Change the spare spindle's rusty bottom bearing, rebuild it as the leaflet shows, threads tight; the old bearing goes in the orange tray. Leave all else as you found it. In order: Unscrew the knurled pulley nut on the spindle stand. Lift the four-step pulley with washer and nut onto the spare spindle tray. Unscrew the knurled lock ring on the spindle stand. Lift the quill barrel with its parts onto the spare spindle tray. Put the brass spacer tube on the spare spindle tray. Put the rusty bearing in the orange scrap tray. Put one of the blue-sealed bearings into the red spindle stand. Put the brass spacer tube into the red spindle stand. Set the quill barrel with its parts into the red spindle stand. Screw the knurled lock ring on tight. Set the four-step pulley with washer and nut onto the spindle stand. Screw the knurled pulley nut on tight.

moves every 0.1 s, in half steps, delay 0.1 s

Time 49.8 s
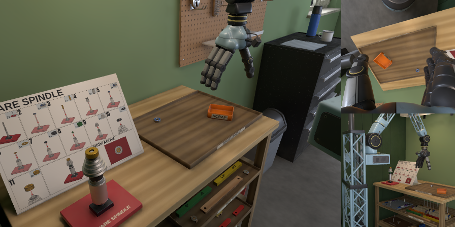C528 R549577460500600500412500452153t500408676i530590678m500590678r470590678e578413400

hold
Ri500503499r500503499
Ri500513494r500513494
Ri500520490r500520490
Ri500528483r500528483
Ri500522485r500522485
Ri500512491r500512491
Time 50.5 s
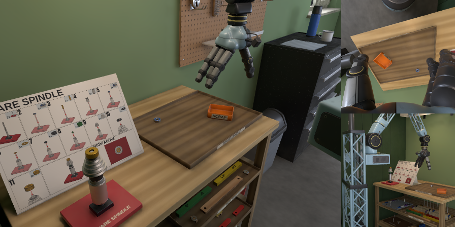C528 R549577460500600500412500452153t500407676i530615665m500590678r470615665e578413400

Ri500506495r500506495
hold
hold
R490498492500502500500t500504500m500497500
R475496477500508500500t500507500m500493500
R451492454500514500500t500510500m500490500
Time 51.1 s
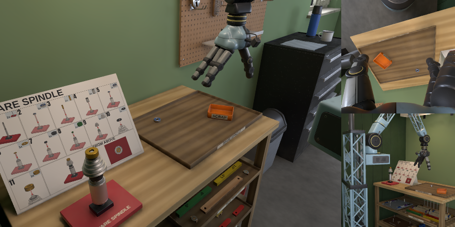C528 R548577459500600500412500453153t500410676i530623658m500588678r470623658e578413400

R428488434500520500500t500510499m500490499
R410486419500524500500t500510499m500490499
R403486411500526500500t500508500m500490500
R399488407500526500500t500507500m500490500e450496430
R399490407500526500500t500506500m500489500e450500432
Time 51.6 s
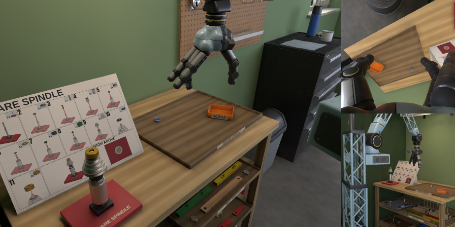C528 R527574440500600500404500472125t500424676i530623658m500571678r470623658e569411388

R399492407500526500500t500507500m500489500e452504436
R399496409498524502500t500507500m500489500e454506441
R399498409498522502500t500508500m500489500
R399498409500520500500t500508500m500488500
R399500407500520500500t500509500m500488500
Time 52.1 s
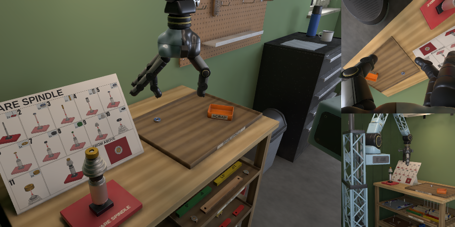C528 R500573416500600500400500495098t500433676i530623658m500555678r470623658e556413370

R399500407500522502500t500509499m500488500
R399500409500522502500t500509499m500489500
R399500409498520502500t500509500m500489500e454526441
R399500407498520502500t500509500m500495500
R399500407500522500500t500510500m500495500
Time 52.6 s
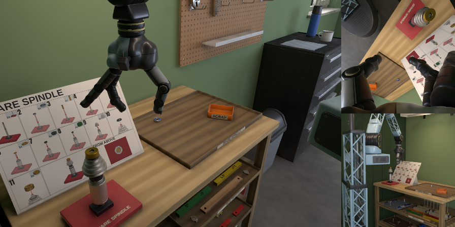C528 R473573392500600500401500514069t500446676i530623658m500538678r470623658e543418355

R403500411500522500500t500511500m500496500
R407500415500520502500t500512500m500496500
R424500430500516502500t500512500
R446500448500510502500t500504500i500501499m500493499r500501499
R469498473500506502500t500514497i500498502m500476493r500498502
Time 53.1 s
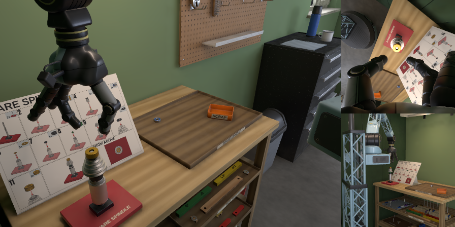C528 R450573371501600500405501532049t500461676i530623658m500533678r470623658e532427341

R488500492t500502500i500501499m500501500r500501499
R498498500t500503500m500502501
Rt500498501i500503497m500513503r500503497
hold
Ri500503497r500503497
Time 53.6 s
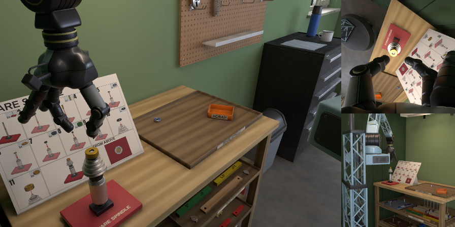C528 R447573369500600500406500533041t500465675i530622659m500529677r470622659e530429338

R502500500498508500500
R504504502498542500500i500504496r500504496e495506476
R506508502500576500500
R506510498500594500500
R506510500500596500500
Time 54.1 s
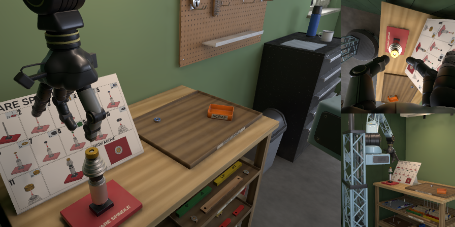C528 R448574369500600500424500565044t500465676i530622659m500532678r470622659e530430334

R506510504500596500500
R506508502500594500500
R508510500500594500500e491522452
R508510500500594500500
R506510500500594500500
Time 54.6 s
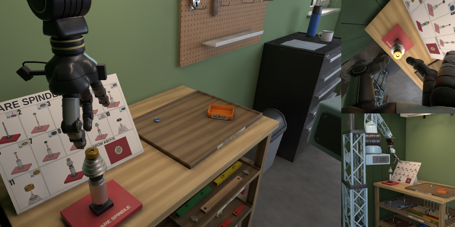C528 R449576369500600499502501600044t500465676i530622659m500532678r470622659e527435324

R506508502500596500500
R506510502500596498500
R506510500500594498500e489530454
R506510500500594500500e489532452
R508510500500594500500
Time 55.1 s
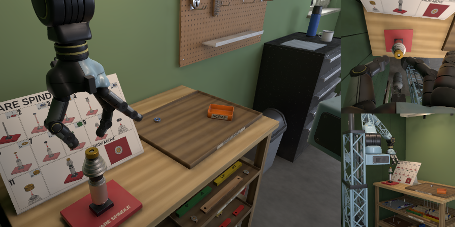C528 R451579369500600499578500563044t500465676i530622659m500532678r470622659e525441313

R508508502500594500500
R506508502500586500500
R502504502500552500500
R502502502502518500500
hold
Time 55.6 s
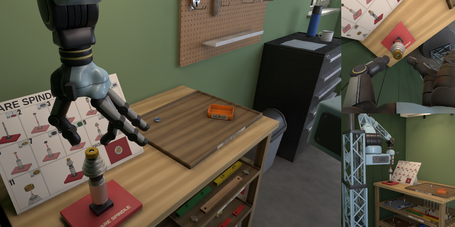C528 R452581370500600499600500501044t500465676i530622659m500532678r470622659e523448304

hold
R500520496t500502500i500503497m500499500r500503497
R498540496i500502498m500496499r500502498e484526498
R498544498t500511498i500499500m500483496r500499500e482528497
R500532498t500502500i500503497m500498500r500503497e486520502
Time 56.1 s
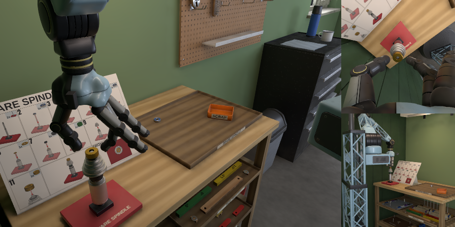C528 R452586369500600500600500501040t500467676i530621660m500530677r470621660e521450303

R502516500t500504501m500499502e494508502
Rt500504501m500505502e498504502
Rt500508501
Rt500511500
Rt500506497i500503497m500487496r500503497
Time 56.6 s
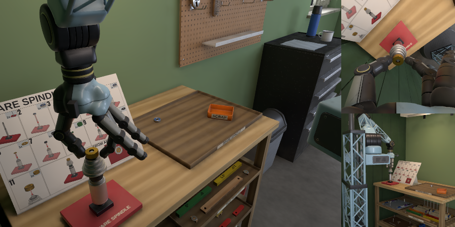C528 R452589369500600500600500501031t500474676i530620661m500528678r470620661e520453303

Rt500515493i500499500m500472490r500499500
Rt500523488i500496503m500461482r500496503
R502498500500494500500t500524489i500494504m500465484r500494504
R502498500500462500500t500526489i500496503m500465484r500496503
R502496500500426500500i500498502r500498502
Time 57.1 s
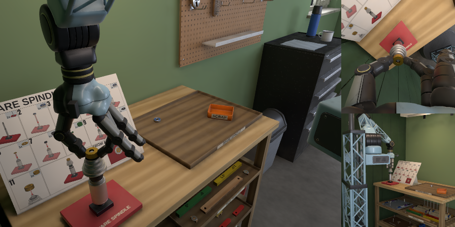C528 R452589369500600500600500506023t500476675i530610669m500522676r470610669e520453303

R502496500500408500500t500525489e505472538
R502498500500402500500i500500499m500465483r500500499
R502496500500400500500
R502496500500400500500i500496502r500496502e507470546
R502496500500400500500i500492505r500492505
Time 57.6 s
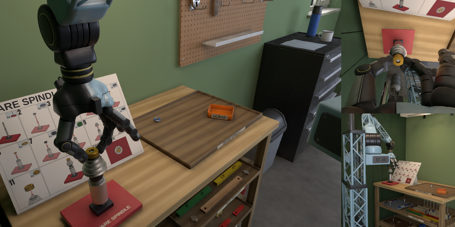C528 R452589369500600500562500578022t500476675i530608670m500521676r470608670e521446313

R502498500500400500500e507474546
R502496500498402500500
R502496500498402500500
R502498500498400502500e509480548
R502496500500400502500
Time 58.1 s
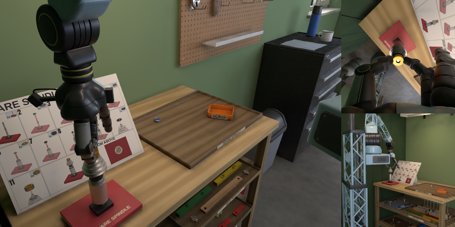C528 R452589369500600500477500597022t500476675i530600675m500522676r470600675e523440325

R502496500500400500500
R502496500500400500500
R502496500498402500500
R502496500500402500500
R502496500500400500500
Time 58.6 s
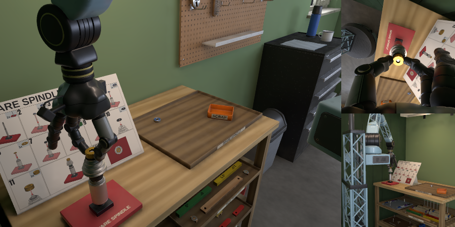C528 R452589369500600500409500541022t500476675i530600675m500522677r470600675e525435338

R502496500500400500500e509492548
R502496500500402500500
R502496500500402500500
R502496500500402500500
R502496500500400500500e507498548
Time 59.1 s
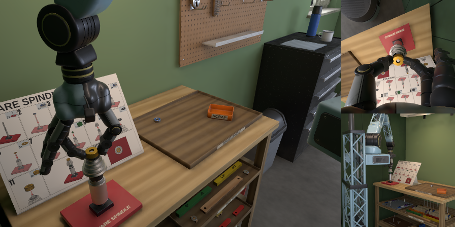C528 R452589369500600500412500453022t500476675i530600675m500522677r470600675e527433351

R502496500500400500500
R502496500500402500500
R502496500500402500500
R502496500500400500500e507504546
R502496500500400500500
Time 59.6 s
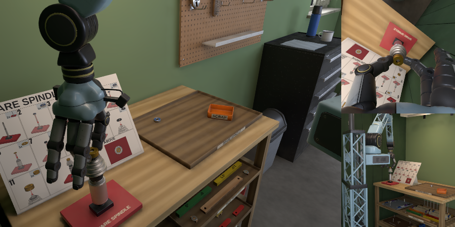C528 R452589369500600500483500402022t500476675i530600675m500522677r470600675e529433364

R502496500500402500500
R502496500500402500500
R502496500500402500500t500521492m500469486
R502496500500400500500t500509497m500486495
R502496500500404502500t500500499m500500501e509512544
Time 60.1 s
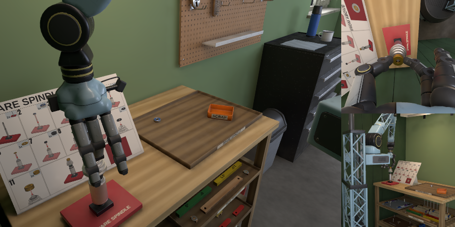C528 R452589369500600500567500426023t500476675i530600675m500522677r470600675e531436378

R502498500500434502500t500499500m500501500
R502498500500472500500
Rt500500499m500500499
Rt500499499m500502499
Rt500497499m500504499
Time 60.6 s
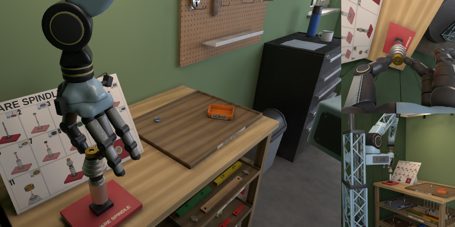C528 R452589369500600500590500457028t500473675i530600675m500524677r470600675e532438384

Rt500497500
R500500500500520500500m500501500
R500500500500558500500t500498500i500510494m500501501r500510494
R500498498500590500500t500498501i500517489m500501502r500517489
R502498498500602500500i500518488m500502502r500518488
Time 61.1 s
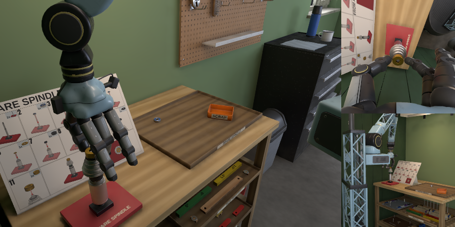C528 R452589369500600500575500434034t500470675i530605672m500527677r470605672e532437382

R502500500500602500500i500514489r500514489e492488444
R500500502500602500500i500509493m500501500r500509492
R500498500500602500500i500506495r500506495
R500498500500602498500
R500500500500602498500
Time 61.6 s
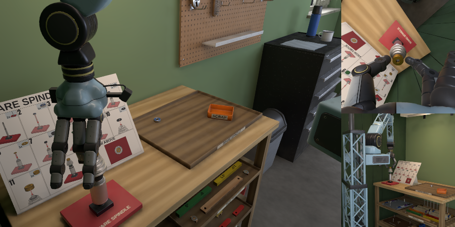C528 R452588369500600500491500400038t500469676i530624658m500529678r470624658e530434368

R500500500500602500500e490496444
R502500500500602500500
R502498500500602500500
R500500500500600500500i500500499r500500499
R500500500500600500500
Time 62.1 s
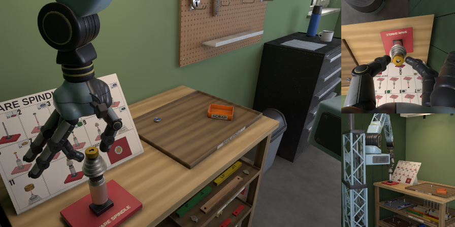C528 R452589369500600499414499449038t500469676i530624657m500529678r470624657e528433355

R502500500500602498500i500501499r500501499
R502500500500602498500i500503497r500503497e492508442
R500500500500602500500i500503497r500503497
R500500498500602500500i500505496r500505496
R502498500500602500500i500503497r500503497
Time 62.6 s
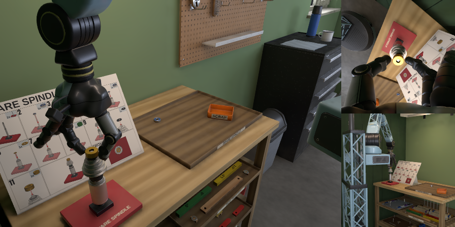C528 R452589369500600499408500538038t500469676i530620661m500529678r470620661e526435341

R500498502500600500500
R500500500500600500500i500504496r500504496e490518444
R500502500500602498500i500503497r500503497
R500500498500602500500
R500500500500602500500
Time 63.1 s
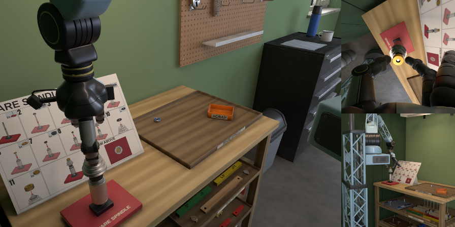C528 R452589369500600499476501597038t500469676i530620661m500529678r470620661e523438328

R502500500500600500500i500503497r500503497
R500500500500598500500e494526446
R500500500500598500500t500503500i500506495m500497500r500506495
R502500500500598498500t500507500m500494500
R502500502500586498500t500510500m500491500
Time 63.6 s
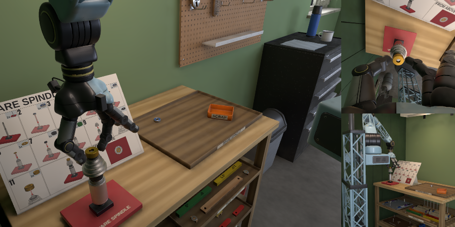C528 R452588369500600499563501578035t500470676i530620661m500528678r470620661e522444315

R500500500500550500500t500511500m500489500
R500500500t500501499i500501499m500498499r500501499
Rt500503498i500498502m500493497r500498501
Rt500506496i500494505m500487494r500494505
Rt500509496i500491507m500487495r500491507
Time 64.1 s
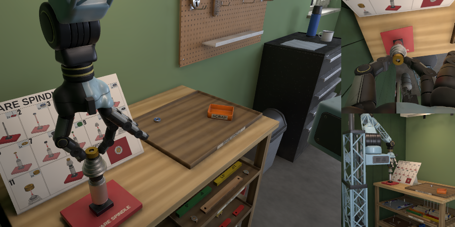C528 R452589369500600499583501555026t500474676i530622659m500523678r470621661e521447310

R500498500500498500500t500510497i500491507m500486495r500493505
R500498500500472500500i500492506r500495504
R502498500500434500500i500492505r500499501e503484524
R502498502500408500500i500492505r500501500
R500498500500402500500i500493505
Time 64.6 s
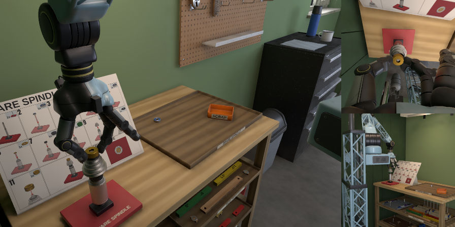C528 R452589369500600500563500578024t500475676i530609669m500522677r470608670e521446313

R500498500500402502500i500492505
R502498500500400502500i500495503
R502498500500398500500i500501499e509478546
R500498500500398500500i500501499
R500498500500398500500
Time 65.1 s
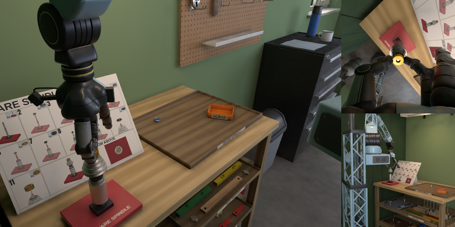C528 R452589369500600500476500597024t500475676i530603673m500523677r470608671e523439325

R502498500500398500500i500497501r500500499
R500498500500396500500i500497502e509484548
R500498500500398500500i500496502
R500498500500398500500
R502498500498398500500i500499500
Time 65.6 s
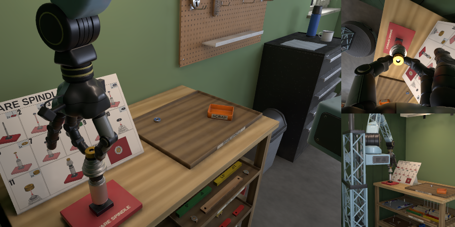C528 R452589369500600500408500538024t500475676i530599675m500523678r470602674e525435338

R502498500498398500500i500499500e508490550
R502498500500398500500
R502498498500398500500i500497501m500485495
R502498498500398500500
R502498500500398500500
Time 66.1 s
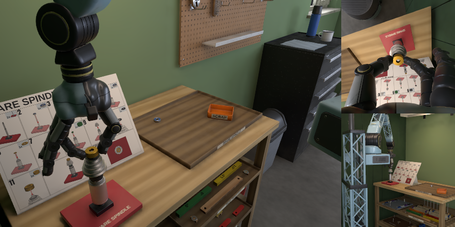C528 R452589369500600500415500448024t500476676i530596676m500523678r470602674e527433351

R502498498500398500500
R502498500498398500500e508502550
R502498500498398500500
R502498500500398500500
R502498500500398502500
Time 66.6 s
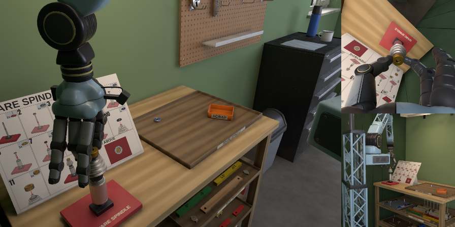C528 R452588369500600500491500400024t500475676i530595676m500522678r470602674e529433365

R502498500500398500500
R502498500500398500500
R502498500500398500500t500505499m500493498r500503498
R502498500500398502500t500500499m500499500r500501500e511510548
R502498500500420500500t500499500m500501500
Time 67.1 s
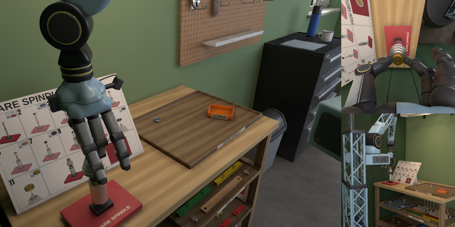C528 R452588369500600500575500434025t500475676i530595676m500523678r470601675e532436379

R502498500500460500500
Rt500500499m500501500
Rt500499500i500502499m500501500
Rt500495500i500507497m500505500r500505497
Rt500495500i500516491r500513491
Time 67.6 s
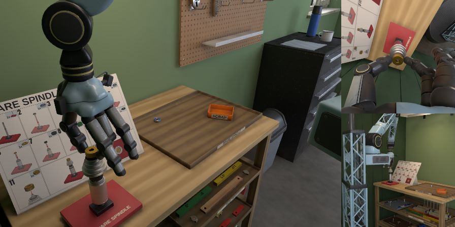C528 R452588369500600500590500457030t500472676i530596676m500525678r470602674e532437384

R500500500498510500500i500517490r500515489
R500500500498546500500t500498500i500516489r500510493
R502500500500582500500i500514490r500511491
R502500498500600500500i500511492r500508493
R502500498500602498500e490486442
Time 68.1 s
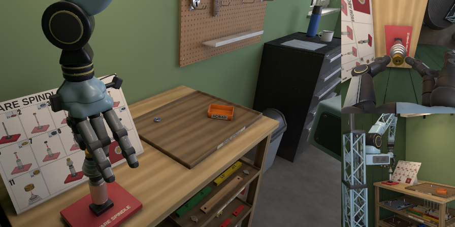C528 R452588369500600500566500425038t500468676i530620661m500529678r470620661e532436380

R500498502500602498500i500503498r500503497
R498498502500602500500
R500500500500602500500r500501499
R502500500500602498500
R500500500500602498500
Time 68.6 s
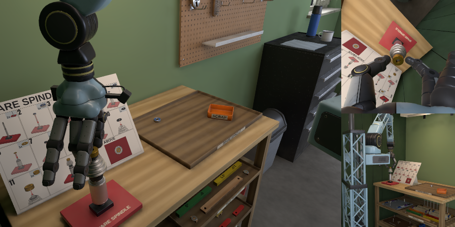C528 R452588369500600499478499402038t500468676i530624657m500529678r470624657e530433366

R500500500500602500500e492498444
R502498500500602500500
R502498500500602500500
R500498500500600498500
R500500500500600498500
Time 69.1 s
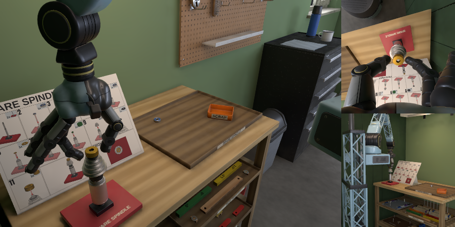C528 R452588369500600499408499460038t500468676i530624657m500529678r470624657e528433353

R500500500500602500500
R502500500500602500500e492508442
R502500500500602498500
R500500498500602498500
R500500500502602500500
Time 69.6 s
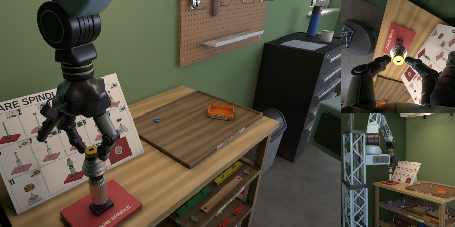C528 R452588369500600499414501550038t500468676i530624657m500529678r470624657e525435339

R502500502502600500500
R502500500500600500500
R500500500500602500500e492520446
R500500500500602500500
R502500498500600500500
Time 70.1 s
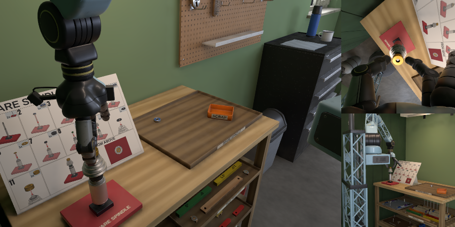C528 R452588369500600500489500599038t500468676i530624657m500529678r470624657e523439326

R500500500500600500500
R500500502500598500500t500502500m500498500e492528448
R500500500500596498500t500506500m500495500
R500500498500592498500t500509500m500491500
R500500500500562500500t500511500m500489500
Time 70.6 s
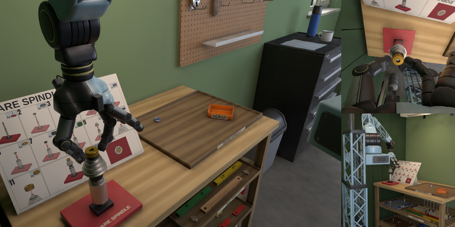C528 R452588369500600499571500570032t500471676i530624657m500526678r470624657e521445313

Rt500501500m500499500
Rt500502498i500498502m500494497r500498502
Rt500506497i500493506m500488495r500494505
R502500502500496500500t500509496i500493506m500486494r500493506
R502498500500464500500t500508497i500492506r500492506
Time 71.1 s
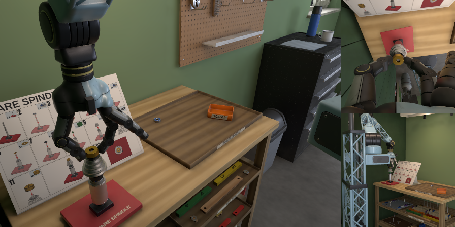C528 R452588369500600500583500556026t500474676i530621660m500523678r470621660e521447310

R500498500500426500500t500509497i500492506m500486495r500492506e505482528
R500498502500406500500i500492506r500492506
R500498500500402500500i500492505r500492505
R500498500500400502500i500492505r500492505
R502498500500400502500i500492505r500492505
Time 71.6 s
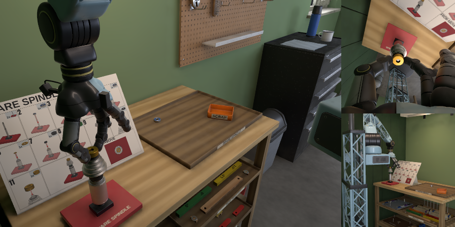C528 R452588369500600500527500596025t500475675i530608669m500523677r470609669e522443318

R502498500500398500500i500492505r500492505e507480544
R500498500500398500500i500493504r500492504
R500498500500398500500r500493503
R502498500500398500500
R500498500500398500500i500498501r500496502
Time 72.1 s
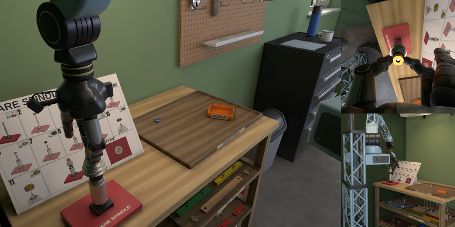C528 R452588369500600500439500579025t500475675i530599675m500523677r470597675e524437331

R500498500500398500500e508486550
R502498500498398500500
R502498500500398500500
R502498498500398500500e509492548
R502498498500398500500
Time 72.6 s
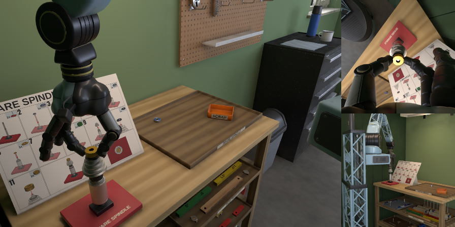C528 R452588369500600500400500498025t500475675i530598675m500523678r470594676e526434344

R502498500498398500500
R502498500498398500500e508496550
R502498500500398500500
R502498498500398500500
R502498500500398500500
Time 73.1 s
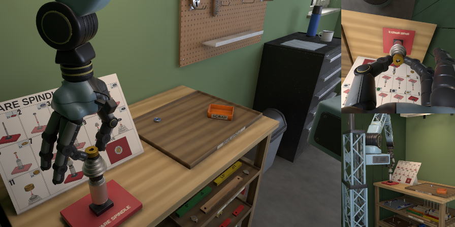C528 R452588369500600500443500418025t500475675i530598676m500523678r470594677e528433357

R502498500500398500500
R502498500500398500500
R502498500498398500500e510506550
R504498500498398500500
R502498500500398502500i500499500m500487496
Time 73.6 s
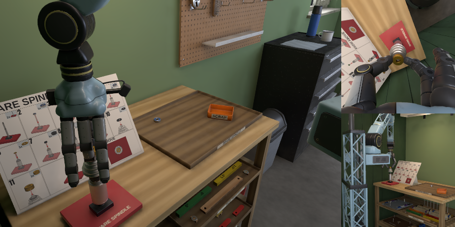C528 R452588369500600500532500405025t500475675i530598676m500523678r470594677e530434371

R502498500500398502500t500504499m500494498
R502498500500400500500t500500499i500501500m500501500
R502498500500428500500t500499500i500501500
R502498500500468500500m500501500
Rt500499500
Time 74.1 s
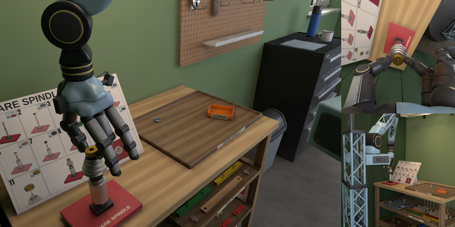C528 R452588369500600500590500456028t500473675i530598676m500524678r470594677e533437383

Rt500498500m500502500
Rt500496500m500504500
hold
R500500500500516500500t500498500i500507496r500509496
R500500500500554500500i500515491m500502500r500519490
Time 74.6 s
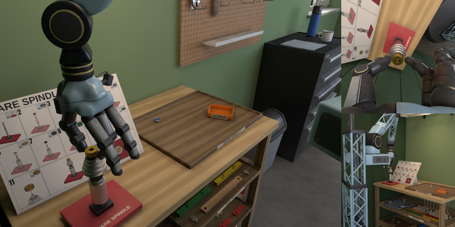C528 R452588369500600500590500456035t500469676i530598676m500528678r470594676e533437384

R500500500500586500500i500516490r500523486e491486454
R500500500500600500500i500515490r500519487
R500498500500602500500t500499500i500513490r500511491
R500498500500604500500i500510492r500507494
R502498500500602500500e492490444
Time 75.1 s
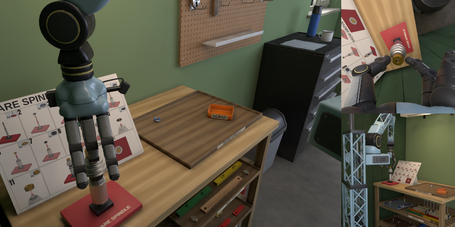C528 R452588369500600500530500405037t500469676i530620661m500529678r470620661e531434374

R502500498500602500500i500504497r500503497
R500500500500602500500r500505496
R500500502500602500500
R502498502500602498500
R502498500500602498500r500504496e492500446
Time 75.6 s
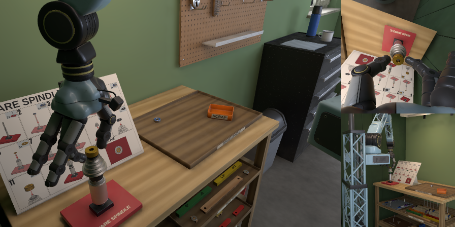C528 R452588369500600500441500419038t500468676i530624657m500529678r470622659e529433360

R500500500500602500500
R500500498500600500500
R502500500500600500500r500504496
R500500500500602500500e492508444
R500500500500602500500
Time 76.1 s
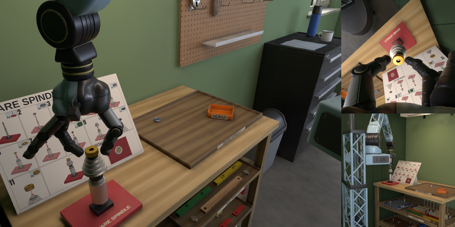C528 R452588369500600500400500500038t500468676i530625657m500529678r470622660e527433347

R500500498500602500500
R502500500500602498500
R502500502500602498500
R500500500500600500500e492516444
R500500500500600500500
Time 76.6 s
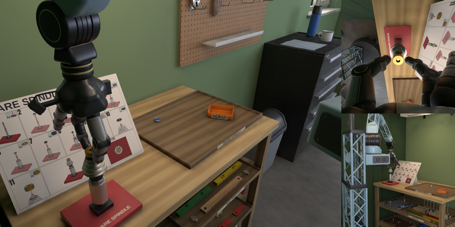C528 R452588369500600499441501581038t500468676i530625657m500529678r470622660e525436334

R500500498500602500500
R500500500500602500500
R502500500500600500500
R502500500500598500500e494526446
R500500500500598500500t500502500m500498500r500503497
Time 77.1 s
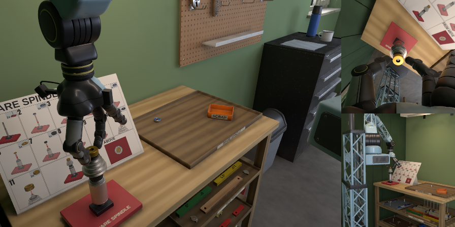C528 R452588369500600499529501596038t500468676i530625657m500529678r470622660e523441321

R500500500500598498500t500506500m500494500
R500498502500588498500t500509500m500491500
R502500502500554500500t500511500m500489500
Rt500501500m500498500
Rt500503498i500497503m500493497r500502498
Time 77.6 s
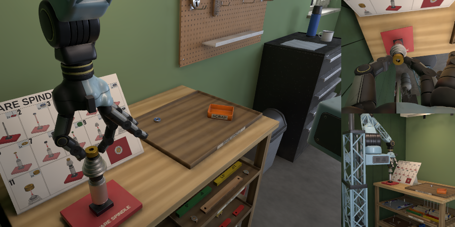C528 R452588369500600499584501555026t500474677i530625657m500523679r470621660e521447310

Rt500507497i500493506m500488495r500497502
Rt500509496i500493506m500486494r500494505
Rt500510497i500492506m500486495r500493505
R500500500500476500500i500492506r500495504
R500500500500438500500i500492506r500496503e503486522
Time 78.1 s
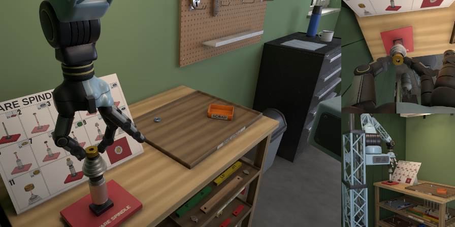C528 R452588369500600499582501557025t500474675i530616664m500522678r470612667e521447310

R500498500500410500500i500492505r500494504
R500498500502402500500i500492505r500497502
R502498500500402500500i500492505
R502498500500402500500i500492505r500498501
R502500500500402500500e507478544
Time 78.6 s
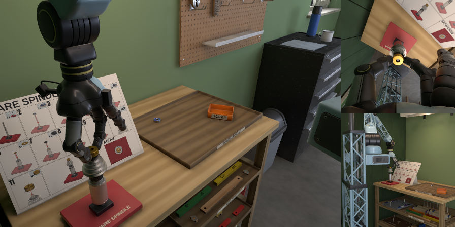C528 R452588369500600500515500599024t500475675i530604672m500522678r470608670e523442319

R502498500500400502500
R502498500500398500500m500486495r500497501
R502498500500398500500
R500498500500398500500m500485495r500496502e507486548
R502498500498398500500r500494503
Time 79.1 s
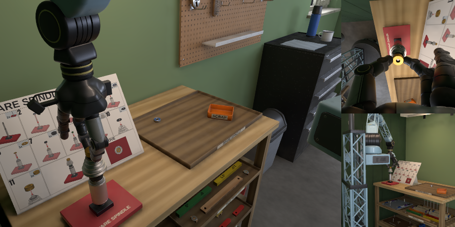C528 R452588369500600500430500572024t500475675i530600675m500522678r470603673e525436332

R502498500498398500500
R502498500500398500500
R502498500500398500500r500497501e509492544
R502500500500398500500
R502500500500398500500
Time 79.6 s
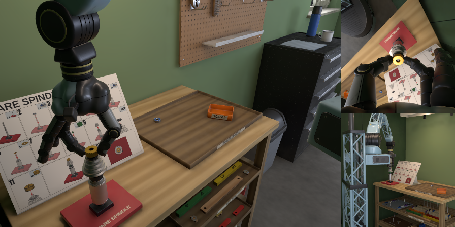C528 R452588369500600500401500486024t500475675i530600675m500523678r470596676e527433345

R502498500500398500500
R502498500500398500500
R502498500500398500500
R502498500500398500500e507500548
R502498500500398500500
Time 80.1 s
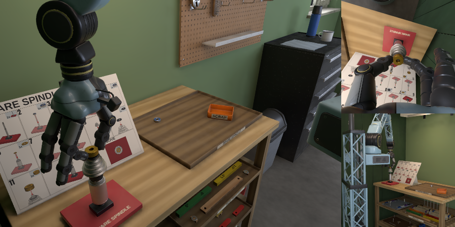C528 R452588369500600500452500412024t500475675i530600675m500523678r470595676e529433359

R502498500500398500500
R502500500498398500500
R502500500498398500500e508508550
R502498500500398500500
R502498500500398500500t500505498m500491497r500499500
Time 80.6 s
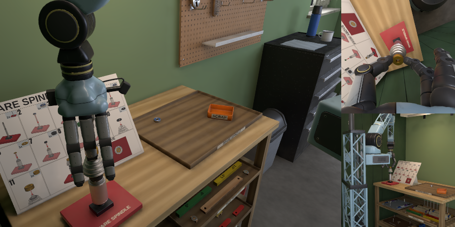C528 R452588369500600500543500410024t500475676i530600675m500522678r470595676e531434372

R502498500500398500500t500501500m500499500r500499500
R502498502500414502500t500500499m500501500r500501500
R502500500500452502500t500499500m500501500r500501500
R500500498m500501500
Rt500499500m500501500
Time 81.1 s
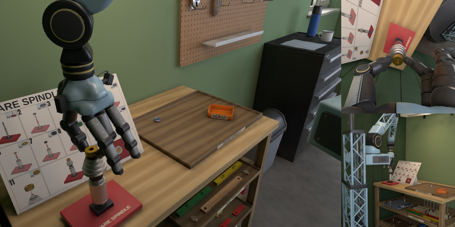C528 R452587369500600500590500457028t500473676i530600675m500524678r470596676e533437383

Rt500496500m500504500
Rt500494500i500511493m500505500r500513493
R500500500500504500500t500496500i500518488r500517491
R500500500500538500500i500519487r500516490
R500500500498576500500i500514489r500515489e493488460
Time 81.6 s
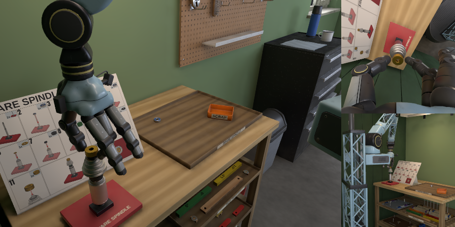C528 R452588369500600500589500454037t500468676i530612667m500529678r470609669e533437383

R502498500498598500500i500509493r500512490
R502498500500602498500r500510492
R500498502500602498500i500503498
R500500500500602500500r500503498
R500500500500602500500
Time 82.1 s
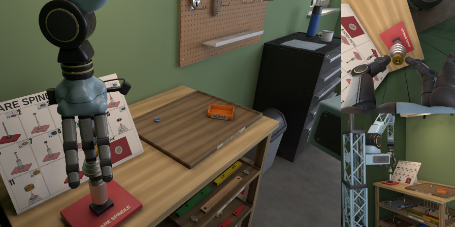C528 R452587369500600499519499402038t500468676i530624658m500529678r470624657e531434372

R502500500500602498500i500501499
R500498500500602498500i500502498e492496442
R500500500500602500500
R500498500500602500500
R502498502500602498500
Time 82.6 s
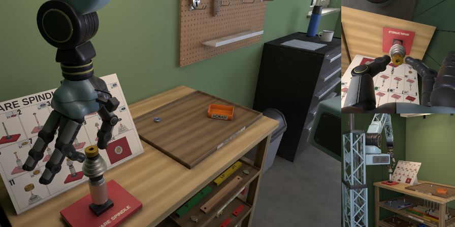C528 R452588369500600499432499427038t500468676i530623659m500529678r470625657e529432358

R502500502500602498500
R500500498500600500500e492504442
R500500498500600500500i500503497
R502500500500602500500
R502500502500602498500
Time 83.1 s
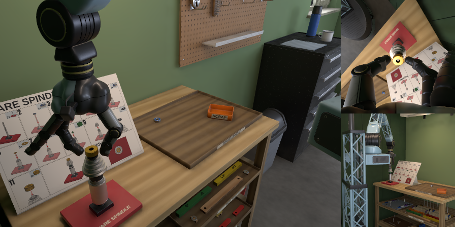C528 R452587369500600499401500511038t500468676i530623659m500529678r470625657e527433345

R502500500500602498500
R500500498500602500500
R500500500502602500500
R500500500500602500500e492520442
R500500500500600500500
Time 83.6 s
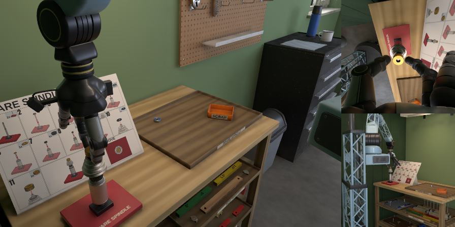C528 R452587369500600500450500587038t500468676i530622659m500529678r470625657e525436332

R500500500500600498500
R502498502500602498500
R502500500500600500500
R500500500500598500500t500501500i500502498m500499500e494526448
R500502500500598500500t500505500m500495500
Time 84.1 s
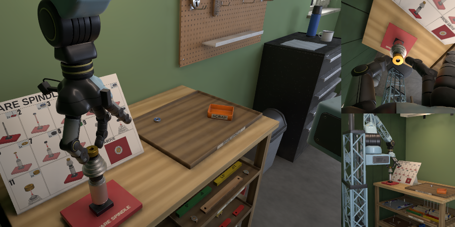C528 R452587369500600499539501592038t500468676i530622659m500529678r470625657e523442319

R500502500500596500500t500508500m500492500
R502500500500568500500t500510500i500503497m500489500
R502498500500530500500t500511500m500494500
Rt500501499m500496498
Rt500504498i500501499m500490496r500497502
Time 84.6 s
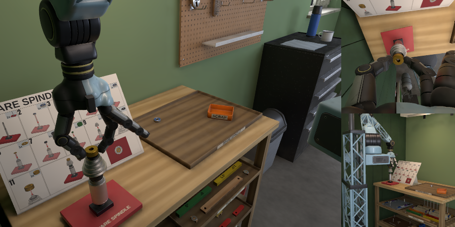C528 R452587369499600499584501555025t500475677i530621660m500523679r470625657e521447310

Rt500507496i500497503m500484493r500493506
R500500500500470500500t500509496i500493505r500493506
R500498500502432500500t500510497i500492506m500484495r500492506e503484524
R500496502500408500500t500510497i500492506r500492506
R500496500500402500500i500492505r500492506
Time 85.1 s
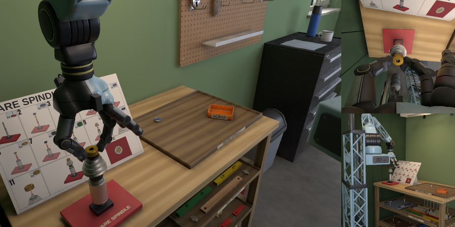C528 R452588369500600500562500578024t500475676i530613666m500522678r470615665e522445312

R500496500500402500500i500493505m500484494r500492505
R500494500500402502500r500492505e509474542
R500496500500402502500i500496502
R500494500500400500500i500501499r500493504
R502494500500400500500i500502499
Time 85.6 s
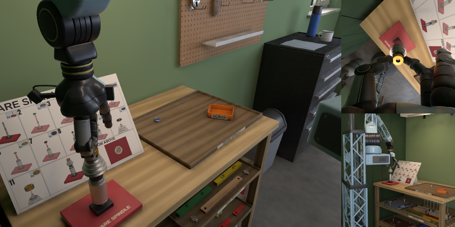C528 R452587369500600500477500597024t500475676i530604673m500522678r470605672e523439324

R502494500500398500500i500498501
R502494500500398500500i500497502r500497501e510482550
R502496500500398500500i500499501
R502494500498398500500i500499500r500498501
R502494500498398500500i500501499r500496501e508488550
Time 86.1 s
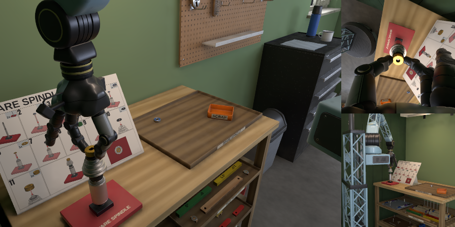C528 R452587369500600500408500540024t500475676i530605672m500522678r470598675e526435337

R502496500500398500500
R502494498500398500500i500497501
R502494498500398500500
R502494500500398500500
R502494498500398500500i500495502
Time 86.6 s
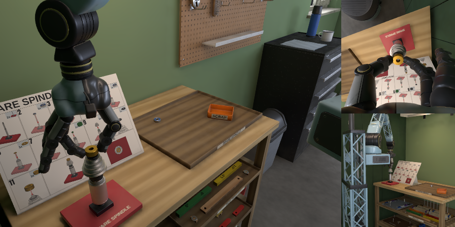C528 R452587369500600500414500449024t500475676i530601674m500522678r470594676e528432351

R502496500500398500500e511498548
R502494500498398500500i500495502
R504494500498398500500
R502496500500398500500
R502496500500398502500e509502544
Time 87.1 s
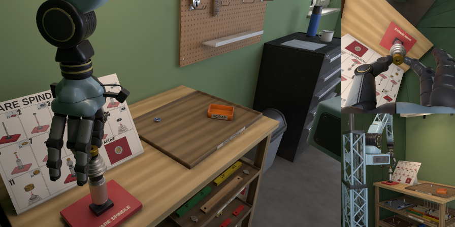C528 R452587369500600500490500401024t500475676i530595676m500522678r470594676e530433365

R502494500500398502500
R504496500500398500500
R502500502500398500500
R500502500500398500500
R500500500500418500500
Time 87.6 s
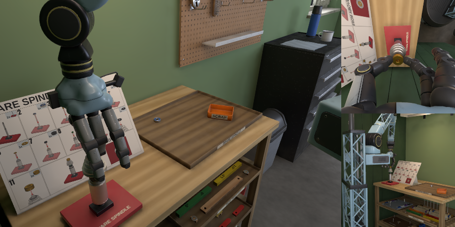C528 R452587369500600500574500433024t500475676i530595676m500522678r470594676e532434377

R502498500500456500500
hold
hold
hold
R500500500t500505498m500491497
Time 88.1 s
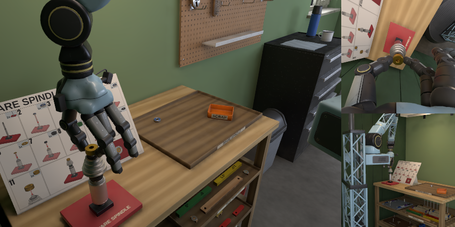C528 R452587369500600500590500457024t500475676i530595676m500522678r470594676e533436383

R500502500t500501500m500499500
Rt500499500m500501500
R500502500
R502502500t500499500m500500499
R502504500t500499500m500501500
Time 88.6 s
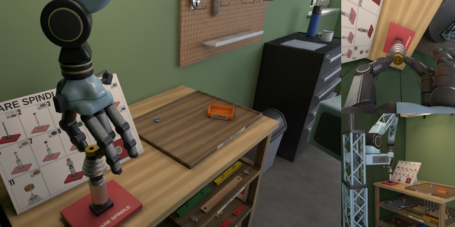C528 R452587369500600500590500457028t500473676i530595676m500524679r470594676e533437383

R502508500t500495500i500502499m500505500r500502499
R500514500t500491500i500515492m500509500r500514493
R500518500t500489500i500517491m500510500r500517491
R500518500t500489500i500516490m500511500r500520488
R500518500i500515489m500508500r500514490e492508496
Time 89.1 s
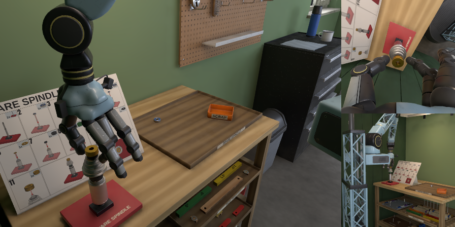C528 R452591369500600500590500457046t500464676i530609669m500533678r470608669e531438383

R502518500i500513490r500512491e492508494
R502520500r500508494e492510498
R500518500t500503500i500505496m500497500r500506495e492510500
R500518502t500507500m500493500e492510500
R500516500t500510500m500490500e492508500
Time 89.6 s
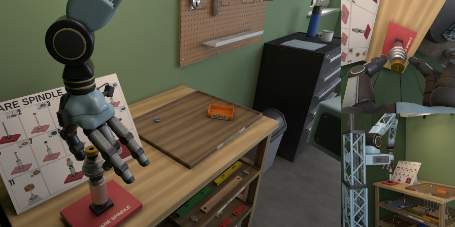C528 R452595369500600500590500457055t500460676i530624658m500538678r470624658e529441383

R502510500t500511500m500489500e496504500
Rt500501500m500493500
Rt500507497i500498502m500488496r500497503
Rt500515495i500493506m500477492r500495505
Rt500522493m500470488r500493506
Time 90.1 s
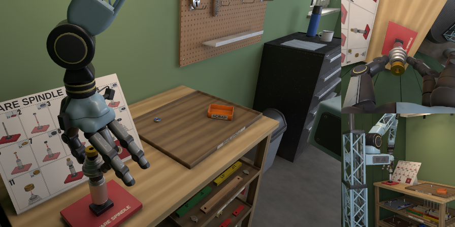C528 R452597369500600500590500457044t500465676i530623658m500531678r470623658e528442383

Ri500492506m500471489r500492506
Ri500492506m500470489r500492506
Ri500492506r500492506
R500498500i500492505r500492505
R500490500i500492505r500492505
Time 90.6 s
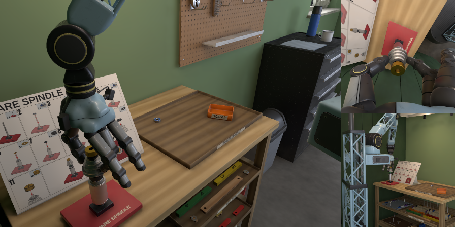C528 R452597369500600500590500457042t500465676i530611668m500531678r470612667e528442383

R500480500i500492505r500492505
R502468500i500492505r500492505
R502460500i500493504r500492504
R500454500
R500454500
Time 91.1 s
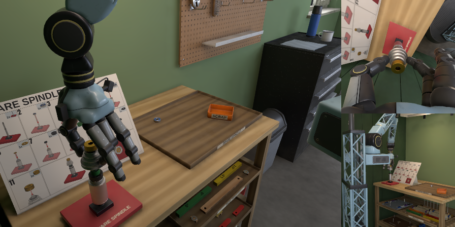C528 R452591369500600500590500457042t500465676i530600675m500531678r470599674e531439383

R500468500r500496502
R500488500
hold
hold
R502474500
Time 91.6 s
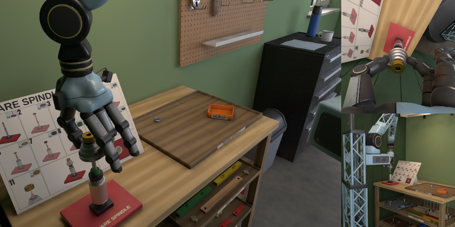C528 R452586369500600500590500457042t500466676i530598675m500531678r470595677e534436383

R506452506500506500500
R523452533500532500500
R542470559500562500500
R554486580500582500500e536462493
R559494586498590500500e532468493
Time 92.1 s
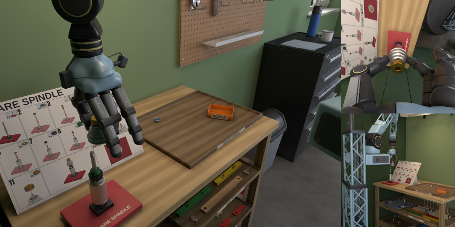C528 R457578377500600500573500432042t500466676i530598675m500531678r470594677e540429382

R561498586500594498500e530474497
R561498588500594498500e526478499
R561498588500592498500e524480499
R561498588500592498500e522482499
R561498588502592498500
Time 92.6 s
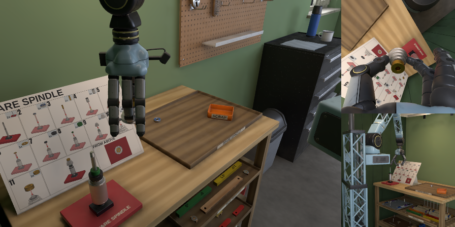C528 R473577400500600499497499400042t500466676i530598675m500531678r470594677e548422382

R561498588502592498500
R561498588502592500500
R561500588500592500500
R561500588500592498500
R559502586500592498500e498502506
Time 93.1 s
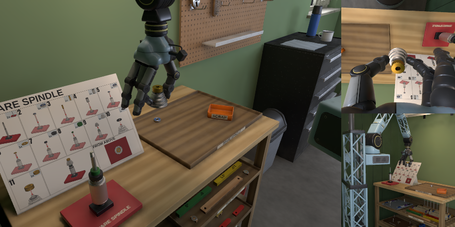C528 R489578423500600500423500437042t500466676i530598675m500531678r470594677e552420383

R556512580502592498500e490508506
R552524574502592500500e484518511
R548544570502592500500e473530519
R542562561500592500500e461542525
R535590547500590498500e447562530
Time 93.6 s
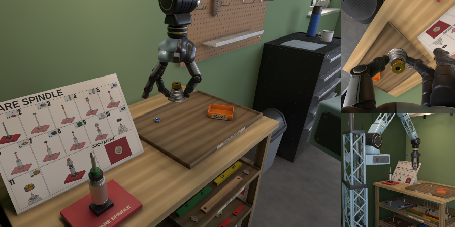C528 R503585442500600500401500516042t500466676i530598675m500531678r470594677e549423387

R525612535502584498500e439578536
R515628518502570500500e437586538
R506630506502552502500e443590540
R502624498502528500500
R500610496
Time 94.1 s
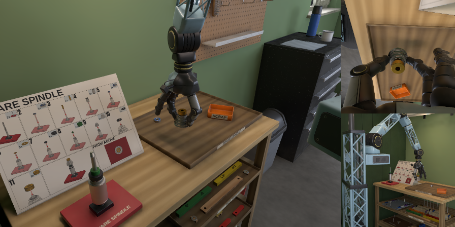C528 R508615449501600499431501572042t500466676i530598675m500531678r470594677e534443396

R500584496
R500558498
R500536498
R500524498500500502500t500516496i500499500m500477493
Rt500505499m500492498
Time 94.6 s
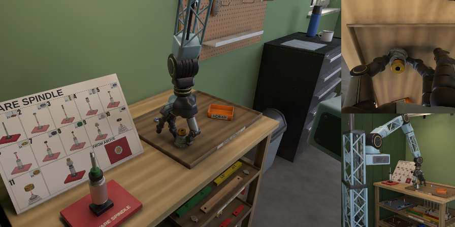C528 R508633448501600500431501573042t500466676i530598675m500531678r470594677e528459404

Rt500499500i500501500m500500501
Ri500501500m500501500
Rt500499500
Rm500501500
Rt500498500m500503500
Rt500493500i500508495m500508500r500510495
Rt500490499i500514491m500511499r500517491
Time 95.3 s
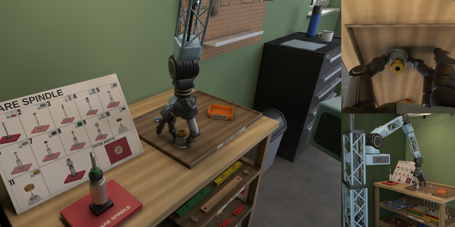C528 R508634448501600500432501573048t500463676i530599675m500534678r470594677e529459405

R500494500t500494500i500520487m500507500r500523486
R500486500t500498500i500516489m500502500r500519487
R500466500i500512491r500512491
R500444500i500506495r500507494
R500416500r500504496
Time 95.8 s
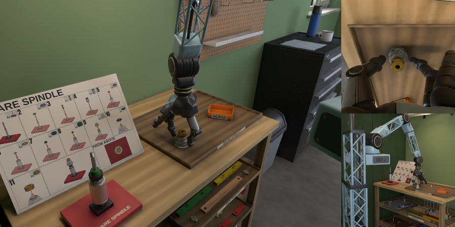C528 R508631448501600500432501573063t500456676i530621661m500542678r470620661e529457404

R502390500i500502498r500503497e526422451
R498372498500514500500t500504500m500496500e526416433
R496366494500536500500t500505500m500495500e523418417
R487374482498558498500t500505500m500495500e511432406
R475388467498572498500t500505500m500495500e501448398
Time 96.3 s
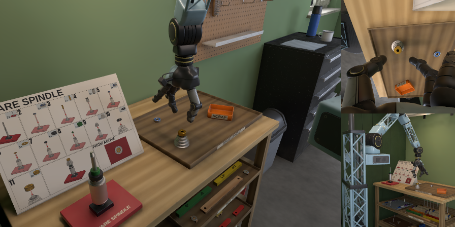C528 R507602448500600500440500580058t500458676i530622659m500539678r470621660e536437390

R466410451498578498500t500505500m500495500e491464394
R456434435500576498500t500504499m500495499r500503497
R446452424500574498500t500501500m500499500
R439472414500572498500t500502500m500497500
R433486404498570500500t500508498i500500499m500488497r500501499
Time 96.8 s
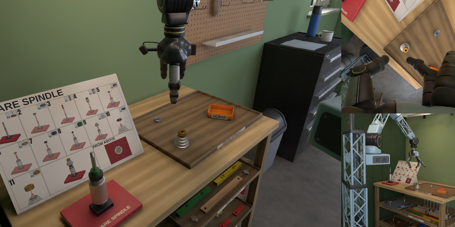C528 R498581435500600500503500600046t500464676i530622660m500533678r470621660e535428364

R429496398500568500500t500502500i500503497m500498500r500504496
R427498396500566498500i500505496m500503500e469526393
R427500392500566498500t500497501i500505496m500506502r500503497e471532391
R427502392500568500500i500504496r500503497e477534395
R427502396500568502500i500501499r500503497e483536399
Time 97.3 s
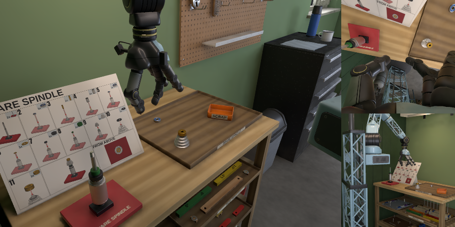C528 R479579408501600500561500579042t500466676i530624658m500531678r470619662e528432337

R429500398500568502500i500501498r500506494e485538405
R431500398498566500500i500503497e489540410
R429500398498566500500
R431502400500564500500i500503497
R446510420500550500500r500506495
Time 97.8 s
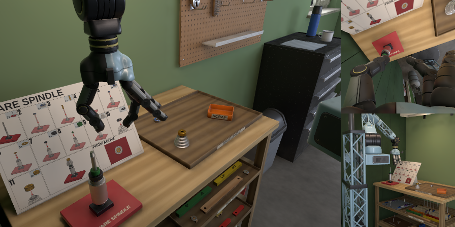C528 R461579381500600500596500528044t500465676i530622660m500532678r470619662e524443312

R466520449500532500500
R485518480500516502500r500504497
R494508494498506502500i500503497r500502498
R502500500
hold
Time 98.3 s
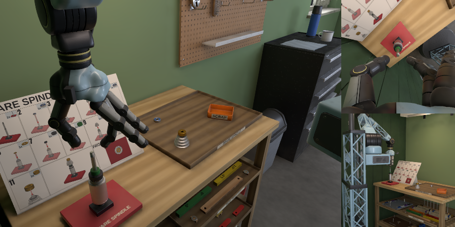C528 R452582369500600500600500501044t500465676i530620661m500532678r470623658e522450302

Ri500503497r500501499
hold
R500508500i500503497
R500530500i500507494
R500554500i500507494e480532497
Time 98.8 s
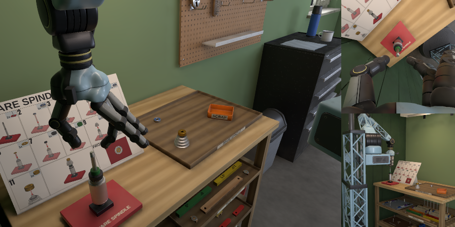C528 R452583369500600499600500501044t500465676i530618663m500532678r470625657e522450303

R500572500i500508493e474542499
R500578502i500503497e472544503
R502574502
R502562500t500503500m500497500
R502542500t500506500m500493500
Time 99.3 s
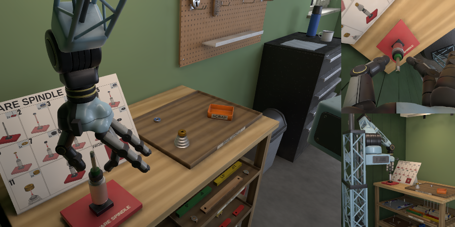C528 R452601369501600499600499501044t500465676i530624657m500532678r470625657e515460304

R502526500t500509500m500490500
Rt500511500m500489500
R502504500t500512500m500489500
Rt500507498i500498502m500488496r500498502
R502502500t500516493i500493506m500474488r500493506
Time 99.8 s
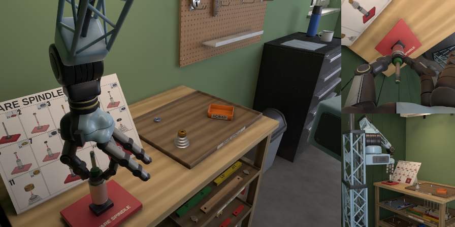C528 R452606369500600499600500501028t500473677i530625657m500524680r470625657e513463305

Rt500525488i500493506m500461478
Ri500492506r500492506
R502500500500486500500t500528489i500492506m500460480r500492506
R502498500500452500500i500492506r500492506
R500498500500422500500i500492505r500492505e503478524
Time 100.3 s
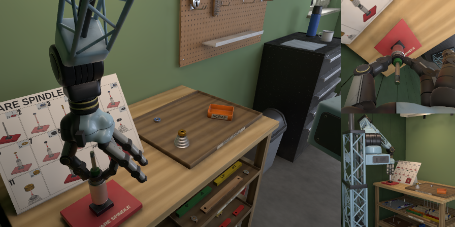C528 R452606369500600499600500509026t500473676i530614665m500522678r470614666e513463305

R502498500500408500500i500492505r500492505
R502498500500404500500i500492505r500492505
R502498500500404502500i500492505r500492505
R502498500500404502500i500492504r500493504e505472540
R502498500500402500500
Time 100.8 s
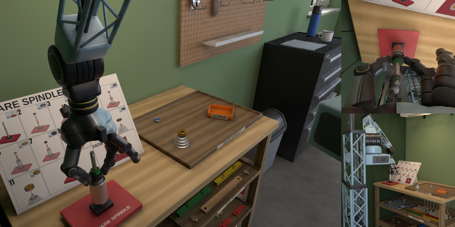C528 R452606369500600500560500580026t500473676i530602673m500522678r470602673e514456314

R502498498500402500500
R502498500500400500500i500496501r500498501
R504498500498400500500
R504498500498400500500e504480550
R504498500498400500500
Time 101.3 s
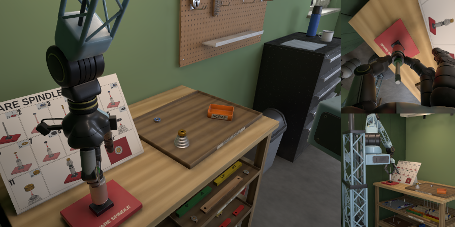C528 R452606369500600500475500597026t500474676i530594676m500523678r470598675e515450327

R504498500500400500500
R504498500500402500500
R504498500500402500500
R504498500498400500500
R504498502498400500500
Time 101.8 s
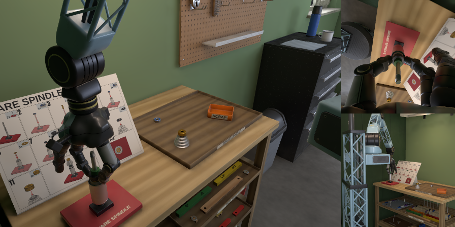C528 R452606369500600500408500540026t500474676i530594676m500523678r470598675e517446339

R504498502500400500500
R504498500500400500500e507496546
R504498502500400498500
R502498502500402498500
R502498502500402500500
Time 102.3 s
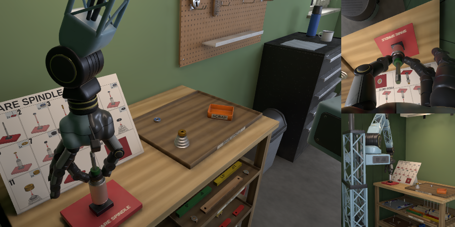C528 R452606369500600500412500452026t500474676i530594676m500523678r470598675e519444353

R504498502498400500500
R502498502500400500500
R502498502500402500500
R502498500500402500500e509504546
R502498502500400500500
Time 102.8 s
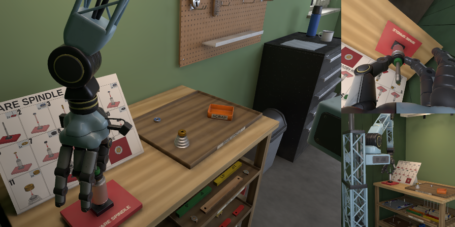C528 R452606369500600500484500401026t500474676i530594676m500523678r470598675e521444367

R502498500500400500500
R502498500500402500500
R502498502500402500500t500522492m500466485r500499500
R502498500500400500500t500508498m500486496e511512548
R502498500500404500500t500500499m500500501r500501500
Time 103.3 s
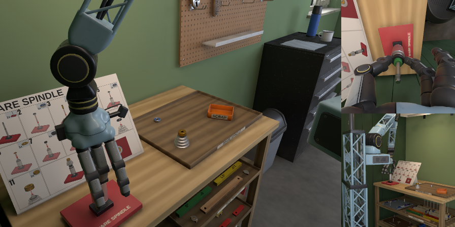C528 R452606369501600500568500427026t500474676i530594676m500523678r470597676e524447380

R502500500500438502500t500500499m500501500r500501500
R502500500500476502500t500500499
Rm500500499
Rt500498500i500504498m500502499r500503498
Rt500494500i500511495m500507499r500510494
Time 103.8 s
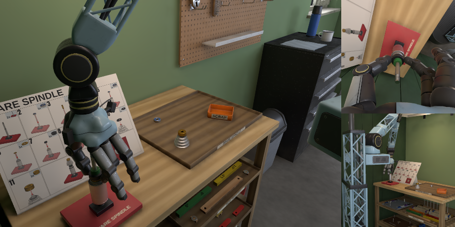C528 R452606369500600500590500457031t500471676i530594676m500525679r470598675e525448387

Rt500492500i500519490m500508499r500515491
Rt500495500i500517490m500505500r500516490
Rt500499500i500515490m500501500r500515489
Ri500512491r500511491
Ri500509493r500508493
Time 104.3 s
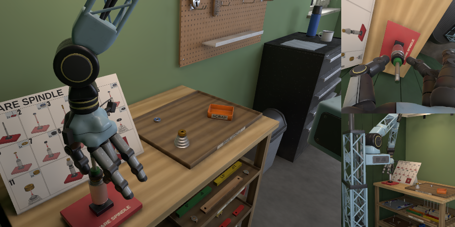C528 R452606369500600500590500457044t500465676i530617663m500532678r470618663e525448387

Rt500501500i500506495
hold
R502500500500518500500
R502500500498558498500
R500498500500590498500
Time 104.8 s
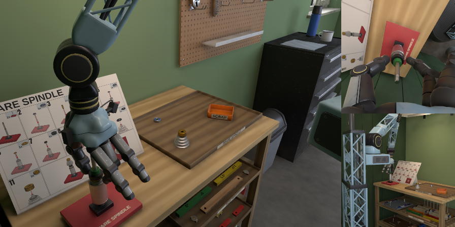C528 R452606369500600500586500448043t500466676i530624657m500532678r470624657e525448386

R498498500500602500500
R500498498500602500500e490484442
R502500500500602500500
R500498500500602500500
R502498502500602498500
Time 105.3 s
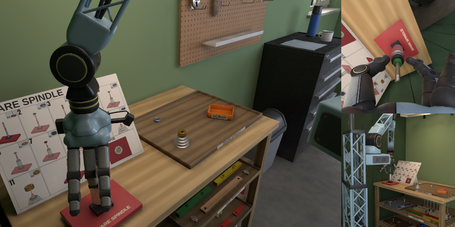C528 R452606369500600499510499400043t500466676i530624657m500532678r470624657e522445373

R502498502500602498500
R500500500500602500500
R500500498502600500500
R502500500502600498500e490500438
R502500500500602498500
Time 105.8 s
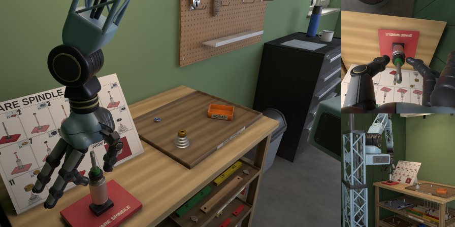C528 R452606369500600500426500433043t500466676i530624657m500532678r470624657e520443360

R500500500500602500500
R500500500500602500500
R500500500500602500500e492506442
R500500500500600500500
R500500498500600500500
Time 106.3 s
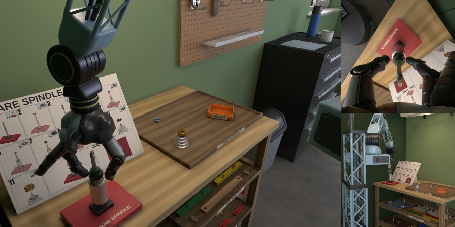C528 R452606369500600499402500521043t500466676i530624657m500532678r470624657e518444346

R502500500500602498500
R502500500500602498500
R500500500502602500500
R500500500502600500500e494520440
R502498500500600500500
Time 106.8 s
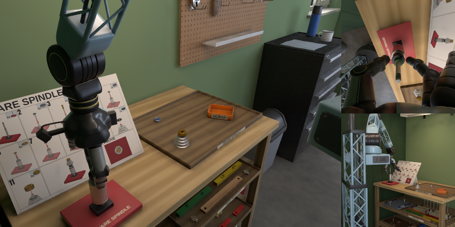C528 R452606369500600500459500591043t500466676i530624657m500532678r470624657e516448332

R502500500500602500500
R500500500500602500500
R500500498500598500500e494528444
R500500500500596498500t500503500m500497500
R500500500502594498500t500507500m500494500
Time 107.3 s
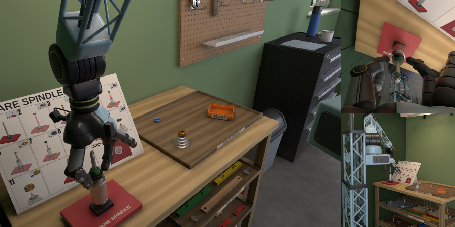C528 R452606369500600499547501588043t500466676i530624657m500532678r470624657e515453319

R500500502502584500500t500510500m500491500
R502500500500550500500t500511500m500489500
R502500502500518500500t500500499m500489500
Rt500503498i500499501m500496498r500499501
Rt500507497i500493506m500491496r500493506
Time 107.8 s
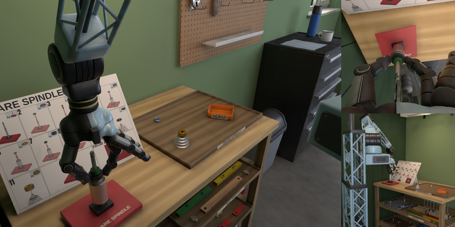C528 R452606369500600500584500555029t500471677i530624657m500523679r470624657e514458311

R500500500500490500500t500512496m500488494
R500500500500458500500i500492506r500492506
R502498500500424500500t500511497i500492506m500487496r500492506e503480530
R502498502500406500500i500492506r500492506
R502498500500402500500i500492505r500492505
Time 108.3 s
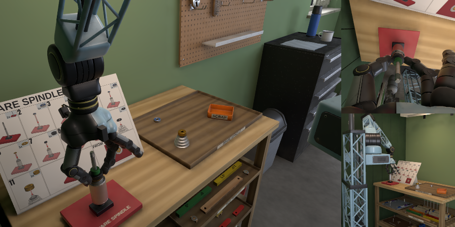C528 R452606369501600500558500582028t500472675i530614666m500523678r470614666e514456314

R502498500500400502500i500492505r500492505e505474548
R502498500498400502500i500492505m500486495r500492505
R502498500498398500500i500492505r500492505
R502498500500398500500i500492504r500493504
R502498500500398500500
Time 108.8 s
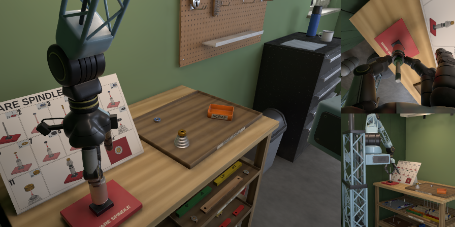C528 R452606369500600500470500595028t500473676i530602673m500524678r470602673e516449327

R502498500500398500500e506486550
R500498500498398500500i500496501r500498501
R502498498498398500500
R502498498500398500500
R502498498500398500500e507490548
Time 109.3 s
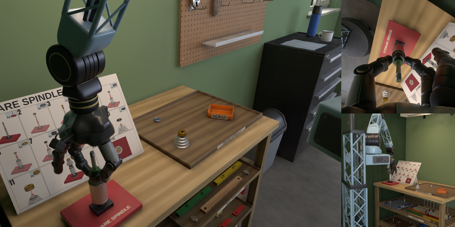C528 R452606369500600500406500533028t500474675i530594676m500525678r470598675e517445341

R502498498500398500500
R502498498498398500500
R502498498498398500500
R504498498500398500500
R504498498500398500500e507500546
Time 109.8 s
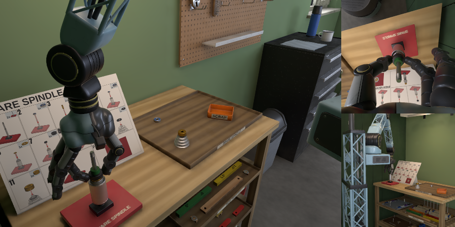C528 R452606369500600500418500443028t500474675i530594676m500525678r470598676e519443355

R504500498500398500500
R504500498500396500500
R504498498500396500500
R504498498500398498500
R506500498500398498500
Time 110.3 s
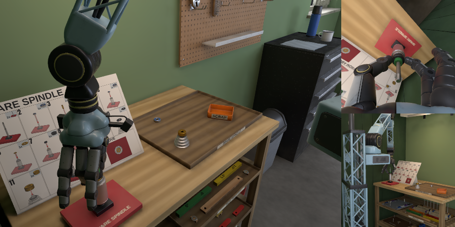C528 R452606369500600500498500400028t500474676i530594676m500525678r470598676e522444368

R506500500500398500500e510508550
R506498500498398500500t500508498m500487496r500499500
R506498500500398500500t500503499m500495498
R504500500500402500500t500501500m500501500r500501500
R504500500500432500500t500500499r500501500
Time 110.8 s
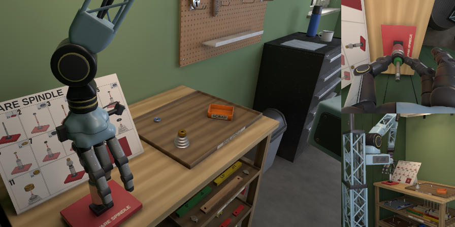C528 R452605369500600500579500439029t500472676i530594676m500524678r470596676e524447382

Rt500500499m500501500
R502500500500494500500t500500499m500501500
Rt500498500i500504498m500503500r500503498
Rt500495500i500510495m500505500r500509495
R502500500t500495500i500516492m500505500r500515491
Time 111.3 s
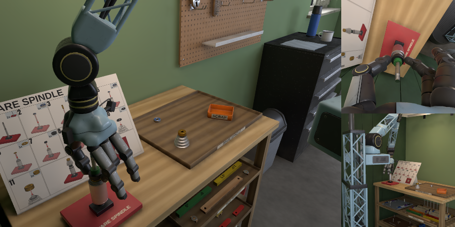C528 R452605369500600500590500457035t500470676i530596675m500527678r470599675e525448387

Ri500520488r500516490
R502500500500516500500t500499500r500514490
R502500500500554500500i500512491r500511491e493490468
R500500500500588500500i500509493r500508493
R498498498500602500500r500506495
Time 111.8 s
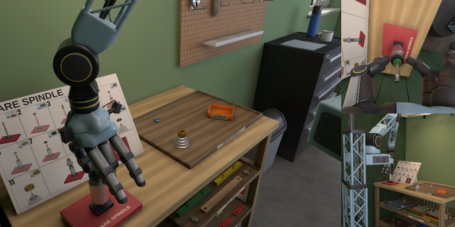C528 R452606369500600500577500436043t500466676i530619661m500532678r470620661e525447384

R500498502500602500500i500504497
R502498502500602498500e490488446
R502500500500602498500
R500500498500602500500
R500500500500602500500
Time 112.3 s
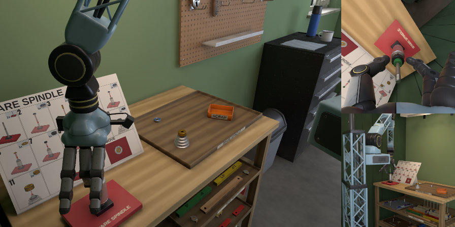C528 R452606369500600500493500400043t500466676i530625657m500532678r470625657e522444371

R500498502500602500500e492496442
R500498500500602500500
R500500498500602498500
R502500500500600498500
R502500502500600500500
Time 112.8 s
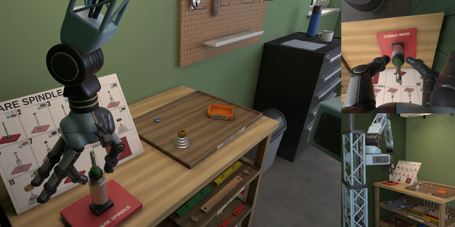C528 R452605369500600499415500447043t500466676i530625657m500532678r470625657e520443357

R502500500502602500500
R502500500500602498500
R500500498500602498500e490510440
R500500500500602500500
R500498498502600500500
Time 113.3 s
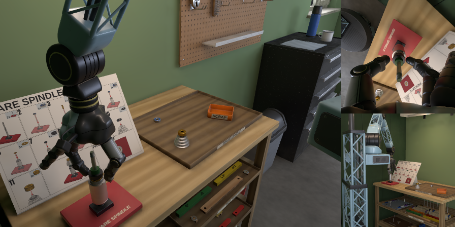C528 R452606369501600499407501537043t500466676i530625657m500532678r470625657e518445343

R502500500500600500500
R500500500500602500500
R500500502500602500500e494520440
R500498500500602500500
R502500498500600498500
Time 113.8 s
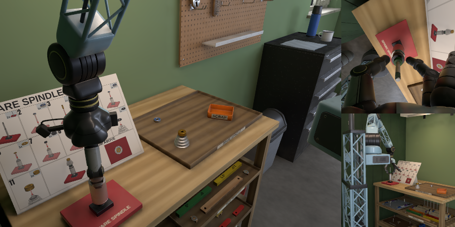C528 R452605369500600499475501597043t500466676i530625657m500532678r470625657e516448329

R502502500500600498500
R500500500502598500500
R500500500502598500500t500502500m500498500
R500500500500596500500t500506500m500494500e496530450
R500500502500586500500t500509500m500491500
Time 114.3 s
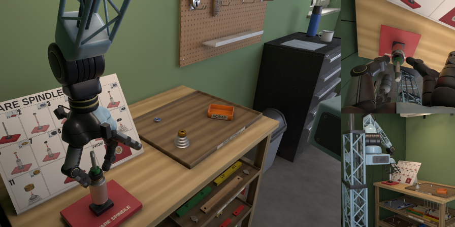C528 R452605369500600500561500579041t500467676i530625657m500531678r470625657e515454316

R500500500500554500500t500511500m500489500
Rt500499500m500489500
Rt500502499i500499501m500495498
Rt500506497i500495504m500491495r500496503
R500500500500494500500t500512496i500493506m500488494r500492507
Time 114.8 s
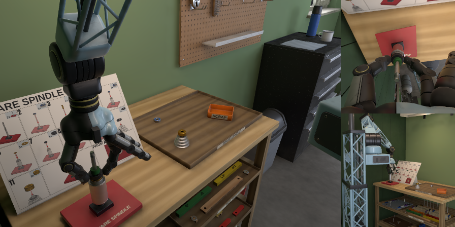C528 R452605369500600499583500555030t500470676i530624657m500524679r470625657e514458310

R500500500500462500500t500511497i500493506r500492506
R502498502500428500500i500492506m500486496r500492506
R502498502500408500500i500492506r500492506
R502498500500402500500i500492506r500492505e505476540
R502498500500400500500i500492505r500492505
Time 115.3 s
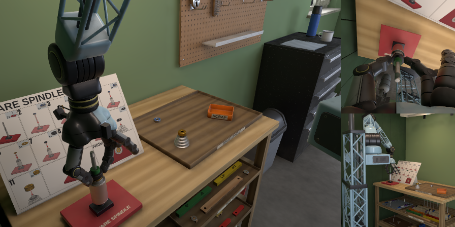C528 R452606369500600500544500590029t500472676i530613667m500524678r470613667e515454317

R500498500500400500500i500493505r500492505
R500498500500398500500m500486495r500492505
R502498500500398500500i500496502r500492504
R502498500498398500500i500501499e506480550
R502500500498398500500
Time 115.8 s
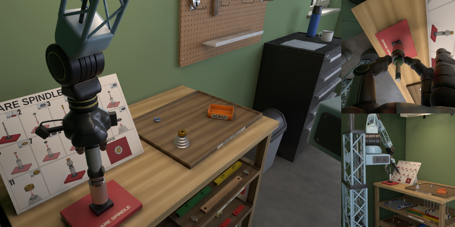C528 R452605369500600500455500589029t500473676i530603673m500524678r470599674e516449329

R502498498498398500500i500498501r500496502
R502498498500398502500
R502498498500398502500
R502498498500398500500
R502498498498396498500i500498501e506494550
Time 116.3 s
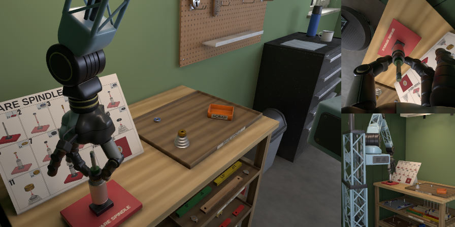C528 R452605369500600500401500517029t500474676i530602673m500525678r470595676e518444343

R502498498498396500500
R504498498500398500500
R504498498500398500500
R504500498500398500500i500498501
R504500498500398500500
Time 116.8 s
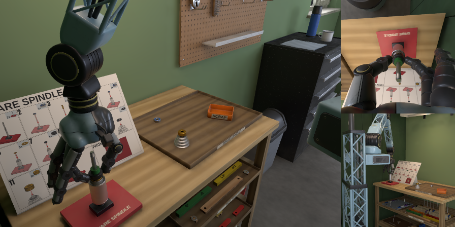C528 R452605369500600500429500430029t500473676i530601674m500525678r470595677e520443356

R504498498500398500500
R504498498500398498500e508504550
R506500498498398498500
R506500498498398500500
R506498500500398500500e510508550
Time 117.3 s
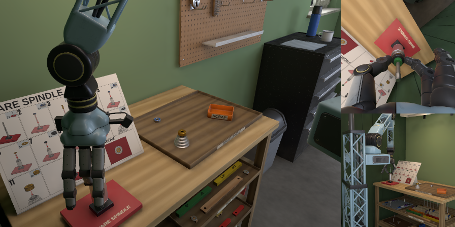C528 R452605369500600500514500401029t500473676i530599675m500524678r470595677e522444370

R506498500500398500500t500508498i500499500m500487496
R504500500500398500500t500504499m500494498
R506500502500400500500t500501500i500501500m500501500
R504500502500428500500t500500499i500501500e507510536
R504500500500468500500t500499500m500501500
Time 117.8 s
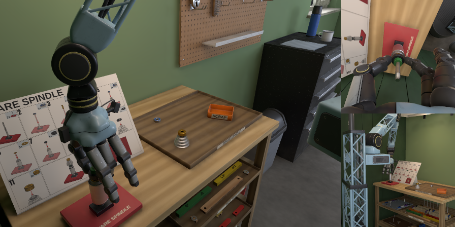C528 R452605369500600500587500450031t500471676i530600675m500526678r470595677e525447384

R502500498m500501500
Rt500498500m500502500
Rt500495500i500504497m500505500r500505497
Rt500495500i500513492m500505500r500517491
R502500500498514500500i500519487r500523486
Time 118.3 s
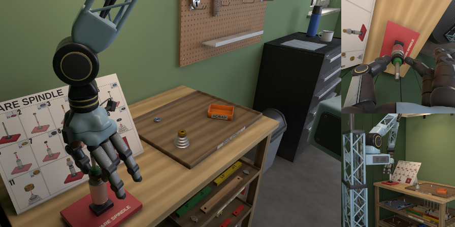C528 R452605369500600500590500456038t500468676i530601674m500529678r470597675e525448386

R500500500498552500500t500499500i500516489
R500500500500588498500i500513490r500513490
R500498498500602498500r500509493
R500498498500602500500i500505496e490484440
R502500502500602500500r500503497
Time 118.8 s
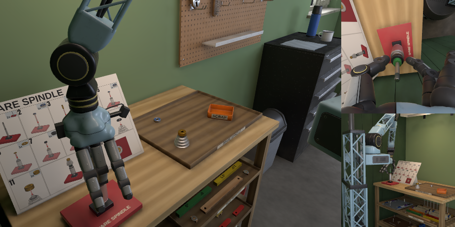C528 R452605369500600499548499412043t500466676i530623659m500531678r470623659e524446379

R500498500502602500500i500501499
R500498500502602498500
R500500500500602498500
R502500502500602500500i500502498
R502500502500602500500i500503497
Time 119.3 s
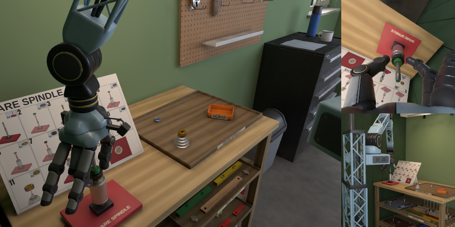C528 R452605369500600499457500410043t500466676i530622659m500531678r470624657e521443365

R502500498500602500500e490500442
R500500498500602498500
R500500500500600498500i500504496
R500500502500600500500
R502500502502602500500
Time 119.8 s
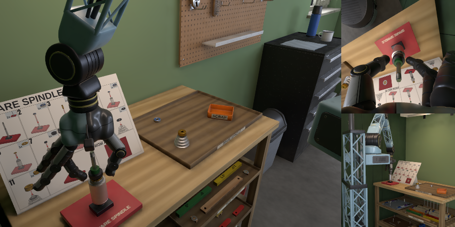C528 R452605369500600499402500481043t500466676i530622659m500531678r470624657e519443351

R502498498500602500500
R500498498500602500500e492512440
R500500502500602500500
R500500500500600498500
R502500500500600498500
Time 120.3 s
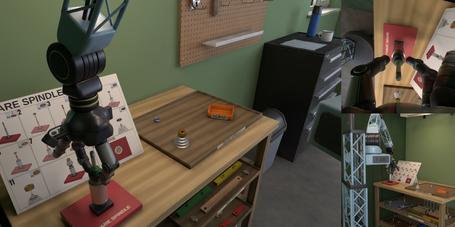C528 R452605369500600499427500568043t500466676i530622659m500531678r470624657e517446337

R500500500502602500500
R500500500502602500500
R500500498500602500500e494524444
R502500500500600500500
R500500500500598500500
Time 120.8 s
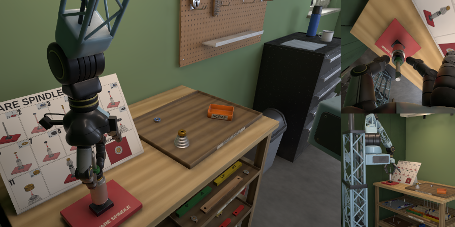C528 R452605369500600499512501599043t500466676i530622659m500531678r470624657e515451323

R502500500500596500500t500503500i500503497m500497500
R500500502500594500500t500507500m500494500e495530452
R502500502500588498500t500510500m500491500
R500500498500556498500t500512500i500503497m500489500
R500500500t500500499m500489500
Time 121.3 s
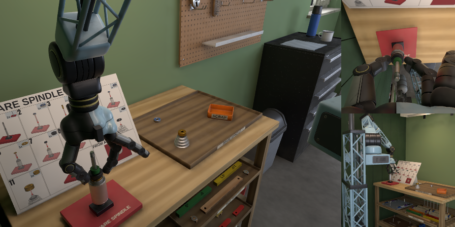C528 R452605369500600499582500558031t500471677i530621660m500525678r470624657e514458311

Rt500503498i500503497m500494497r500499501
Rt500507497i500499500m500489495r500495505
R500500500502494502500t500512496i500495504m500487494r500493506
R500500502500462502500i500493505m500487495r500493506
R500498502500428500500t500511497i500495504m500486495r500492506
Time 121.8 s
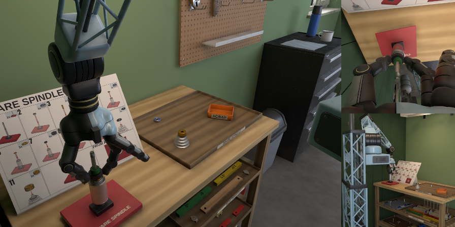C528 R452605369500600500581500559028t500472676i530614666m500524678r470619662e514458310

R500498502500408500500i500497502r500492506
R500498500500402500500i500499500r500492506e505476540
R500498500500400500500r500492505
R500498500500400500500i500496502r500492505
R500498500500398500500i500493504r500494504
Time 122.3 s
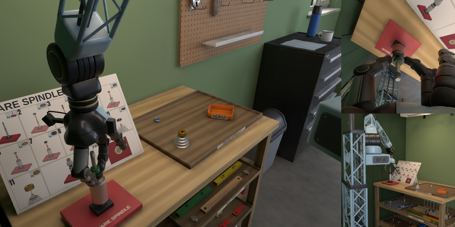C528 R452605369500600500509500600028t500473676i530608670m500524678r470608670e515452320

R500498500498398500500i500492504m500485495r500494504e506478552
R500498500498398500500
R502498498498398500500i500495502r500499500
R502498498500398502500i500494502
R502498498500398502500e506484550
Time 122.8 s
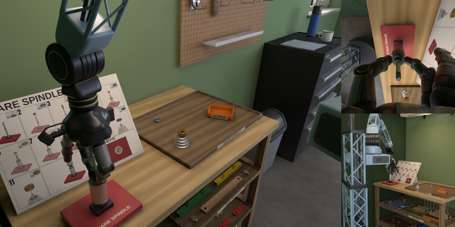C528 R452605369500600500425500567028t500474676i530598674m500525678r470601674e517447334

R502498498500396500500r500497501
R502498498498396498500
R502498498498398500500r500496502
R502498498498398500500r500496502
R504498498500398500500e509496546
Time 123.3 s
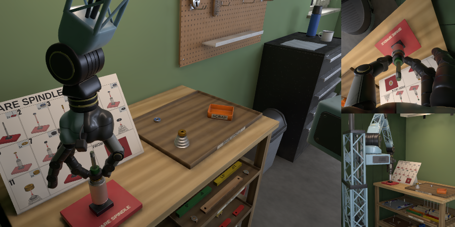C528 R452605370500600500402500479028t500474676i530594676m500525678r470598675e519443349

R504498498500398500500
R504498496500398500500
R504498498500398500500
R504500498500398500500
R504500498500398498500
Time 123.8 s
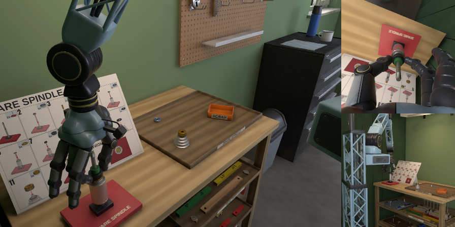C528 R452605369500600500459500409028t500474676i530594676m500525678r470596676e521443362

R506498500500398498500e508506550
R506500500500398500500
R506500500500398500500
R506498500500398500500t500509497m500486495r500499500
R504500500500398500500t500504499m500494498e508512552
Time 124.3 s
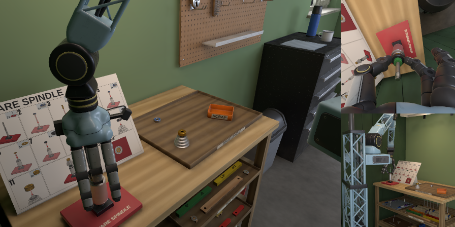C528 R452605369500600500549500413028t500473676i530594676m500524678r470596676e523445375

R504500500500400500500t500501500m500501500r500501500
R504498500500428498500t500499500r500501500
R504500502498468500500m500501500
R502500498498494500500t500499500m500501500
Rt500498500i500504498m500502500r500503498
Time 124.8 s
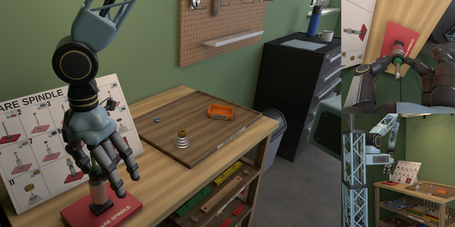C528 R452605369500600500590500457032t500471676i530594676m500526678r470596676e525447386

Rt500495499i500509496m500505500r500508496
Rt500494499i500519490m500505500r500517490
R502500500500516500500t500496499i500517490r500516490
R502500502500554500500t500499500i500515490r500516489
R500500500500586500500i500512491r500513490
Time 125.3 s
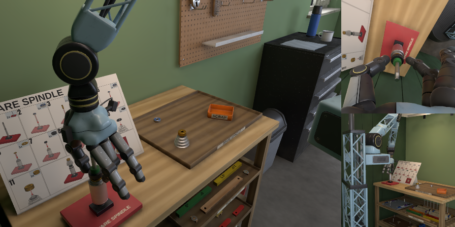C528 R452605369500600499586500449042t500465676i530612666m500531678r470612667e525447386

R500498500500600500500e490484440
R500498500500604498500i500507495r500505495
R500498500500604498500
R500498502502602498500r500502498
R502500502502600500500
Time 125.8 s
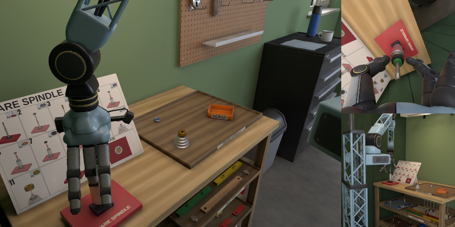C528 R452605369500600499511499401042t500466676i530625657m500531678r470623657e523444373

R502500498500602500500
R502500500500602500500
R500500502500602498500e490498442
R500500500500600498500
R500500498500600500500
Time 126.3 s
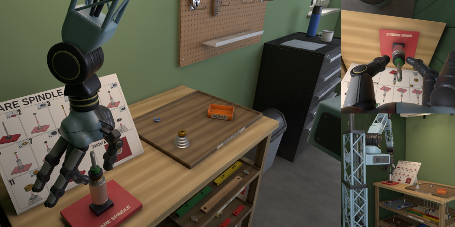C528 R452605369500600499427500432042t500466676i530625657m500531678r470625656e520443359

R502500500502602500500
R502498502500602500500
R500498500500602500500
R500500500500602498500
R500500498500600498500e490514438
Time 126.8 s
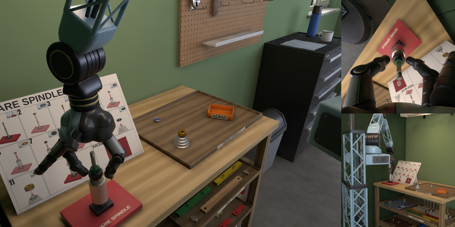C528 R452605369500600499402500519042t500466676i530625657m500531678r470625656e519443346

R500500500500600500500
R502500500502602500500
R502500502502602500500
R500500500500602500500
R500500500500602500500e494522446
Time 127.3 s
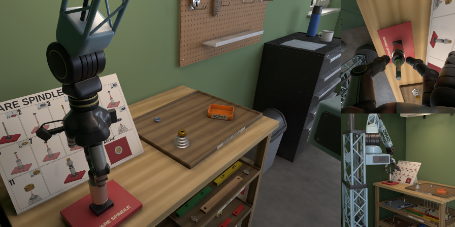C528 R452605369500600500457500590042t500466676i530625657m500531678r470625656e516447331

R502500500500602500500
R502500498500600500500
R500500500500598500500
R500500502500596498500t500502500m500497500e494532448
R500500500500594498500t500506500m500494500
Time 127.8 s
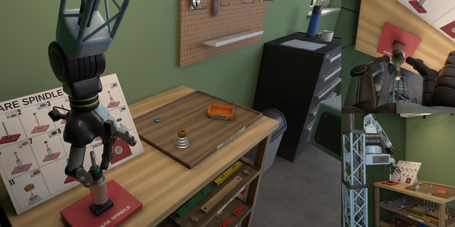C528 R452605369500600499546501589042t500466676i530625657m500531678r470625656e515453318

R500500498502586500500t500509500m500491500
R500500500502554500500t500511500m500489500
R502500502500520500500t500505500m500493500
Rt500502499i500499501m500495498r500498502
Rt500506497i500495504m500490495r500495504
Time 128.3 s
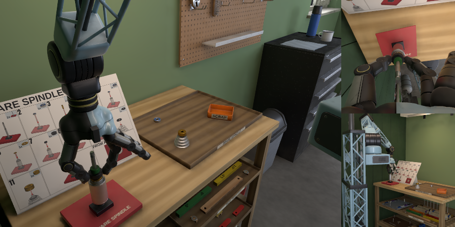C528 R452605369500600500583500555029t500472677i530625657m500524679r470625656e514458310

R502500502500494500500t500509496i500491507m500486494r500493506
R500500502500462500500m500487495r500492506
R500498502500428500500t500511497i500492506m500486496r500492506e503482528
R500496502500408500500i500492505r500492506
R500496500500402500500i500492505r500492505
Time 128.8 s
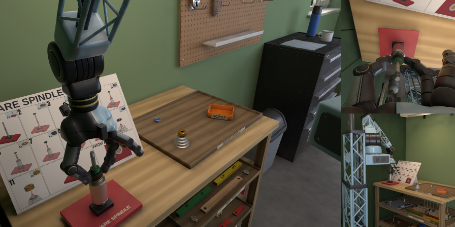C528 R452605369500600500560500580028t500472676i530614665m500523678r470615665e515456313

R500496500500400502500i500492505r500492505e505472546
R502496500500400502500i500492505m500485495r500492505
R502496500500398500500i500492505r500492504
R500496500500398500500i500492504r500492504
R500496500498398500500i500493503r500493504
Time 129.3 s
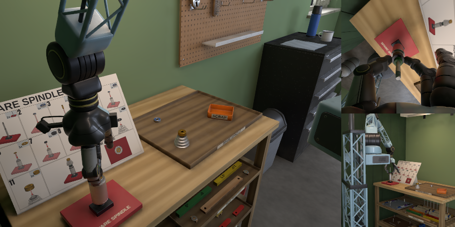C528 R452605369500600500472500596028t500473676i530602673m500524678r470602672e516449325

R502494500498398500500e506482552
R502496498498398500500i500496502r500495503
R502496498500398500500
R502496498500398500500
R502496498500398500500
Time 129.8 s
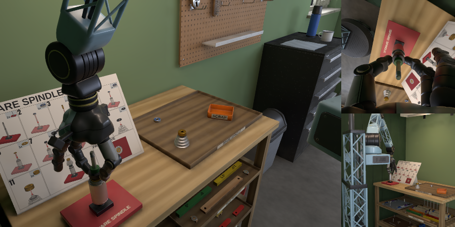C528 R452604369500600500406500535028t500473676i530595676m500525678r470595676e518445339

R502496498498398500500
R504496498498398500500e508492552
R504496498500398500500
R504496498500396500500
R504496498500396500500
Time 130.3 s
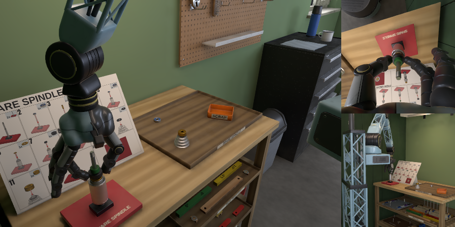C528 R452604369500600500417500445028t500474676i530594677m500525679r470595676e520442353

R504496498500398498500
R504496498500398498500
R506496498498398500500e510502552
R506496500498398500500
R506496500500398500500
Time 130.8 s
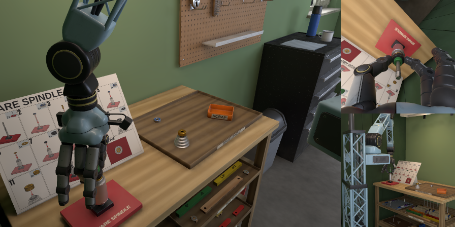C528 R452604369500600500495499400028t500473676i530594677m500524679r470595676e522443367

R506498500500398500500
R506498500500398500500
R504500500500398500500
R504500500500400500500
R502500500500428500500
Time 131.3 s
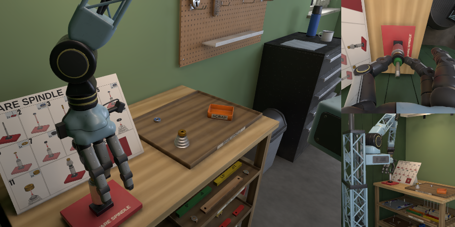C528 R452604369500600500578500437028t500473676i530594677m500524678r470595676e525445381

R502500502500468500500
R502500500
hold
Rt500509497m500486495
Rt500504499m500493498
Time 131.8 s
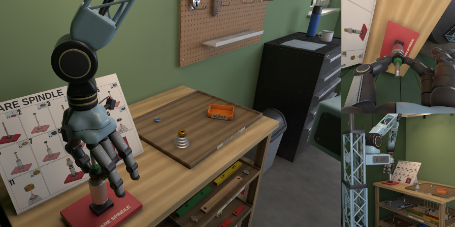C528 R452604369500600500590500457028t500473676i530594677m500524678r470595676e526447386

R502502500t500499500m500500501
Rm500501500
R502504502
Rt500500499m500501499
R502502500t500499500m500502500
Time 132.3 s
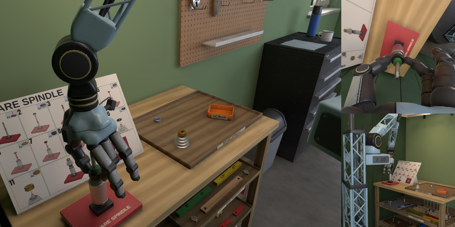C528 R452604369500600500590500457032t500471676i530594677m500525679r470595676e525447386

R502508500t500495500i500506497m500507500r500506497
R500514500t500490500i500516491m500509500r500517491
R500518500t500489500i500520489m500508500r500517491
R500520500t500495500i500520488r500516490e490512496
R502520500i500514490r500513490e490512496
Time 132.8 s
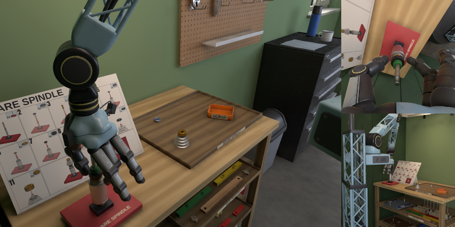C528 R452608369500600500590500457050t500462676i530611667m500534679r470610668e524449386

R500520498t500501500i500511491m500498500r500513490e490512498
R500518500t500505500m500494500e492510498
R500518500t500508500m500491500e492512498
R500512500t500511500i500501499m500494500e494508500
R502506500t500507500m500494500e498504500
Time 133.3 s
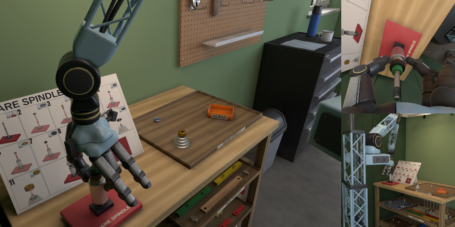C528 R452613369500600500590500457040t500466676i530625657m500529679r470624657e522452385

Rt500502499m500495498
Rt500510496i500497502m500480493r500497503
Rt500520493i500493506m500468487r500493506
R500500500t500525491i500493506m500464484r500493506
Ri500492506r500492506
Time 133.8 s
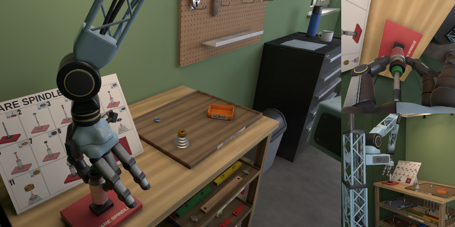C528 R452613369500600500590500457035t500468676i530620661m500526678r470620661e522453385

Rt500525491i500492506r500492506
Ri500492506r500492506
R500492500i500492505r500492505
R500482500i500492505m500464484r500492505
R500466500i500492505r500494504
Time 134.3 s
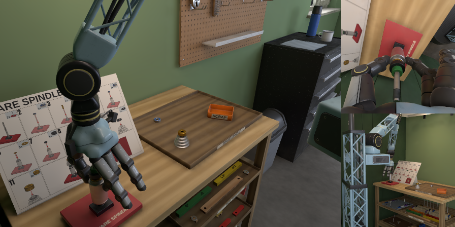C528 R452613369500600500590500457035t500469676i530608670m500526678r470608670e522453385

R502454500i500492505r500493504
R502438500
R500426500i500497501r500498501
R500426502r500498501
R500438500i500499500r500498501e524466499
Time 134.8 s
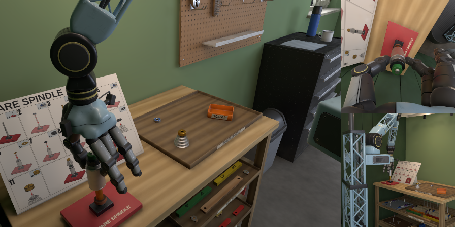C528 R452599369500600500590500457035t500468676i530599675m500526678r470601674e527445386

R500460500i500497501e516478496
R500480500e506492498
Ri500496502r500499500e502500500
hold
Rr500498500
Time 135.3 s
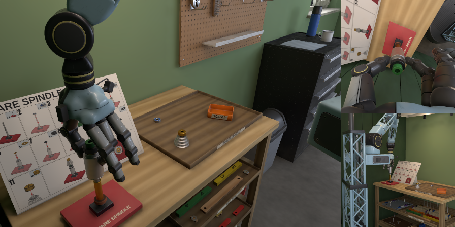C528 R452592369500600500590500457035t500468676i530596676m500526678r470598675e531440385

Rr500497501
R502480500
R500454500
R500430500
R502420500
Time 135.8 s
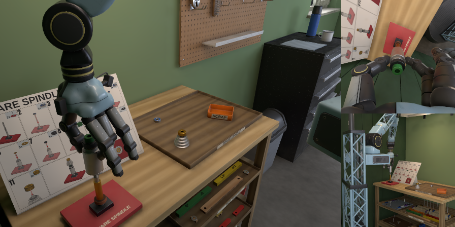C528 R452587369500600500590500457035t500468676i530594677m500526678r470595676e533438385

R502416502
R504416504e536460493
R523434527498508500500e542460501
R550460556498516500500
R575484588500524500500
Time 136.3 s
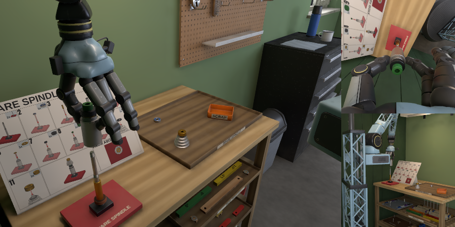C528 R455568372500600500588500453035t500468676i530594677m500526678r470595676e543427384

R591494605500528500500
R597496609500530498500
R597496609500532498500
R595496609500532498500
R597496609500530498500e559478522
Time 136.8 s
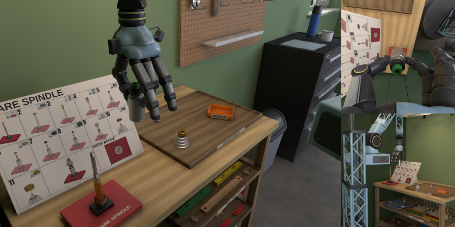C528 R478567399500600500573500432035t500469676i530594677m500526678r470595676e560418392

R595496609500530500500e557480520
R595496609500530500500e555484522
R597496609500530498500e553488524
R597496609500532498500e551492524
R597500609500532500500e547496527
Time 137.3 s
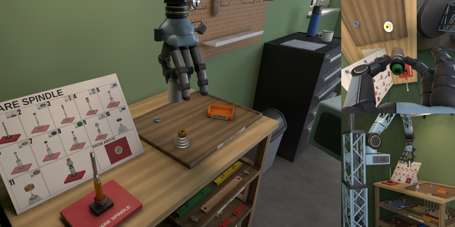C528 R503567428500600499552499415035t500469676i530594677m500526678r470595676e575413398

R595508607502532500500
R589530601502532498500
R581558593500534498500
R562592572500532500500
R541618547502528500500
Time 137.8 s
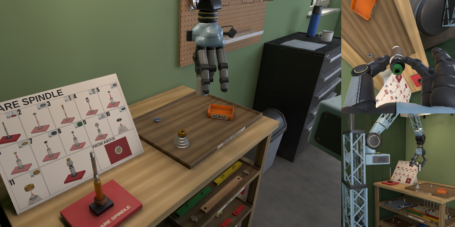C528 R527576454500600499524499403035t500469676i530594677m500526678r470595676e584416408

R521630521502522498500
R506632506502516498500e432580552
R500626498502510500500e431582544
R498616498e439578538
R498590496e453564529
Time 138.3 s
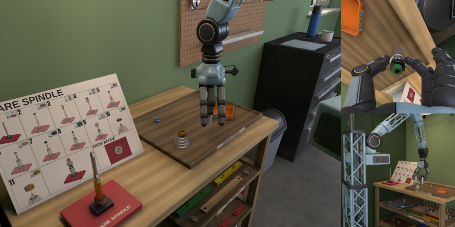C528 R531610458501600499508499400035t500469676i530594677m500526678r470595676e572436425

R498564496e465548519
R498538498
R500528498t500522493m500468487r500499500
R500516498t500510497m500485495
R500502498t500499500m500499500r500501500
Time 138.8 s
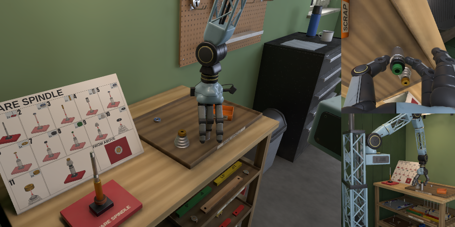C528 R531625458500600500508499400035t500469675i530594677m500527678r470594676e564448431

Rm500501500r500501500
hold
Rt500500499
Rt500499500m500501500
Rt500495500i500506497m500506500r500505497
Rt500491500i500517491m500510500r500516491
Ri500519489m500508500r500517490
Rt500496500i500516490m500504500r500516490
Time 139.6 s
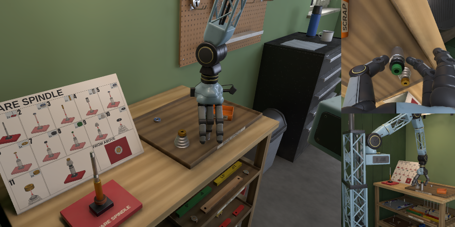C528 R531625458500600500509500400048t500462676i530601674m500533678r470601673e564448431

R500494500t500501500i500513490r500513491
R500486500i500511491r500511492
R500466500i500508493r500508494
R500446500
R500416500500506500500r500502498
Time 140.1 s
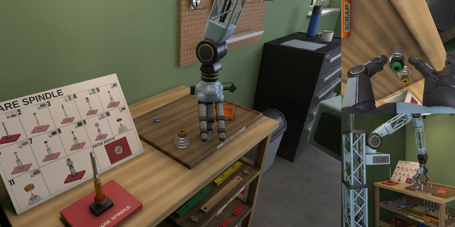C528 R531621458500600500509500400055t500460676i530622659m500537678r470623659e565445430

R498392500500514500500i500501499m500499500
R492376492498530500500t500504500m500496500e538414435
R481372477498546500500t500507500m500492500
R459384455498550500500t500510500m500495500
R442404432498544500500t500505500m500495500
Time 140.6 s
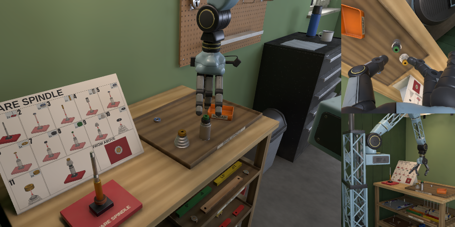C528 R529594456499600500488500401048t500463676i530624657m500534678r470622659e574426415

R427436416496532500500t500504500m500495500
R415464403496518498500t500501500m500497500
R409486397496506498500t500508498i500497503m500488496r500501499
R407496395496502500500t500501500i500501500m500499500r500503497
R409500395t500503499i500500501m500495499r500503497e449504454
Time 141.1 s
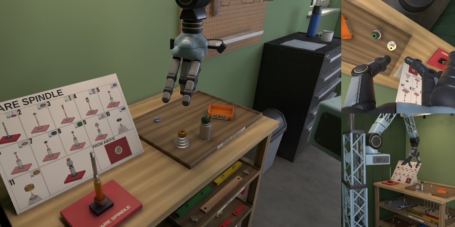C528 R509579434500600499464499407033t500470675i530624657m500526677r470622660e567417397

R411500397496500502500t500499501i500501499m500505502r500505496e447506452
R411500395m500503501e449510454
R409500395i500501499r500503497e453512457
R409500397498498502500i500504496e451516456
R411500397496498502500e451518456
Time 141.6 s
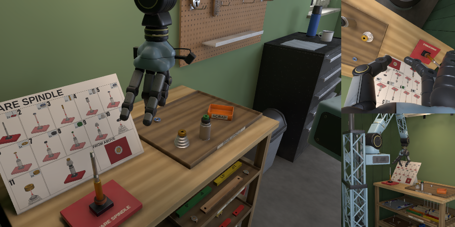C528 R486579407499600496464496407032t500471676i530622660m500526678r470625657e554419384

R411500397496500502500
R411500397
R413498401498500502500
R419500405
R436508428498500502500
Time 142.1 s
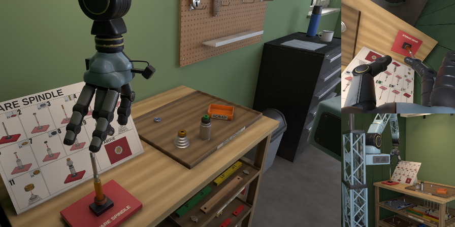C528 R462579380499600494464494407032t500471676i530622659m500526678r470625657e541425372

R461520453
R481518479
hold
hold
R502498500
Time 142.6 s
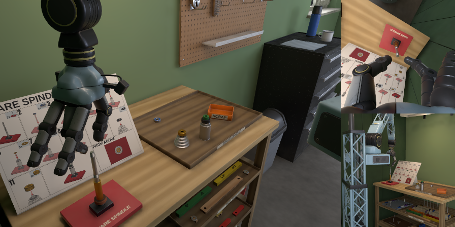C528 R452582369498600494464494407032t500471676i530622659m500526678r470625657e534430368

R502500500
R500516500
R502540500
R502566500
R500586500e460548507
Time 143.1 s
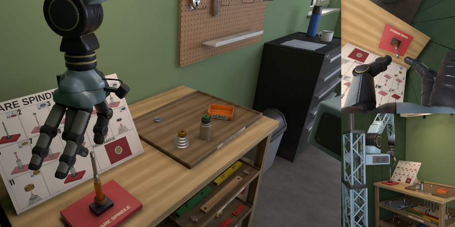C528 R452585369498600494464493407032t500471676i530622659m500526678r470625657e532431368

R500594500e456554505
R500594500i500503498e456558507
R500580502500500502500t500504500m500496500e464550507
R502562500t500507500m500493500e474538505
R502534500t500510500m500490500e486522502
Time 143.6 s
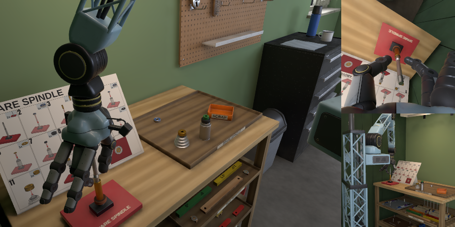C528 R452608369498600493464493407031t500472676i530623658m500526678r470625657e521446370

R502514498t500511500m500490500e494508500
Rt500503499i500499501m500496499r500498502
Rt500504498i500494505m500493497r500493506
Rt500505497i500493506m500489495r500493506
Ri500492506r500492506
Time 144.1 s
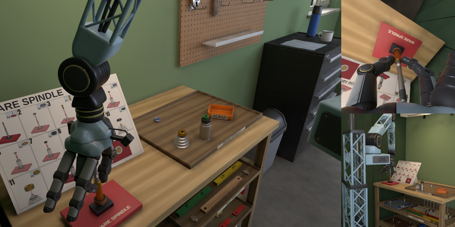C528 R452613369498600493464493407015t500480676i530623658m500518678r470623659e519448371

Rt500507498i500492506m500489496r500492506
R502490500i500492506r500492506
R502478500i500492505r500492505
R500462500i500492505r500492505
R500446502t500506498i500492505r500492505
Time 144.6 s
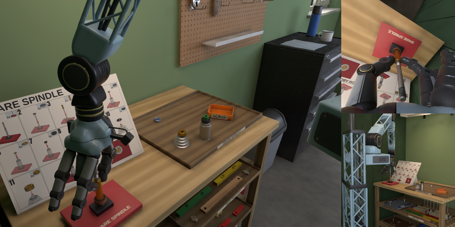C528 R452611369498600493464493407013t500481675i530611668m500517677r470610668e520447370

R502432502i500492505r500492505
R500422500i500492505r500492504
R502418500i500493503
R500418500e538454489
R500420502i500497501r500496501e536456487
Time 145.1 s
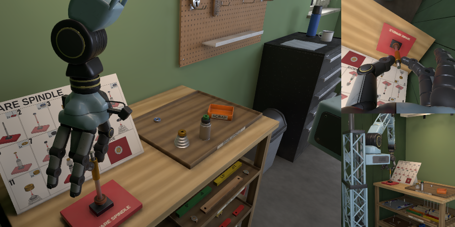C528 R452594369497600493464493407013t500481675i530599675m500517677r470598675e528436369

R500420500e536458489
R502418502e538460493
R504418504i500498501e540462493
R525438525500504500500e544464503
R554464554500510500500e547464517
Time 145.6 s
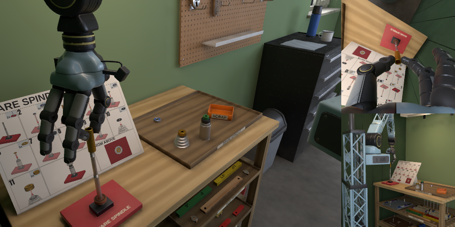C528 R453573370497600493464493407013t500481675i530596676m500517677r470594676e539425367

R582486581498514498500e551466530
R595494597498516498500
R601500601500518498500
R603500601500518500500
R603500601500518500500
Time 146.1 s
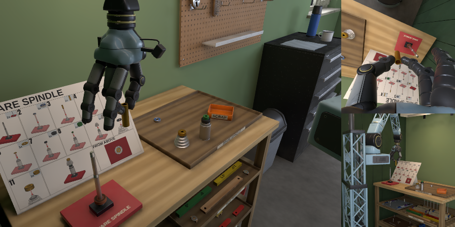C528 R473568389497600493453493412013t500481675i530594676m500517677r470594676e553416374

R603500603500518498500
R603504603500518498500e547486531
R601510601500518498500
R595532595500518500500
R589560587500518498500
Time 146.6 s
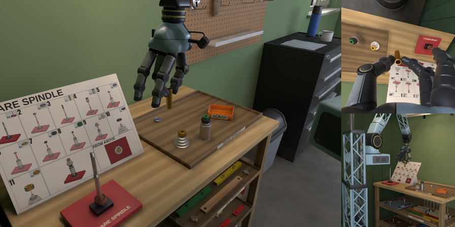C528 R499569416495600494439492421013t500481675i530594676m500517677r470594676e567411384

R568594566500518498500
R543618543502516500500
R523632523502512500500
R510636508502508500500e432584562
R502628502
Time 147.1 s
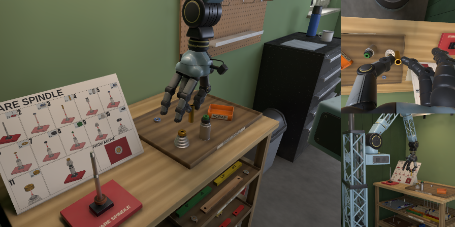C528 R515594431495600494428492431013t500481675i530594676m500517677r470594676e562423402

R498618498
R498592496
R500566498
R498542498
R498530498m500491497
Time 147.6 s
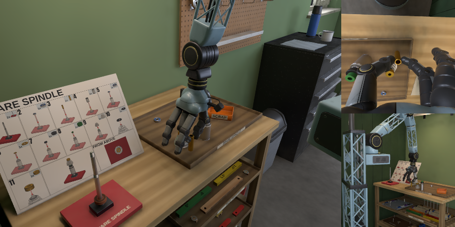C528 R516621431495600494427493432013t500481675i530594676m500517677r470594676e550442415

R500516498t500503499m500496499
R500504500t500499500m500500499
Rm500501500
R500498500t500499500
Rt500499500m500501500
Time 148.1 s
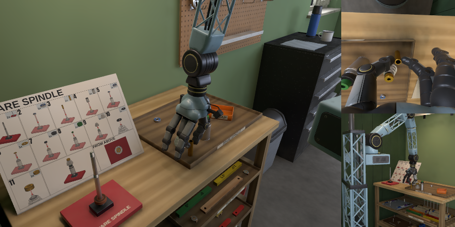C528 R515625431495600495427493432016t500479675i530594676m500518677r470594676e548446416

Rt500498500i500504498m500502500r500504498
Rt500494500i500509496m500506500r500509496
Rt500493500i500519490m500507500r500519490
R500498500i500519489r500517490
R500490500i500514490r500515490
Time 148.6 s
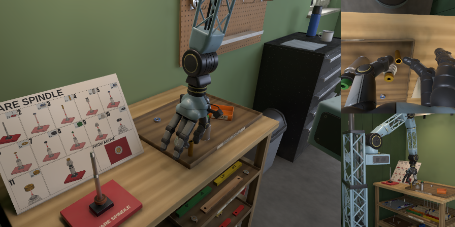C528 R515625431495600495427493432025t500475676i530604672m500523678r470604672e548446416

R500478500i500508494r500512491
R500456500i500505496
R500432500i500506495r500507495
R500404500i500505496
R498384496t500497500i500505496m500503500e544416437
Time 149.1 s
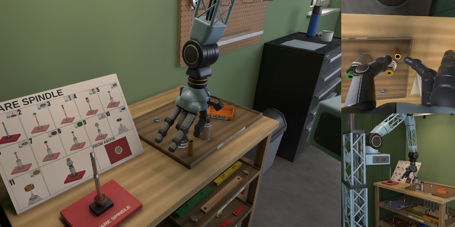C528 R515616431495600495427493432031t500472676i530619662m500526678r470623659e552439413

R488374488502500500500t500494500i500505496m500506500
R471376471504500502500t500494500
R450392448508502506500
R432418428512502510500m500502500
R417450411514500510500e493466416
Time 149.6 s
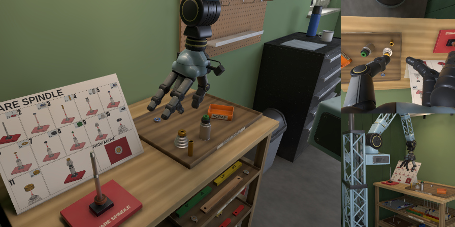C528 R510586426492600499427493432042t500466676i530624657m500531678r470625657e563417392

R411474407516500512500e480484431
R419490417514500512500e472494439
R432498428512502510500e466500441
R438500434512500510500e464504439
R442500438512500510500e466504435
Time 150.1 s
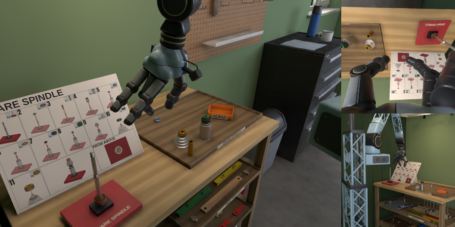C528 R489579405482598511427494432044t500465676i530625657m500532678r470625657e557413374

R446500442510500508500e466506431
R448500444510500508500e466508425
R448500446510500508500e468510421
R448500444510500508500e469512417
R448498444510502508500e471514413
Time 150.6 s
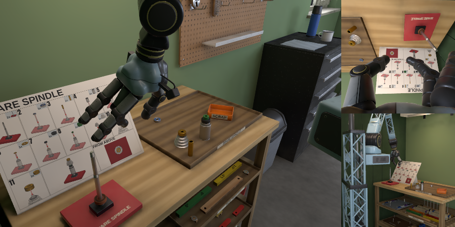C528 R474579390475595520427495432044t500465676i530625657m500532678r470625657e548415356

R448500444510500508500e473518409
R446500444512500510500e475522407
R446500444512500510500
R448502444512500508500
R457510455510500506500e477530415
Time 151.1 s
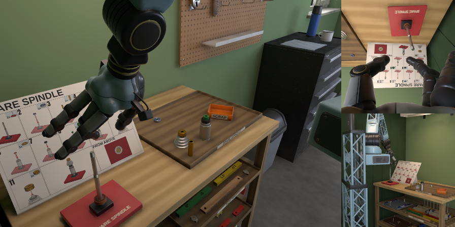C528 R460579376468590528427495432044t500465676i530625657m500532678r470625657e541419335

R471520469506500506500
R486516488
R496506496502500502500
hold
R502500500
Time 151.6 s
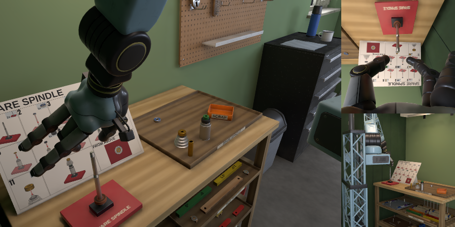C528 R452582369464588532427496432044t500465676i530625657m500532678r470625657e537425321

R502504500
R502522500
R502544500
R500574500
R500596498
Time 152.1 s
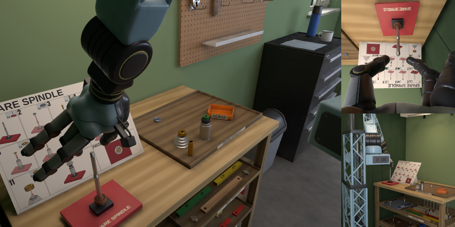C528 R453586369464588532427496432044t500465676i530625657m500532678r470625657e534429317

R500606498
R500606498
R500604500
R502598502
R500576500
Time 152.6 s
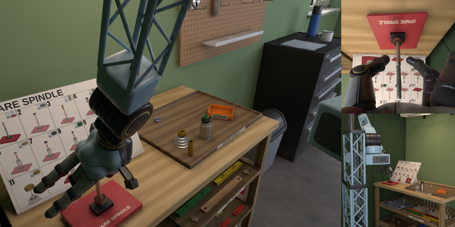C528 R453613368465588532427496432044t500465676i530625657m500532678r470625657e520454301

R502554500t500501500m500499500
R502536500t500504500m500496500
R502526500t500508500m500492500
R500514500t500511500m500490500
Rt500512500m500489500
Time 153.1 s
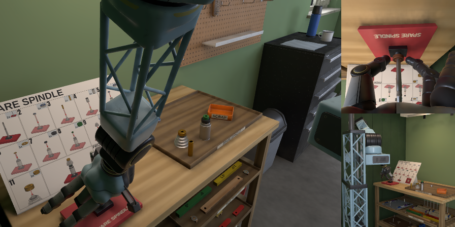C528 R453627368464588532427496432037t500469676i530625657m500529678r470625657e515469294

Rt500505500m500496500
Rt500501499i500498502m500495498r500499501
Rt500504497i500494505m500489495r500495504
Rt500507496i500493506m500485494r500492507
Rt500508497i500492506m500487495r500493506
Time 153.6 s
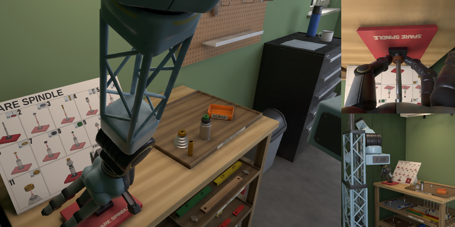C528 R453628368464588532427496432028t500473676i530623659m500524678r470623658e515470294

Rt500510497i500492506m500486495r500492506
Ri500492506r500491506
R502488500i500492505r500493505
R502476500i500492505r500492505
R502454500i500492505r500492505
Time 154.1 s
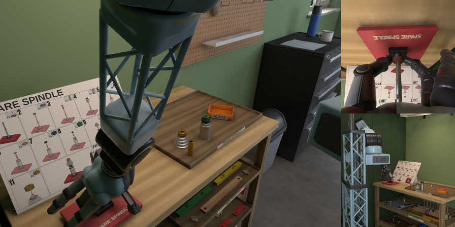C528 R453627368464588533427496432026t500474675i530610668m500524677r470610668e515470294

R500438502i500492505
R500418500i500493504r500495503
R502408500
R500404500
R500406502
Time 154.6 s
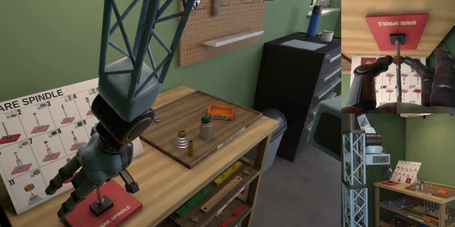C528 R453610368464587533427496431026t500475675i530600675m500524677r470602674e521452301

R500406502i500498501r500499500
R502406502
R511416516498502498500r500498500
R527432539496504496500r500497501
R550460572494506494500t500508498i500499500m500485496r500496502
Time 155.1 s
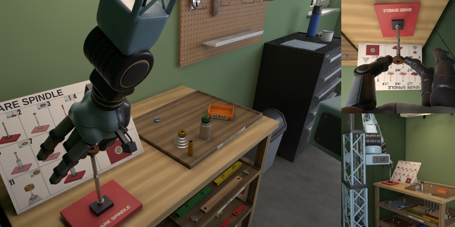C528 R454586369464588532427496432026t500475675i530598675m500524677r470599674e534429317

R569486598492508492500e525462601
R577500604492508492500e519474599
R571500598492508492500t500509497i500498501r500498501e519478597
R567498594492508492500e523480595
R567500592492508492500e525484595
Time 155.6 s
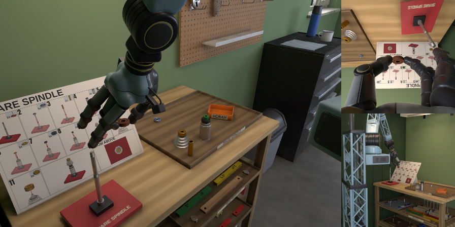C528 R470581392472591530423497436027t500474676i530596676m500523678r470595676e542419341

R565500592492506494500e529488593
R563500590492506494500e531490591
R565500590492508494500e533492587
R565498590492508494500e533494581
R567500592492508494500e536496579
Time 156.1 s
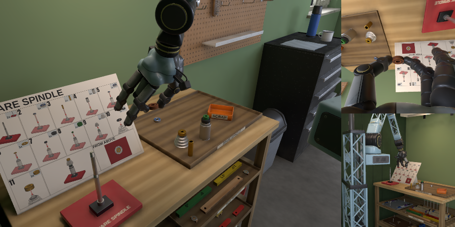C528 R487581415479595525419497442026t500474676i530595677m500523678r470595677e549416364

R569500596492508494500e534500575
R571500598492508494500e532502569
R571498600492508494500e528504563
R573500600490508494500e532508567
R575500602490508492500
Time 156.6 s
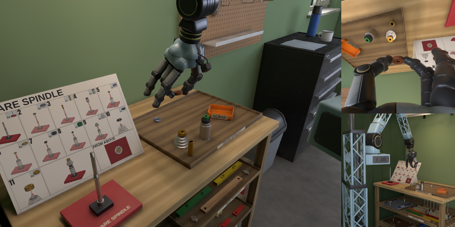C528 R505581440486597519415498448026t500474676i530595677m500523678r470595677e558415383

R579500608490508492500
R581498613490508494500
R584500615490510494500
R584500617490510494500
R584502617490510494500e532530571
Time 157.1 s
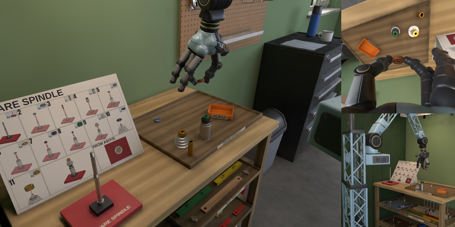C528 R526581468493599511411499455026t500474676i530595677m500523678r470595677e568419402

R584504617492510494500e528536571
R581518613492510494500e526546575
R575544604492508496500e519564583
R563578586492506496500
R544608559496506498500
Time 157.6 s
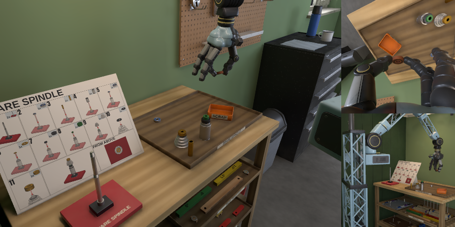C528 R548585497499600502407500462026t500474676i530595677m500523678r470595677e576431422

R525626533498504498500
R510632512
R500620502
R498590498e483560531
R498556496e487538518
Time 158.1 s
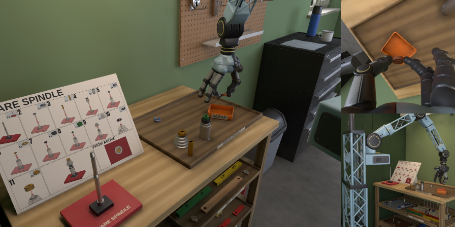C528 R554616506501600499406500465026t500474676i530595677m500523678r470595677e575454441

R498524498e494516506
hold
hold
hold
hold
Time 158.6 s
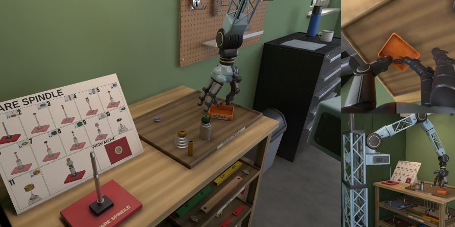C528 R554623506500600500406500465026t500474676i530595677m500523678r470595677e573459443

hold
R498500500
hold
R498500500
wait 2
R498516500
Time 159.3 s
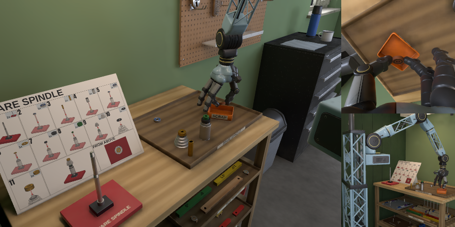C528 R554624506500600500406500465026t500474676i530595677m500523678r470595677e573459443

R496530498500502500500
R496538498
R498534500
R500530498
R502526498t500507498m500489496
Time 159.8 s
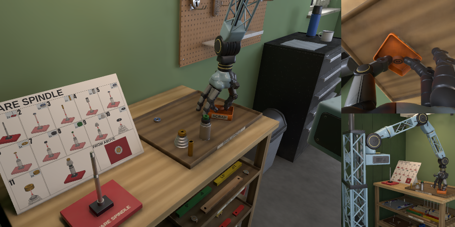C528 R553631506500600499406500465026t500474676i530595677m500523678r470595677e571464445

R500514500t500502499m500496499
R500506500t500499500m500501500
hold
Rt500499500m500501500
Rt500499500
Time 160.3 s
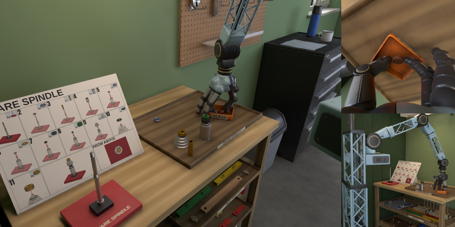C528 R553634505500600500406500465030t500473676i530595677m500525678r470595677e571467446

Rt500497500m500503500
Rt500495500m500504500
Rm500505500
hold
R502502500t500498500
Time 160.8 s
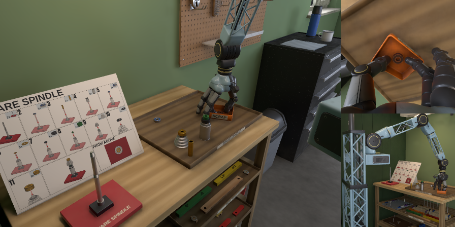C528 R553634505500600500406500465037t500468676i530595677m500529678r470595677e571467446

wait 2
Ri500527483r500527483
Rt500502500i500529481m500495499r500529481
R500498500t500506499i500517489m500490498r500517489
R500492500t500510498i500496503m500485496r500496503
R500476500t500499500i500505495m500503501r500505496
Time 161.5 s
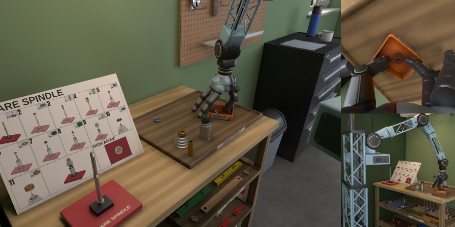C528 R553634505500600500406500466034t500469675i530619661m500526677r470619661e571467446

R500456500t500496501i500507494m500508502
R500462500
hold
R500500500
Rr500501499
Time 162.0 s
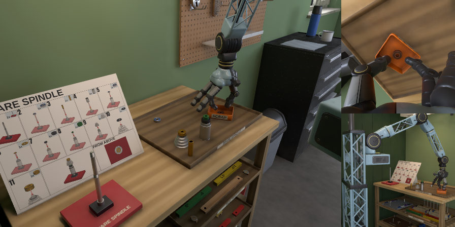C528 R553627505500600500406500465037t500469676i530624657m500529678r470624658e572462444

R500480498
R500454498
R500454500
R502478500
hold
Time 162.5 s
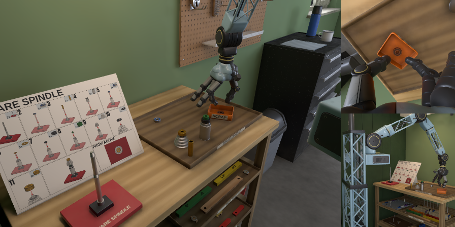C528 R553620505500600500406500465037t500469676i530624657m500529678r470625657e573457442

hold
hold
Rt500495502m500505502
Rt500478506m500522505
Rt500460505m500537504
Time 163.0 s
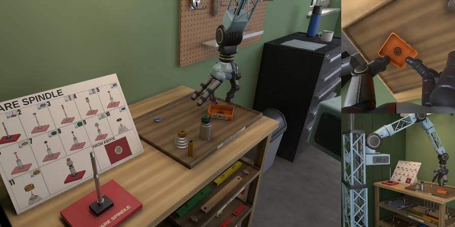C528 R553620505500600500406500465039t500468676i530624657m500530678r470625657e573457442

Rt500447499m500550499
Rt500457495m500537496
Rm500523495
Rm500511497
Rt500494497
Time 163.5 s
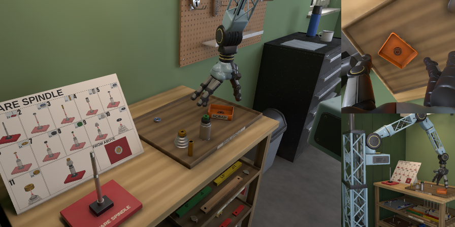C528 R553620505500600500406500465149t500412678i530624657m500584680r470625657e573457442

Rt500498499m500501500
R484498498502494502500t500503499m500495500
R464498491506486504500t500507500m500491500
R438500486512476508500t500509500m500490500
R419500481514468510500t500510499m500490499
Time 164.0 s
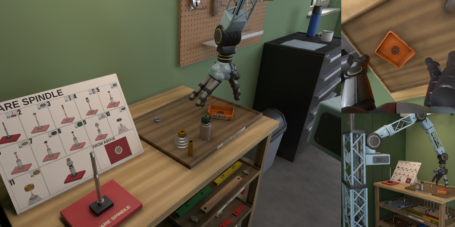C528 R550620505499600501408499461149t500412676i530624657m500584679r470625657e573456441

R407498479516464512500t500509499m500490499
R403498477514462514500t500508499m500490499
R405500477513462516500t500507500m500490500
R407500481513462518500t500507500m500489500
R405500481511462520500t500507500m500489500
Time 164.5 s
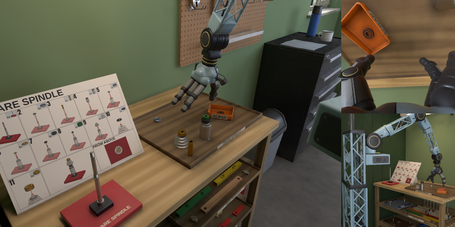C528 R526620500486598511425497434120t500425676i530624657m500568678r470625657e572455440

R405498481509462520500t500508500m500489500
R407500481507462520500t500508500m500489500
R406500483507464520500t500509500m500488500
R406502483505464522500t500509500m500488495e537548539
R406504483503464522500t500509500m500488489e541562545
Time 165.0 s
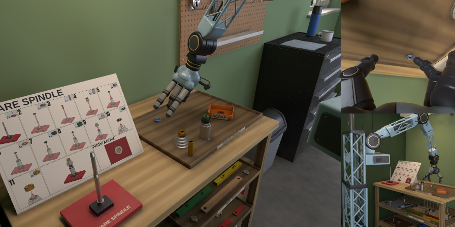C528 R501620495466594511452493412092t500436676i530624657m500551678r470625657e578461446

R422514486501470518500t500509500m500489485e539570545
R444524492502478514500t500509500m500491487e531568539
R466534493500486510500t500509498m500497492e519562531
R484538498500494508500t500510493m500498497e511552522
R496530498500498504500t500511489
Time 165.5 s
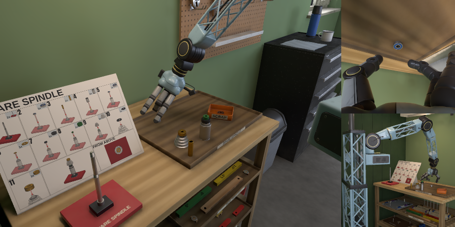C528 R483625491453588503476491403063t500448676i530624657m500534661r470625657e583476455

R500514500t500511485
Rt500506490
Rt500503494
R502500500t500501496
Rt500502498
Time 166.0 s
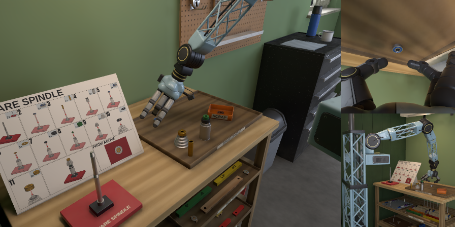C528 R482629491451587503477490403048t500463660i530624657m500533660r470625657e584480457

R500502500t500499503m500497499r500499501
R500506498t500498503m500499500r500499500
R500510498t500500501r500499500
R502510498t500502498m500501501r500501499
R502510498t500503498
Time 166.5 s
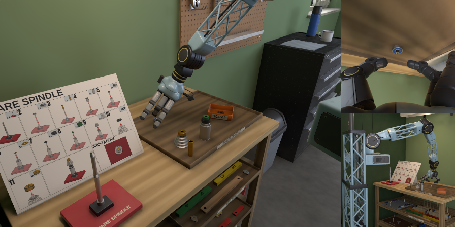C528 R482630491451587503477490403047t500462660i530624657m500532660r470623658e583481457

R500510498
R500510498
R500510500
R500510500
R500512498
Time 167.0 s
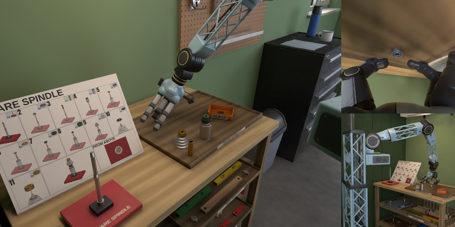C528 R482632491451587503477490403045t500465658i530624657m500533660r470625656e583483457

R500512498
R500512498
R500510500
R500510500
R500510500
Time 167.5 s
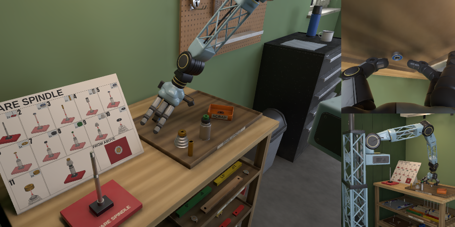C528 R482636490451587503477490403045t500465658i530624657m500533660r470625657e583486458

R502512498
R502512500
R500510500
R500510500
R500510500
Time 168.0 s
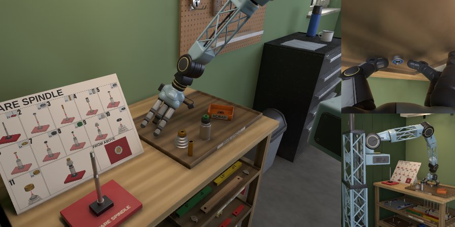C528 R482638490451587503477490403045t500465658i530624657m500533660r470625657e583488458

R500498498
R500498498
hold
hold
hold
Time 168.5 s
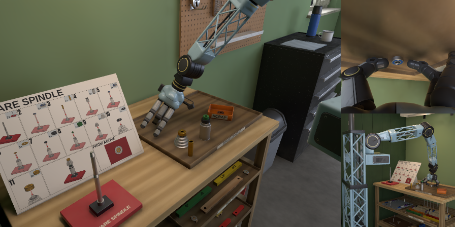C528 R482639490452587503477490403045t500465658i530624657m500533660r470625657e582489458

hold
Rt500504500m500497500
Rt500508500m500494500
Rt500511500m500491500
Rt500512500m500489500
Rt500509500m500488500
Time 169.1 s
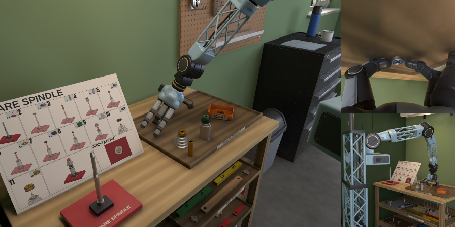C528 R482639490451587503477490403030t500473658i530624657m500526660r470625657e582489458

Rt500507500m500495500
Rt500496499m500497498r500499501
Rt500498497i500495505m500494495r500494505
Ri500493506m500493495r500493506
Rt500503498i500493506m500492497r500493506
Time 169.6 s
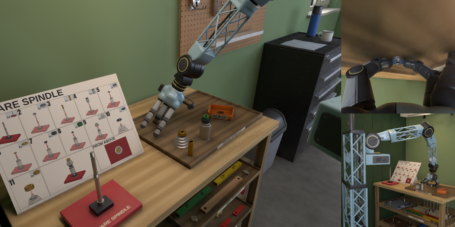C528 R482639490451587503477490403025t500474658i530622659m500522660r470622659e582489458

Ri500492506m500494499r500492506
Ri500492506r500492506
Ri500492506m500494498r500492506
R500498500i500492505m500494497r500492505
R500490500i500492505r500492505
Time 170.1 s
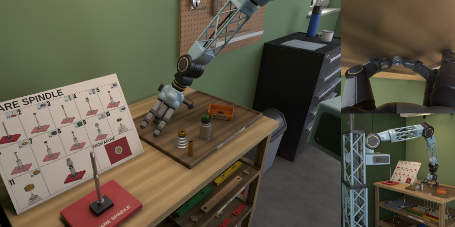C528 R482638490451587502477490403024t500474657i530615665m500521661r470611668e583489458

R500480502i500492505r500493504
R500470500i500492505r500493504
R500454500502500500500i500492505r500494503
R500428500504500500500i500492504r500495502
R500402500504500498500
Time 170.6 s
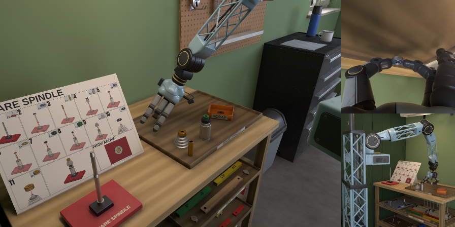C528 R482631490451587503477491403024t500474657i530603673m500521661r470600674e583483457

R500384498504500498500i500496502r500496502
R500376496504506498500i500495502
R498380492502518500500
R494384486500528500500
R491394464500530498500
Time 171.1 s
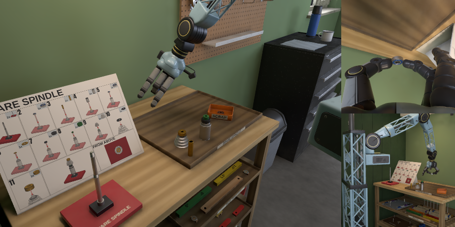C528 R482601489452587510468494405024t500474657i530595676m500521661r470595676e584457447

R484402439500528498500
R477422413500522498500
R473448393500516498500
R470474379
R468490371500504498500
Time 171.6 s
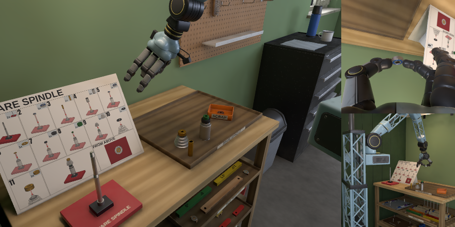C528 R477581470456587520450494414024t500474657i530594676m500521661r470595677e572432421

R470498371
R470500375
R472500381
R472500385
R472500385500500500500
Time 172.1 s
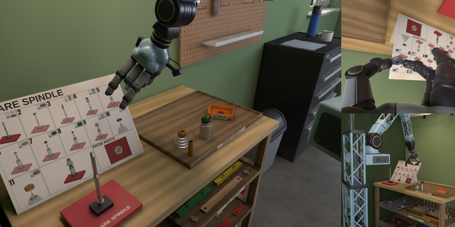C528 R469580437456588520449494414024t500474657i530594676m500521661r470595677e558423397

R472500383e463488417
R472500381e467490417
R470500369e467490407
R467500351e463492395
R466500355e469494397
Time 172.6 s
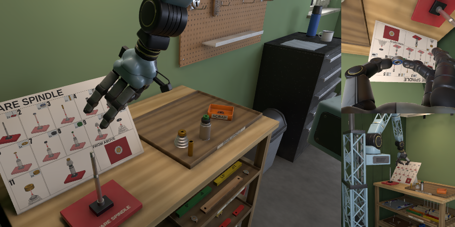C528 R462580407456588520449494414024t500474658i530594676m500521661r470595677e548420377

R468500371e475498405
R474500381e479500413
R474498383e484500423
R477506403e483506451
R486520440e480514485
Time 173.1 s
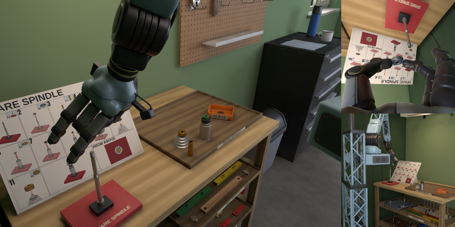C528 R453580375456587520449494414024t500474657i530594676m500521661r470595677e542419353

R495522476e484514506
R498512494e494508510
Re500502506
hold
Rt500503499m500493496
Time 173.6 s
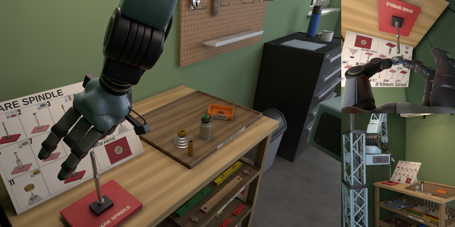C528 R452583369456587521449495414024t500474658i530594676m500521661r470595677e539422352

hold
hold
hold
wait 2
R500504498
R500508498
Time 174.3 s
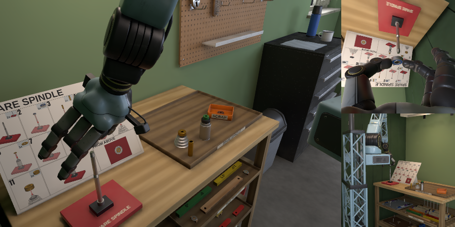C528 R452583369456588520449494414024t500473658i530594676m500521660r470595677e539422352

R500512498
R500512498
R500510496
R500510498
R500510498
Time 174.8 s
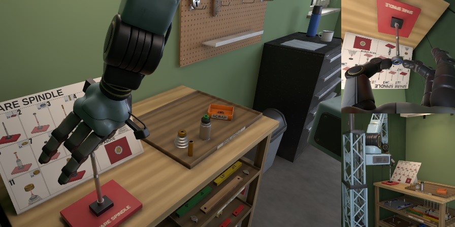C528 R452586369456588520449494414024t500473658i530594676m500521660r470595677e537424353

R500510500
R500510500
R502510500
R502510500
R502508500
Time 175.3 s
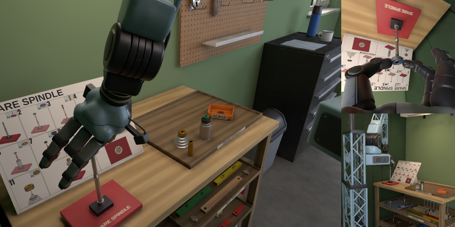C528 R452589368456588520449494414024t500473658i530594676m500521660r470595677e535425356

R500504500
hold
hold
hold
R500520500
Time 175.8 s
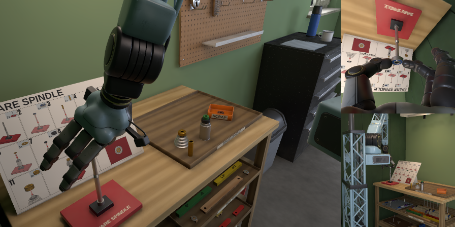C528 R452590368456588520449494414024t500473658i530594676m500521660r470595677e535426357

R500544500e473532535
R500560502e465546545
R502562500e465550545
R502556498e469548537
R502550500e471544533
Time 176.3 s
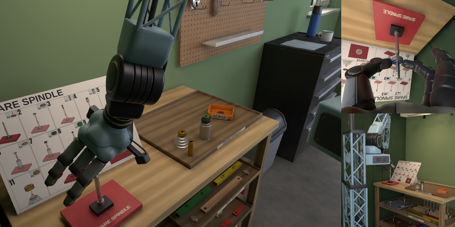C528 R452603368456588521449495414024t500473658i530594676m500521660r470595677e528434364

R500552500e471544527
R500556500e471548531
R502564500e469556533
R502566500e469560533
R502560500e471558525
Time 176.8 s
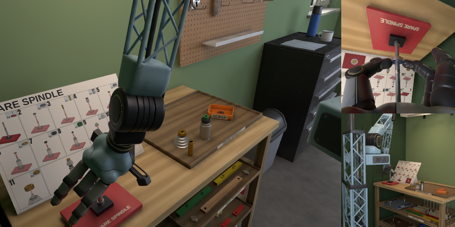C528 R452618368456588521449495414024t500473658i530594676m500521660r470595677e520447371

R502550500e477548521
R502538500e483536517
R502526500e490526514
R502514500
hold
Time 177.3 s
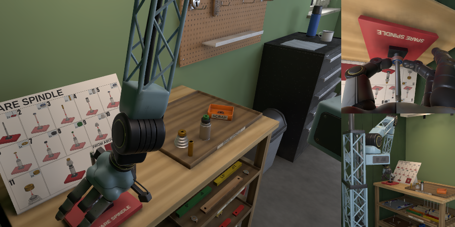C528 R452628368456588520449494414024t500473658i530594676m500521660r470595677e514458376

hold
Rm500495498
Rt500500504i500505498m500503506r500505497
Rt500478517i500514492m500526518r500515492
Rt500452521i500523487m500554520r500521487
Rt500443514i500520487m500562510r500521486
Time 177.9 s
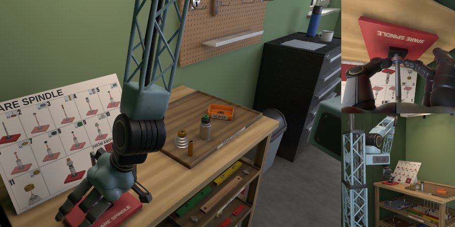C528 R452629368456588520449494414034t500470664i530599674m500527668r470600674e514459376

Rt500454502i500516489r500515488
Rt500477498r500510492
Rt500490497i500509492m500507498
Rt500495498i500505496r500503498
R500496500t500498499i500504496m500499500
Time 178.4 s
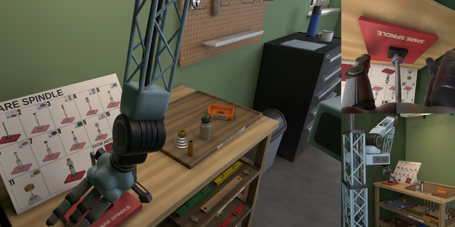C528 R452629368456588520449494414153t500411677i530621660m500589678r470624657e514459376

R500476500t500502499i500502498m500494500
R500450500t500506499m500491500
R500416502t500509500m500490500e537426471
R502398500t500510500m500490500e549408460
R500396502498500496500t500509500m500490500e554406446
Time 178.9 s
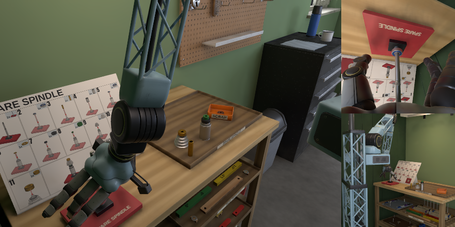C528 R452619368456587520449494414141t500416676i530625657m500580678r470625657e519450373

R502408500496500492500t500508499m500490499
R500422500494500492500t500506499m500489499
R500448500496502494500t500506500m500489500e526456433
R500472502498502496500t500507500m500489500e512478450
R498486502498500496500t500508500m500489501e505490462
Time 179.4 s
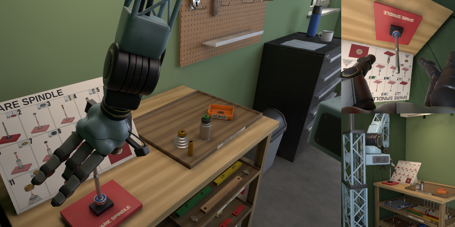C528 R452597368459590517449493414113t500427676i530625657m500564678r470625657e530431358

R502492500498500494500t500509500m500488500e502494448
R506494500t500509500m500488500e498496422
R502488498500500498500t500509500m500488500e497498406
R498482500498500498500t500509500m500489500e501498404
R498482502t500509500m500489500e501504408
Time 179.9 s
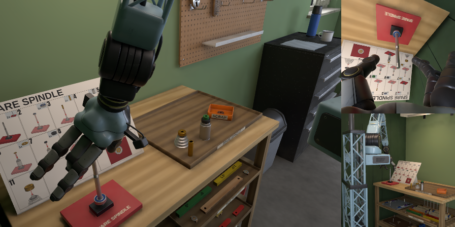C528 R452594368462591516449494414085t500439676i530625657m500546678r470625657e531429343

R498486502498500498500t500509500m500489500e499510412
R500486498t500509500m500488500e501512418
R500484500500500498500t500510500m500494500e504508438
R502484500500500498500t500511500m500495500e505504460
R500486502498500496500t500512500m500496500e505502476
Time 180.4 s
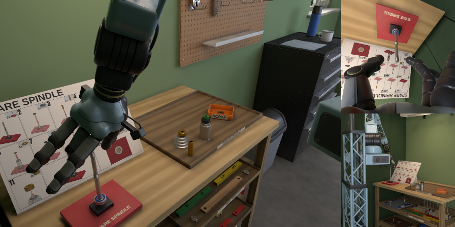C528 R452590368464592514449493414056t500451676i530625657m500530678r470625657e531430323

R500488502t500512500e505502480
R500488502t500512500e503502480
R502486500500500498500t500502499m500497499e505500480
R502484502498500496500t500504499i500496504m500493498r500497502
R519470521494502492500t500503500i500499500m500501500r500499500
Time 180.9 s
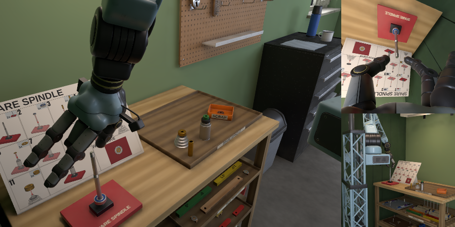C528 R452586368466593513449493414037t500466676i530625657m500526678r470625657e533430318

R543454545490504486500t500505500i500500499m500502501r500501499
R572460574489508484500t500501500i500502498e515480516
R591480593490510486500t500502499i500501500m500496499r500500501e509482540
R599498603492512488500t500502500i500501500m500501500r500500501e502484558
R603502605492512488500e500486564
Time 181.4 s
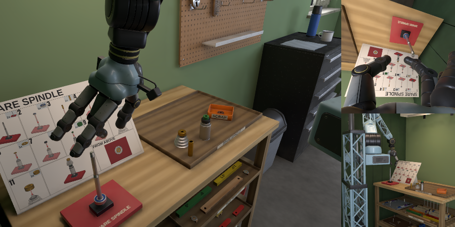C528 R465579381476597507444492417033t500469676i530625657m500525678r470625657e536426321

R603500605490512488500e498492566
R603498603490512488500r500501499e496496566
R603500603490514488500e494502566
R601504603490514488500e490506570
R599520601490512488500e480520577
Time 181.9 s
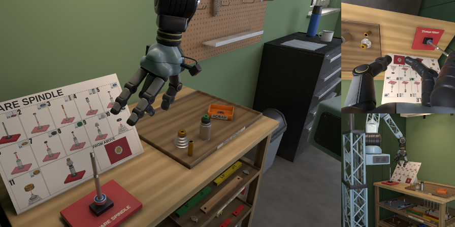C528 R492579408486599501435492425032t500471676i530625657m500526678r470624657e537423339

R593542595492510488500e469534585
R576578576494510490500e457554589
R554608556496508494500e447572590
R531624533e445582582
R514626514e454580573
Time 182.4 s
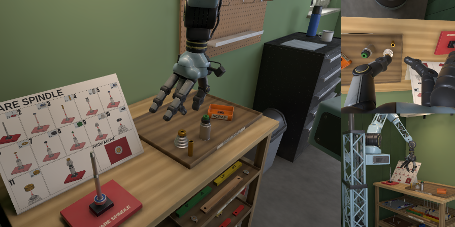C528 R513594429494600495427493432032t500471676i530625657m500526678r470625657e528434361

R504604502500500500500e466568555
R500574498e477548537
R498540496
hold
hold
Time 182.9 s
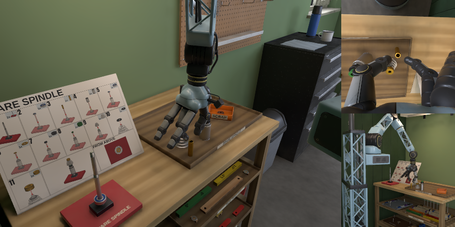C528 R515617431495600495427493432032t500471676i530625657m500526678r470625657e519450374

R500498500
hold
R500512500
R500528500t500501500m500499500
R500536500t500504500m500496500
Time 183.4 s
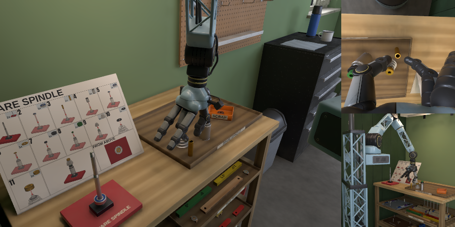C528 R515618431495600495427493432032t500471676i530625657m500526678r470625657e519450375

R500534500t500508500m500492500
R502522500t500510500m500490500e492518508
Rt500505500m500496500e496508500
Rt500503499i500499501m500495498r500498502
Rt500505498i500495504m500491496r500493506
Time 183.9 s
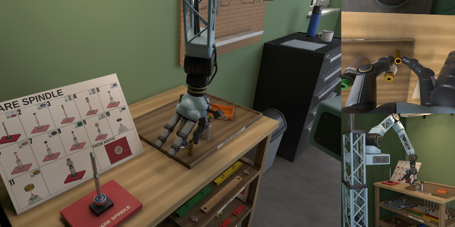C528 R515625431495600495427493432016t500479676i530625657m500518678r470625657e517455378

Rt500507498i500491508m500488496r500493506
Rt500507498m500490497r500492506
Ri500492506r500492506
R500490500t500507498i500492506m500490497r500492506
R500476500i500492506r500492505
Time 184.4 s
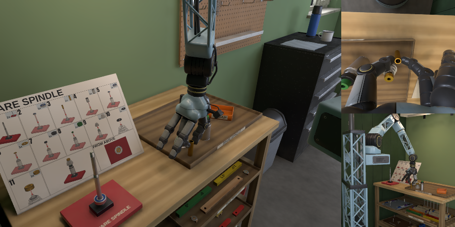C528 R515625431495600495427493432013t500480675i530615665m500516677r470615665e517455378

R500448500i500492505r500492505
R500420500i500496502m500490496r500492505e521446459
R500394500500498500500r500492505e530432445
R500376498500492500500i500496502r500492504e542422437
R496362496500476498500i500494503r500495502e554414436
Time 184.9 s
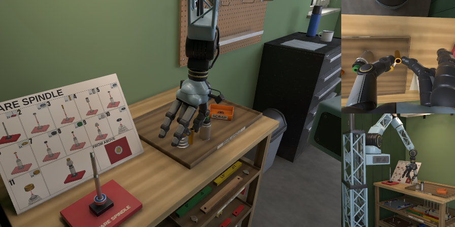C528 R515609431494600495428492431013t500480676i530606671m500516678r470603673e522444371

R490358490500456498500i500493504r500497501e562414436
R469366471500450498500t500507497i500495503r500496501e560424432
R448382450500452498500i500496502e552440426
R424414426500464498500e532464421
R407448409500478498500e510486422
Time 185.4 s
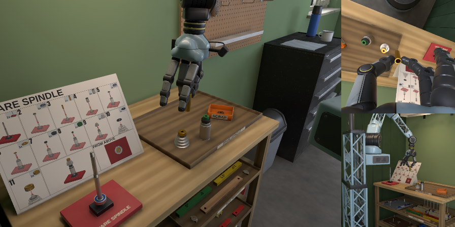C528 R509575425496600494455493411013t500481675i530598675m500516678r470595676e538423353

R397476399500490498500e492504426
R393492397i500499500e484516429
R395500397e480522433
R397500397i500498500e480526437
R397498397e480526441
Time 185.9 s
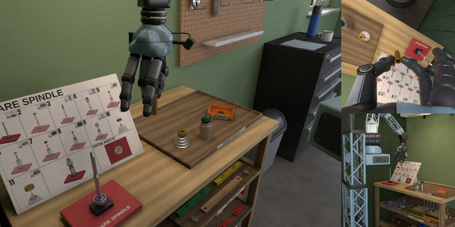C528 R483568400498600494464494407013t500481675i530596676m500516678r470594676e537423334

R397500397e480530443
R401500401e478532447
R407502407498498502500e479534453
R432512432e479532469
R463526463498500502500e480526485
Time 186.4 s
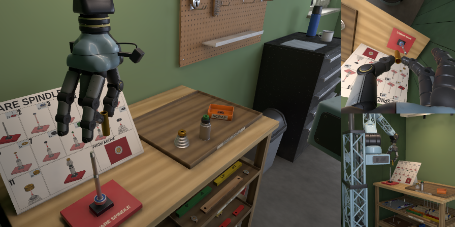C528 R457568374498600494464494407013t500481675i530594676m500516678r470594676e531432319

R488524490
hold
R502500502
hold
hold
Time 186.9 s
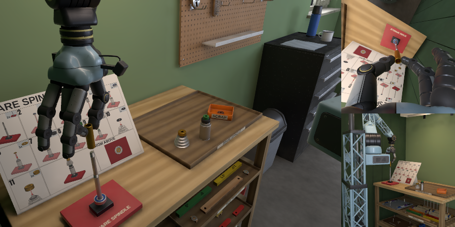C528 R452572369497600493464493407013t500481675i530594676m500516678r470594676e528435317

R500504500
R502508500
R502510500
R500512500
R500512500
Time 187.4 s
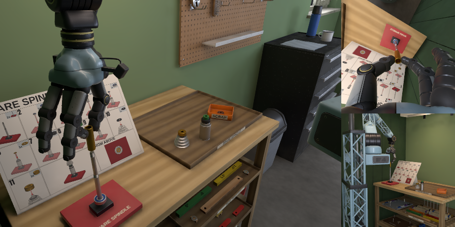C528 R452574369497600493464493407013t500481675i530594676m500516678r470594676e528436317

R500512500
R502510500
R502510500
hold
hold
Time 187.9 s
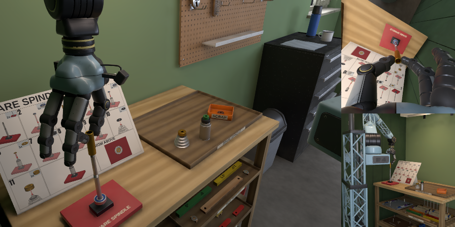C528 R452577369497600493464493407013t500481675i530594676m500516678r470594676e526437318

hold
R502520500
R500540500e482522499
R500556502e476532499
R500558500
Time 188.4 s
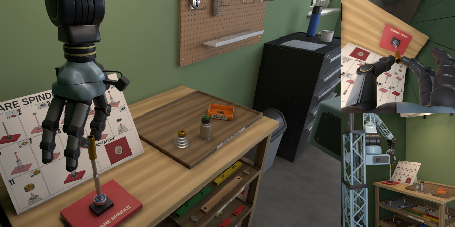C528 R452581369497600493464493407013t500481675i530594676m500516678r470594676e524440318

R502560500
R500558500
R502562500e474534505
R502562500e474536503
R502560500e476536505
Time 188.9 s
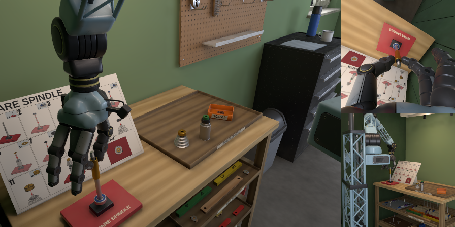C528 R452597369498600493464493407013t500481675i530594676m500517678r470594676e518448320

R502558500
R502548500
R502536500
R504526500
R504520500
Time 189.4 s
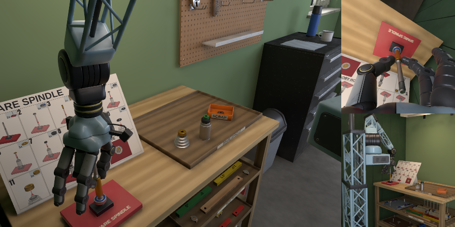C528 R452611369498600493464493407013t500481675i530594676m500517678r470594676e512457322

R502512500
hold
hold
hold
Rt500503499m500495498
R502504500t500499500m500499500
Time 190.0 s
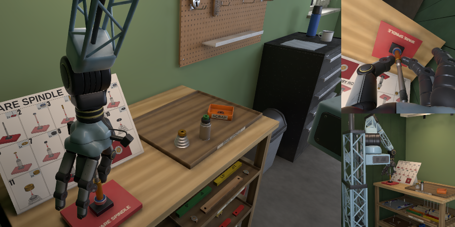C528 R452613369497600493464492407013t500481675i530594676m500517677r470594676e511458323

Rm500501500
R502500500t500499500
R502496500t500499500m500501500
R502494500t500499500i500502499m500501500r500502499
R502486500500498500500t500495500i500506498m500506500r500506498e504496490
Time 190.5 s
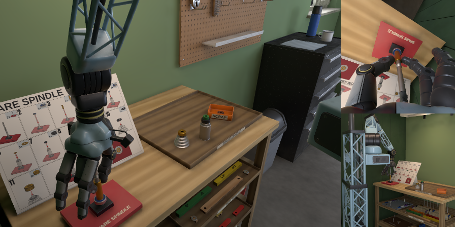C528 R452614369497600493464492407017t500479675i530594676m500519678r470594676e511458323

R500472500502492500500t500491500i500515492m500509500r500517491
R500446500504482500500t500488500i500517490m500511500r500520489
R500422500504472498500t500487500i500516490m500512500r500519488
R500400500506462498500t500488500i500513491m500511500r500514490e541442483
R502390502508458498500i500510493r500509493e547438479
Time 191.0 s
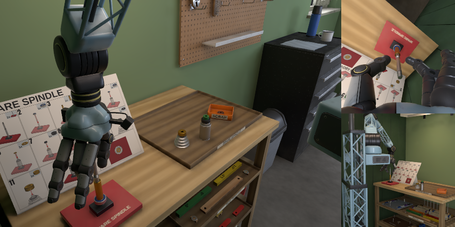C528 R452601369498600495479495402043t500466675i530614665m500532678r470617663e516451321

R510390506508458498500i500508493e548436487
R521404525506464498500r500503498e548438503
R550442560504478498500i500503497r500502498e535448527
R575478588e525460547
R589498603e516468561
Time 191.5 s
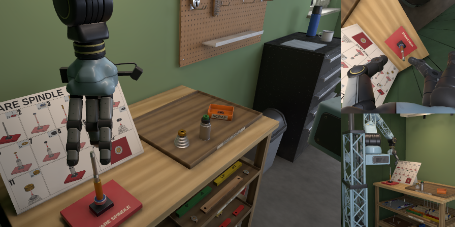C528 R459579377499600500508500400055t500460675i530624657m500538678r470624658e528435321

R593500607e516472565
R593498605e516474567
R593498605e516478567
R593500605e516482569
R591500605e516486571
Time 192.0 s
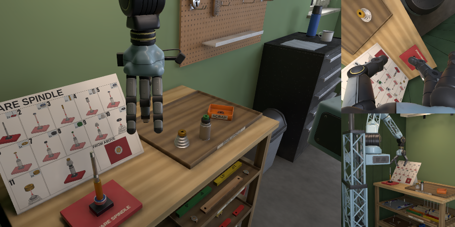C528 R483579405500600500508500400055t500460675i530624657m500538678r470624657e532427338

R591500605e516488573
R591500605e516490573
R593500605e518494575
R591500601e518496573
R577504588e516500567
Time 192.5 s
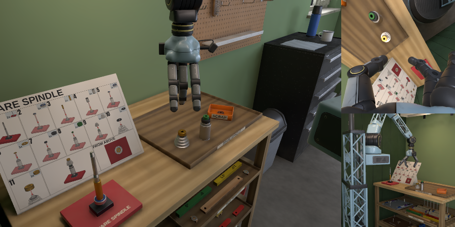C528 R507579432500600500508500400055t500460675i530624657m500538678r470624657e537424358

R564508574e520500567
R556512564e530496573
R550522558e535498581
R546538551e531506585
R541550545e527516585
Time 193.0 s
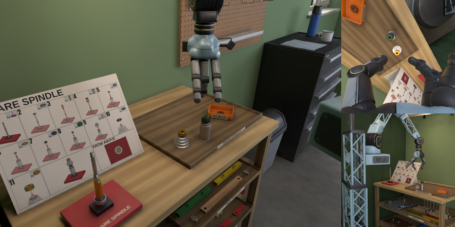C528 R523583450500600500508500400055t500460675i530624657m500538678r470625657e544424378

R535564541e521526587
R527588531e511542592
R519596521e505550588
R508580508e506542570
R502550500e509526546
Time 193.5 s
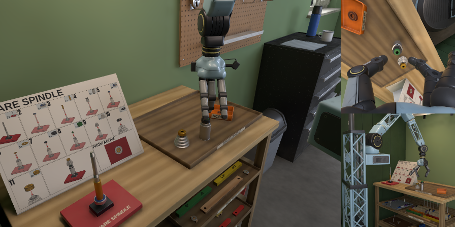C528 R530603458500600500508500400055t500460675i530624657m500538678r470625657e548433401

R500520498
hold
hold
R500500498
hold
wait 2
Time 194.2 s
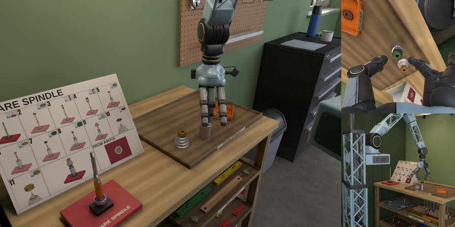C528 R530608458500600500508500400055t500460675i530624657m500538678r470625657e549436407

R500500498
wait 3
R500520502e503514518
R500542502e507528538
R502560502e508540552
R500564502t500501500m500498500e508542554
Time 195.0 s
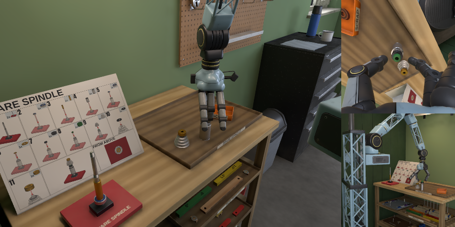C528 R530613458500600500508500400055t500460675i530624657m500538678r470625657e549439410

R500558500t500505500m500495500e509540548
R500544500t500508500m500492500e509532538
R500524500t500511500m500490500
Rt500511500m500489500
Rt500501500i500500501m500497499r500499500
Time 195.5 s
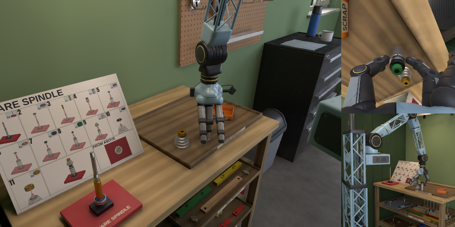C528 R530625458500600500508500400039t500467676i530624657m500529678r470625657e550448421

Rt500508497i500497503m500485494r500495504
Rt500517493i500493506m500473488r500493506
Rt500522492i500493506m500468486r500492506
Ri500492506m500469487r500492506
Rt500524492i500492506m500467486r500492506
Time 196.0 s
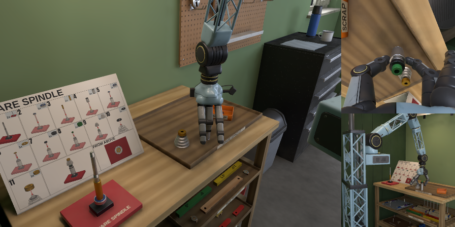C528 R530625458500600500508500400035t500468675i530619662m500527677r470616663e551448421

Ri500492506r500492505
Ri500492505r500492505
Rt500523492i500492505r500492505
R500496500i500492505r500492505
Ri500492505r500492504
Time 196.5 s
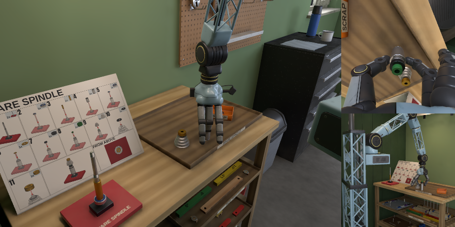C528 R530625458500600500508500400035t500469675i530606670m500527677r470605671e551448421

Ri500492504r500492504
hold
hold
R502484500i500497501r500498501
R502470500
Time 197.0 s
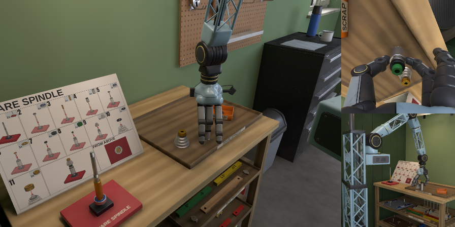C528 R530625458500600500508500400035t500469675i530597675m500527677r470596676e551448421

R500446500e530458489
R500424498e545444483
R500396502e549426466
R502380498500496500500e548418447
R498368496500476500500e566416452
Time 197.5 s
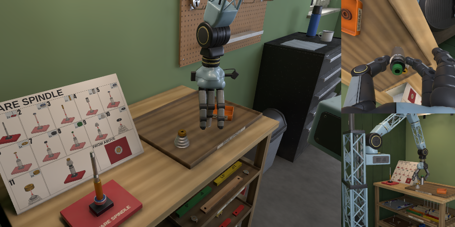C528 R530607458500600500508500400035t500469675i530595676m500527677r470595676e558436416

R494366492498456500500e581420459
R485370482498444500500e589430467
R469380463500442500500e585442473
R448402440500448500500e563458476
R428426422500456500500e527472469
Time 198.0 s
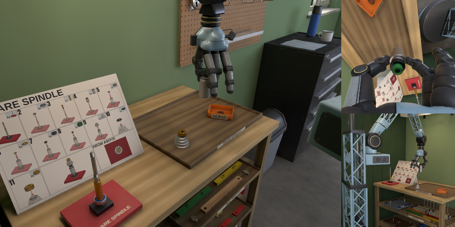C528 R526575452499600501548501412035t500469675i530595676m500527677r470595676e578416405

R417458407498466500500e489486466
R409478397498474500500e465496465
R411492395500478500500
R411496397500480500500
R413496397500482500500
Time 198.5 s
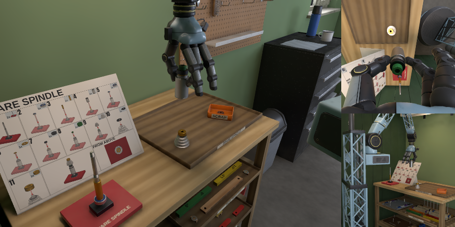C528 R504567428500600501570500428035t500469675i530595676m500527677r470595676e576412396

R411496397498484500500
R411498397498482502500
R411496399500482502500
R413496397500482502500e443518464
R413496395500482502500e441520462
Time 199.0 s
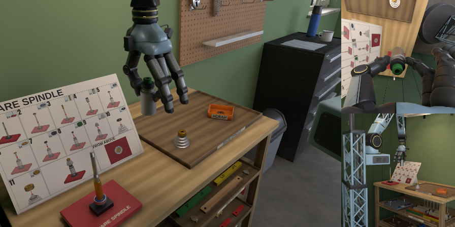C528 R480567401500600500580500440035t500469675i530595676m500527677r470595676e563416389

R411496397500482502500e441524466
R413496399500482500500e441528468
R419496405498484500500e443530468
R427498412498486502500e449530470
R448510438500490502500e459526481
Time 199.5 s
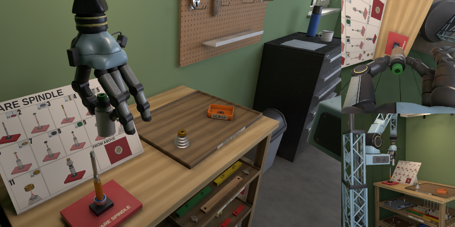C528 R458567375501600500588499453035t500469675i530595676m500527677r470595676e547422380

R475522469500494502500
R492520492
R500506500
hold
hold
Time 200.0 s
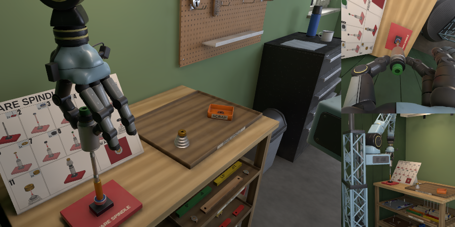C528 R452571369500600500590500457035t500469675i530595676m500527677r470595676e540427378

hold
hold
R502496502
hold
hold
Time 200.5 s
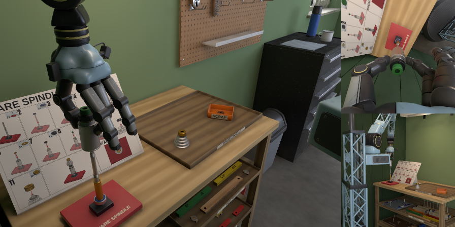C528 R452571369500600500590500457035t500469675i530595676m500527677r470595676e540427378

hold
R500510498
R498526498
R498546498
R498558500
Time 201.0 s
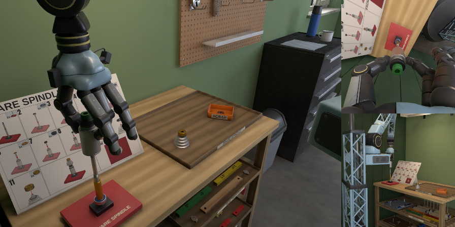C528 R452576369500600499590500456035t500469675i530595676m500527677r470595676e538429378

R502562500
R502554500
R502530500
hold
hold
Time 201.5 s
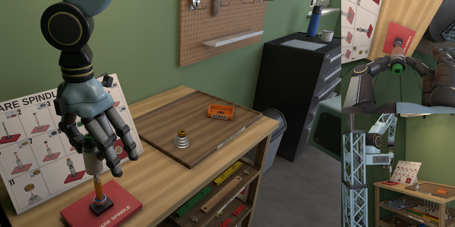C528 R452589369500600500590500457035t500469675i530595676m500527677r470595676e532436380

R502496500
hold
hold
R500496498
hold
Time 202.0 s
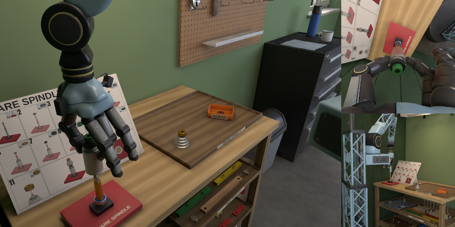C528 R452589369500600500590500457035t500469675i530595676m500527677r470595676e532436380

hold
hold
hold
R502504502
R504512502
R502518502
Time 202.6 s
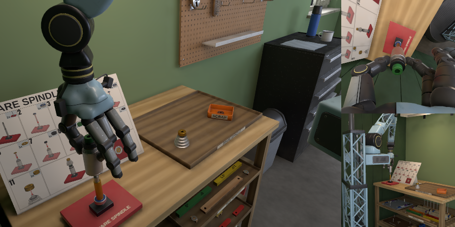C528 R452590369500600500590500457035t500469675i530595676m500527677r470595676e531437380

R502518500
R500522500
R502528500
R502530500
R502532500
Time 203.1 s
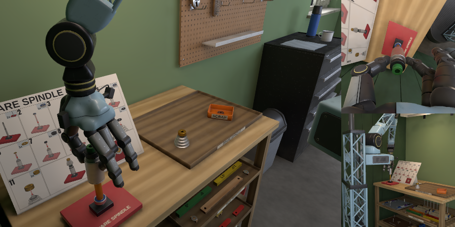C528 R452597369500600499590500457035t500469675i530595676m500527677r470595676e528440380

R500542500e476526491
R502554500e472534491
R500550500
R502536502
R502524500
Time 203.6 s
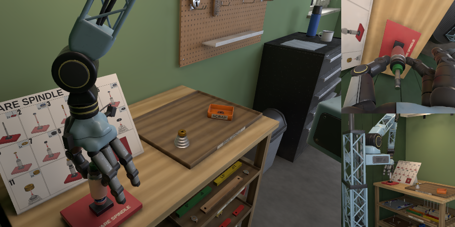C528 R452610369500600499590500457035t500469675i530595676m500527677r470595676e522448380

R502518498
R502510500
hold
R502496500
Rt500523492m500467487
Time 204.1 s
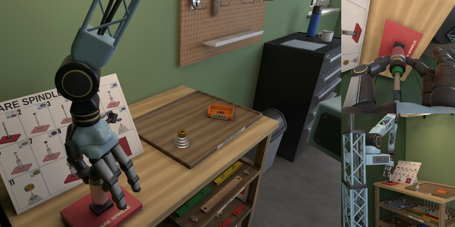C528 R452613369500600499590500457035t500469675i530595676m500527677r470595676e520451380

Rt500521493m500470489r500499500
R500498500t500518494i500499500m500475491
R500502500t500513497m500482495
Rt500504499i500501500m500494498r500501500
R502504500t500499500i500501500m500499500
R502502500m500500499
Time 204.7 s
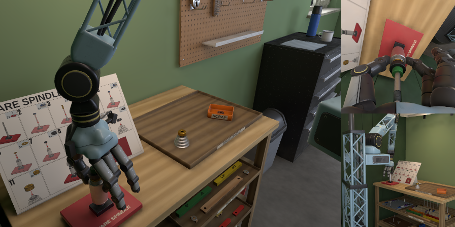C528 R452614369500600500590500457036t500468675i530594676m500528678r470594676e520451380

Rm500500499
Rt500499500m500501500
R502498500t500498500m500502500
R502496500t500494500i500510495m500507501r500510495
R500492502t500498500i500515492m500502500r500515492
R500480502t500501500i500515491r500515491
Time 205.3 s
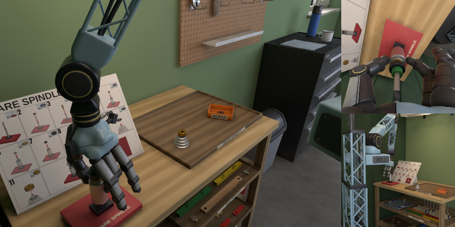C528 R452614369500600500590500457044t500465675i530597675m500531677r470597675e520451380

R500466502t500501500i500521485m500499500r500522485
R502458500t500504501m500496501
R502462500t500507501m500493501
R500476502t500510500m500490500
Rt500512500m500489500
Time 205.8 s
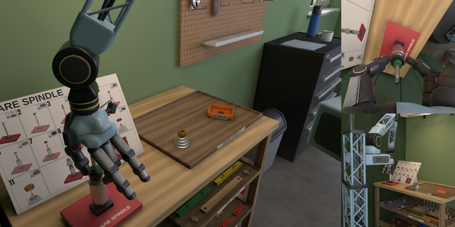C528 R452606369499600500590500457040t500467676i530623658m500530678r470624658e524446380

Rt500512500i500501499m500489500
Rt500501499m500496498
Rt500504497i500496504m500490495r500498502
Rt500508496i500493506m500484493r500494505
R500500500500506500500i500493506r500490508
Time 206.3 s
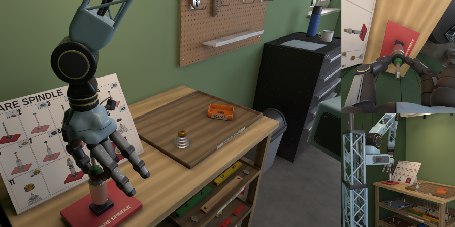C528 R452605369500600500590500457029t500472676i530624657m500524678r470623658e524446380

R500498500500540500500t500510497i500492506r500491507
R500500500500578500500i500492506r500492506
R500500500500596500500i500492506r500492505e490488444
R500500500500600500500i500492505r500492505
R500500500500600498500i500492505r500493504
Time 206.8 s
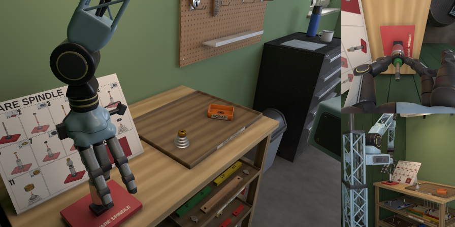C528 R452605369500600499561500421028t500473676i530612667m500524678r470611668e523444373

R500500500500600498500i500493504r500492504
R500500502500598500500i500492504r500493504
R502500502500598500500r500494503
R502500502500598500500i500494503r500494503e490500442
R500500502500600500500i500494502r500496502
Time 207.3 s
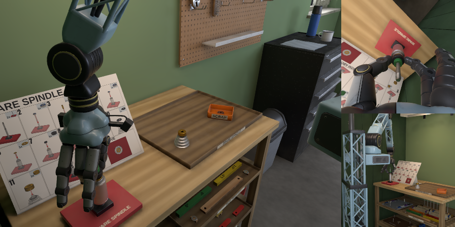C528 R452605369500600499475499403028t500473676i530600674m500524678r470600674e521443361

R502500500500600500500
R502500502500598498500
R502500502500598498500
R502500500500600500500
R502500502500600500500e492512442
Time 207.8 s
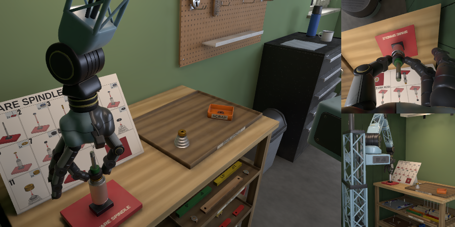C528 R452605369500600499408500460028t500474675i530594676m500525678r470596676e518444347

R502500502500598498500
R502500502500598498500
R502500502500598500500
R502500502500600500500
R502500502500600500500e494522442
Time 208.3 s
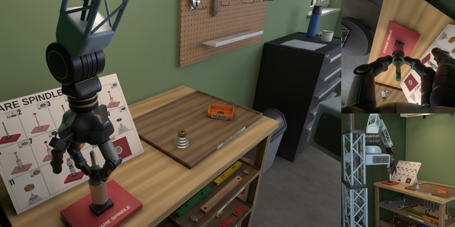C528 R452605369500600499412500548028t500474675i530594676m500525678r470596676e517447333

R502502502500598498500
R502502502500598498500
R504500502500600500500
R504500500500600500500
R504502500500596500500e496528448
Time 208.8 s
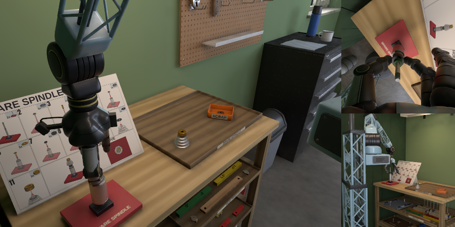C528 R452605369500600499484501599028t500473676i530594676m500524678r470596676e515452320

R502502500500594498500
R502502500500594498500
R502500500500594500500
R504500500500594500500e499528458
R502502500500592500500t500509497r500499500
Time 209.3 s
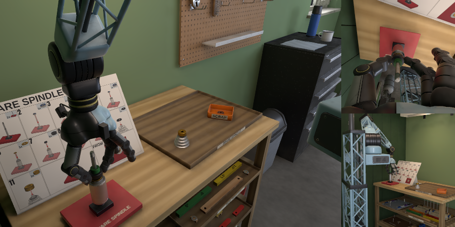C528 R452605369500600500566501575028t500473676i530594676m500524678r470596676e514459309

R502502500500590500500t500504499m500493498
R502500500500590500500t500500501m500500501r500501500e499530466
R502500500500574500500t500499500m500501500r500501500
R500502500500538500500
R500500502500510500500t500499499m500501499
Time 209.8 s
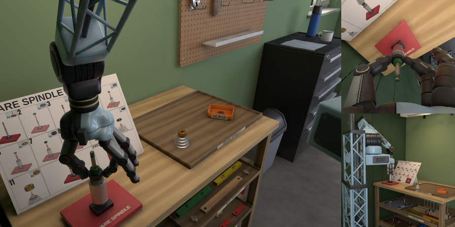C528 R452605369499600500600501506031t500471676i530594676m500525678r470596676e514467299

Rt500499500i500504498m500502500r500503498
Rt500495500i500507497m500506500r500506497
Rt500495500i500515492r500516491
R502500500t500496500i500521488r500516490
R502500500500496500500t500499500i500519488r500515490
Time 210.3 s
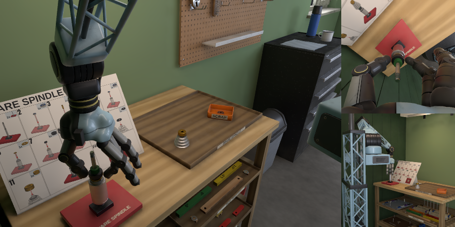C528 R452605369500600500600500502039t500468676i530602672m500530678r470603673e514467299

R502500500500466500500i500514490r500513490
R500500500500432500500i500508494r500510492e499482520
R500498502500412500500i500505496r500507494
R500498500500408500500
R500498500500408500500i500501499e503472534
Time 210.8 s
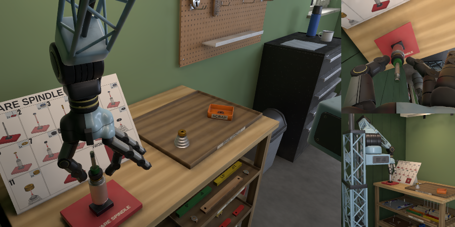C528 R452605369500600500591500541042t500466676i530624658m500532678r470622659e514464303

R500498500500408500500r500501499
R502500500500408500500
R502500500500408500500i500502498
R502500502500406500500e503476538
R500498500500404500500
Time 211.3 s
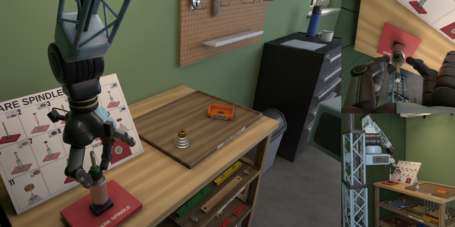C528 R452605369500600500529500596042t500466676i530623659m500532678r470624657e514456313

R500498500500404500500
R502498500500402500500
R502498500500400500500e507476546
R502500500500400500500
R500500500500400500500
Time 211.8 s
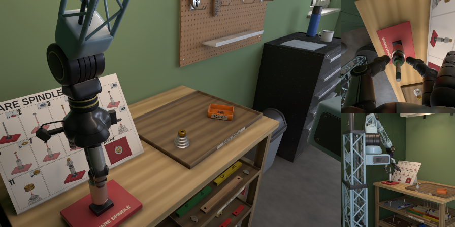C528 R452605369500600500443500582042t500466676i530623659m500532678r470624657e516450325

R500498502500400500500e506482552
R500498500500400500500
R500498500500400500500
R502500500500400500500e506488552
R502500502498400500500
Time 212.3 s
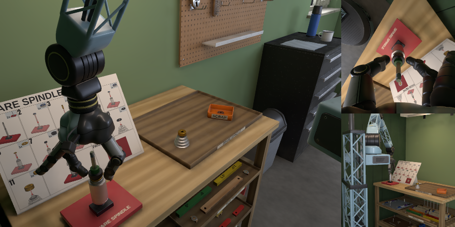C528 R452605369500600501400500505042t500466676i530623659m500532678r470624657e517445339

R500498500500400500500
R500498500500400500500e507492548
R502500500500400500500
R502500500500400500500
R500500502500400500500
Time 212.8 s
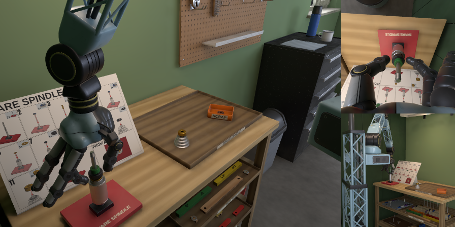C528 R452605369500600500436500423042t500466676i530623659m500532678r470624657e519443352

R500500500500400500500e508500550
R500500500500400500500t500502500i500502498m500498500
R500500500500400500500t500506500m500495500
R500500502500410500500t500509500m500491500e509504546
R502500500498446500500t500511500m500489500
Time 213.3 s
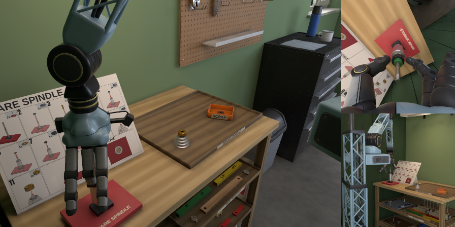C528 R452605369500600501523501403039t500468676i530622659m500530678r470624657e521443366

Rt500512500m500501500
Rt500502499i500502498m500496498r500499501
Rt500505497i500499501m500490496r500494505
R502500498500510500500t500507496i500495504m500483495r500493506
R500500498500546500500i500492506m500485495r500492506
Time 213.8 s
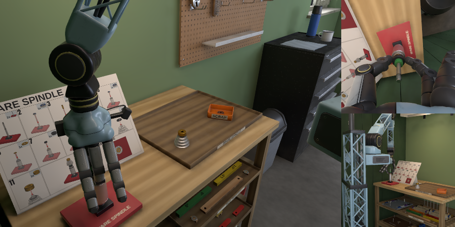C528 R452605369500600500546500411030t500473677i530621660m500526678r470623658e522444370

R500498500500582500500t500511497i500491507m500485496r500492506
R500498500500598500500i500492506r500492506
R500498500500602500500i500492505r500492505e490496442
R500500500500602500500i500496502m500485495r500492505
R500500500500600500500t500510497i500497502r500492505
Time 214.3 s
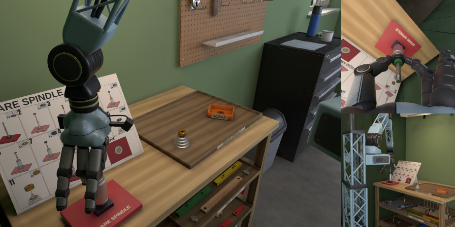C528 R452605369500600500480500402029t500474676i530609669m500525678r470611668e520443360

R500500500500600500500i500494503r500492505
R500500502500600500500r500492505e492506442
R500500502500600500500i500496502r500493504
R500500502500600500500i500496502
R500500502500602500500i500495502r500498501
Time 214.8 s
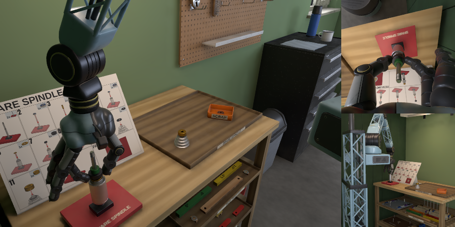C528 R452605369499600500410499456028t500474676i530601673m500525678r470599675e518444346

R500500502500602498500
R500500502500600498500e492516442
R502500502500600500500i500498501r500499500
R502500502500600500500
R502500504500600500500
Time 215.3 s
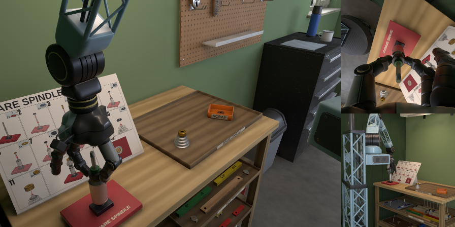C528 R452605369500600500411500546028t500474676i530596676m500525678r470597676e516447332

R502500504500600500500r500498500e494524444
R504500502500602500500
R504500502500600498500
R504500502500596498500
R504500502500596500500e495528452
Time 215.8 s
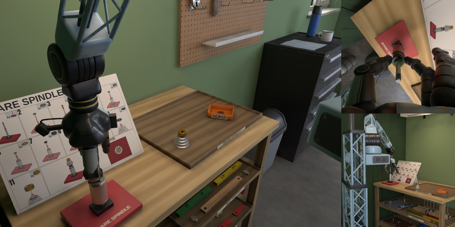C528 R451606369500600500483500599029t500473676i530595676m500525678r470594676e515453319

R504500502500596500500
R504500502500594500500
R504500502500592498500e497530458
R504500500500592498500
R504500500500592500500
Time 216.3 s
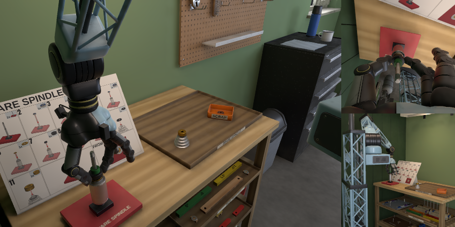C528 R451605369500600500564500577029t500473676i530595676m500524678r470594676e514460308

R504500500500590500500t500505498m500493498e499528464
R504500500500590500500t500499500m500499500
R502500498500578500500m500501500
R502500500500544500500
Rt500499500m500501500
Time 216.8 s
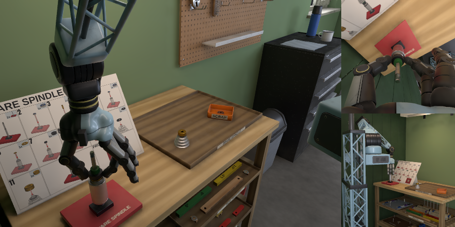C528 R452606369500600500600500507032t500471676i530595676m500526678r470594676e514467300

Rt500499500i500502499r500502499
Rt500495500i500505497m500505500r500506498
R502500500500500500500t500494500i500516491m500505500r500518491
R500500500500496500500t500496499i500520488r500520489e500504496
R500500500500466500500i500519488r500518489e500494506
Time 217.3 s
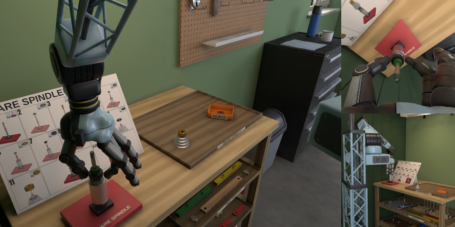C528 R452606369500600500600500501039t500467677i530601673m500530678r470602673e514467299

R500500500500432500500i500513491r500513490
R502498500500412500500i500509493r500508493e501472530
R502498500500408500500t500501500
R500498498500408500500i500503497r500505496
R500498500500408500500e503474536
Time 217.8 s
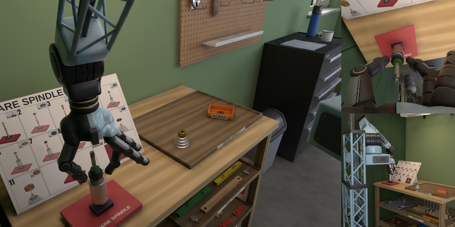C528 R452606369500600500583500556043t500466676i530623659m500531678r470619662e514463304

R500498502500408500500r500505496
R502500502500406500500i500501499r500504496
R500498500500404500500e503472542
R502498500500404500500
R500498500500404500500
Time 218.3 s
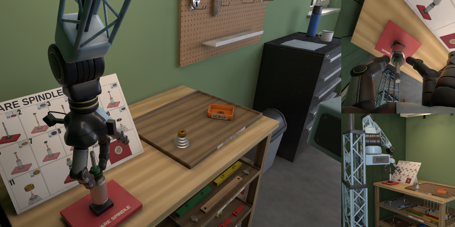C528 R452606369500600500512500599042t500466676i530624657m500531678r470624658e515456315

R502500500500404500500e505476546
R500498502500402500500
R502500500500400500500
R500498500500400500500e504480550
R502498500500400500500
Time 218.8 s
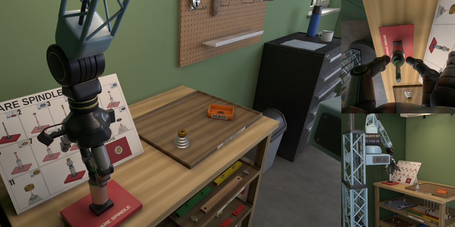C528 R452606369500600500429500571042t500466676i530624657m500531678r470625657e516449327

R502500500500400500500
R500500500500400500500
R500498502500400500500e506490550
R500498500500400500500
R502500498500400500500
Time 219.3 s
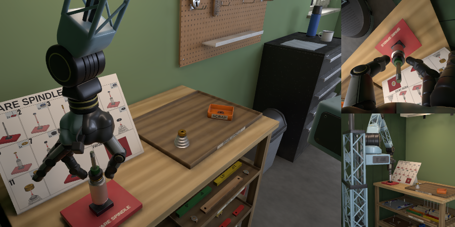C528 R452606369500600500401500486042t500466676i530624657m500531678r470625657e517445341

R502500500500400500500
R500500502500400500500e506496550
R500498500500400500500
R500498500500400500500
R502500502500400500500
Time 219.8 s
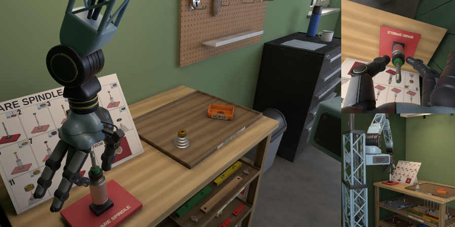C528 R452606369500600500451500413042t500466676i530624657m500531678r470625657e519443354

R502500502500400500500t500502500m500497500e506502550
R500500500500400500500t500505500m500494500
R500500498500410500500t500508500m500491500
R500500500500446500500t500511500m500489500
Rt500511500m500493500
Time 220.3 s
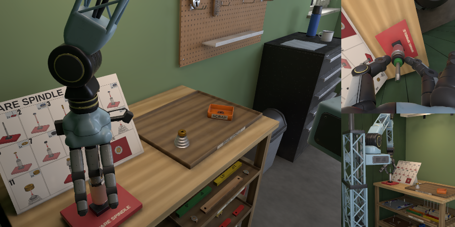C528 R452606369500600500538501408033t500470676i530624657m500526678r470625657e522444368

R500500500500498500500t500501499m500495498r500499501
Rt500503497i500495504m500489495r500495505
Rt500507496i500493506m500483493r500493506
R500500500500510500500t500508497i500492506r500493506
R500498500500546500500i500492506r500492506
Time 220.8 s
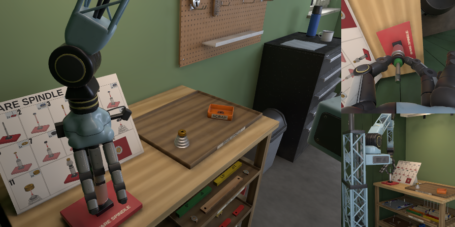C528 R452606369500600500546500411029t500473675i530621660m500525678r470621660e522444369

R500498500498582500500i500492506m500485495r500492506e493494456
R500498500500600500500i500492505r500492506
R500498502500602500500i500492505r500492505
R502498502500600500500i500492505r500492505
R502498502500600500500i500492505r500493504
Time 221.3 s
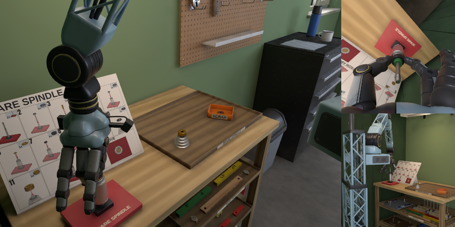C528 R452606369500600500480500402028t500473675i530609669m500524678r470609669e520443359

R502498502500600500500i500492504r500493504
R502500502500602500500i500491504e492506444
R502500502500602500500i500493503r500495502
R502498502500600500500
R502498502500600500500r500497501
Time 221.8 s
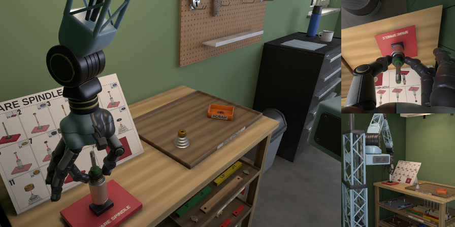C528 R452606369499600500410499457028t500473675i530596675m500524678r470600674e518444346

R502498502500600498500i500499501r500496501e492514442
R502498502500600498500
R502500502500600500500
R504500502500602500500e496518446
R504498502500602500500
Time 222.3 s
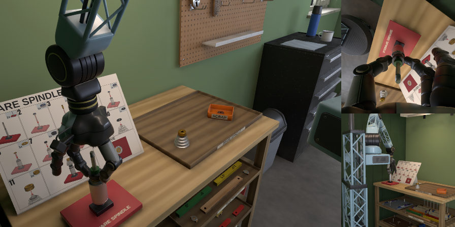C528 R452606369500600500411500546028t500473675i530595676m500524678r470594676e516448332

R502500500500600500500
R502500502500600500500e494524446
R504500500500598500500
R502500500500596500500
R502500500500596500500e497528452
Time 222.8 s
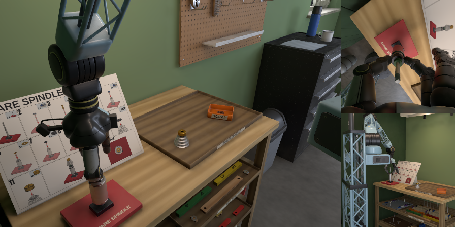C528 R452606369500600500482500598028t500473675i530594676m500524678r470594676e515454319

R504500500500596500500
R502500500500594500500
R502500500500592500500e495530460
R502500500500592500500
R500500500500592500500
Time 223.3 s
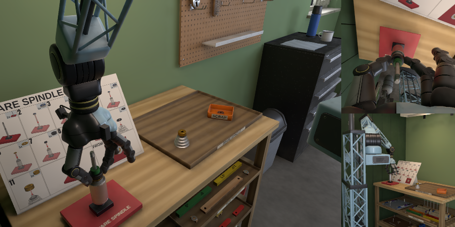C528 R452606369499600500564500577028t500472676i530594676m500523678r470594676e514461308

R500500500500592500500t500505499m500493498e497532468
R500500500500592500500t500499500m500499500
R500500500500578500500m500501500e499528470
R500500500500542500500t500499500
R502500502500512500500t500499500
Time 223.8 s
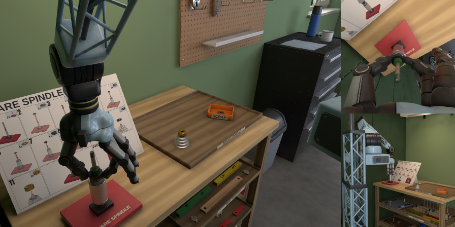C528 R452606369500600500600500507031t500471676i530594676m500525678r470594676e513468299

Rt500498500i500502499m500501500r500502499
Rt500494500i500506497m500506500r500506498
Rt500494500i500516491m500507500r500517491
Rt500496500i500520488m500505500r500520489
R500500500500498500500t500499500i500519487r500519488
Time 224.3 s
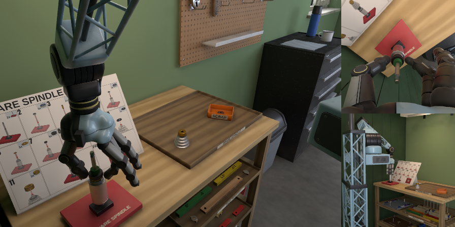C528 R452606369500600500600500502040t500466676i530601673m500530678r470601673e513468298

R500500500500470500500t500501500i500515490r500513490
R500500500500434500500r500509493e501482520
R500498502500414500500i500506496
R502498500500408500500r500503497
R500498500500408500500i500501499e501470534
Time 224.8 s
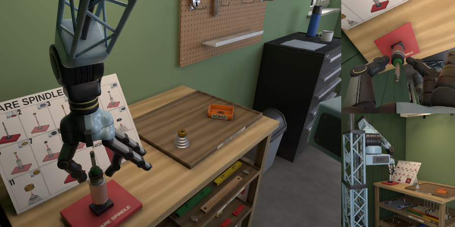C528 R452606369500600500592500540043t500466676i530624658m500532678r470624658e514465302

R502500500500408500500r500502498
R502498500500408500500i500502498
R502498502500406500500e503474536
R500498500500406500500i500503497
R500500498500406500500
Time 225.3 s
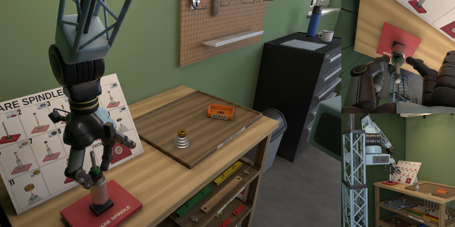C528 R452606369500600500531500595043t500466676i530622659m500532678r470622659e514458312

R500498500500404500500
R502498502500402500500e505476546
R502498500500400500500
R502500498500400500500
R500500500500400500500
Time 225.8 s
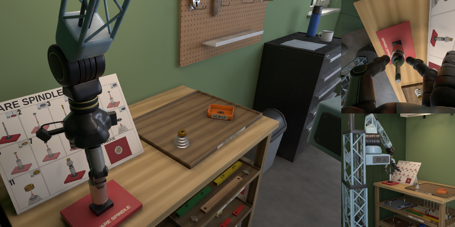C528 R452606369500600500445500584043t500466676i530622659m500532678r470623659e515451324

R500498502500400500500e505482548
R500498500500400500500
R500500500500400500500
R502500502500400500500
R502500502500400500500e506490550
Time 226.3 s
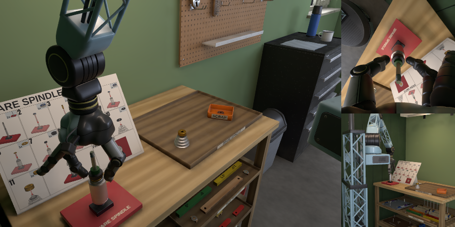C528 R452606369500600500400500507043t500466676i530622659m500532678r470623659e517446337

R502498500500400500500
R500498498500400500500
R500498502500400500500
R500500502500400500500e506498550
R500500500500400500500
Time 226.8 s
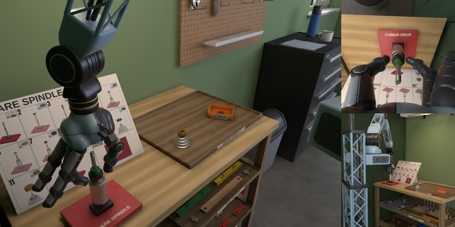C528 R452606369500600500435500424043t500466676i530622659m500532678r470623659e519444351

R500500500500400500500
R502500502500400500500t500502500i500503497m500498500r500502498
R502500502500400500500t500505500m500495500e508502550
R500500500500408500500t500508500m500491500
R500498498500442500500t500511500i500503497m500489500
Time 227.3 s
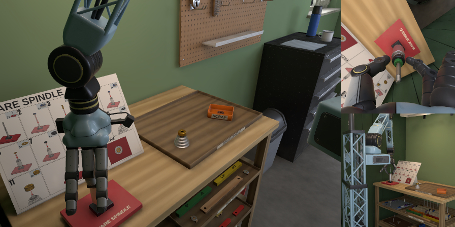C528 R452606369500600500521500402039t500467676i530622660m500530678r470622659e521444365

R500500500500478500500t500512500m500488500
Rt500501499m500496498
R502500500t500504498i500501499m500490496r500500499
R502500500498508500500t500508496i500497502m500485493r500496503
R500500500498542500500i500493505m500485494r500493506
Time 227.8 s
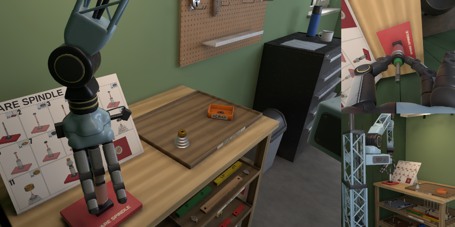C528 R452606369500600500546500411030t500472676i530621661m500525679r470621660e521444368

R500500500500580500500t500511497i500493505m500484495r500493505e491496456
R500498500500598500500i500496503r500495504
R500498500500602500500i500499500r500496503
R502500502500602500500i500501499r500494504e492500442
R500500502500602500500i500501499r500497502
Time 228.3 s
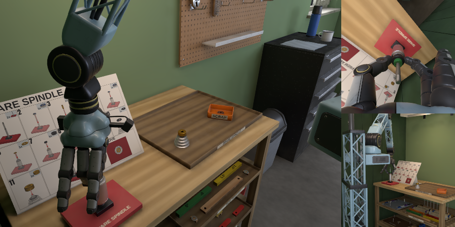C528 R452606369500600500482500402029t500473676i530607671m500525678r470611668e520444360

R500500500500600500500
R500500502500600500500m500483494r500499500
R500500502500600500500
R500500502500600498500t500509497r500498501e492510442
R502500502500600498500r500495503
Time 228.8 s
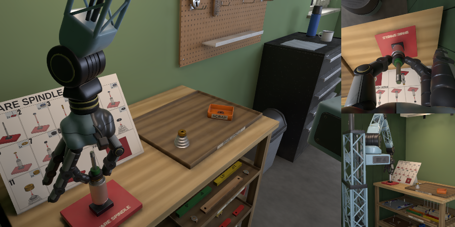C528 R452606369499600500411499455029t500473676i530603673m500525679r470606671e518444346

R502500502500602500500
R502500502500602500500
R502500502500600500500e494518442
R502500502500600500500
R502500502500600500500
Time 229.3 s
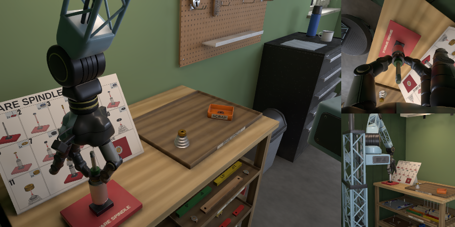C528 R452606369500600499410500544029t500473676i530603673m500525678r470601674e516448332

R504500502500600498500
R504500502500600498500e494526444
R504500500500600500500
R504500500500598500500
R504500502500596500500e495530452
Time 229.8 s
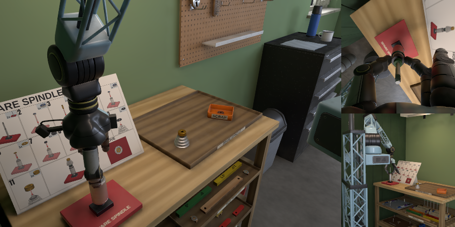C528 R452606369500600500481500598029t500473676i530603673m500524678r470601674e515454318

R504500500500594498500
R504500500500594498500
R502500500500592500500
R502500500500592500500e499528460
R502500500500592500500
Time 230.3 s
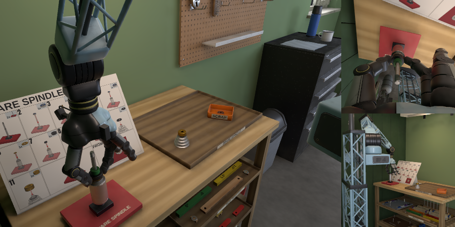C528 R452606369500600500562500578029t500472676i530603673m500524678r470601674e514461308

R502500500500590500500t500506498i500503498m500492497e499532462
R502500500500588500500t500501500i500501500m500499500
R502500498500580500500t500499500m500501500
R502500500500550500500
Rt500499500i500501500m500500499
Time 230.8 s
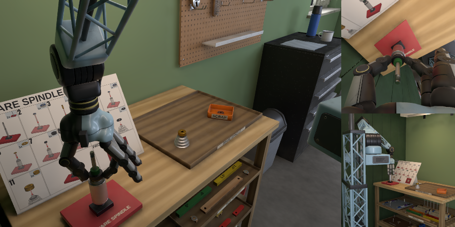C528 R452606369500600500600500509031t500471676i530603674m500526679r470601674e513468299

Rt500499500m500501500
Rt500495500i500502499m500505500r500503498
Rt500494499i500509494m500506500r500513492
Rt500496500i500512492r500518488
Rt500499500i500516488r500516488
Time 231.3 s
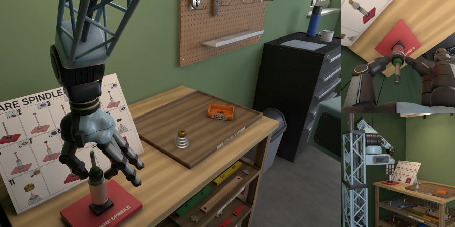C528 R452606369500600500600500501039t500467676i530606672m500529678r470605672e513469298

Ri500511492r500511491
Ri500509493r500505496
R500498500i500506495r500505496
Rr500504496
Ri500502498
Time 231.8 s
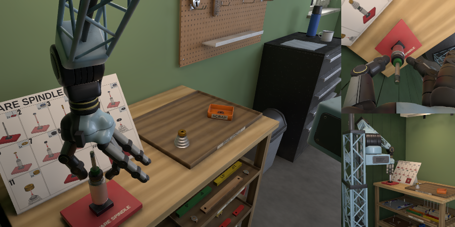C528 R452606369500600500600500502043t500466676i530623659m500532678r470622660e513469298

R502500500500478500500r500503497e500498502
R502500500500444500500r500503497
R502500500500420500500
R500498502500410500500e501472530
R500498500500408500500r500503497
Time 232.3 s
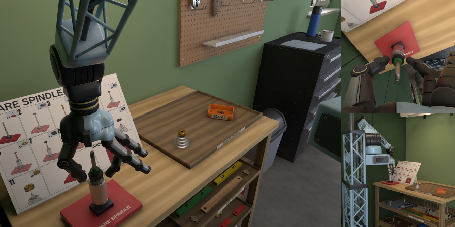C528 R452606369500600500594500535043t500466676i530625657m500532678r470621661e514466301

R500498498500408500500
R502498502500408500500e503474534
R502498502500408500500r500503497
R502500500500406500500
R500498500500404500500r500503497
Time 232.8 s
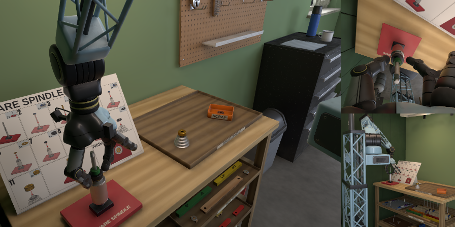C528 R452606369500600500536500593043t500466676i530625657m500532678r470619662e514459310

R502500502500404500500r500503497e503474542
R500498500500404500500r500503497
R500500498500402500500
R500498500500400500500r500505496
R502498502500400500500e507478548
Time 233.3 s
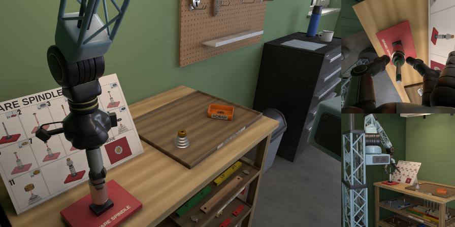C528 R452606369500600500450500587043t500466676i530625657m500532678r470616665e515452322

R502498500500400500500
R500500500500400500500r500505496
R502500502500400500500r500505496e504486550
R500498502500400500500
R502498500500400500500
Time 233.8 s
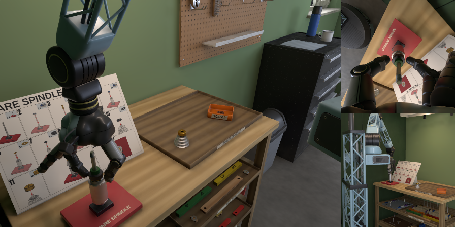C528 R452606369500600500401500512043t500466676i530625657m500532678r470623659e517447336

R500500500500400500500
R500500502500400500500r500502498e506492552
R500498500500400500500
R502498498500400500500
R502500500500400500500e508496552
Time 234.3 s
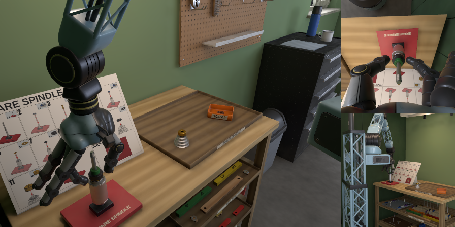C528 R452606369500600500430500428043t500466676i530625657m500532678r470623659e518444349

R500500502500400500500
R500500500500400500500t500501500m500499500r500502498e506500550
R500500500498400500500t500505500m500496500
R502500500498400500500t500508500m500492500
R500500502500430500500t500511500m500490500
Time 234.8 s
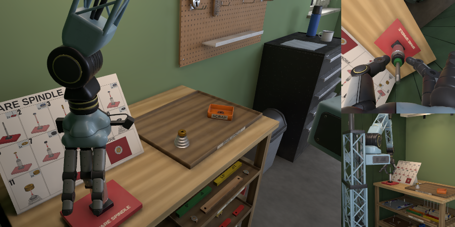C528 R452606369500600500515500401041t500467676i530625657m500531678r470622659e520444363

R500498500500470500500t500512500m500489500
R500498498500494500500t500502499m500497499
Rt500512495i500495504m500481492r500500499
Rt500522489i500493506m500466483r500497503
Rt500528487i500493506m500459478r500493505
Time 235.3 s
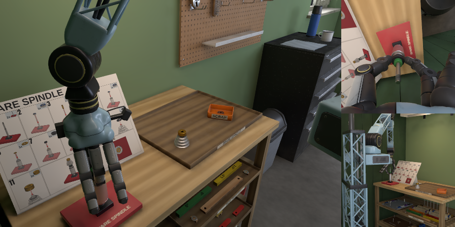C528 R452606369500600500546500411029t500473676i530624658m500525678r470621660e521444369

Ri500492506m500460479r500493505
Rt500528487i500492506m500459479r500492506
R500498500500502500500t500528488i500492506r500492505
R500498500500528500500i500492505r500492505e499496478
R502498498500568500500i500492505
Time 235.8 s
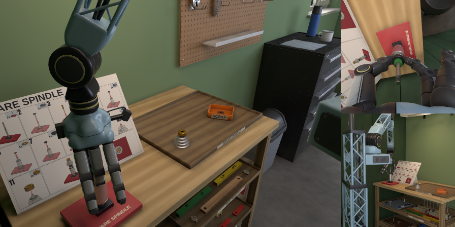C528 R452606369500600500545500411026t500475675i530612667m500524677r470610669e521444369

R500498498500592500500i500492504r500494504
R500498500500598500500i500492504r500494503
R500498500500600500500
R500498500500600500500i500493503r500498501e492500440
R500498500500598500500r500497501
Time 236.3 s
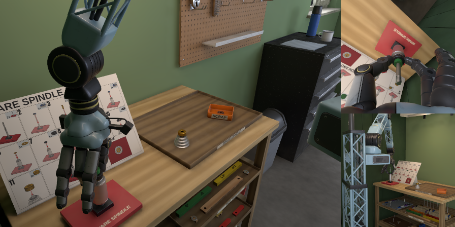C528 R452606369500600499471499404026t500475675i530600674m500524677r470600674e520444358

R500498500502598500500
R500498502502598500500
R500498502500598500500r500497501
R502498502500598500500
R502498502500598500500e492512444
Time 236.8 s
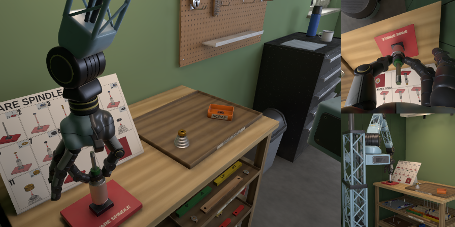C528 R452606369500600500407500463026t500475675i530595676m500524677r470596676e518445344

R502498502500598500500
R502498502500598498500
R502498504500598498500
R504498502500598500500e496520444
R504498502500598500500
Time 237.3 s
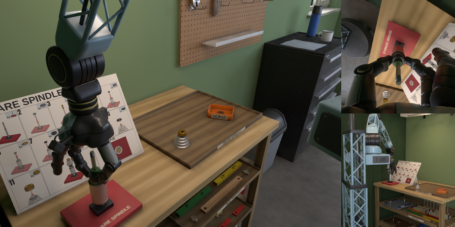C528 R452606369500600500413500550026t500475675i530595676m500524677r470595676e516449330

R504498502500598500500
R504498502500598500500
R504498502500598498500e496526448
R506498502500596498500
R506500502500594500500
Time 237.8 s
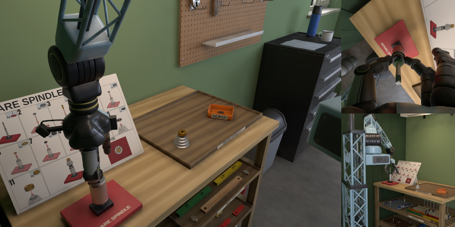C528 R451606369500600500485500599026t500475675i530595676m500524678r470595676e514455317

R506498502500594500500e497528456
R506498502500594500500
R504500500500582498500
R506498500498560500500
R506498500498544500500e501514482
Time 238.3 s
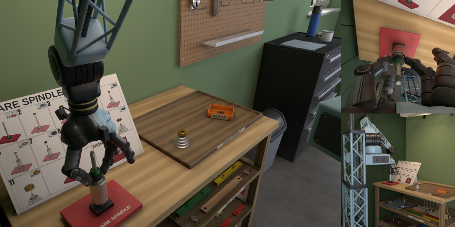C528 R451607369500600500563500577026t500475675i530595676m500524677r470595676e514462307

R504498500500538500500
R504498500500536498500
R504498500500538500500
R504498500500534500500
R504498500500524500500
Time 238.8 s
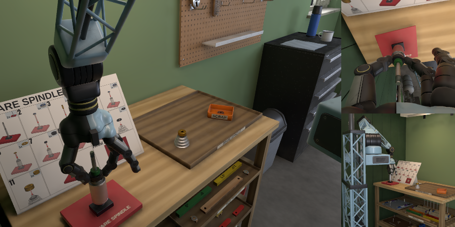C528 R452607369500600500587500550026t500475676i530595676m500524677r470595676e513465302

R504498500500516500500
R504498500500514500500
R504498500500514500500
R504498502498514500500
R502500500500496500500
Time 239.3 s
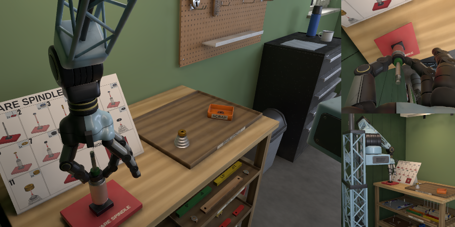C528 R452607369500600500594500535026t500474676i530595676m500524677r470595676e514466301

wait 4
Rt500516494m500476491
Rt500502500m500497500
Rt500499500m500500501
Rm500501500
R500498500t500500499
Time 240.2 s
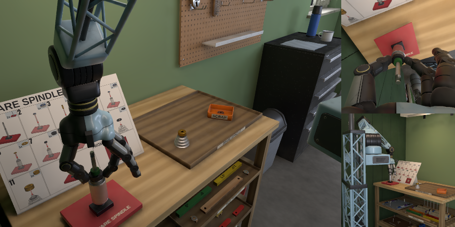C528 R452606369500600501593500537031t500472676i530595676m500526679r470595676e514466301

R500496502t500500499m500501499
R500486502500496500500t500496499m500504499
R500474502500488500500t500491500i500514493m500508500r500514493
R502448500500472500500t500488500i500517491m500511500r500520489
R502426500500454500500t500488500i500520488m500511500r500522486e528444507
R500404500498440500500i500516489m500508500r500516489e536430513
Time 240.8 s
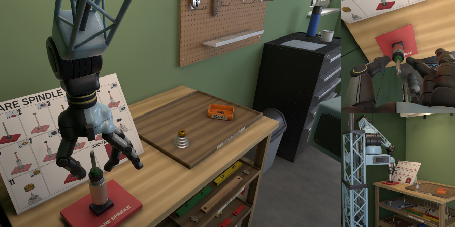C528 R452601369500600501589500546045t500465676i530606671m500533678r470606671e515462302

R504398506498432500500i500512491m500505500r500511491e539424521
R523418535500430500500i500507494
R548448568500434500500i500503497r500503497
R567476594500440498500i500502498r500502498
R575490608500444498500i500504496e511456586
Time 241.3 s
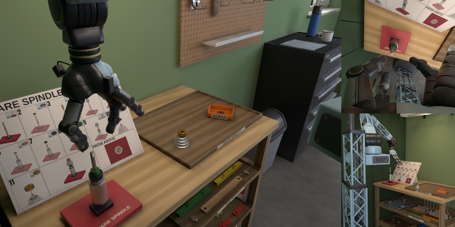C528 R457580376499600500548500588061t500457675i530621660m500541678r470623658e525443311

R579500610500446498500e509464588
R579500610500448500500e511468592
R579500610500448500500i500505496e515470595
R579500610500448500500e517474597
R579500612500448500500i500503497e519476597
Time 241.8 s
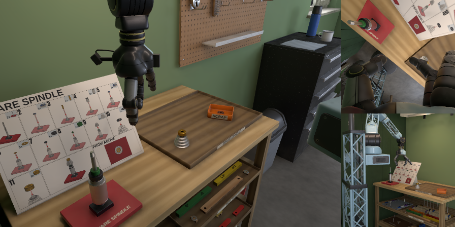C528 R477579404499600499500501600061t500457675i530622659m500541678r470624657e528432335

R579500610500448498500
R579504610502446498500
R579510608502448500500
R573532600500452500500
R563558590500458500500e503526600
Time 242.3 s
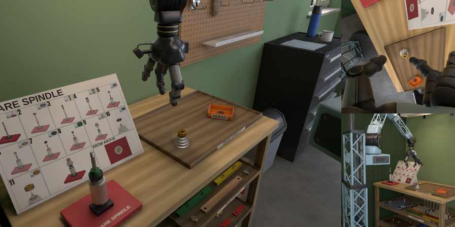C528 R497580432500600500453500588061t500457675i530625657m500541678r470624657e534428361

R546592567502468500500e485548592
R529612543502480500500e475562583
R517620521502490500500e470570571
R508616506e468570559
R500594498e475558543
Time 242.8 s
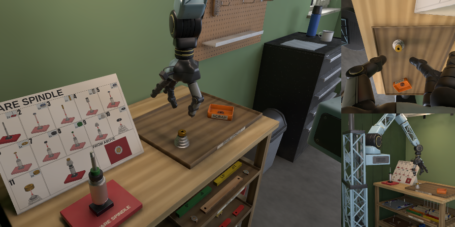C528 R508604448500600499432501573061t500457675i530625657m500541678r470624657e531441385

R498566498e483542529
R500534498e493522518
Re500506508
R500500498
hold
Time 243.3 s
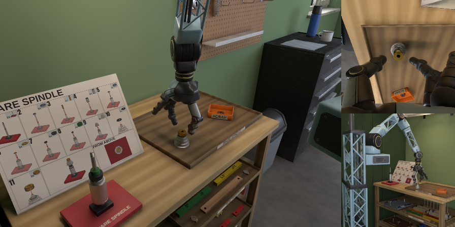C528 R508619448500600500432500573061t500457675i530625657m500541678r470624657e526450392

hold
hold
R498518502
R498536502
R498554502
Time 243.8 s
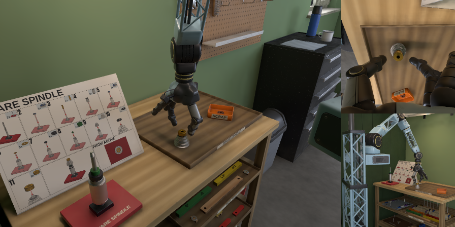C528 R508621448500600500432500573061t500457675i530625657m500541678r470624657e526451393

R498558502t500501500m500499500
R500552500t500505500m500495500
R502540500t500508500m500492500e493530518
R500522498t500511500m500489500e496516508
Rt500511500m500488500e500506504
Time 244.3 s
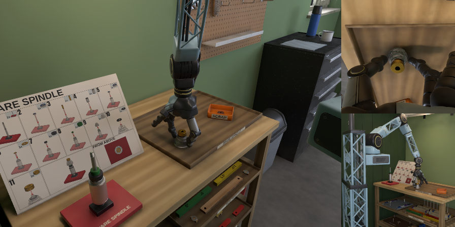C528 R508634448500600500432500573051t500462675i530625657m500536678r470624657e523461398

R500498500t500504500m500499500
Rt500503499i500497502m500493498r500498502
Ri500495505r500496504
Rt500505499i500494505m500490498r500495504
Rt500506499i500494505r500494505
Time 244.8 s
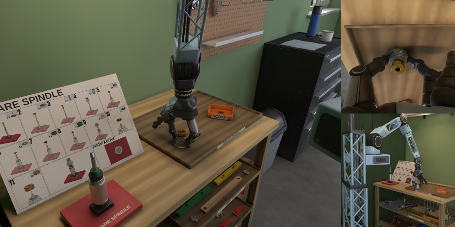C528 R508634448500600500432500573046t500464676i530623659m500533678r470622659e523461399

Ri500498502r500495504
hold
hold
R500498500
hold
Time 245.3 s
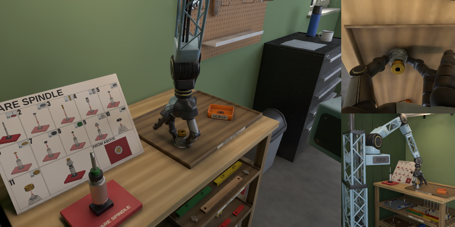C528 R508634448500600500432500573045t500465676i530618663m500533678r470616664e524461399

hold
Rt500507499i500500499m500491498r500498501
R500496500t500508498m500489497r500497502
R500486500i500499500m500488497r500496503
R500470502t500509498m500487497r500497502
R502440500t500510497i500503498m500485496r500496502
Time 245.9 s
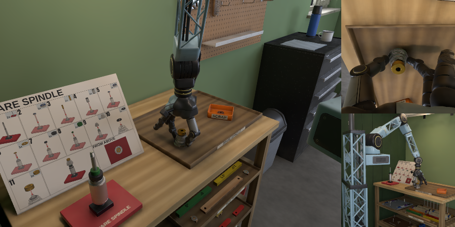C528 R507632448500600500432500573044t500465676i530613667m500532678r470613666e524460398

R502412500e517440461
R500388500498494500500t500511497i500503498m500483495r500497502e524424451
R500376498498480500500e534418449
R498378496500452500500t500513497i500499501m500481495r500497503
R496388492500424498500m500479494r500496503
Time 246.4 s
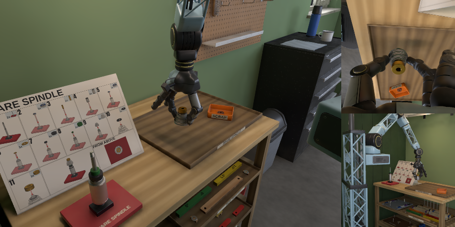C528 R507607448499600500425499566043t500466676i530615665m500532678r470609669e530444389

R490400486500410498500t500514496i500498501m500478493r500496502
R483414475500406498500
R473426463500406500500t500516496i500498502m500476493r500497502e545450477
R465438453500408500500t500516495i500494504m500475492r500497502
R458452441500408498500t500517495i500493504m500474491r500496502
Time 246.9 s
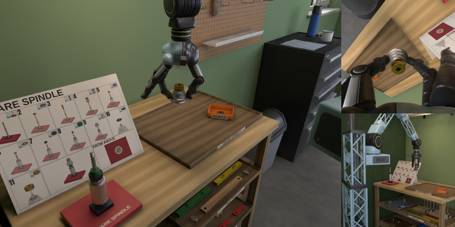C528 R503584442499600500400499491043t500466676i530612667m500532678r470604672e544426383

R452466430500408498500t500518495i500495503m500473491
R444478420500408500500i500495503m500472490r500496502
R437488412500408500500t500519494i500494503m500471490r500497502
R433494406500408500500m500470490r500496502e491500480
R431498402500410500500i500495502
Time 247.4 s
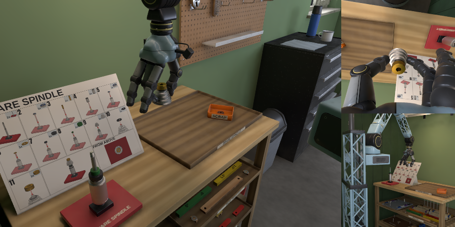C528 R489577422500600500441500419042t500466676i530602673m500532678r470598675e549420378

R431498402498410500500i500495502r500497501
R433498404498410502500
R433498404498408502500i500496502
R433498402500408502500e478514487
R433498402500410502500e474516485
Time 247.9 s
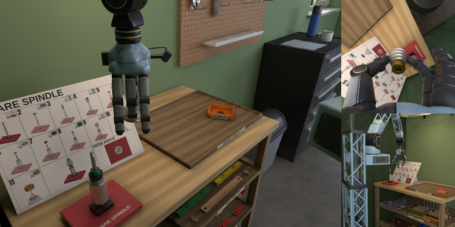C528 R471577397500600500521499402042t500466676i530596676m500532678r470595676e546422375

R431498402500410502500
R435498406500410502500
R439500412500416502500
R456510435500440502500
R473520461498466502500
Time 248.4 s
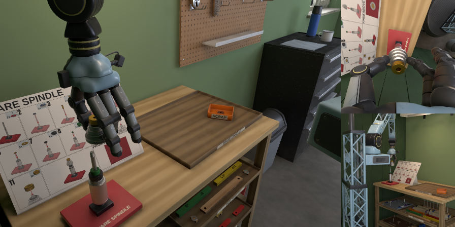C528 R454578373500600500585500447042t500466676i530594676m500532678r470595676e538427373

R490518486498486500500
hold
R502498500500500502500
hold
R502498500500500500500
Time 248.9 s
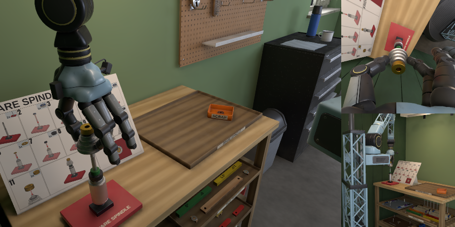C528 R452581369499600499590500456042t500466676i530594676m500532678r470595676e535431373

hold
hold
hold
R502502500
R500506500
R500510500
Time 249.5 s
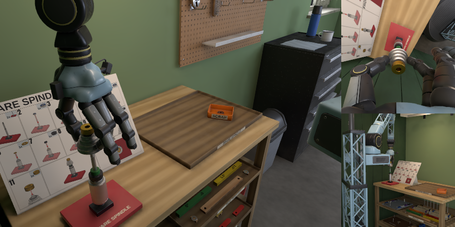C528 R452581369500600499590500456042t500466676i530594676m500532678r470595676e535431373

R502508500
R502508500
R502508500
R500508500
R500508500
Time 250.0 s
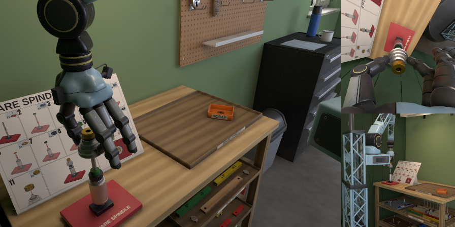C528 R452584369500600499590500456042t500466676i530594676m500532678r470595676e533432374

R502508500
R502508500
R500504500
R500500500
hold
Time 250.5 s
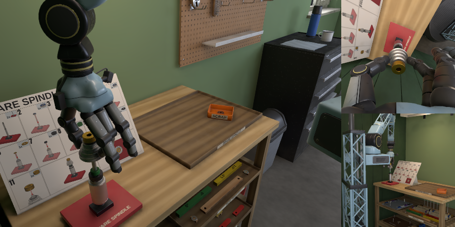C528 R452586369500600499590500456042t500466675i530594676m500532678r470595676e532433374

hold
R500510500
R500524500e486512494
R500532500
R500532500
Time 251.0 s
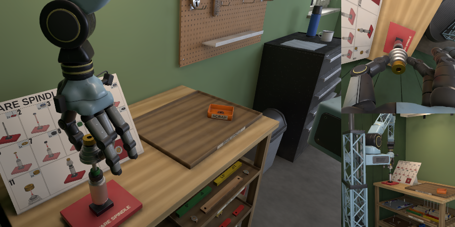C528 R452589369500600499590500456042t500466675i530594676m500532678r470595676e531435373

R500528500
R500524500
R500522500
R500518500
R500510500
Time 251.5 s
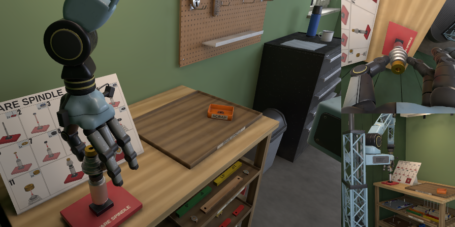C528 R452596369500600499590500456042t500466675i530594676m500532678r470595676e527439374

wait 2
Rt500515496m500477493
Rt500505499m500492498
Rt500499500m500500501
R500502500m500501500
Rt500499500
R502500500t500499500m500500499
R502498500t500497500m500502500
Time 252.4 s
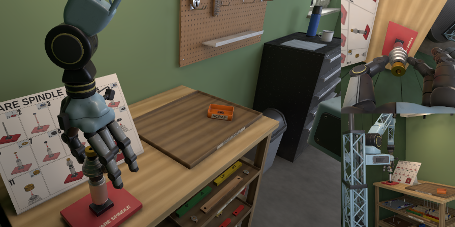C528 R452597369500600499590500456047t500465676i530594676m500534678r470595676e526440374

R500496500t500493500i500510495m500506500r500510495
R500486500t500493500i500519490m500506500r500517491
R500474500t500502500i500528481m500498500r500528481
R502466500
R502464500t500506500i500512490m500494500
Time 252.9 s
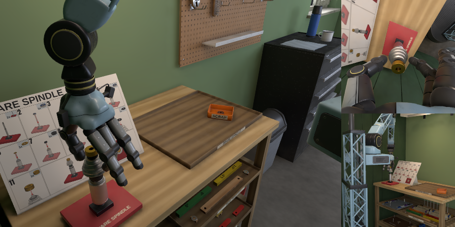C528 R452595369500600499590500456057t500459676i530612667m500539678r470611667e528438374

R500468500t500507500i500505496m500493500
R500474500t500509500m500491500r500502499
R500484500t500511500m500489500
Rt500512500m500489500
Rt500512500m500489500
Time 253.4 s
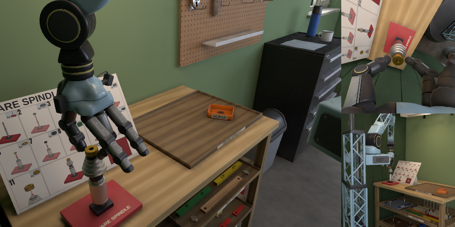C528 R452587369500600500590500456033t500470676i530625657m500527678r470625656e531434374

Rt500501499i500499501m500497499r500499501
R502500500t500503498i500495505m500491496r500496503
Rt500507496i500493506m500485493r500492507
R500500500500506500500i500493506m500486495
R500500502500540500500t500510497i500492506m500486495r500492506
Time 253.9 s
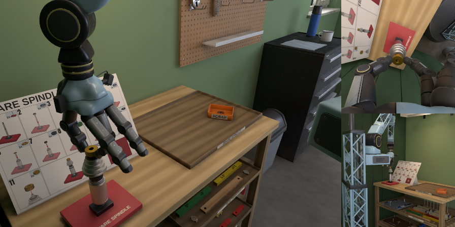C528 R452587369500600499590500456025t500474676i530621660m500522678r470621660e531434374

R500500502500576500500i500492506r500492506e493494456
R500500500500596500500i500492506r500492506
R500500500500600498500i500492505r500492505
R500500502500600498500i500493505
R500500500500598500500e490498446
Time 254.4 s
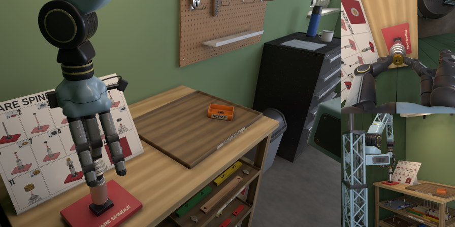C528 R452588369500600499545500411024t500475675i530609669m500522678r470610669e530433364

R502500500500598500500i500496502r500495503
R502500500500600500500i500501499r500494503
R500502500500600498500
R500500500500598498500i500498501m500485495r500496502
R502500500500598500500r500496502e492506444
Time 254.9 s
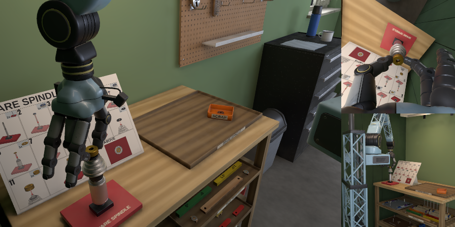C528 R452588369500600499457499410024t500475675i530606671m500522678r470600674e528433352

R502502500500600500500
R502500500500600500500
R500500500500598498500i500498501r500498501
R502502500500598498500
R502502500500598500500e492516446
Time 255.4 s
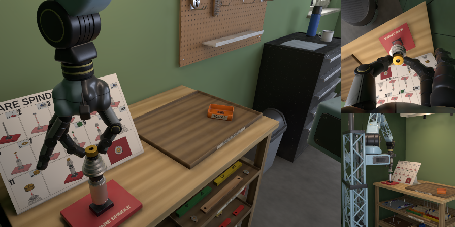C528 R452588369500600499402500478024t500475675i530602674m500522678r470596676e526435339

R502500500500600500500i500498501
R500500500500600500500
R500502500500600500500
R502500500500598500500e492522448
R500502500500598500500
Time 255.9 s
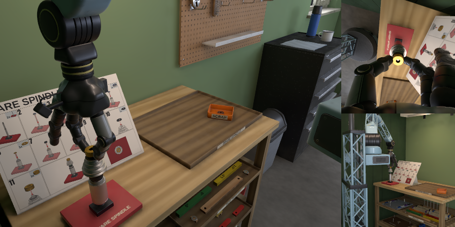C528 R452588369499600500423500564024t500475675i530600675m500522678r470596676e524439326

R500502500500598498500
R500500500500600500500
R500502500500600500500e492530450
R500502500500598500500
R500502500500594500500
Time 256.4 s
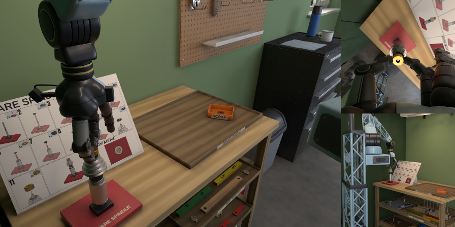C528 R452588369500600500503500600024t500475676i530600675m500522678r470596676e522445313

R500502500500594500500e493530460
R500502500500594500500
R500502500500592500500e493534462
R500502500498592500500i500499500m500486495
R500502500498590500500t500504499m500493498e493536466
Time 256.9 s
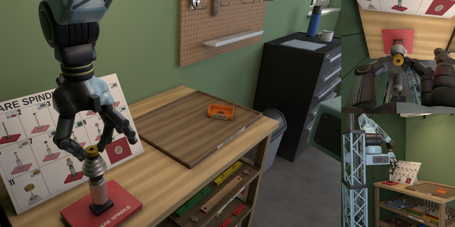C528 R452588369500600500578500563024t500475676i530600675m500522678r470596676e520453302

R500502502500590500500t500499500i500501500m500499500
R500502500500574500500i500501500m500501500
R502500500500540500500t500499500
R502502502t500499500
Rt500498500m500501500
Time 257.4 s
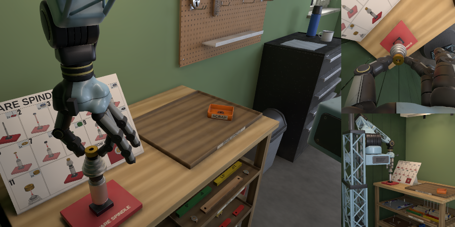C528 R452588369499600500600501501028t500474676i530600675m500524678r470596676e519460295

Rt500495500i500503498m500505500r500504498
Rt500494500i500513492m500506500r500516491
R500498502500492500500t500496500i500519488m500504500r500517490
R500498500500462500500i500518487r500516490e500492510
R500500500500430500500i500511491r500514490
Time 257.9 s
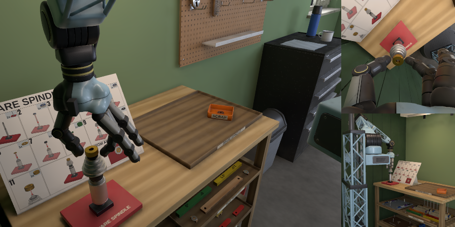C528 R452588369500600500600500503038t500468676i530611668m500529678r470608670e519460296

R502500500500412500500i500507494r500511491
R502498502500408500500i500505496r500508493e505468534
R502498502500408500500
R500498500500408500500r500503497
R500498500500408500500r500505496e507470534
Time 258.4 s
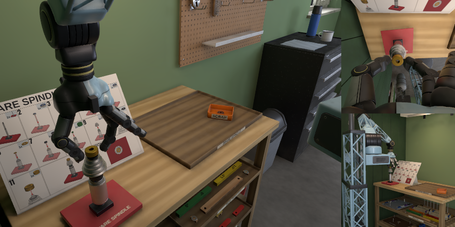C528 R452588369500600500572500570038t500468676i530625657m500530678r470621661e520453303

R500498500500406502500
R502500500500404502500
R502498500500404500500e507472540
R502498502502404500500
R500500498500402500500
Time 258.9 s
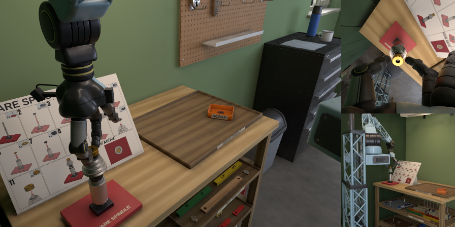C528 R452588369500600500493500600039t500468676i530625657m500530678r470623659e522445314

R500500500500400500500e507478546
R500498502500400500500
R502498500500400500500
R502498500500400500500e509480548
R502500502500400500500
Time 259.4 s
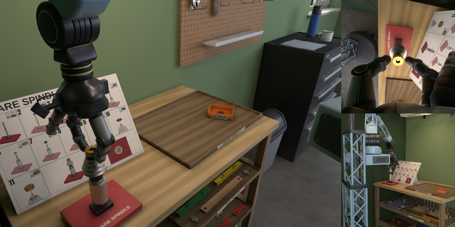C528 R452588369500600500417500555039t500468676i530625657m500530678r470623658e524439326

R500500500500400500500
R500498500500400502500e506484550
R502500500500400500500
R500498500500400500500
R500498500500400500500
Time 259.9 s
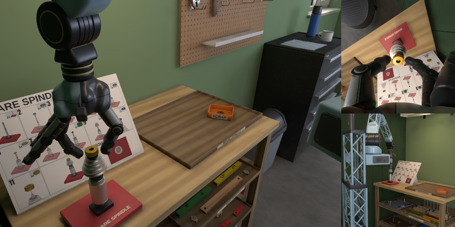C528 R452588369500600500406500467039t500468676i530625657m500530678r470623658e526435339

R500498502500400500500e508494550
R502500500500400500500
R500500500500400500500
R500500502500400500500e507498548
R500500502498400500500t500502500m500498500r500501498
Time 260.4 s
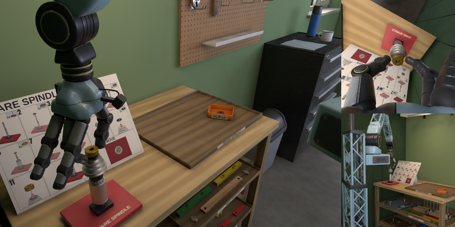C528 R452588369500600500469500405039t500468676i530625657m500530678r470623658e528433353

R502500500500400500500t500506500m500494500
R500500500500412502500t500509500m500491500e509500542
R500498500500450502500t500511500m500489500
R500498500500484500500t500501499m500498499
Rt500502498i500498501m500494497r500503497
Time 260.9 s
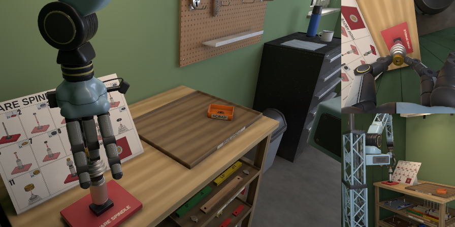C528 R452588369499600500545500411027t500475676i530625657m500524679r470619662e530433363

Rt500505497i500494505m500488495r500499500
R502500500498514500500t500508497i500493506m500486495r500496503
R502498500498550500500t500509497i500492506m500485495r500495504
R500498500500584500500i500492506r500496503
R500498500500600500500i500492506r500497502e492498446
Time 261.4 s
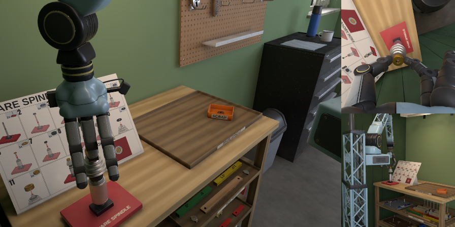C528 R452588369500600499532499405025t500475675i530617663m500523678r470612668e529433362

R502498500500602500500i500492505
R502498500500600500500i500492505r500498501
R502498500500600498500i500492505r500497501
R500498500500600498500i500492505r500497502e492506446
R500498500500600500500r500495503
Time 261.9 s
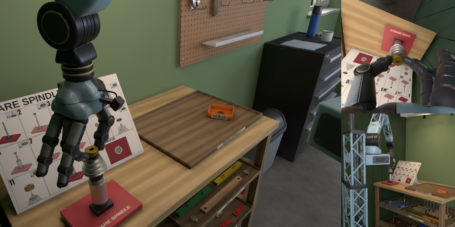C528 R452588369500600499444499417025t500475675i530605671m500522678r470607670e527433349

R502498500500600500500i500497502r500494503
R502498500500602500500i500499500r500497502e492510446
R502500500500602500500r500497501
R502498500500600500500
R502498500500600500500i500498501r500499500e492518448
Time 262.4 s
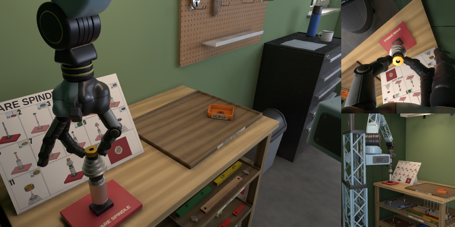C528 R452588369499600500400499495025t500475675i530599675m500522678r470602674e525436335

R502500500500600498500i500497501r500497501
R500498500500600498500r500496502
R502498500500600500500e494522450
R502500500500600500500i500498501r500497501
R502498500500600500500
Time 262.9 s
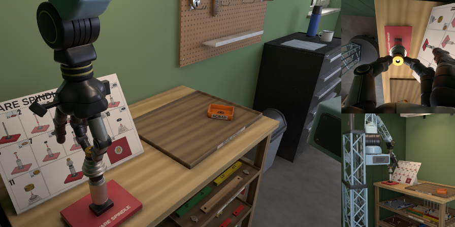C528 R452588369500600500435500576025t500475675i530596676m500522678r470597676e523441322

R500500500500600500500e491526452
R500500500500598500500
R500500500500596500500e493530454
R500498500500594500500
R500500500500594500500
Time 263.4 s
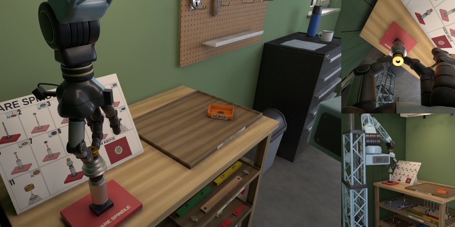C528 R452588369500600500520500598025t500475675i530595677m500522678r470595676e521448310

R500500500500592500500e493532460
R500500500500592500500
R500500500500592500500t500508498m500487496
R500500500500592500500t500504499m500494498e495532466
R500498500500592500500t500499500m500499500
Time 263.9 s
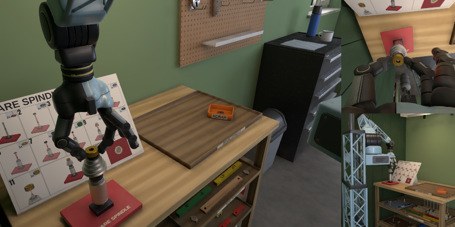C528 R452588369500600500587500550025t500475675i530594677m500522678r470595676e520455300

R500500500500574500500m500501500e497528474
R502500502500540500500t500499500
Rt500499500
Rt500498500m500501500
Rt500495500m500504500
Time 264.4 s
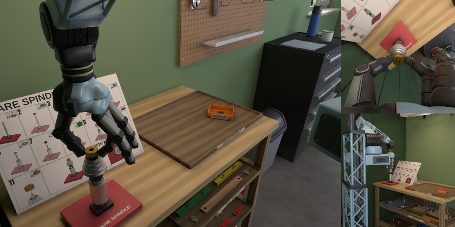C528 R452588369500600500600500500029t500473675i530594677m500525678r470595676e519461295

R500500500m500504499
R500500500500492500500t500497500i500509496r500509496
R500500500500462500500t500499500i500517491m500502500r500517491
R502498500500430500500i500522486r500517490e503474524
R502498502500412500500i500519487r500516489e503472528
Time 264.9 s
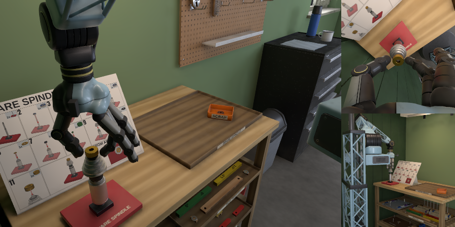C528 R452589369500600500599500512037t500469676i530603673m500528677r470603672e519460296

R500498500500408500500i500513490r500514489
R500500500500408500500i500508494r500511492e505470534
R500500500500408500500i500503497r500507495
R502498500500408500500i500503497e505470536
R500498500500406502500
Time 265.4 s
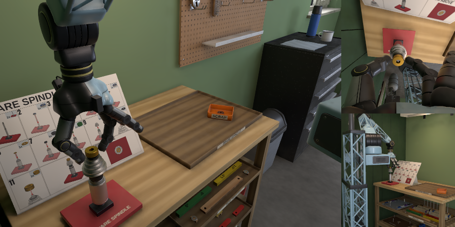C528 R452589369500600500559500581038t500469676i530623659m500529678r470624657e520452305

R502500500500404500500e507472540
R502498500500404500500r500501499
R500498500500404500500e507474542
R500498500500402500500
R502500500500400500500r500502498
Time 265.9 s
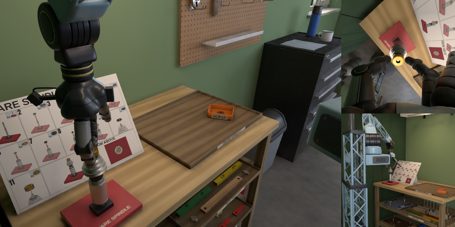C528 R452588369500600500476500597038t500469676i530624657m500529678r470623658e522444316

R502498500500400500500e507476548
R502498502500400500500
R500498500500400500500e507482546
R500500500500400500500r500503497
R500500500500400500500
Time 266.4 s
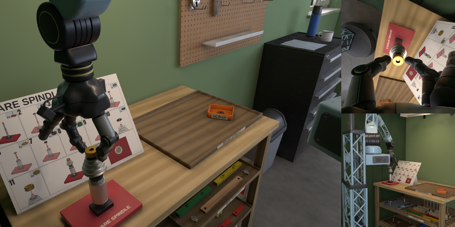C528 R452588369500600500408500539038t500469676i530624657m500529678r470623659e524438328

R500498502500400500500e508486550
R502498502500400500500
R502500500500400500500
R500498500500400500500e506490550
R500500500500400500500
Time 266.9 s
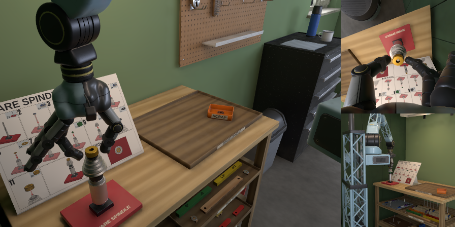C528 R452588369500600500413500450038t500469676i530624657m500529678r470622659e526435342

R500500500500400500500e507494548
R502500500500400500500
R502498500498400500500
R500498500498400500500t500502500m500498500r500502498e508498550
R500500502500400500500t500505500m500494500
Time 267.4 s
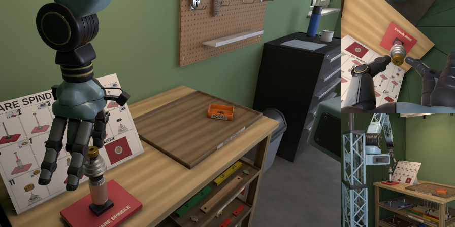C528 R452588369500600500487500401038t500469676i530624657m500529678r470622659e528433355

R500500500500412502500t500508500m500491500
R500500500500450502500t500511500m500489500r500503497
R500498502500484500500t500501500m500499499
Rt500502499i500497502m500493497r500502498
Rt500505497i500493506m500487494r500498502
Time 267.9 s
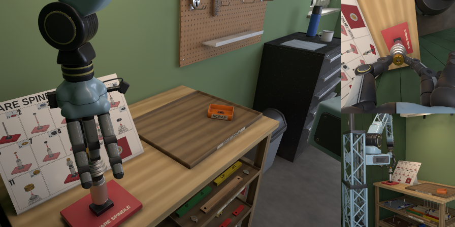C528 R452588369500600500546500411026t500475676i530624657m500524679r470621660e529433363

R502500500500514500500t500508497i500492506m500485495r500494505
R502500500500550500500t500509497i500492506m500484495r500492506
R502498500500584500500i500492506m500485495r500492506e493498458
R500498500500598500500i500492505r500494504
R500498500500600500500i500492505r500494504e492500448
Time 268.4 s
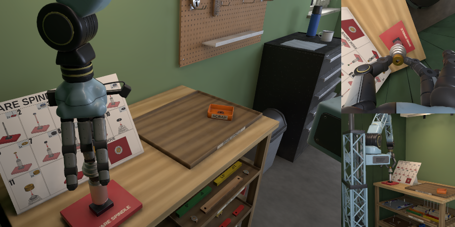C528 R452589369500600500515500401025t500475675i530614665m500522678r470613667e528433359

R502500502500602500500i500492505r500495503
R502500500500602500500i500492505r500494503e494504446
R502498500500600500500i500492504r500495503
R502498500500600500500i500491504r500495503
R502500500500600500500i500493504r500494503e492510448
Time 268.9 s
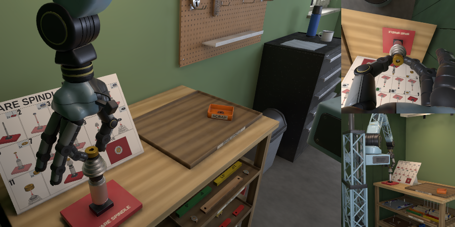C528 R452589369500600500430500429024t500475675i530602673m500522678r470604672e526434345

R502500500500600500500r500497502
R502498500500600500500
R502500500498602500500r500498501e492516448
R502500500498602500500r500500499
R500500500500600498500
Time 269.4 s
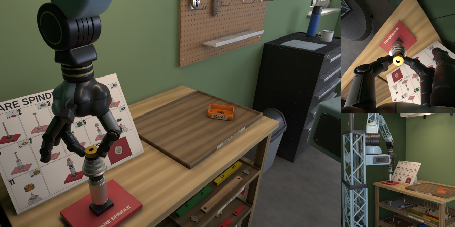C528 R452589369499600499401499513024t500475675i530595676m500522678r470600675e524437332

R500500500500600498500r500499500
R502500500500600500500r500496502e492522448
R502500500500600500500
R500500500500600500500
R500500500500598500500e493528452
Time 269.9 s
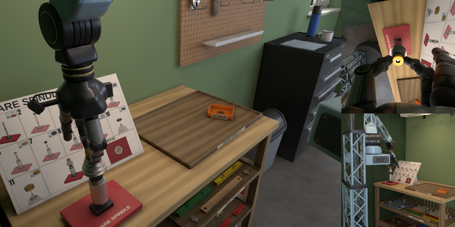C528 R452589369500600499451500587024t500475675i530595677m500522678r470597676e522442319

R500498500500596500500
R500500500500596500500
R500500500500596500500e493530456
R500500500500594500500
R500500500500592500500
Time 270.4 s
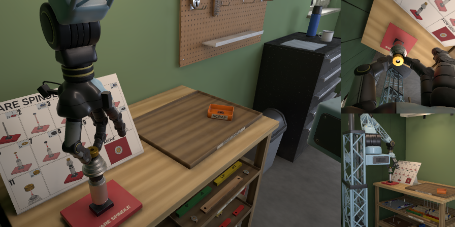C528 R452589369499600499536501593024t500475675i530595677m500522677r470596676e521449308

R500500500500592500500e495532462
R500500500500592500500m500487496r500499500
R500500500500592500500t500504499m500494498e493536466
R500500502498592500500t500499500m500499500r500501500
R500500502498574500500m500501500r500501500
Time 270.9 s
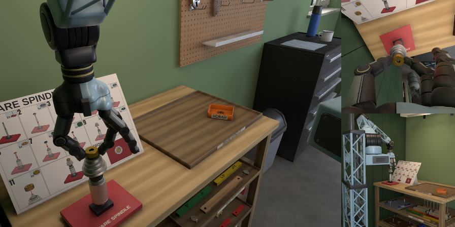C528 R452589369500600500594500534025t500475675i530595677m500523678r470594676e519458298

R502500500500540500500t500499500
Rt500499500e498512490
Rt500498500m500501500
Rt500495500m500504500
hold
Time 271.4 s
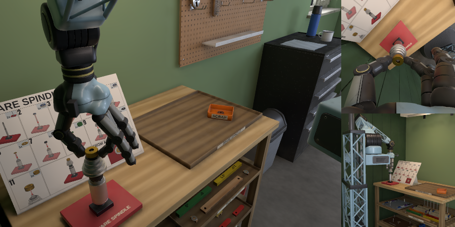C528 R452589369500600500600500501029t500473676i530595677m500524678r470596676e519461294

R500498500500494500500t500497500i500509496r500508496
R500498500500462500500i500517491m500502500r500516491
R500500502500428500500i500517490r500521487
R502500502500410500500i500513491r500519487e503470530
R502500500500408500500i500511492r500512490
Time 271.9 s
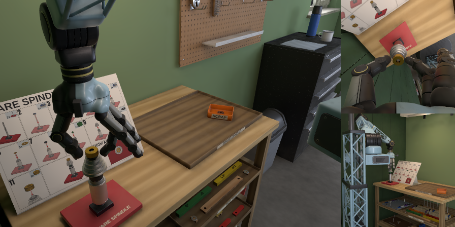C528 R452589369500600500596500527037t500469676i530609669m500529678r470610668e519458298

R500498498500408500500i500511491r500507494
R500498500500408500500i500508493r500504496e505470534
R502498502500408502500i500504496r500503497
R502500500500408502500i500505496r500503497
R500498500500406500500i500503497e507472538
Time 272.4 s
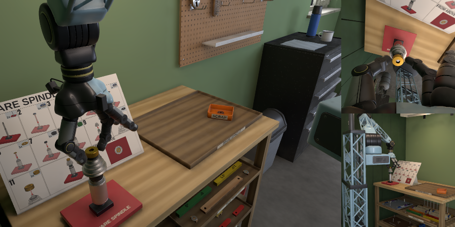C528 R452589369500600500544500590037t500469676i530620661m500529678r470620661e520450306

R500498500500404500500i500505496r500503497
R500500500500404500500i500502498r500506494
R502498500500404500500e507476542
R502498502500404500500
R502498500500402500500
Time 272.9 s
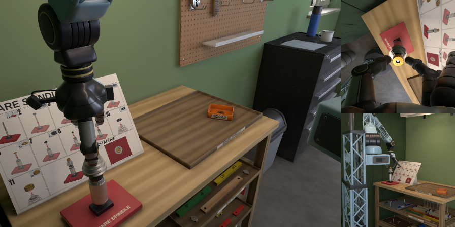C528 R452589369500600500459500591037t500469676i530624657m500529678r470618662e522443318

R500500500500400502500
R502500500500400500500e507480546
R500498500500400500500
R500498498500400500500
R500498502500400502500e509486546
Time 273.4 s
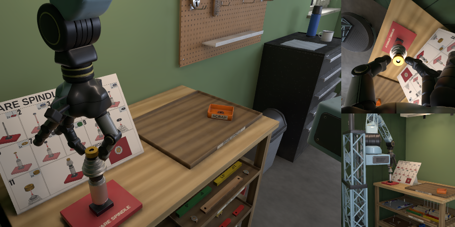C528 R452589369500600500403500523037t500469676i530624657m500529678r470619662e524438330

R502500502500400500500
R502500500500400500500
R500498500500400500500
R500498502500400500500
R500500500500400502500e507494546
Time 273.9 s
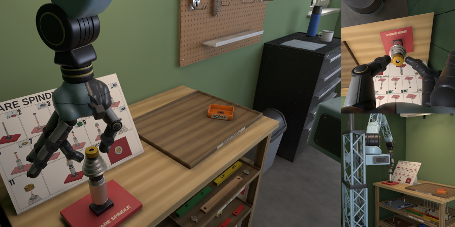C528 R452589369500600500423500437037t500469676i530624657m500529678r470619662e526434343

R500500500500400502500
R502500500500400500500
R502498502500400500500t500502500m500498500
R500500502500400500500t500505500m500494500
R500500500500410500500t500508500m500491500e507500542
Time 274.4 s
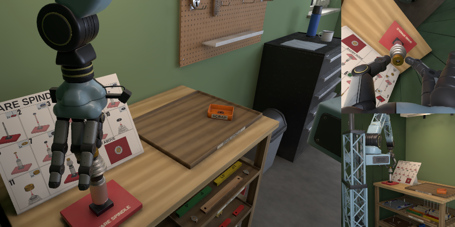C528 R452589369500600500504500400037t500469676i530624657m500529678r470619662e528433357

R500500500500444500500t500510500m500489500
Rt500499500m500498499
Rt500502499i500497503m500493497r500504497
Rt500505497i500493506m500488494r500499500
R500500500500510500500t500508497m500486495r500495504
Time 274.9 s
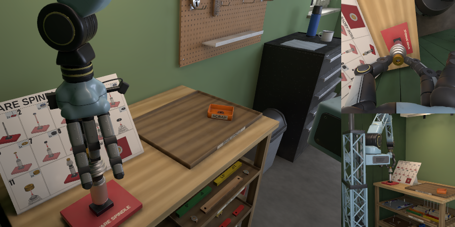C528 R452589369500600500546500411027t500474676i530624657m500524678r470619662e529434363

R500498500500546500500t500509497i500492506m500485495r500492506
R500498500500582500500i500492506r500492506
R500498500500598500500i500492506r500492505e494498450
R502498500500602500500i500492505r500492505
R502498500500602500500i500492505r500492505
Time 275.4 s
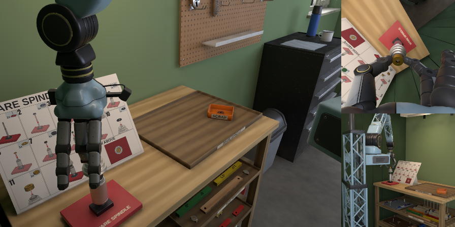C528 R452589369500600500498500400024t500475675i530612667m500522678r470611668e528433356

R500498500500600500500i500492505r500492505e492504448
R500498502500600500500i500492505r500493504
R502500500500600500500
R502500500500602500500e494510446
R502498500500602500500
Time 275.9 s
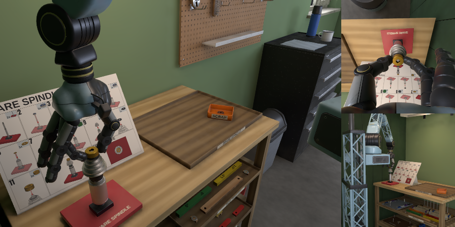C528 R452589369500600500419500441024t500475675i530601674m500522678r470600675e526435343

R502498500500600500500
R502500502500600500500e492516448
R502500500500600500500
R502500500500600498500
R500500500498600500500e492520448
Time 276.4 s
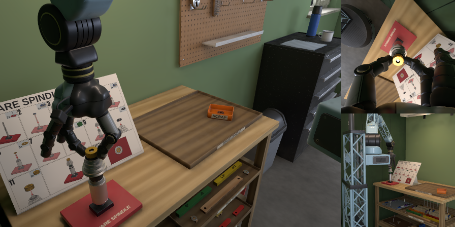C528 R452589369499600500404500529024t500475675i530599675m500522678r470599675e524438329

R502500500500600500500
R502498500500598500500
R500500500500598500500
R500500500500596500500e493528454
R500498500500596500500
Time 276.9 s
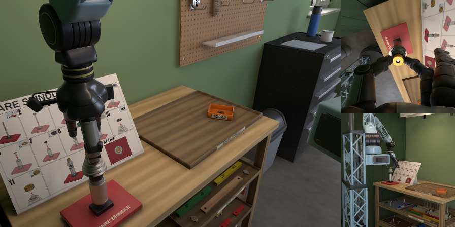C528 R452589369499600500465500594024t500475675i530599675m500522678r470599675e522444317

R500500500500596500500e493530454
R502500500498596500500
R502500500500594500500e493532458
R500500500500592500500
R500500500500592500500
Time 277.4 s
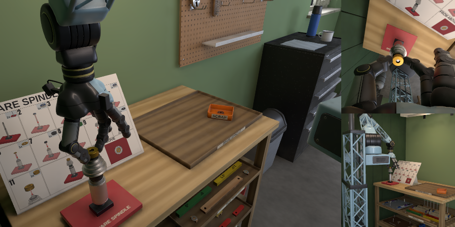C528 R452589369499600500549501587024t500475675i530599675m500522678r470599675e520451305

R500500500498592500500e493534466
R500500500498592500500t500505499m500492498r500499500
R500500500500590500500t500501500m500499500r500499500
R500500500500580500500t500499500m500501500r500501500e497530472
R500500500500548500500r500501500
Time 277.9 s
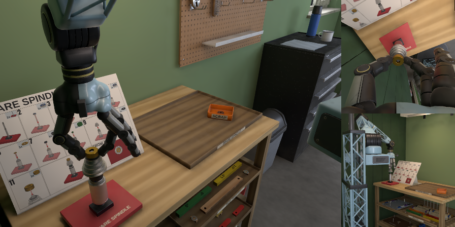C528 R452589369499600500598501522026t500474676i530599675m500523678r470598675e519459297

Rt500499500
Rt500499500m500500499
Rt500495500m500503500
Rm500504500
hold
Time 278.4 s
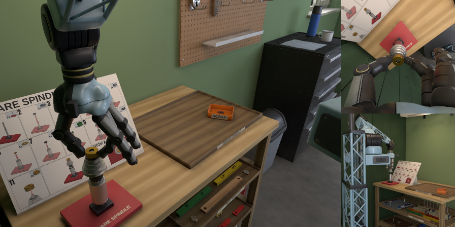C528 R452589369499600500600501501030t500472676i530599675m500525678r470599675e519462294

R502500502500498500500t500499500i500512492m500503500r500512492
R502500502500470500500i500518488r500518488
R502500500500434500500i500519487m500501500r500519487
R500498500500412500500t500499500i500514490r500514490e503470528
R500498500500408500500i500508493r500509493
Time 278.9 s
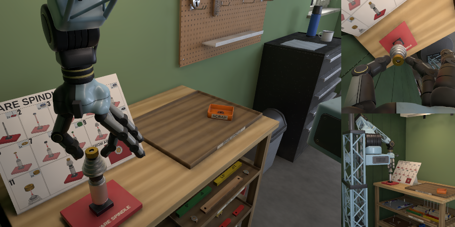C528 R452589369500600500597501523038t500469676i530615665m500530678r470615665e519459297

R500498500500408500500i500505496
R502500502500408500500i500502498r500502498e505470532
R502498502500408500500i500505496
R502500498500408500500r500501499
R500498498500406502500i500502498r500503497e507470538
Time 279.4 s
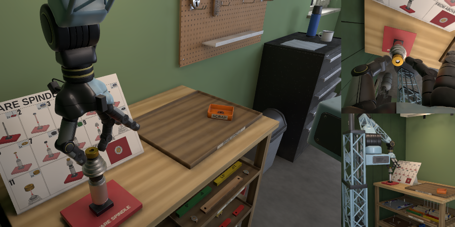C528 R452589369500600500547500588038t500468676i530623659m500530678r470623659e520452306

R502498502500404502500
R500498500500404500500
R500498502502404500500
R500500502500404500500e507476542
R502500500500404500500
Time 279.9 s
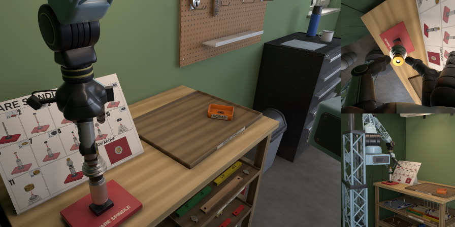C528 R451589369500600500462500593038t500468676i530624657m500530678r470622659e522444317

R500498500500402500500
R502498500500400500500e509478548
R502498500500400500500
R502500500500400500500
R500500500500400500500e508484550
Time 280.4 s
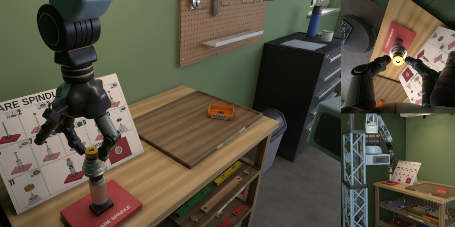C528 R452589369500600500404500527038t500468676i530624657m500530678r470622659e524438329

R500498502500400500500
R500498500500400500500e507488548
R500498500500400500500
R502500500500400500500
R502500502500400500500e508494550
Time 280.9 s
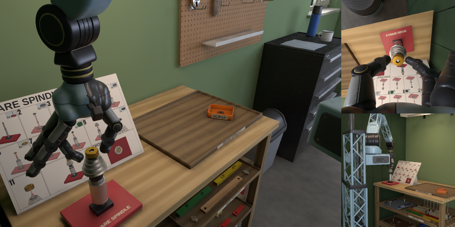C528 R452589369500600500420500440038t500468676i530624657m500530678r470622659e525435342

R500500502498400500500
R500500500498400500500e508496550
R500500502500400502500t500501500m500498500r500502498
R502500500500400502500t500504500m500495500
R502498500500404500500t500508500m500492500
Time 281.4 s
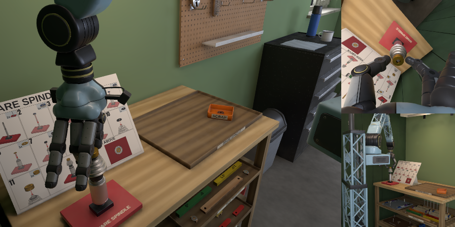C528 R452589369500600500500500400038t500468676i530624657m500529678r470622659e528434355

R500498500500436500500t500511500m500490500
Rt500511500m500495500
Rt500504498i500499501m500490496r500502498
Rt500513494i500494505m500474488r500499500
R500502500500500500500t500523488i500493506m500460479r500496503
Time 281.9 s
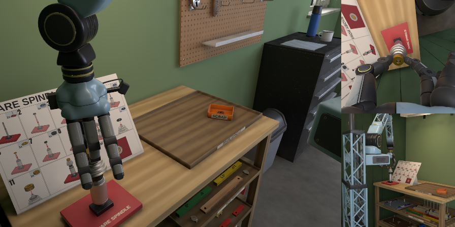C528 R452589369500600500545500411026t500475677i530624657m500524679r470621660e529434363

R500500500t500526488i500492506m500459478r500494505e498500494
Rt500527488i500492506m500458478r500495504e498498494
Ri500492506r500496503
R500498500500506500500i500492505r500496502
R500498500500536500500i500492505r500497502
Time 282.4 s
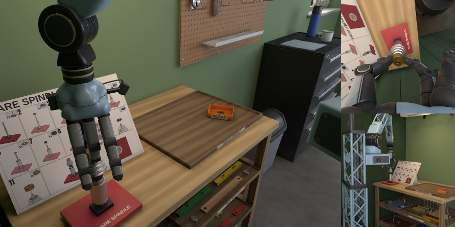C528 R452589369500600500545500411023t500476675i530613666m500522677r470612668e529434362

R500498500500574500500i500492505r500498501
R500498500500594500500i500492505r500495503e494500450
R500498500500598500500i500492505r500495503
R500498500500598500500
R500498500500598500500i500497501r500496502
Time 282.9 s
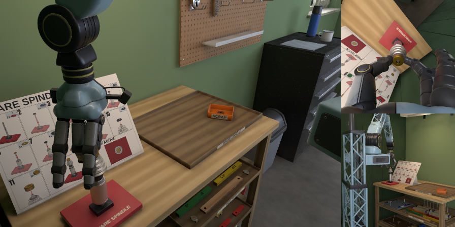C528 R452589369500600499485499401023t500476675i530601674m500522677r470605672e527434354

R500498500500600500500e492506444
R500498500500600500500
R500498500500598500500i500497501r500497501
R500498500500598498500
R500498500500598498500m500459479r500497501e492514446
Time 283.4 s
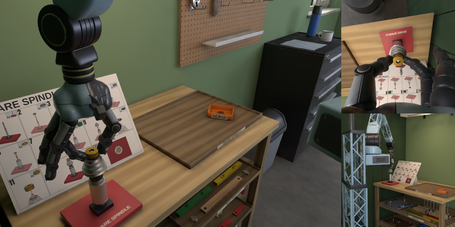C528 R452589369499600499413499451023t500476675i530597675m500522677r470600674e525435341

R500500500500598500500r500496502
R500498502500598500500
R500498502500598500500e492518448
R500500500500598500500
R502498500500598500500
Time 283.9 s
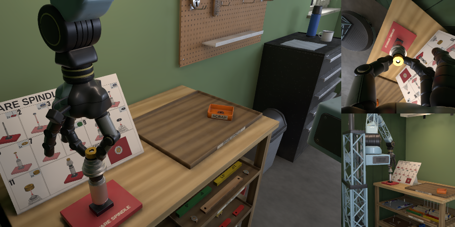C528 R452589369500600499407500538023t500476675i530595676m500522677r470595676e523439328

R502500502500598498500e492524450
R502500502500598498500
R502500500500598500500e492528450
R502500500500598500500
R502500500500596500500
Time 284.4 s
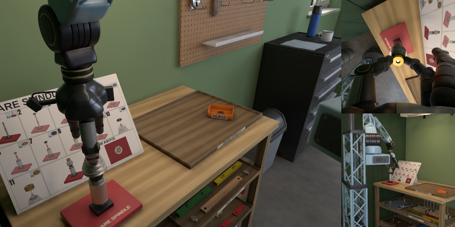C528 R452589369500600500472500596023t500476675i530595676m500522678r470595676e521445315

R502500500500594500500e493530458
R502500502498594500500
R502498500498592500500e493534462
R502500502500578500500
R500498500500556500500
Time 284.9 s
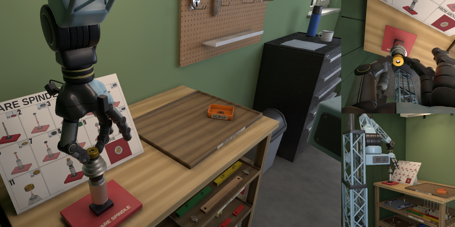C528 R452589369500600499555501584023t500476675i530595676m500522677r470595676e520453304

R500498500500542500500
R500500500500538500500
R500500500500538500500
R500500500498538500500
R500500500498538500500e498514486
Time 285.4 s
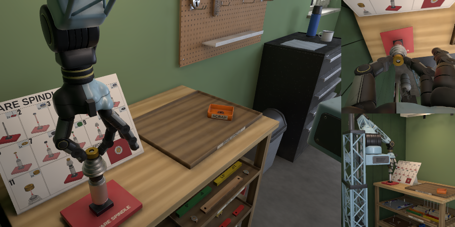C528 R452589369500600500584500553022t500476675i530595676m500521677r470595676e519457300

R502498500500538500500
R500498500500532500500
R500500500500522500500
R500500502500516500500
R502500500500494500500
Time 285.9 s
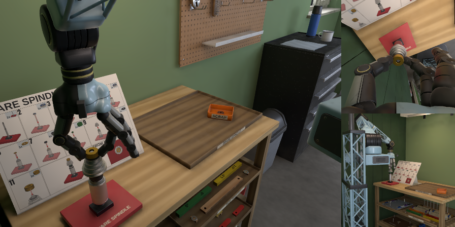C528 R452589369500600500596500528023t500476675i530595676m500522677r470595676e519459297

hold
hold
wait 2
R502498500t500514495m500478492
Rt500499500m500499500
R502496498m500501500
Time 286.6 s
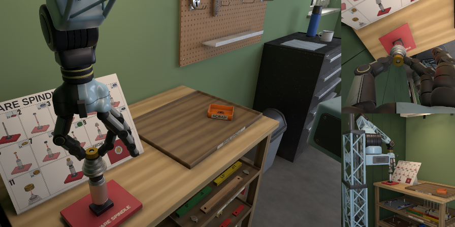C528 R452589369500600500595500531024t500475675i530595676m500522678r470595676e519459297

R502494498
R502486500t500500499
R502474500m500500499
R502448500t500496500i500502499m500504500r500502499e518474495
R510426498500494500500t500491500i500515492m500510500r500515492e530458491
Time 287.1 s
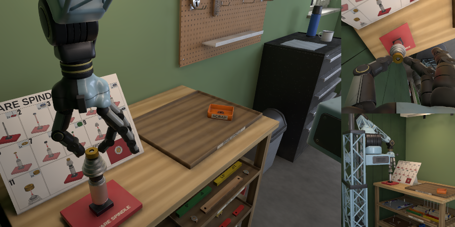C528 R452585369500600500595500531027t500473675i530595676m500524678r470595676e520457297

R544422491500466500500t500488501i500520489m500512500r500519489e550430494
R581432482500438500500t500487501i500520488m500512500r500516490e570406498
R605450477500422500500t500487500i500515489m500512500r500514490e582398507
R609466475500416498500t500489500i500510492m500510500r500512491e584402515
R593480479502428498500t500493500i500506494r500509493e571422518
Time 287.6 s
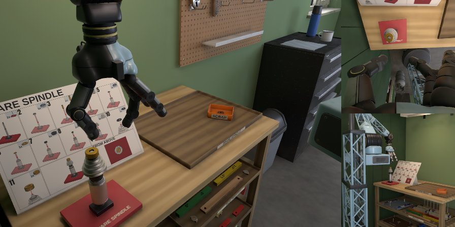C528 R469569365499600500572501569060t500458676i530619662m500540678r470618663e535438297

R571486484502444498500i500504497e556442516
R542492491500468498500r500502498e530470511
R516498496500488498500
hold
hold
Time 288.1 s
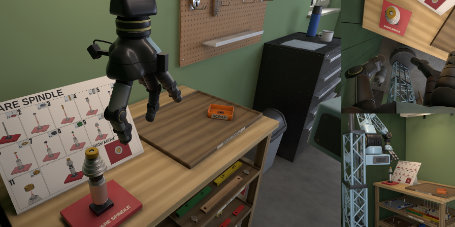C528 R481566362499600500544500590069t500453676i530625657m500545678r470624657e547424300

hold
R502498502
hold
hold
hold
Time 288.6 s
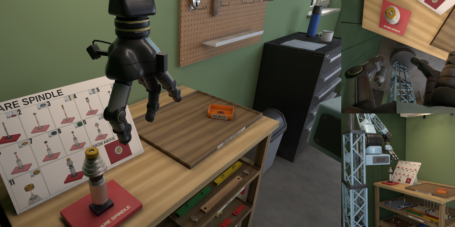C528 R481566362500600500545500590069t500453676i530625657m500545678r470624657e547425300

hold
hold
hold
hold
hold
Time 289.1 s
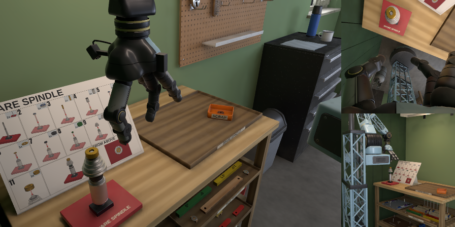C528 R481566362500600500545500590069t500453676i530625657m500545678r470624657e547425300

done
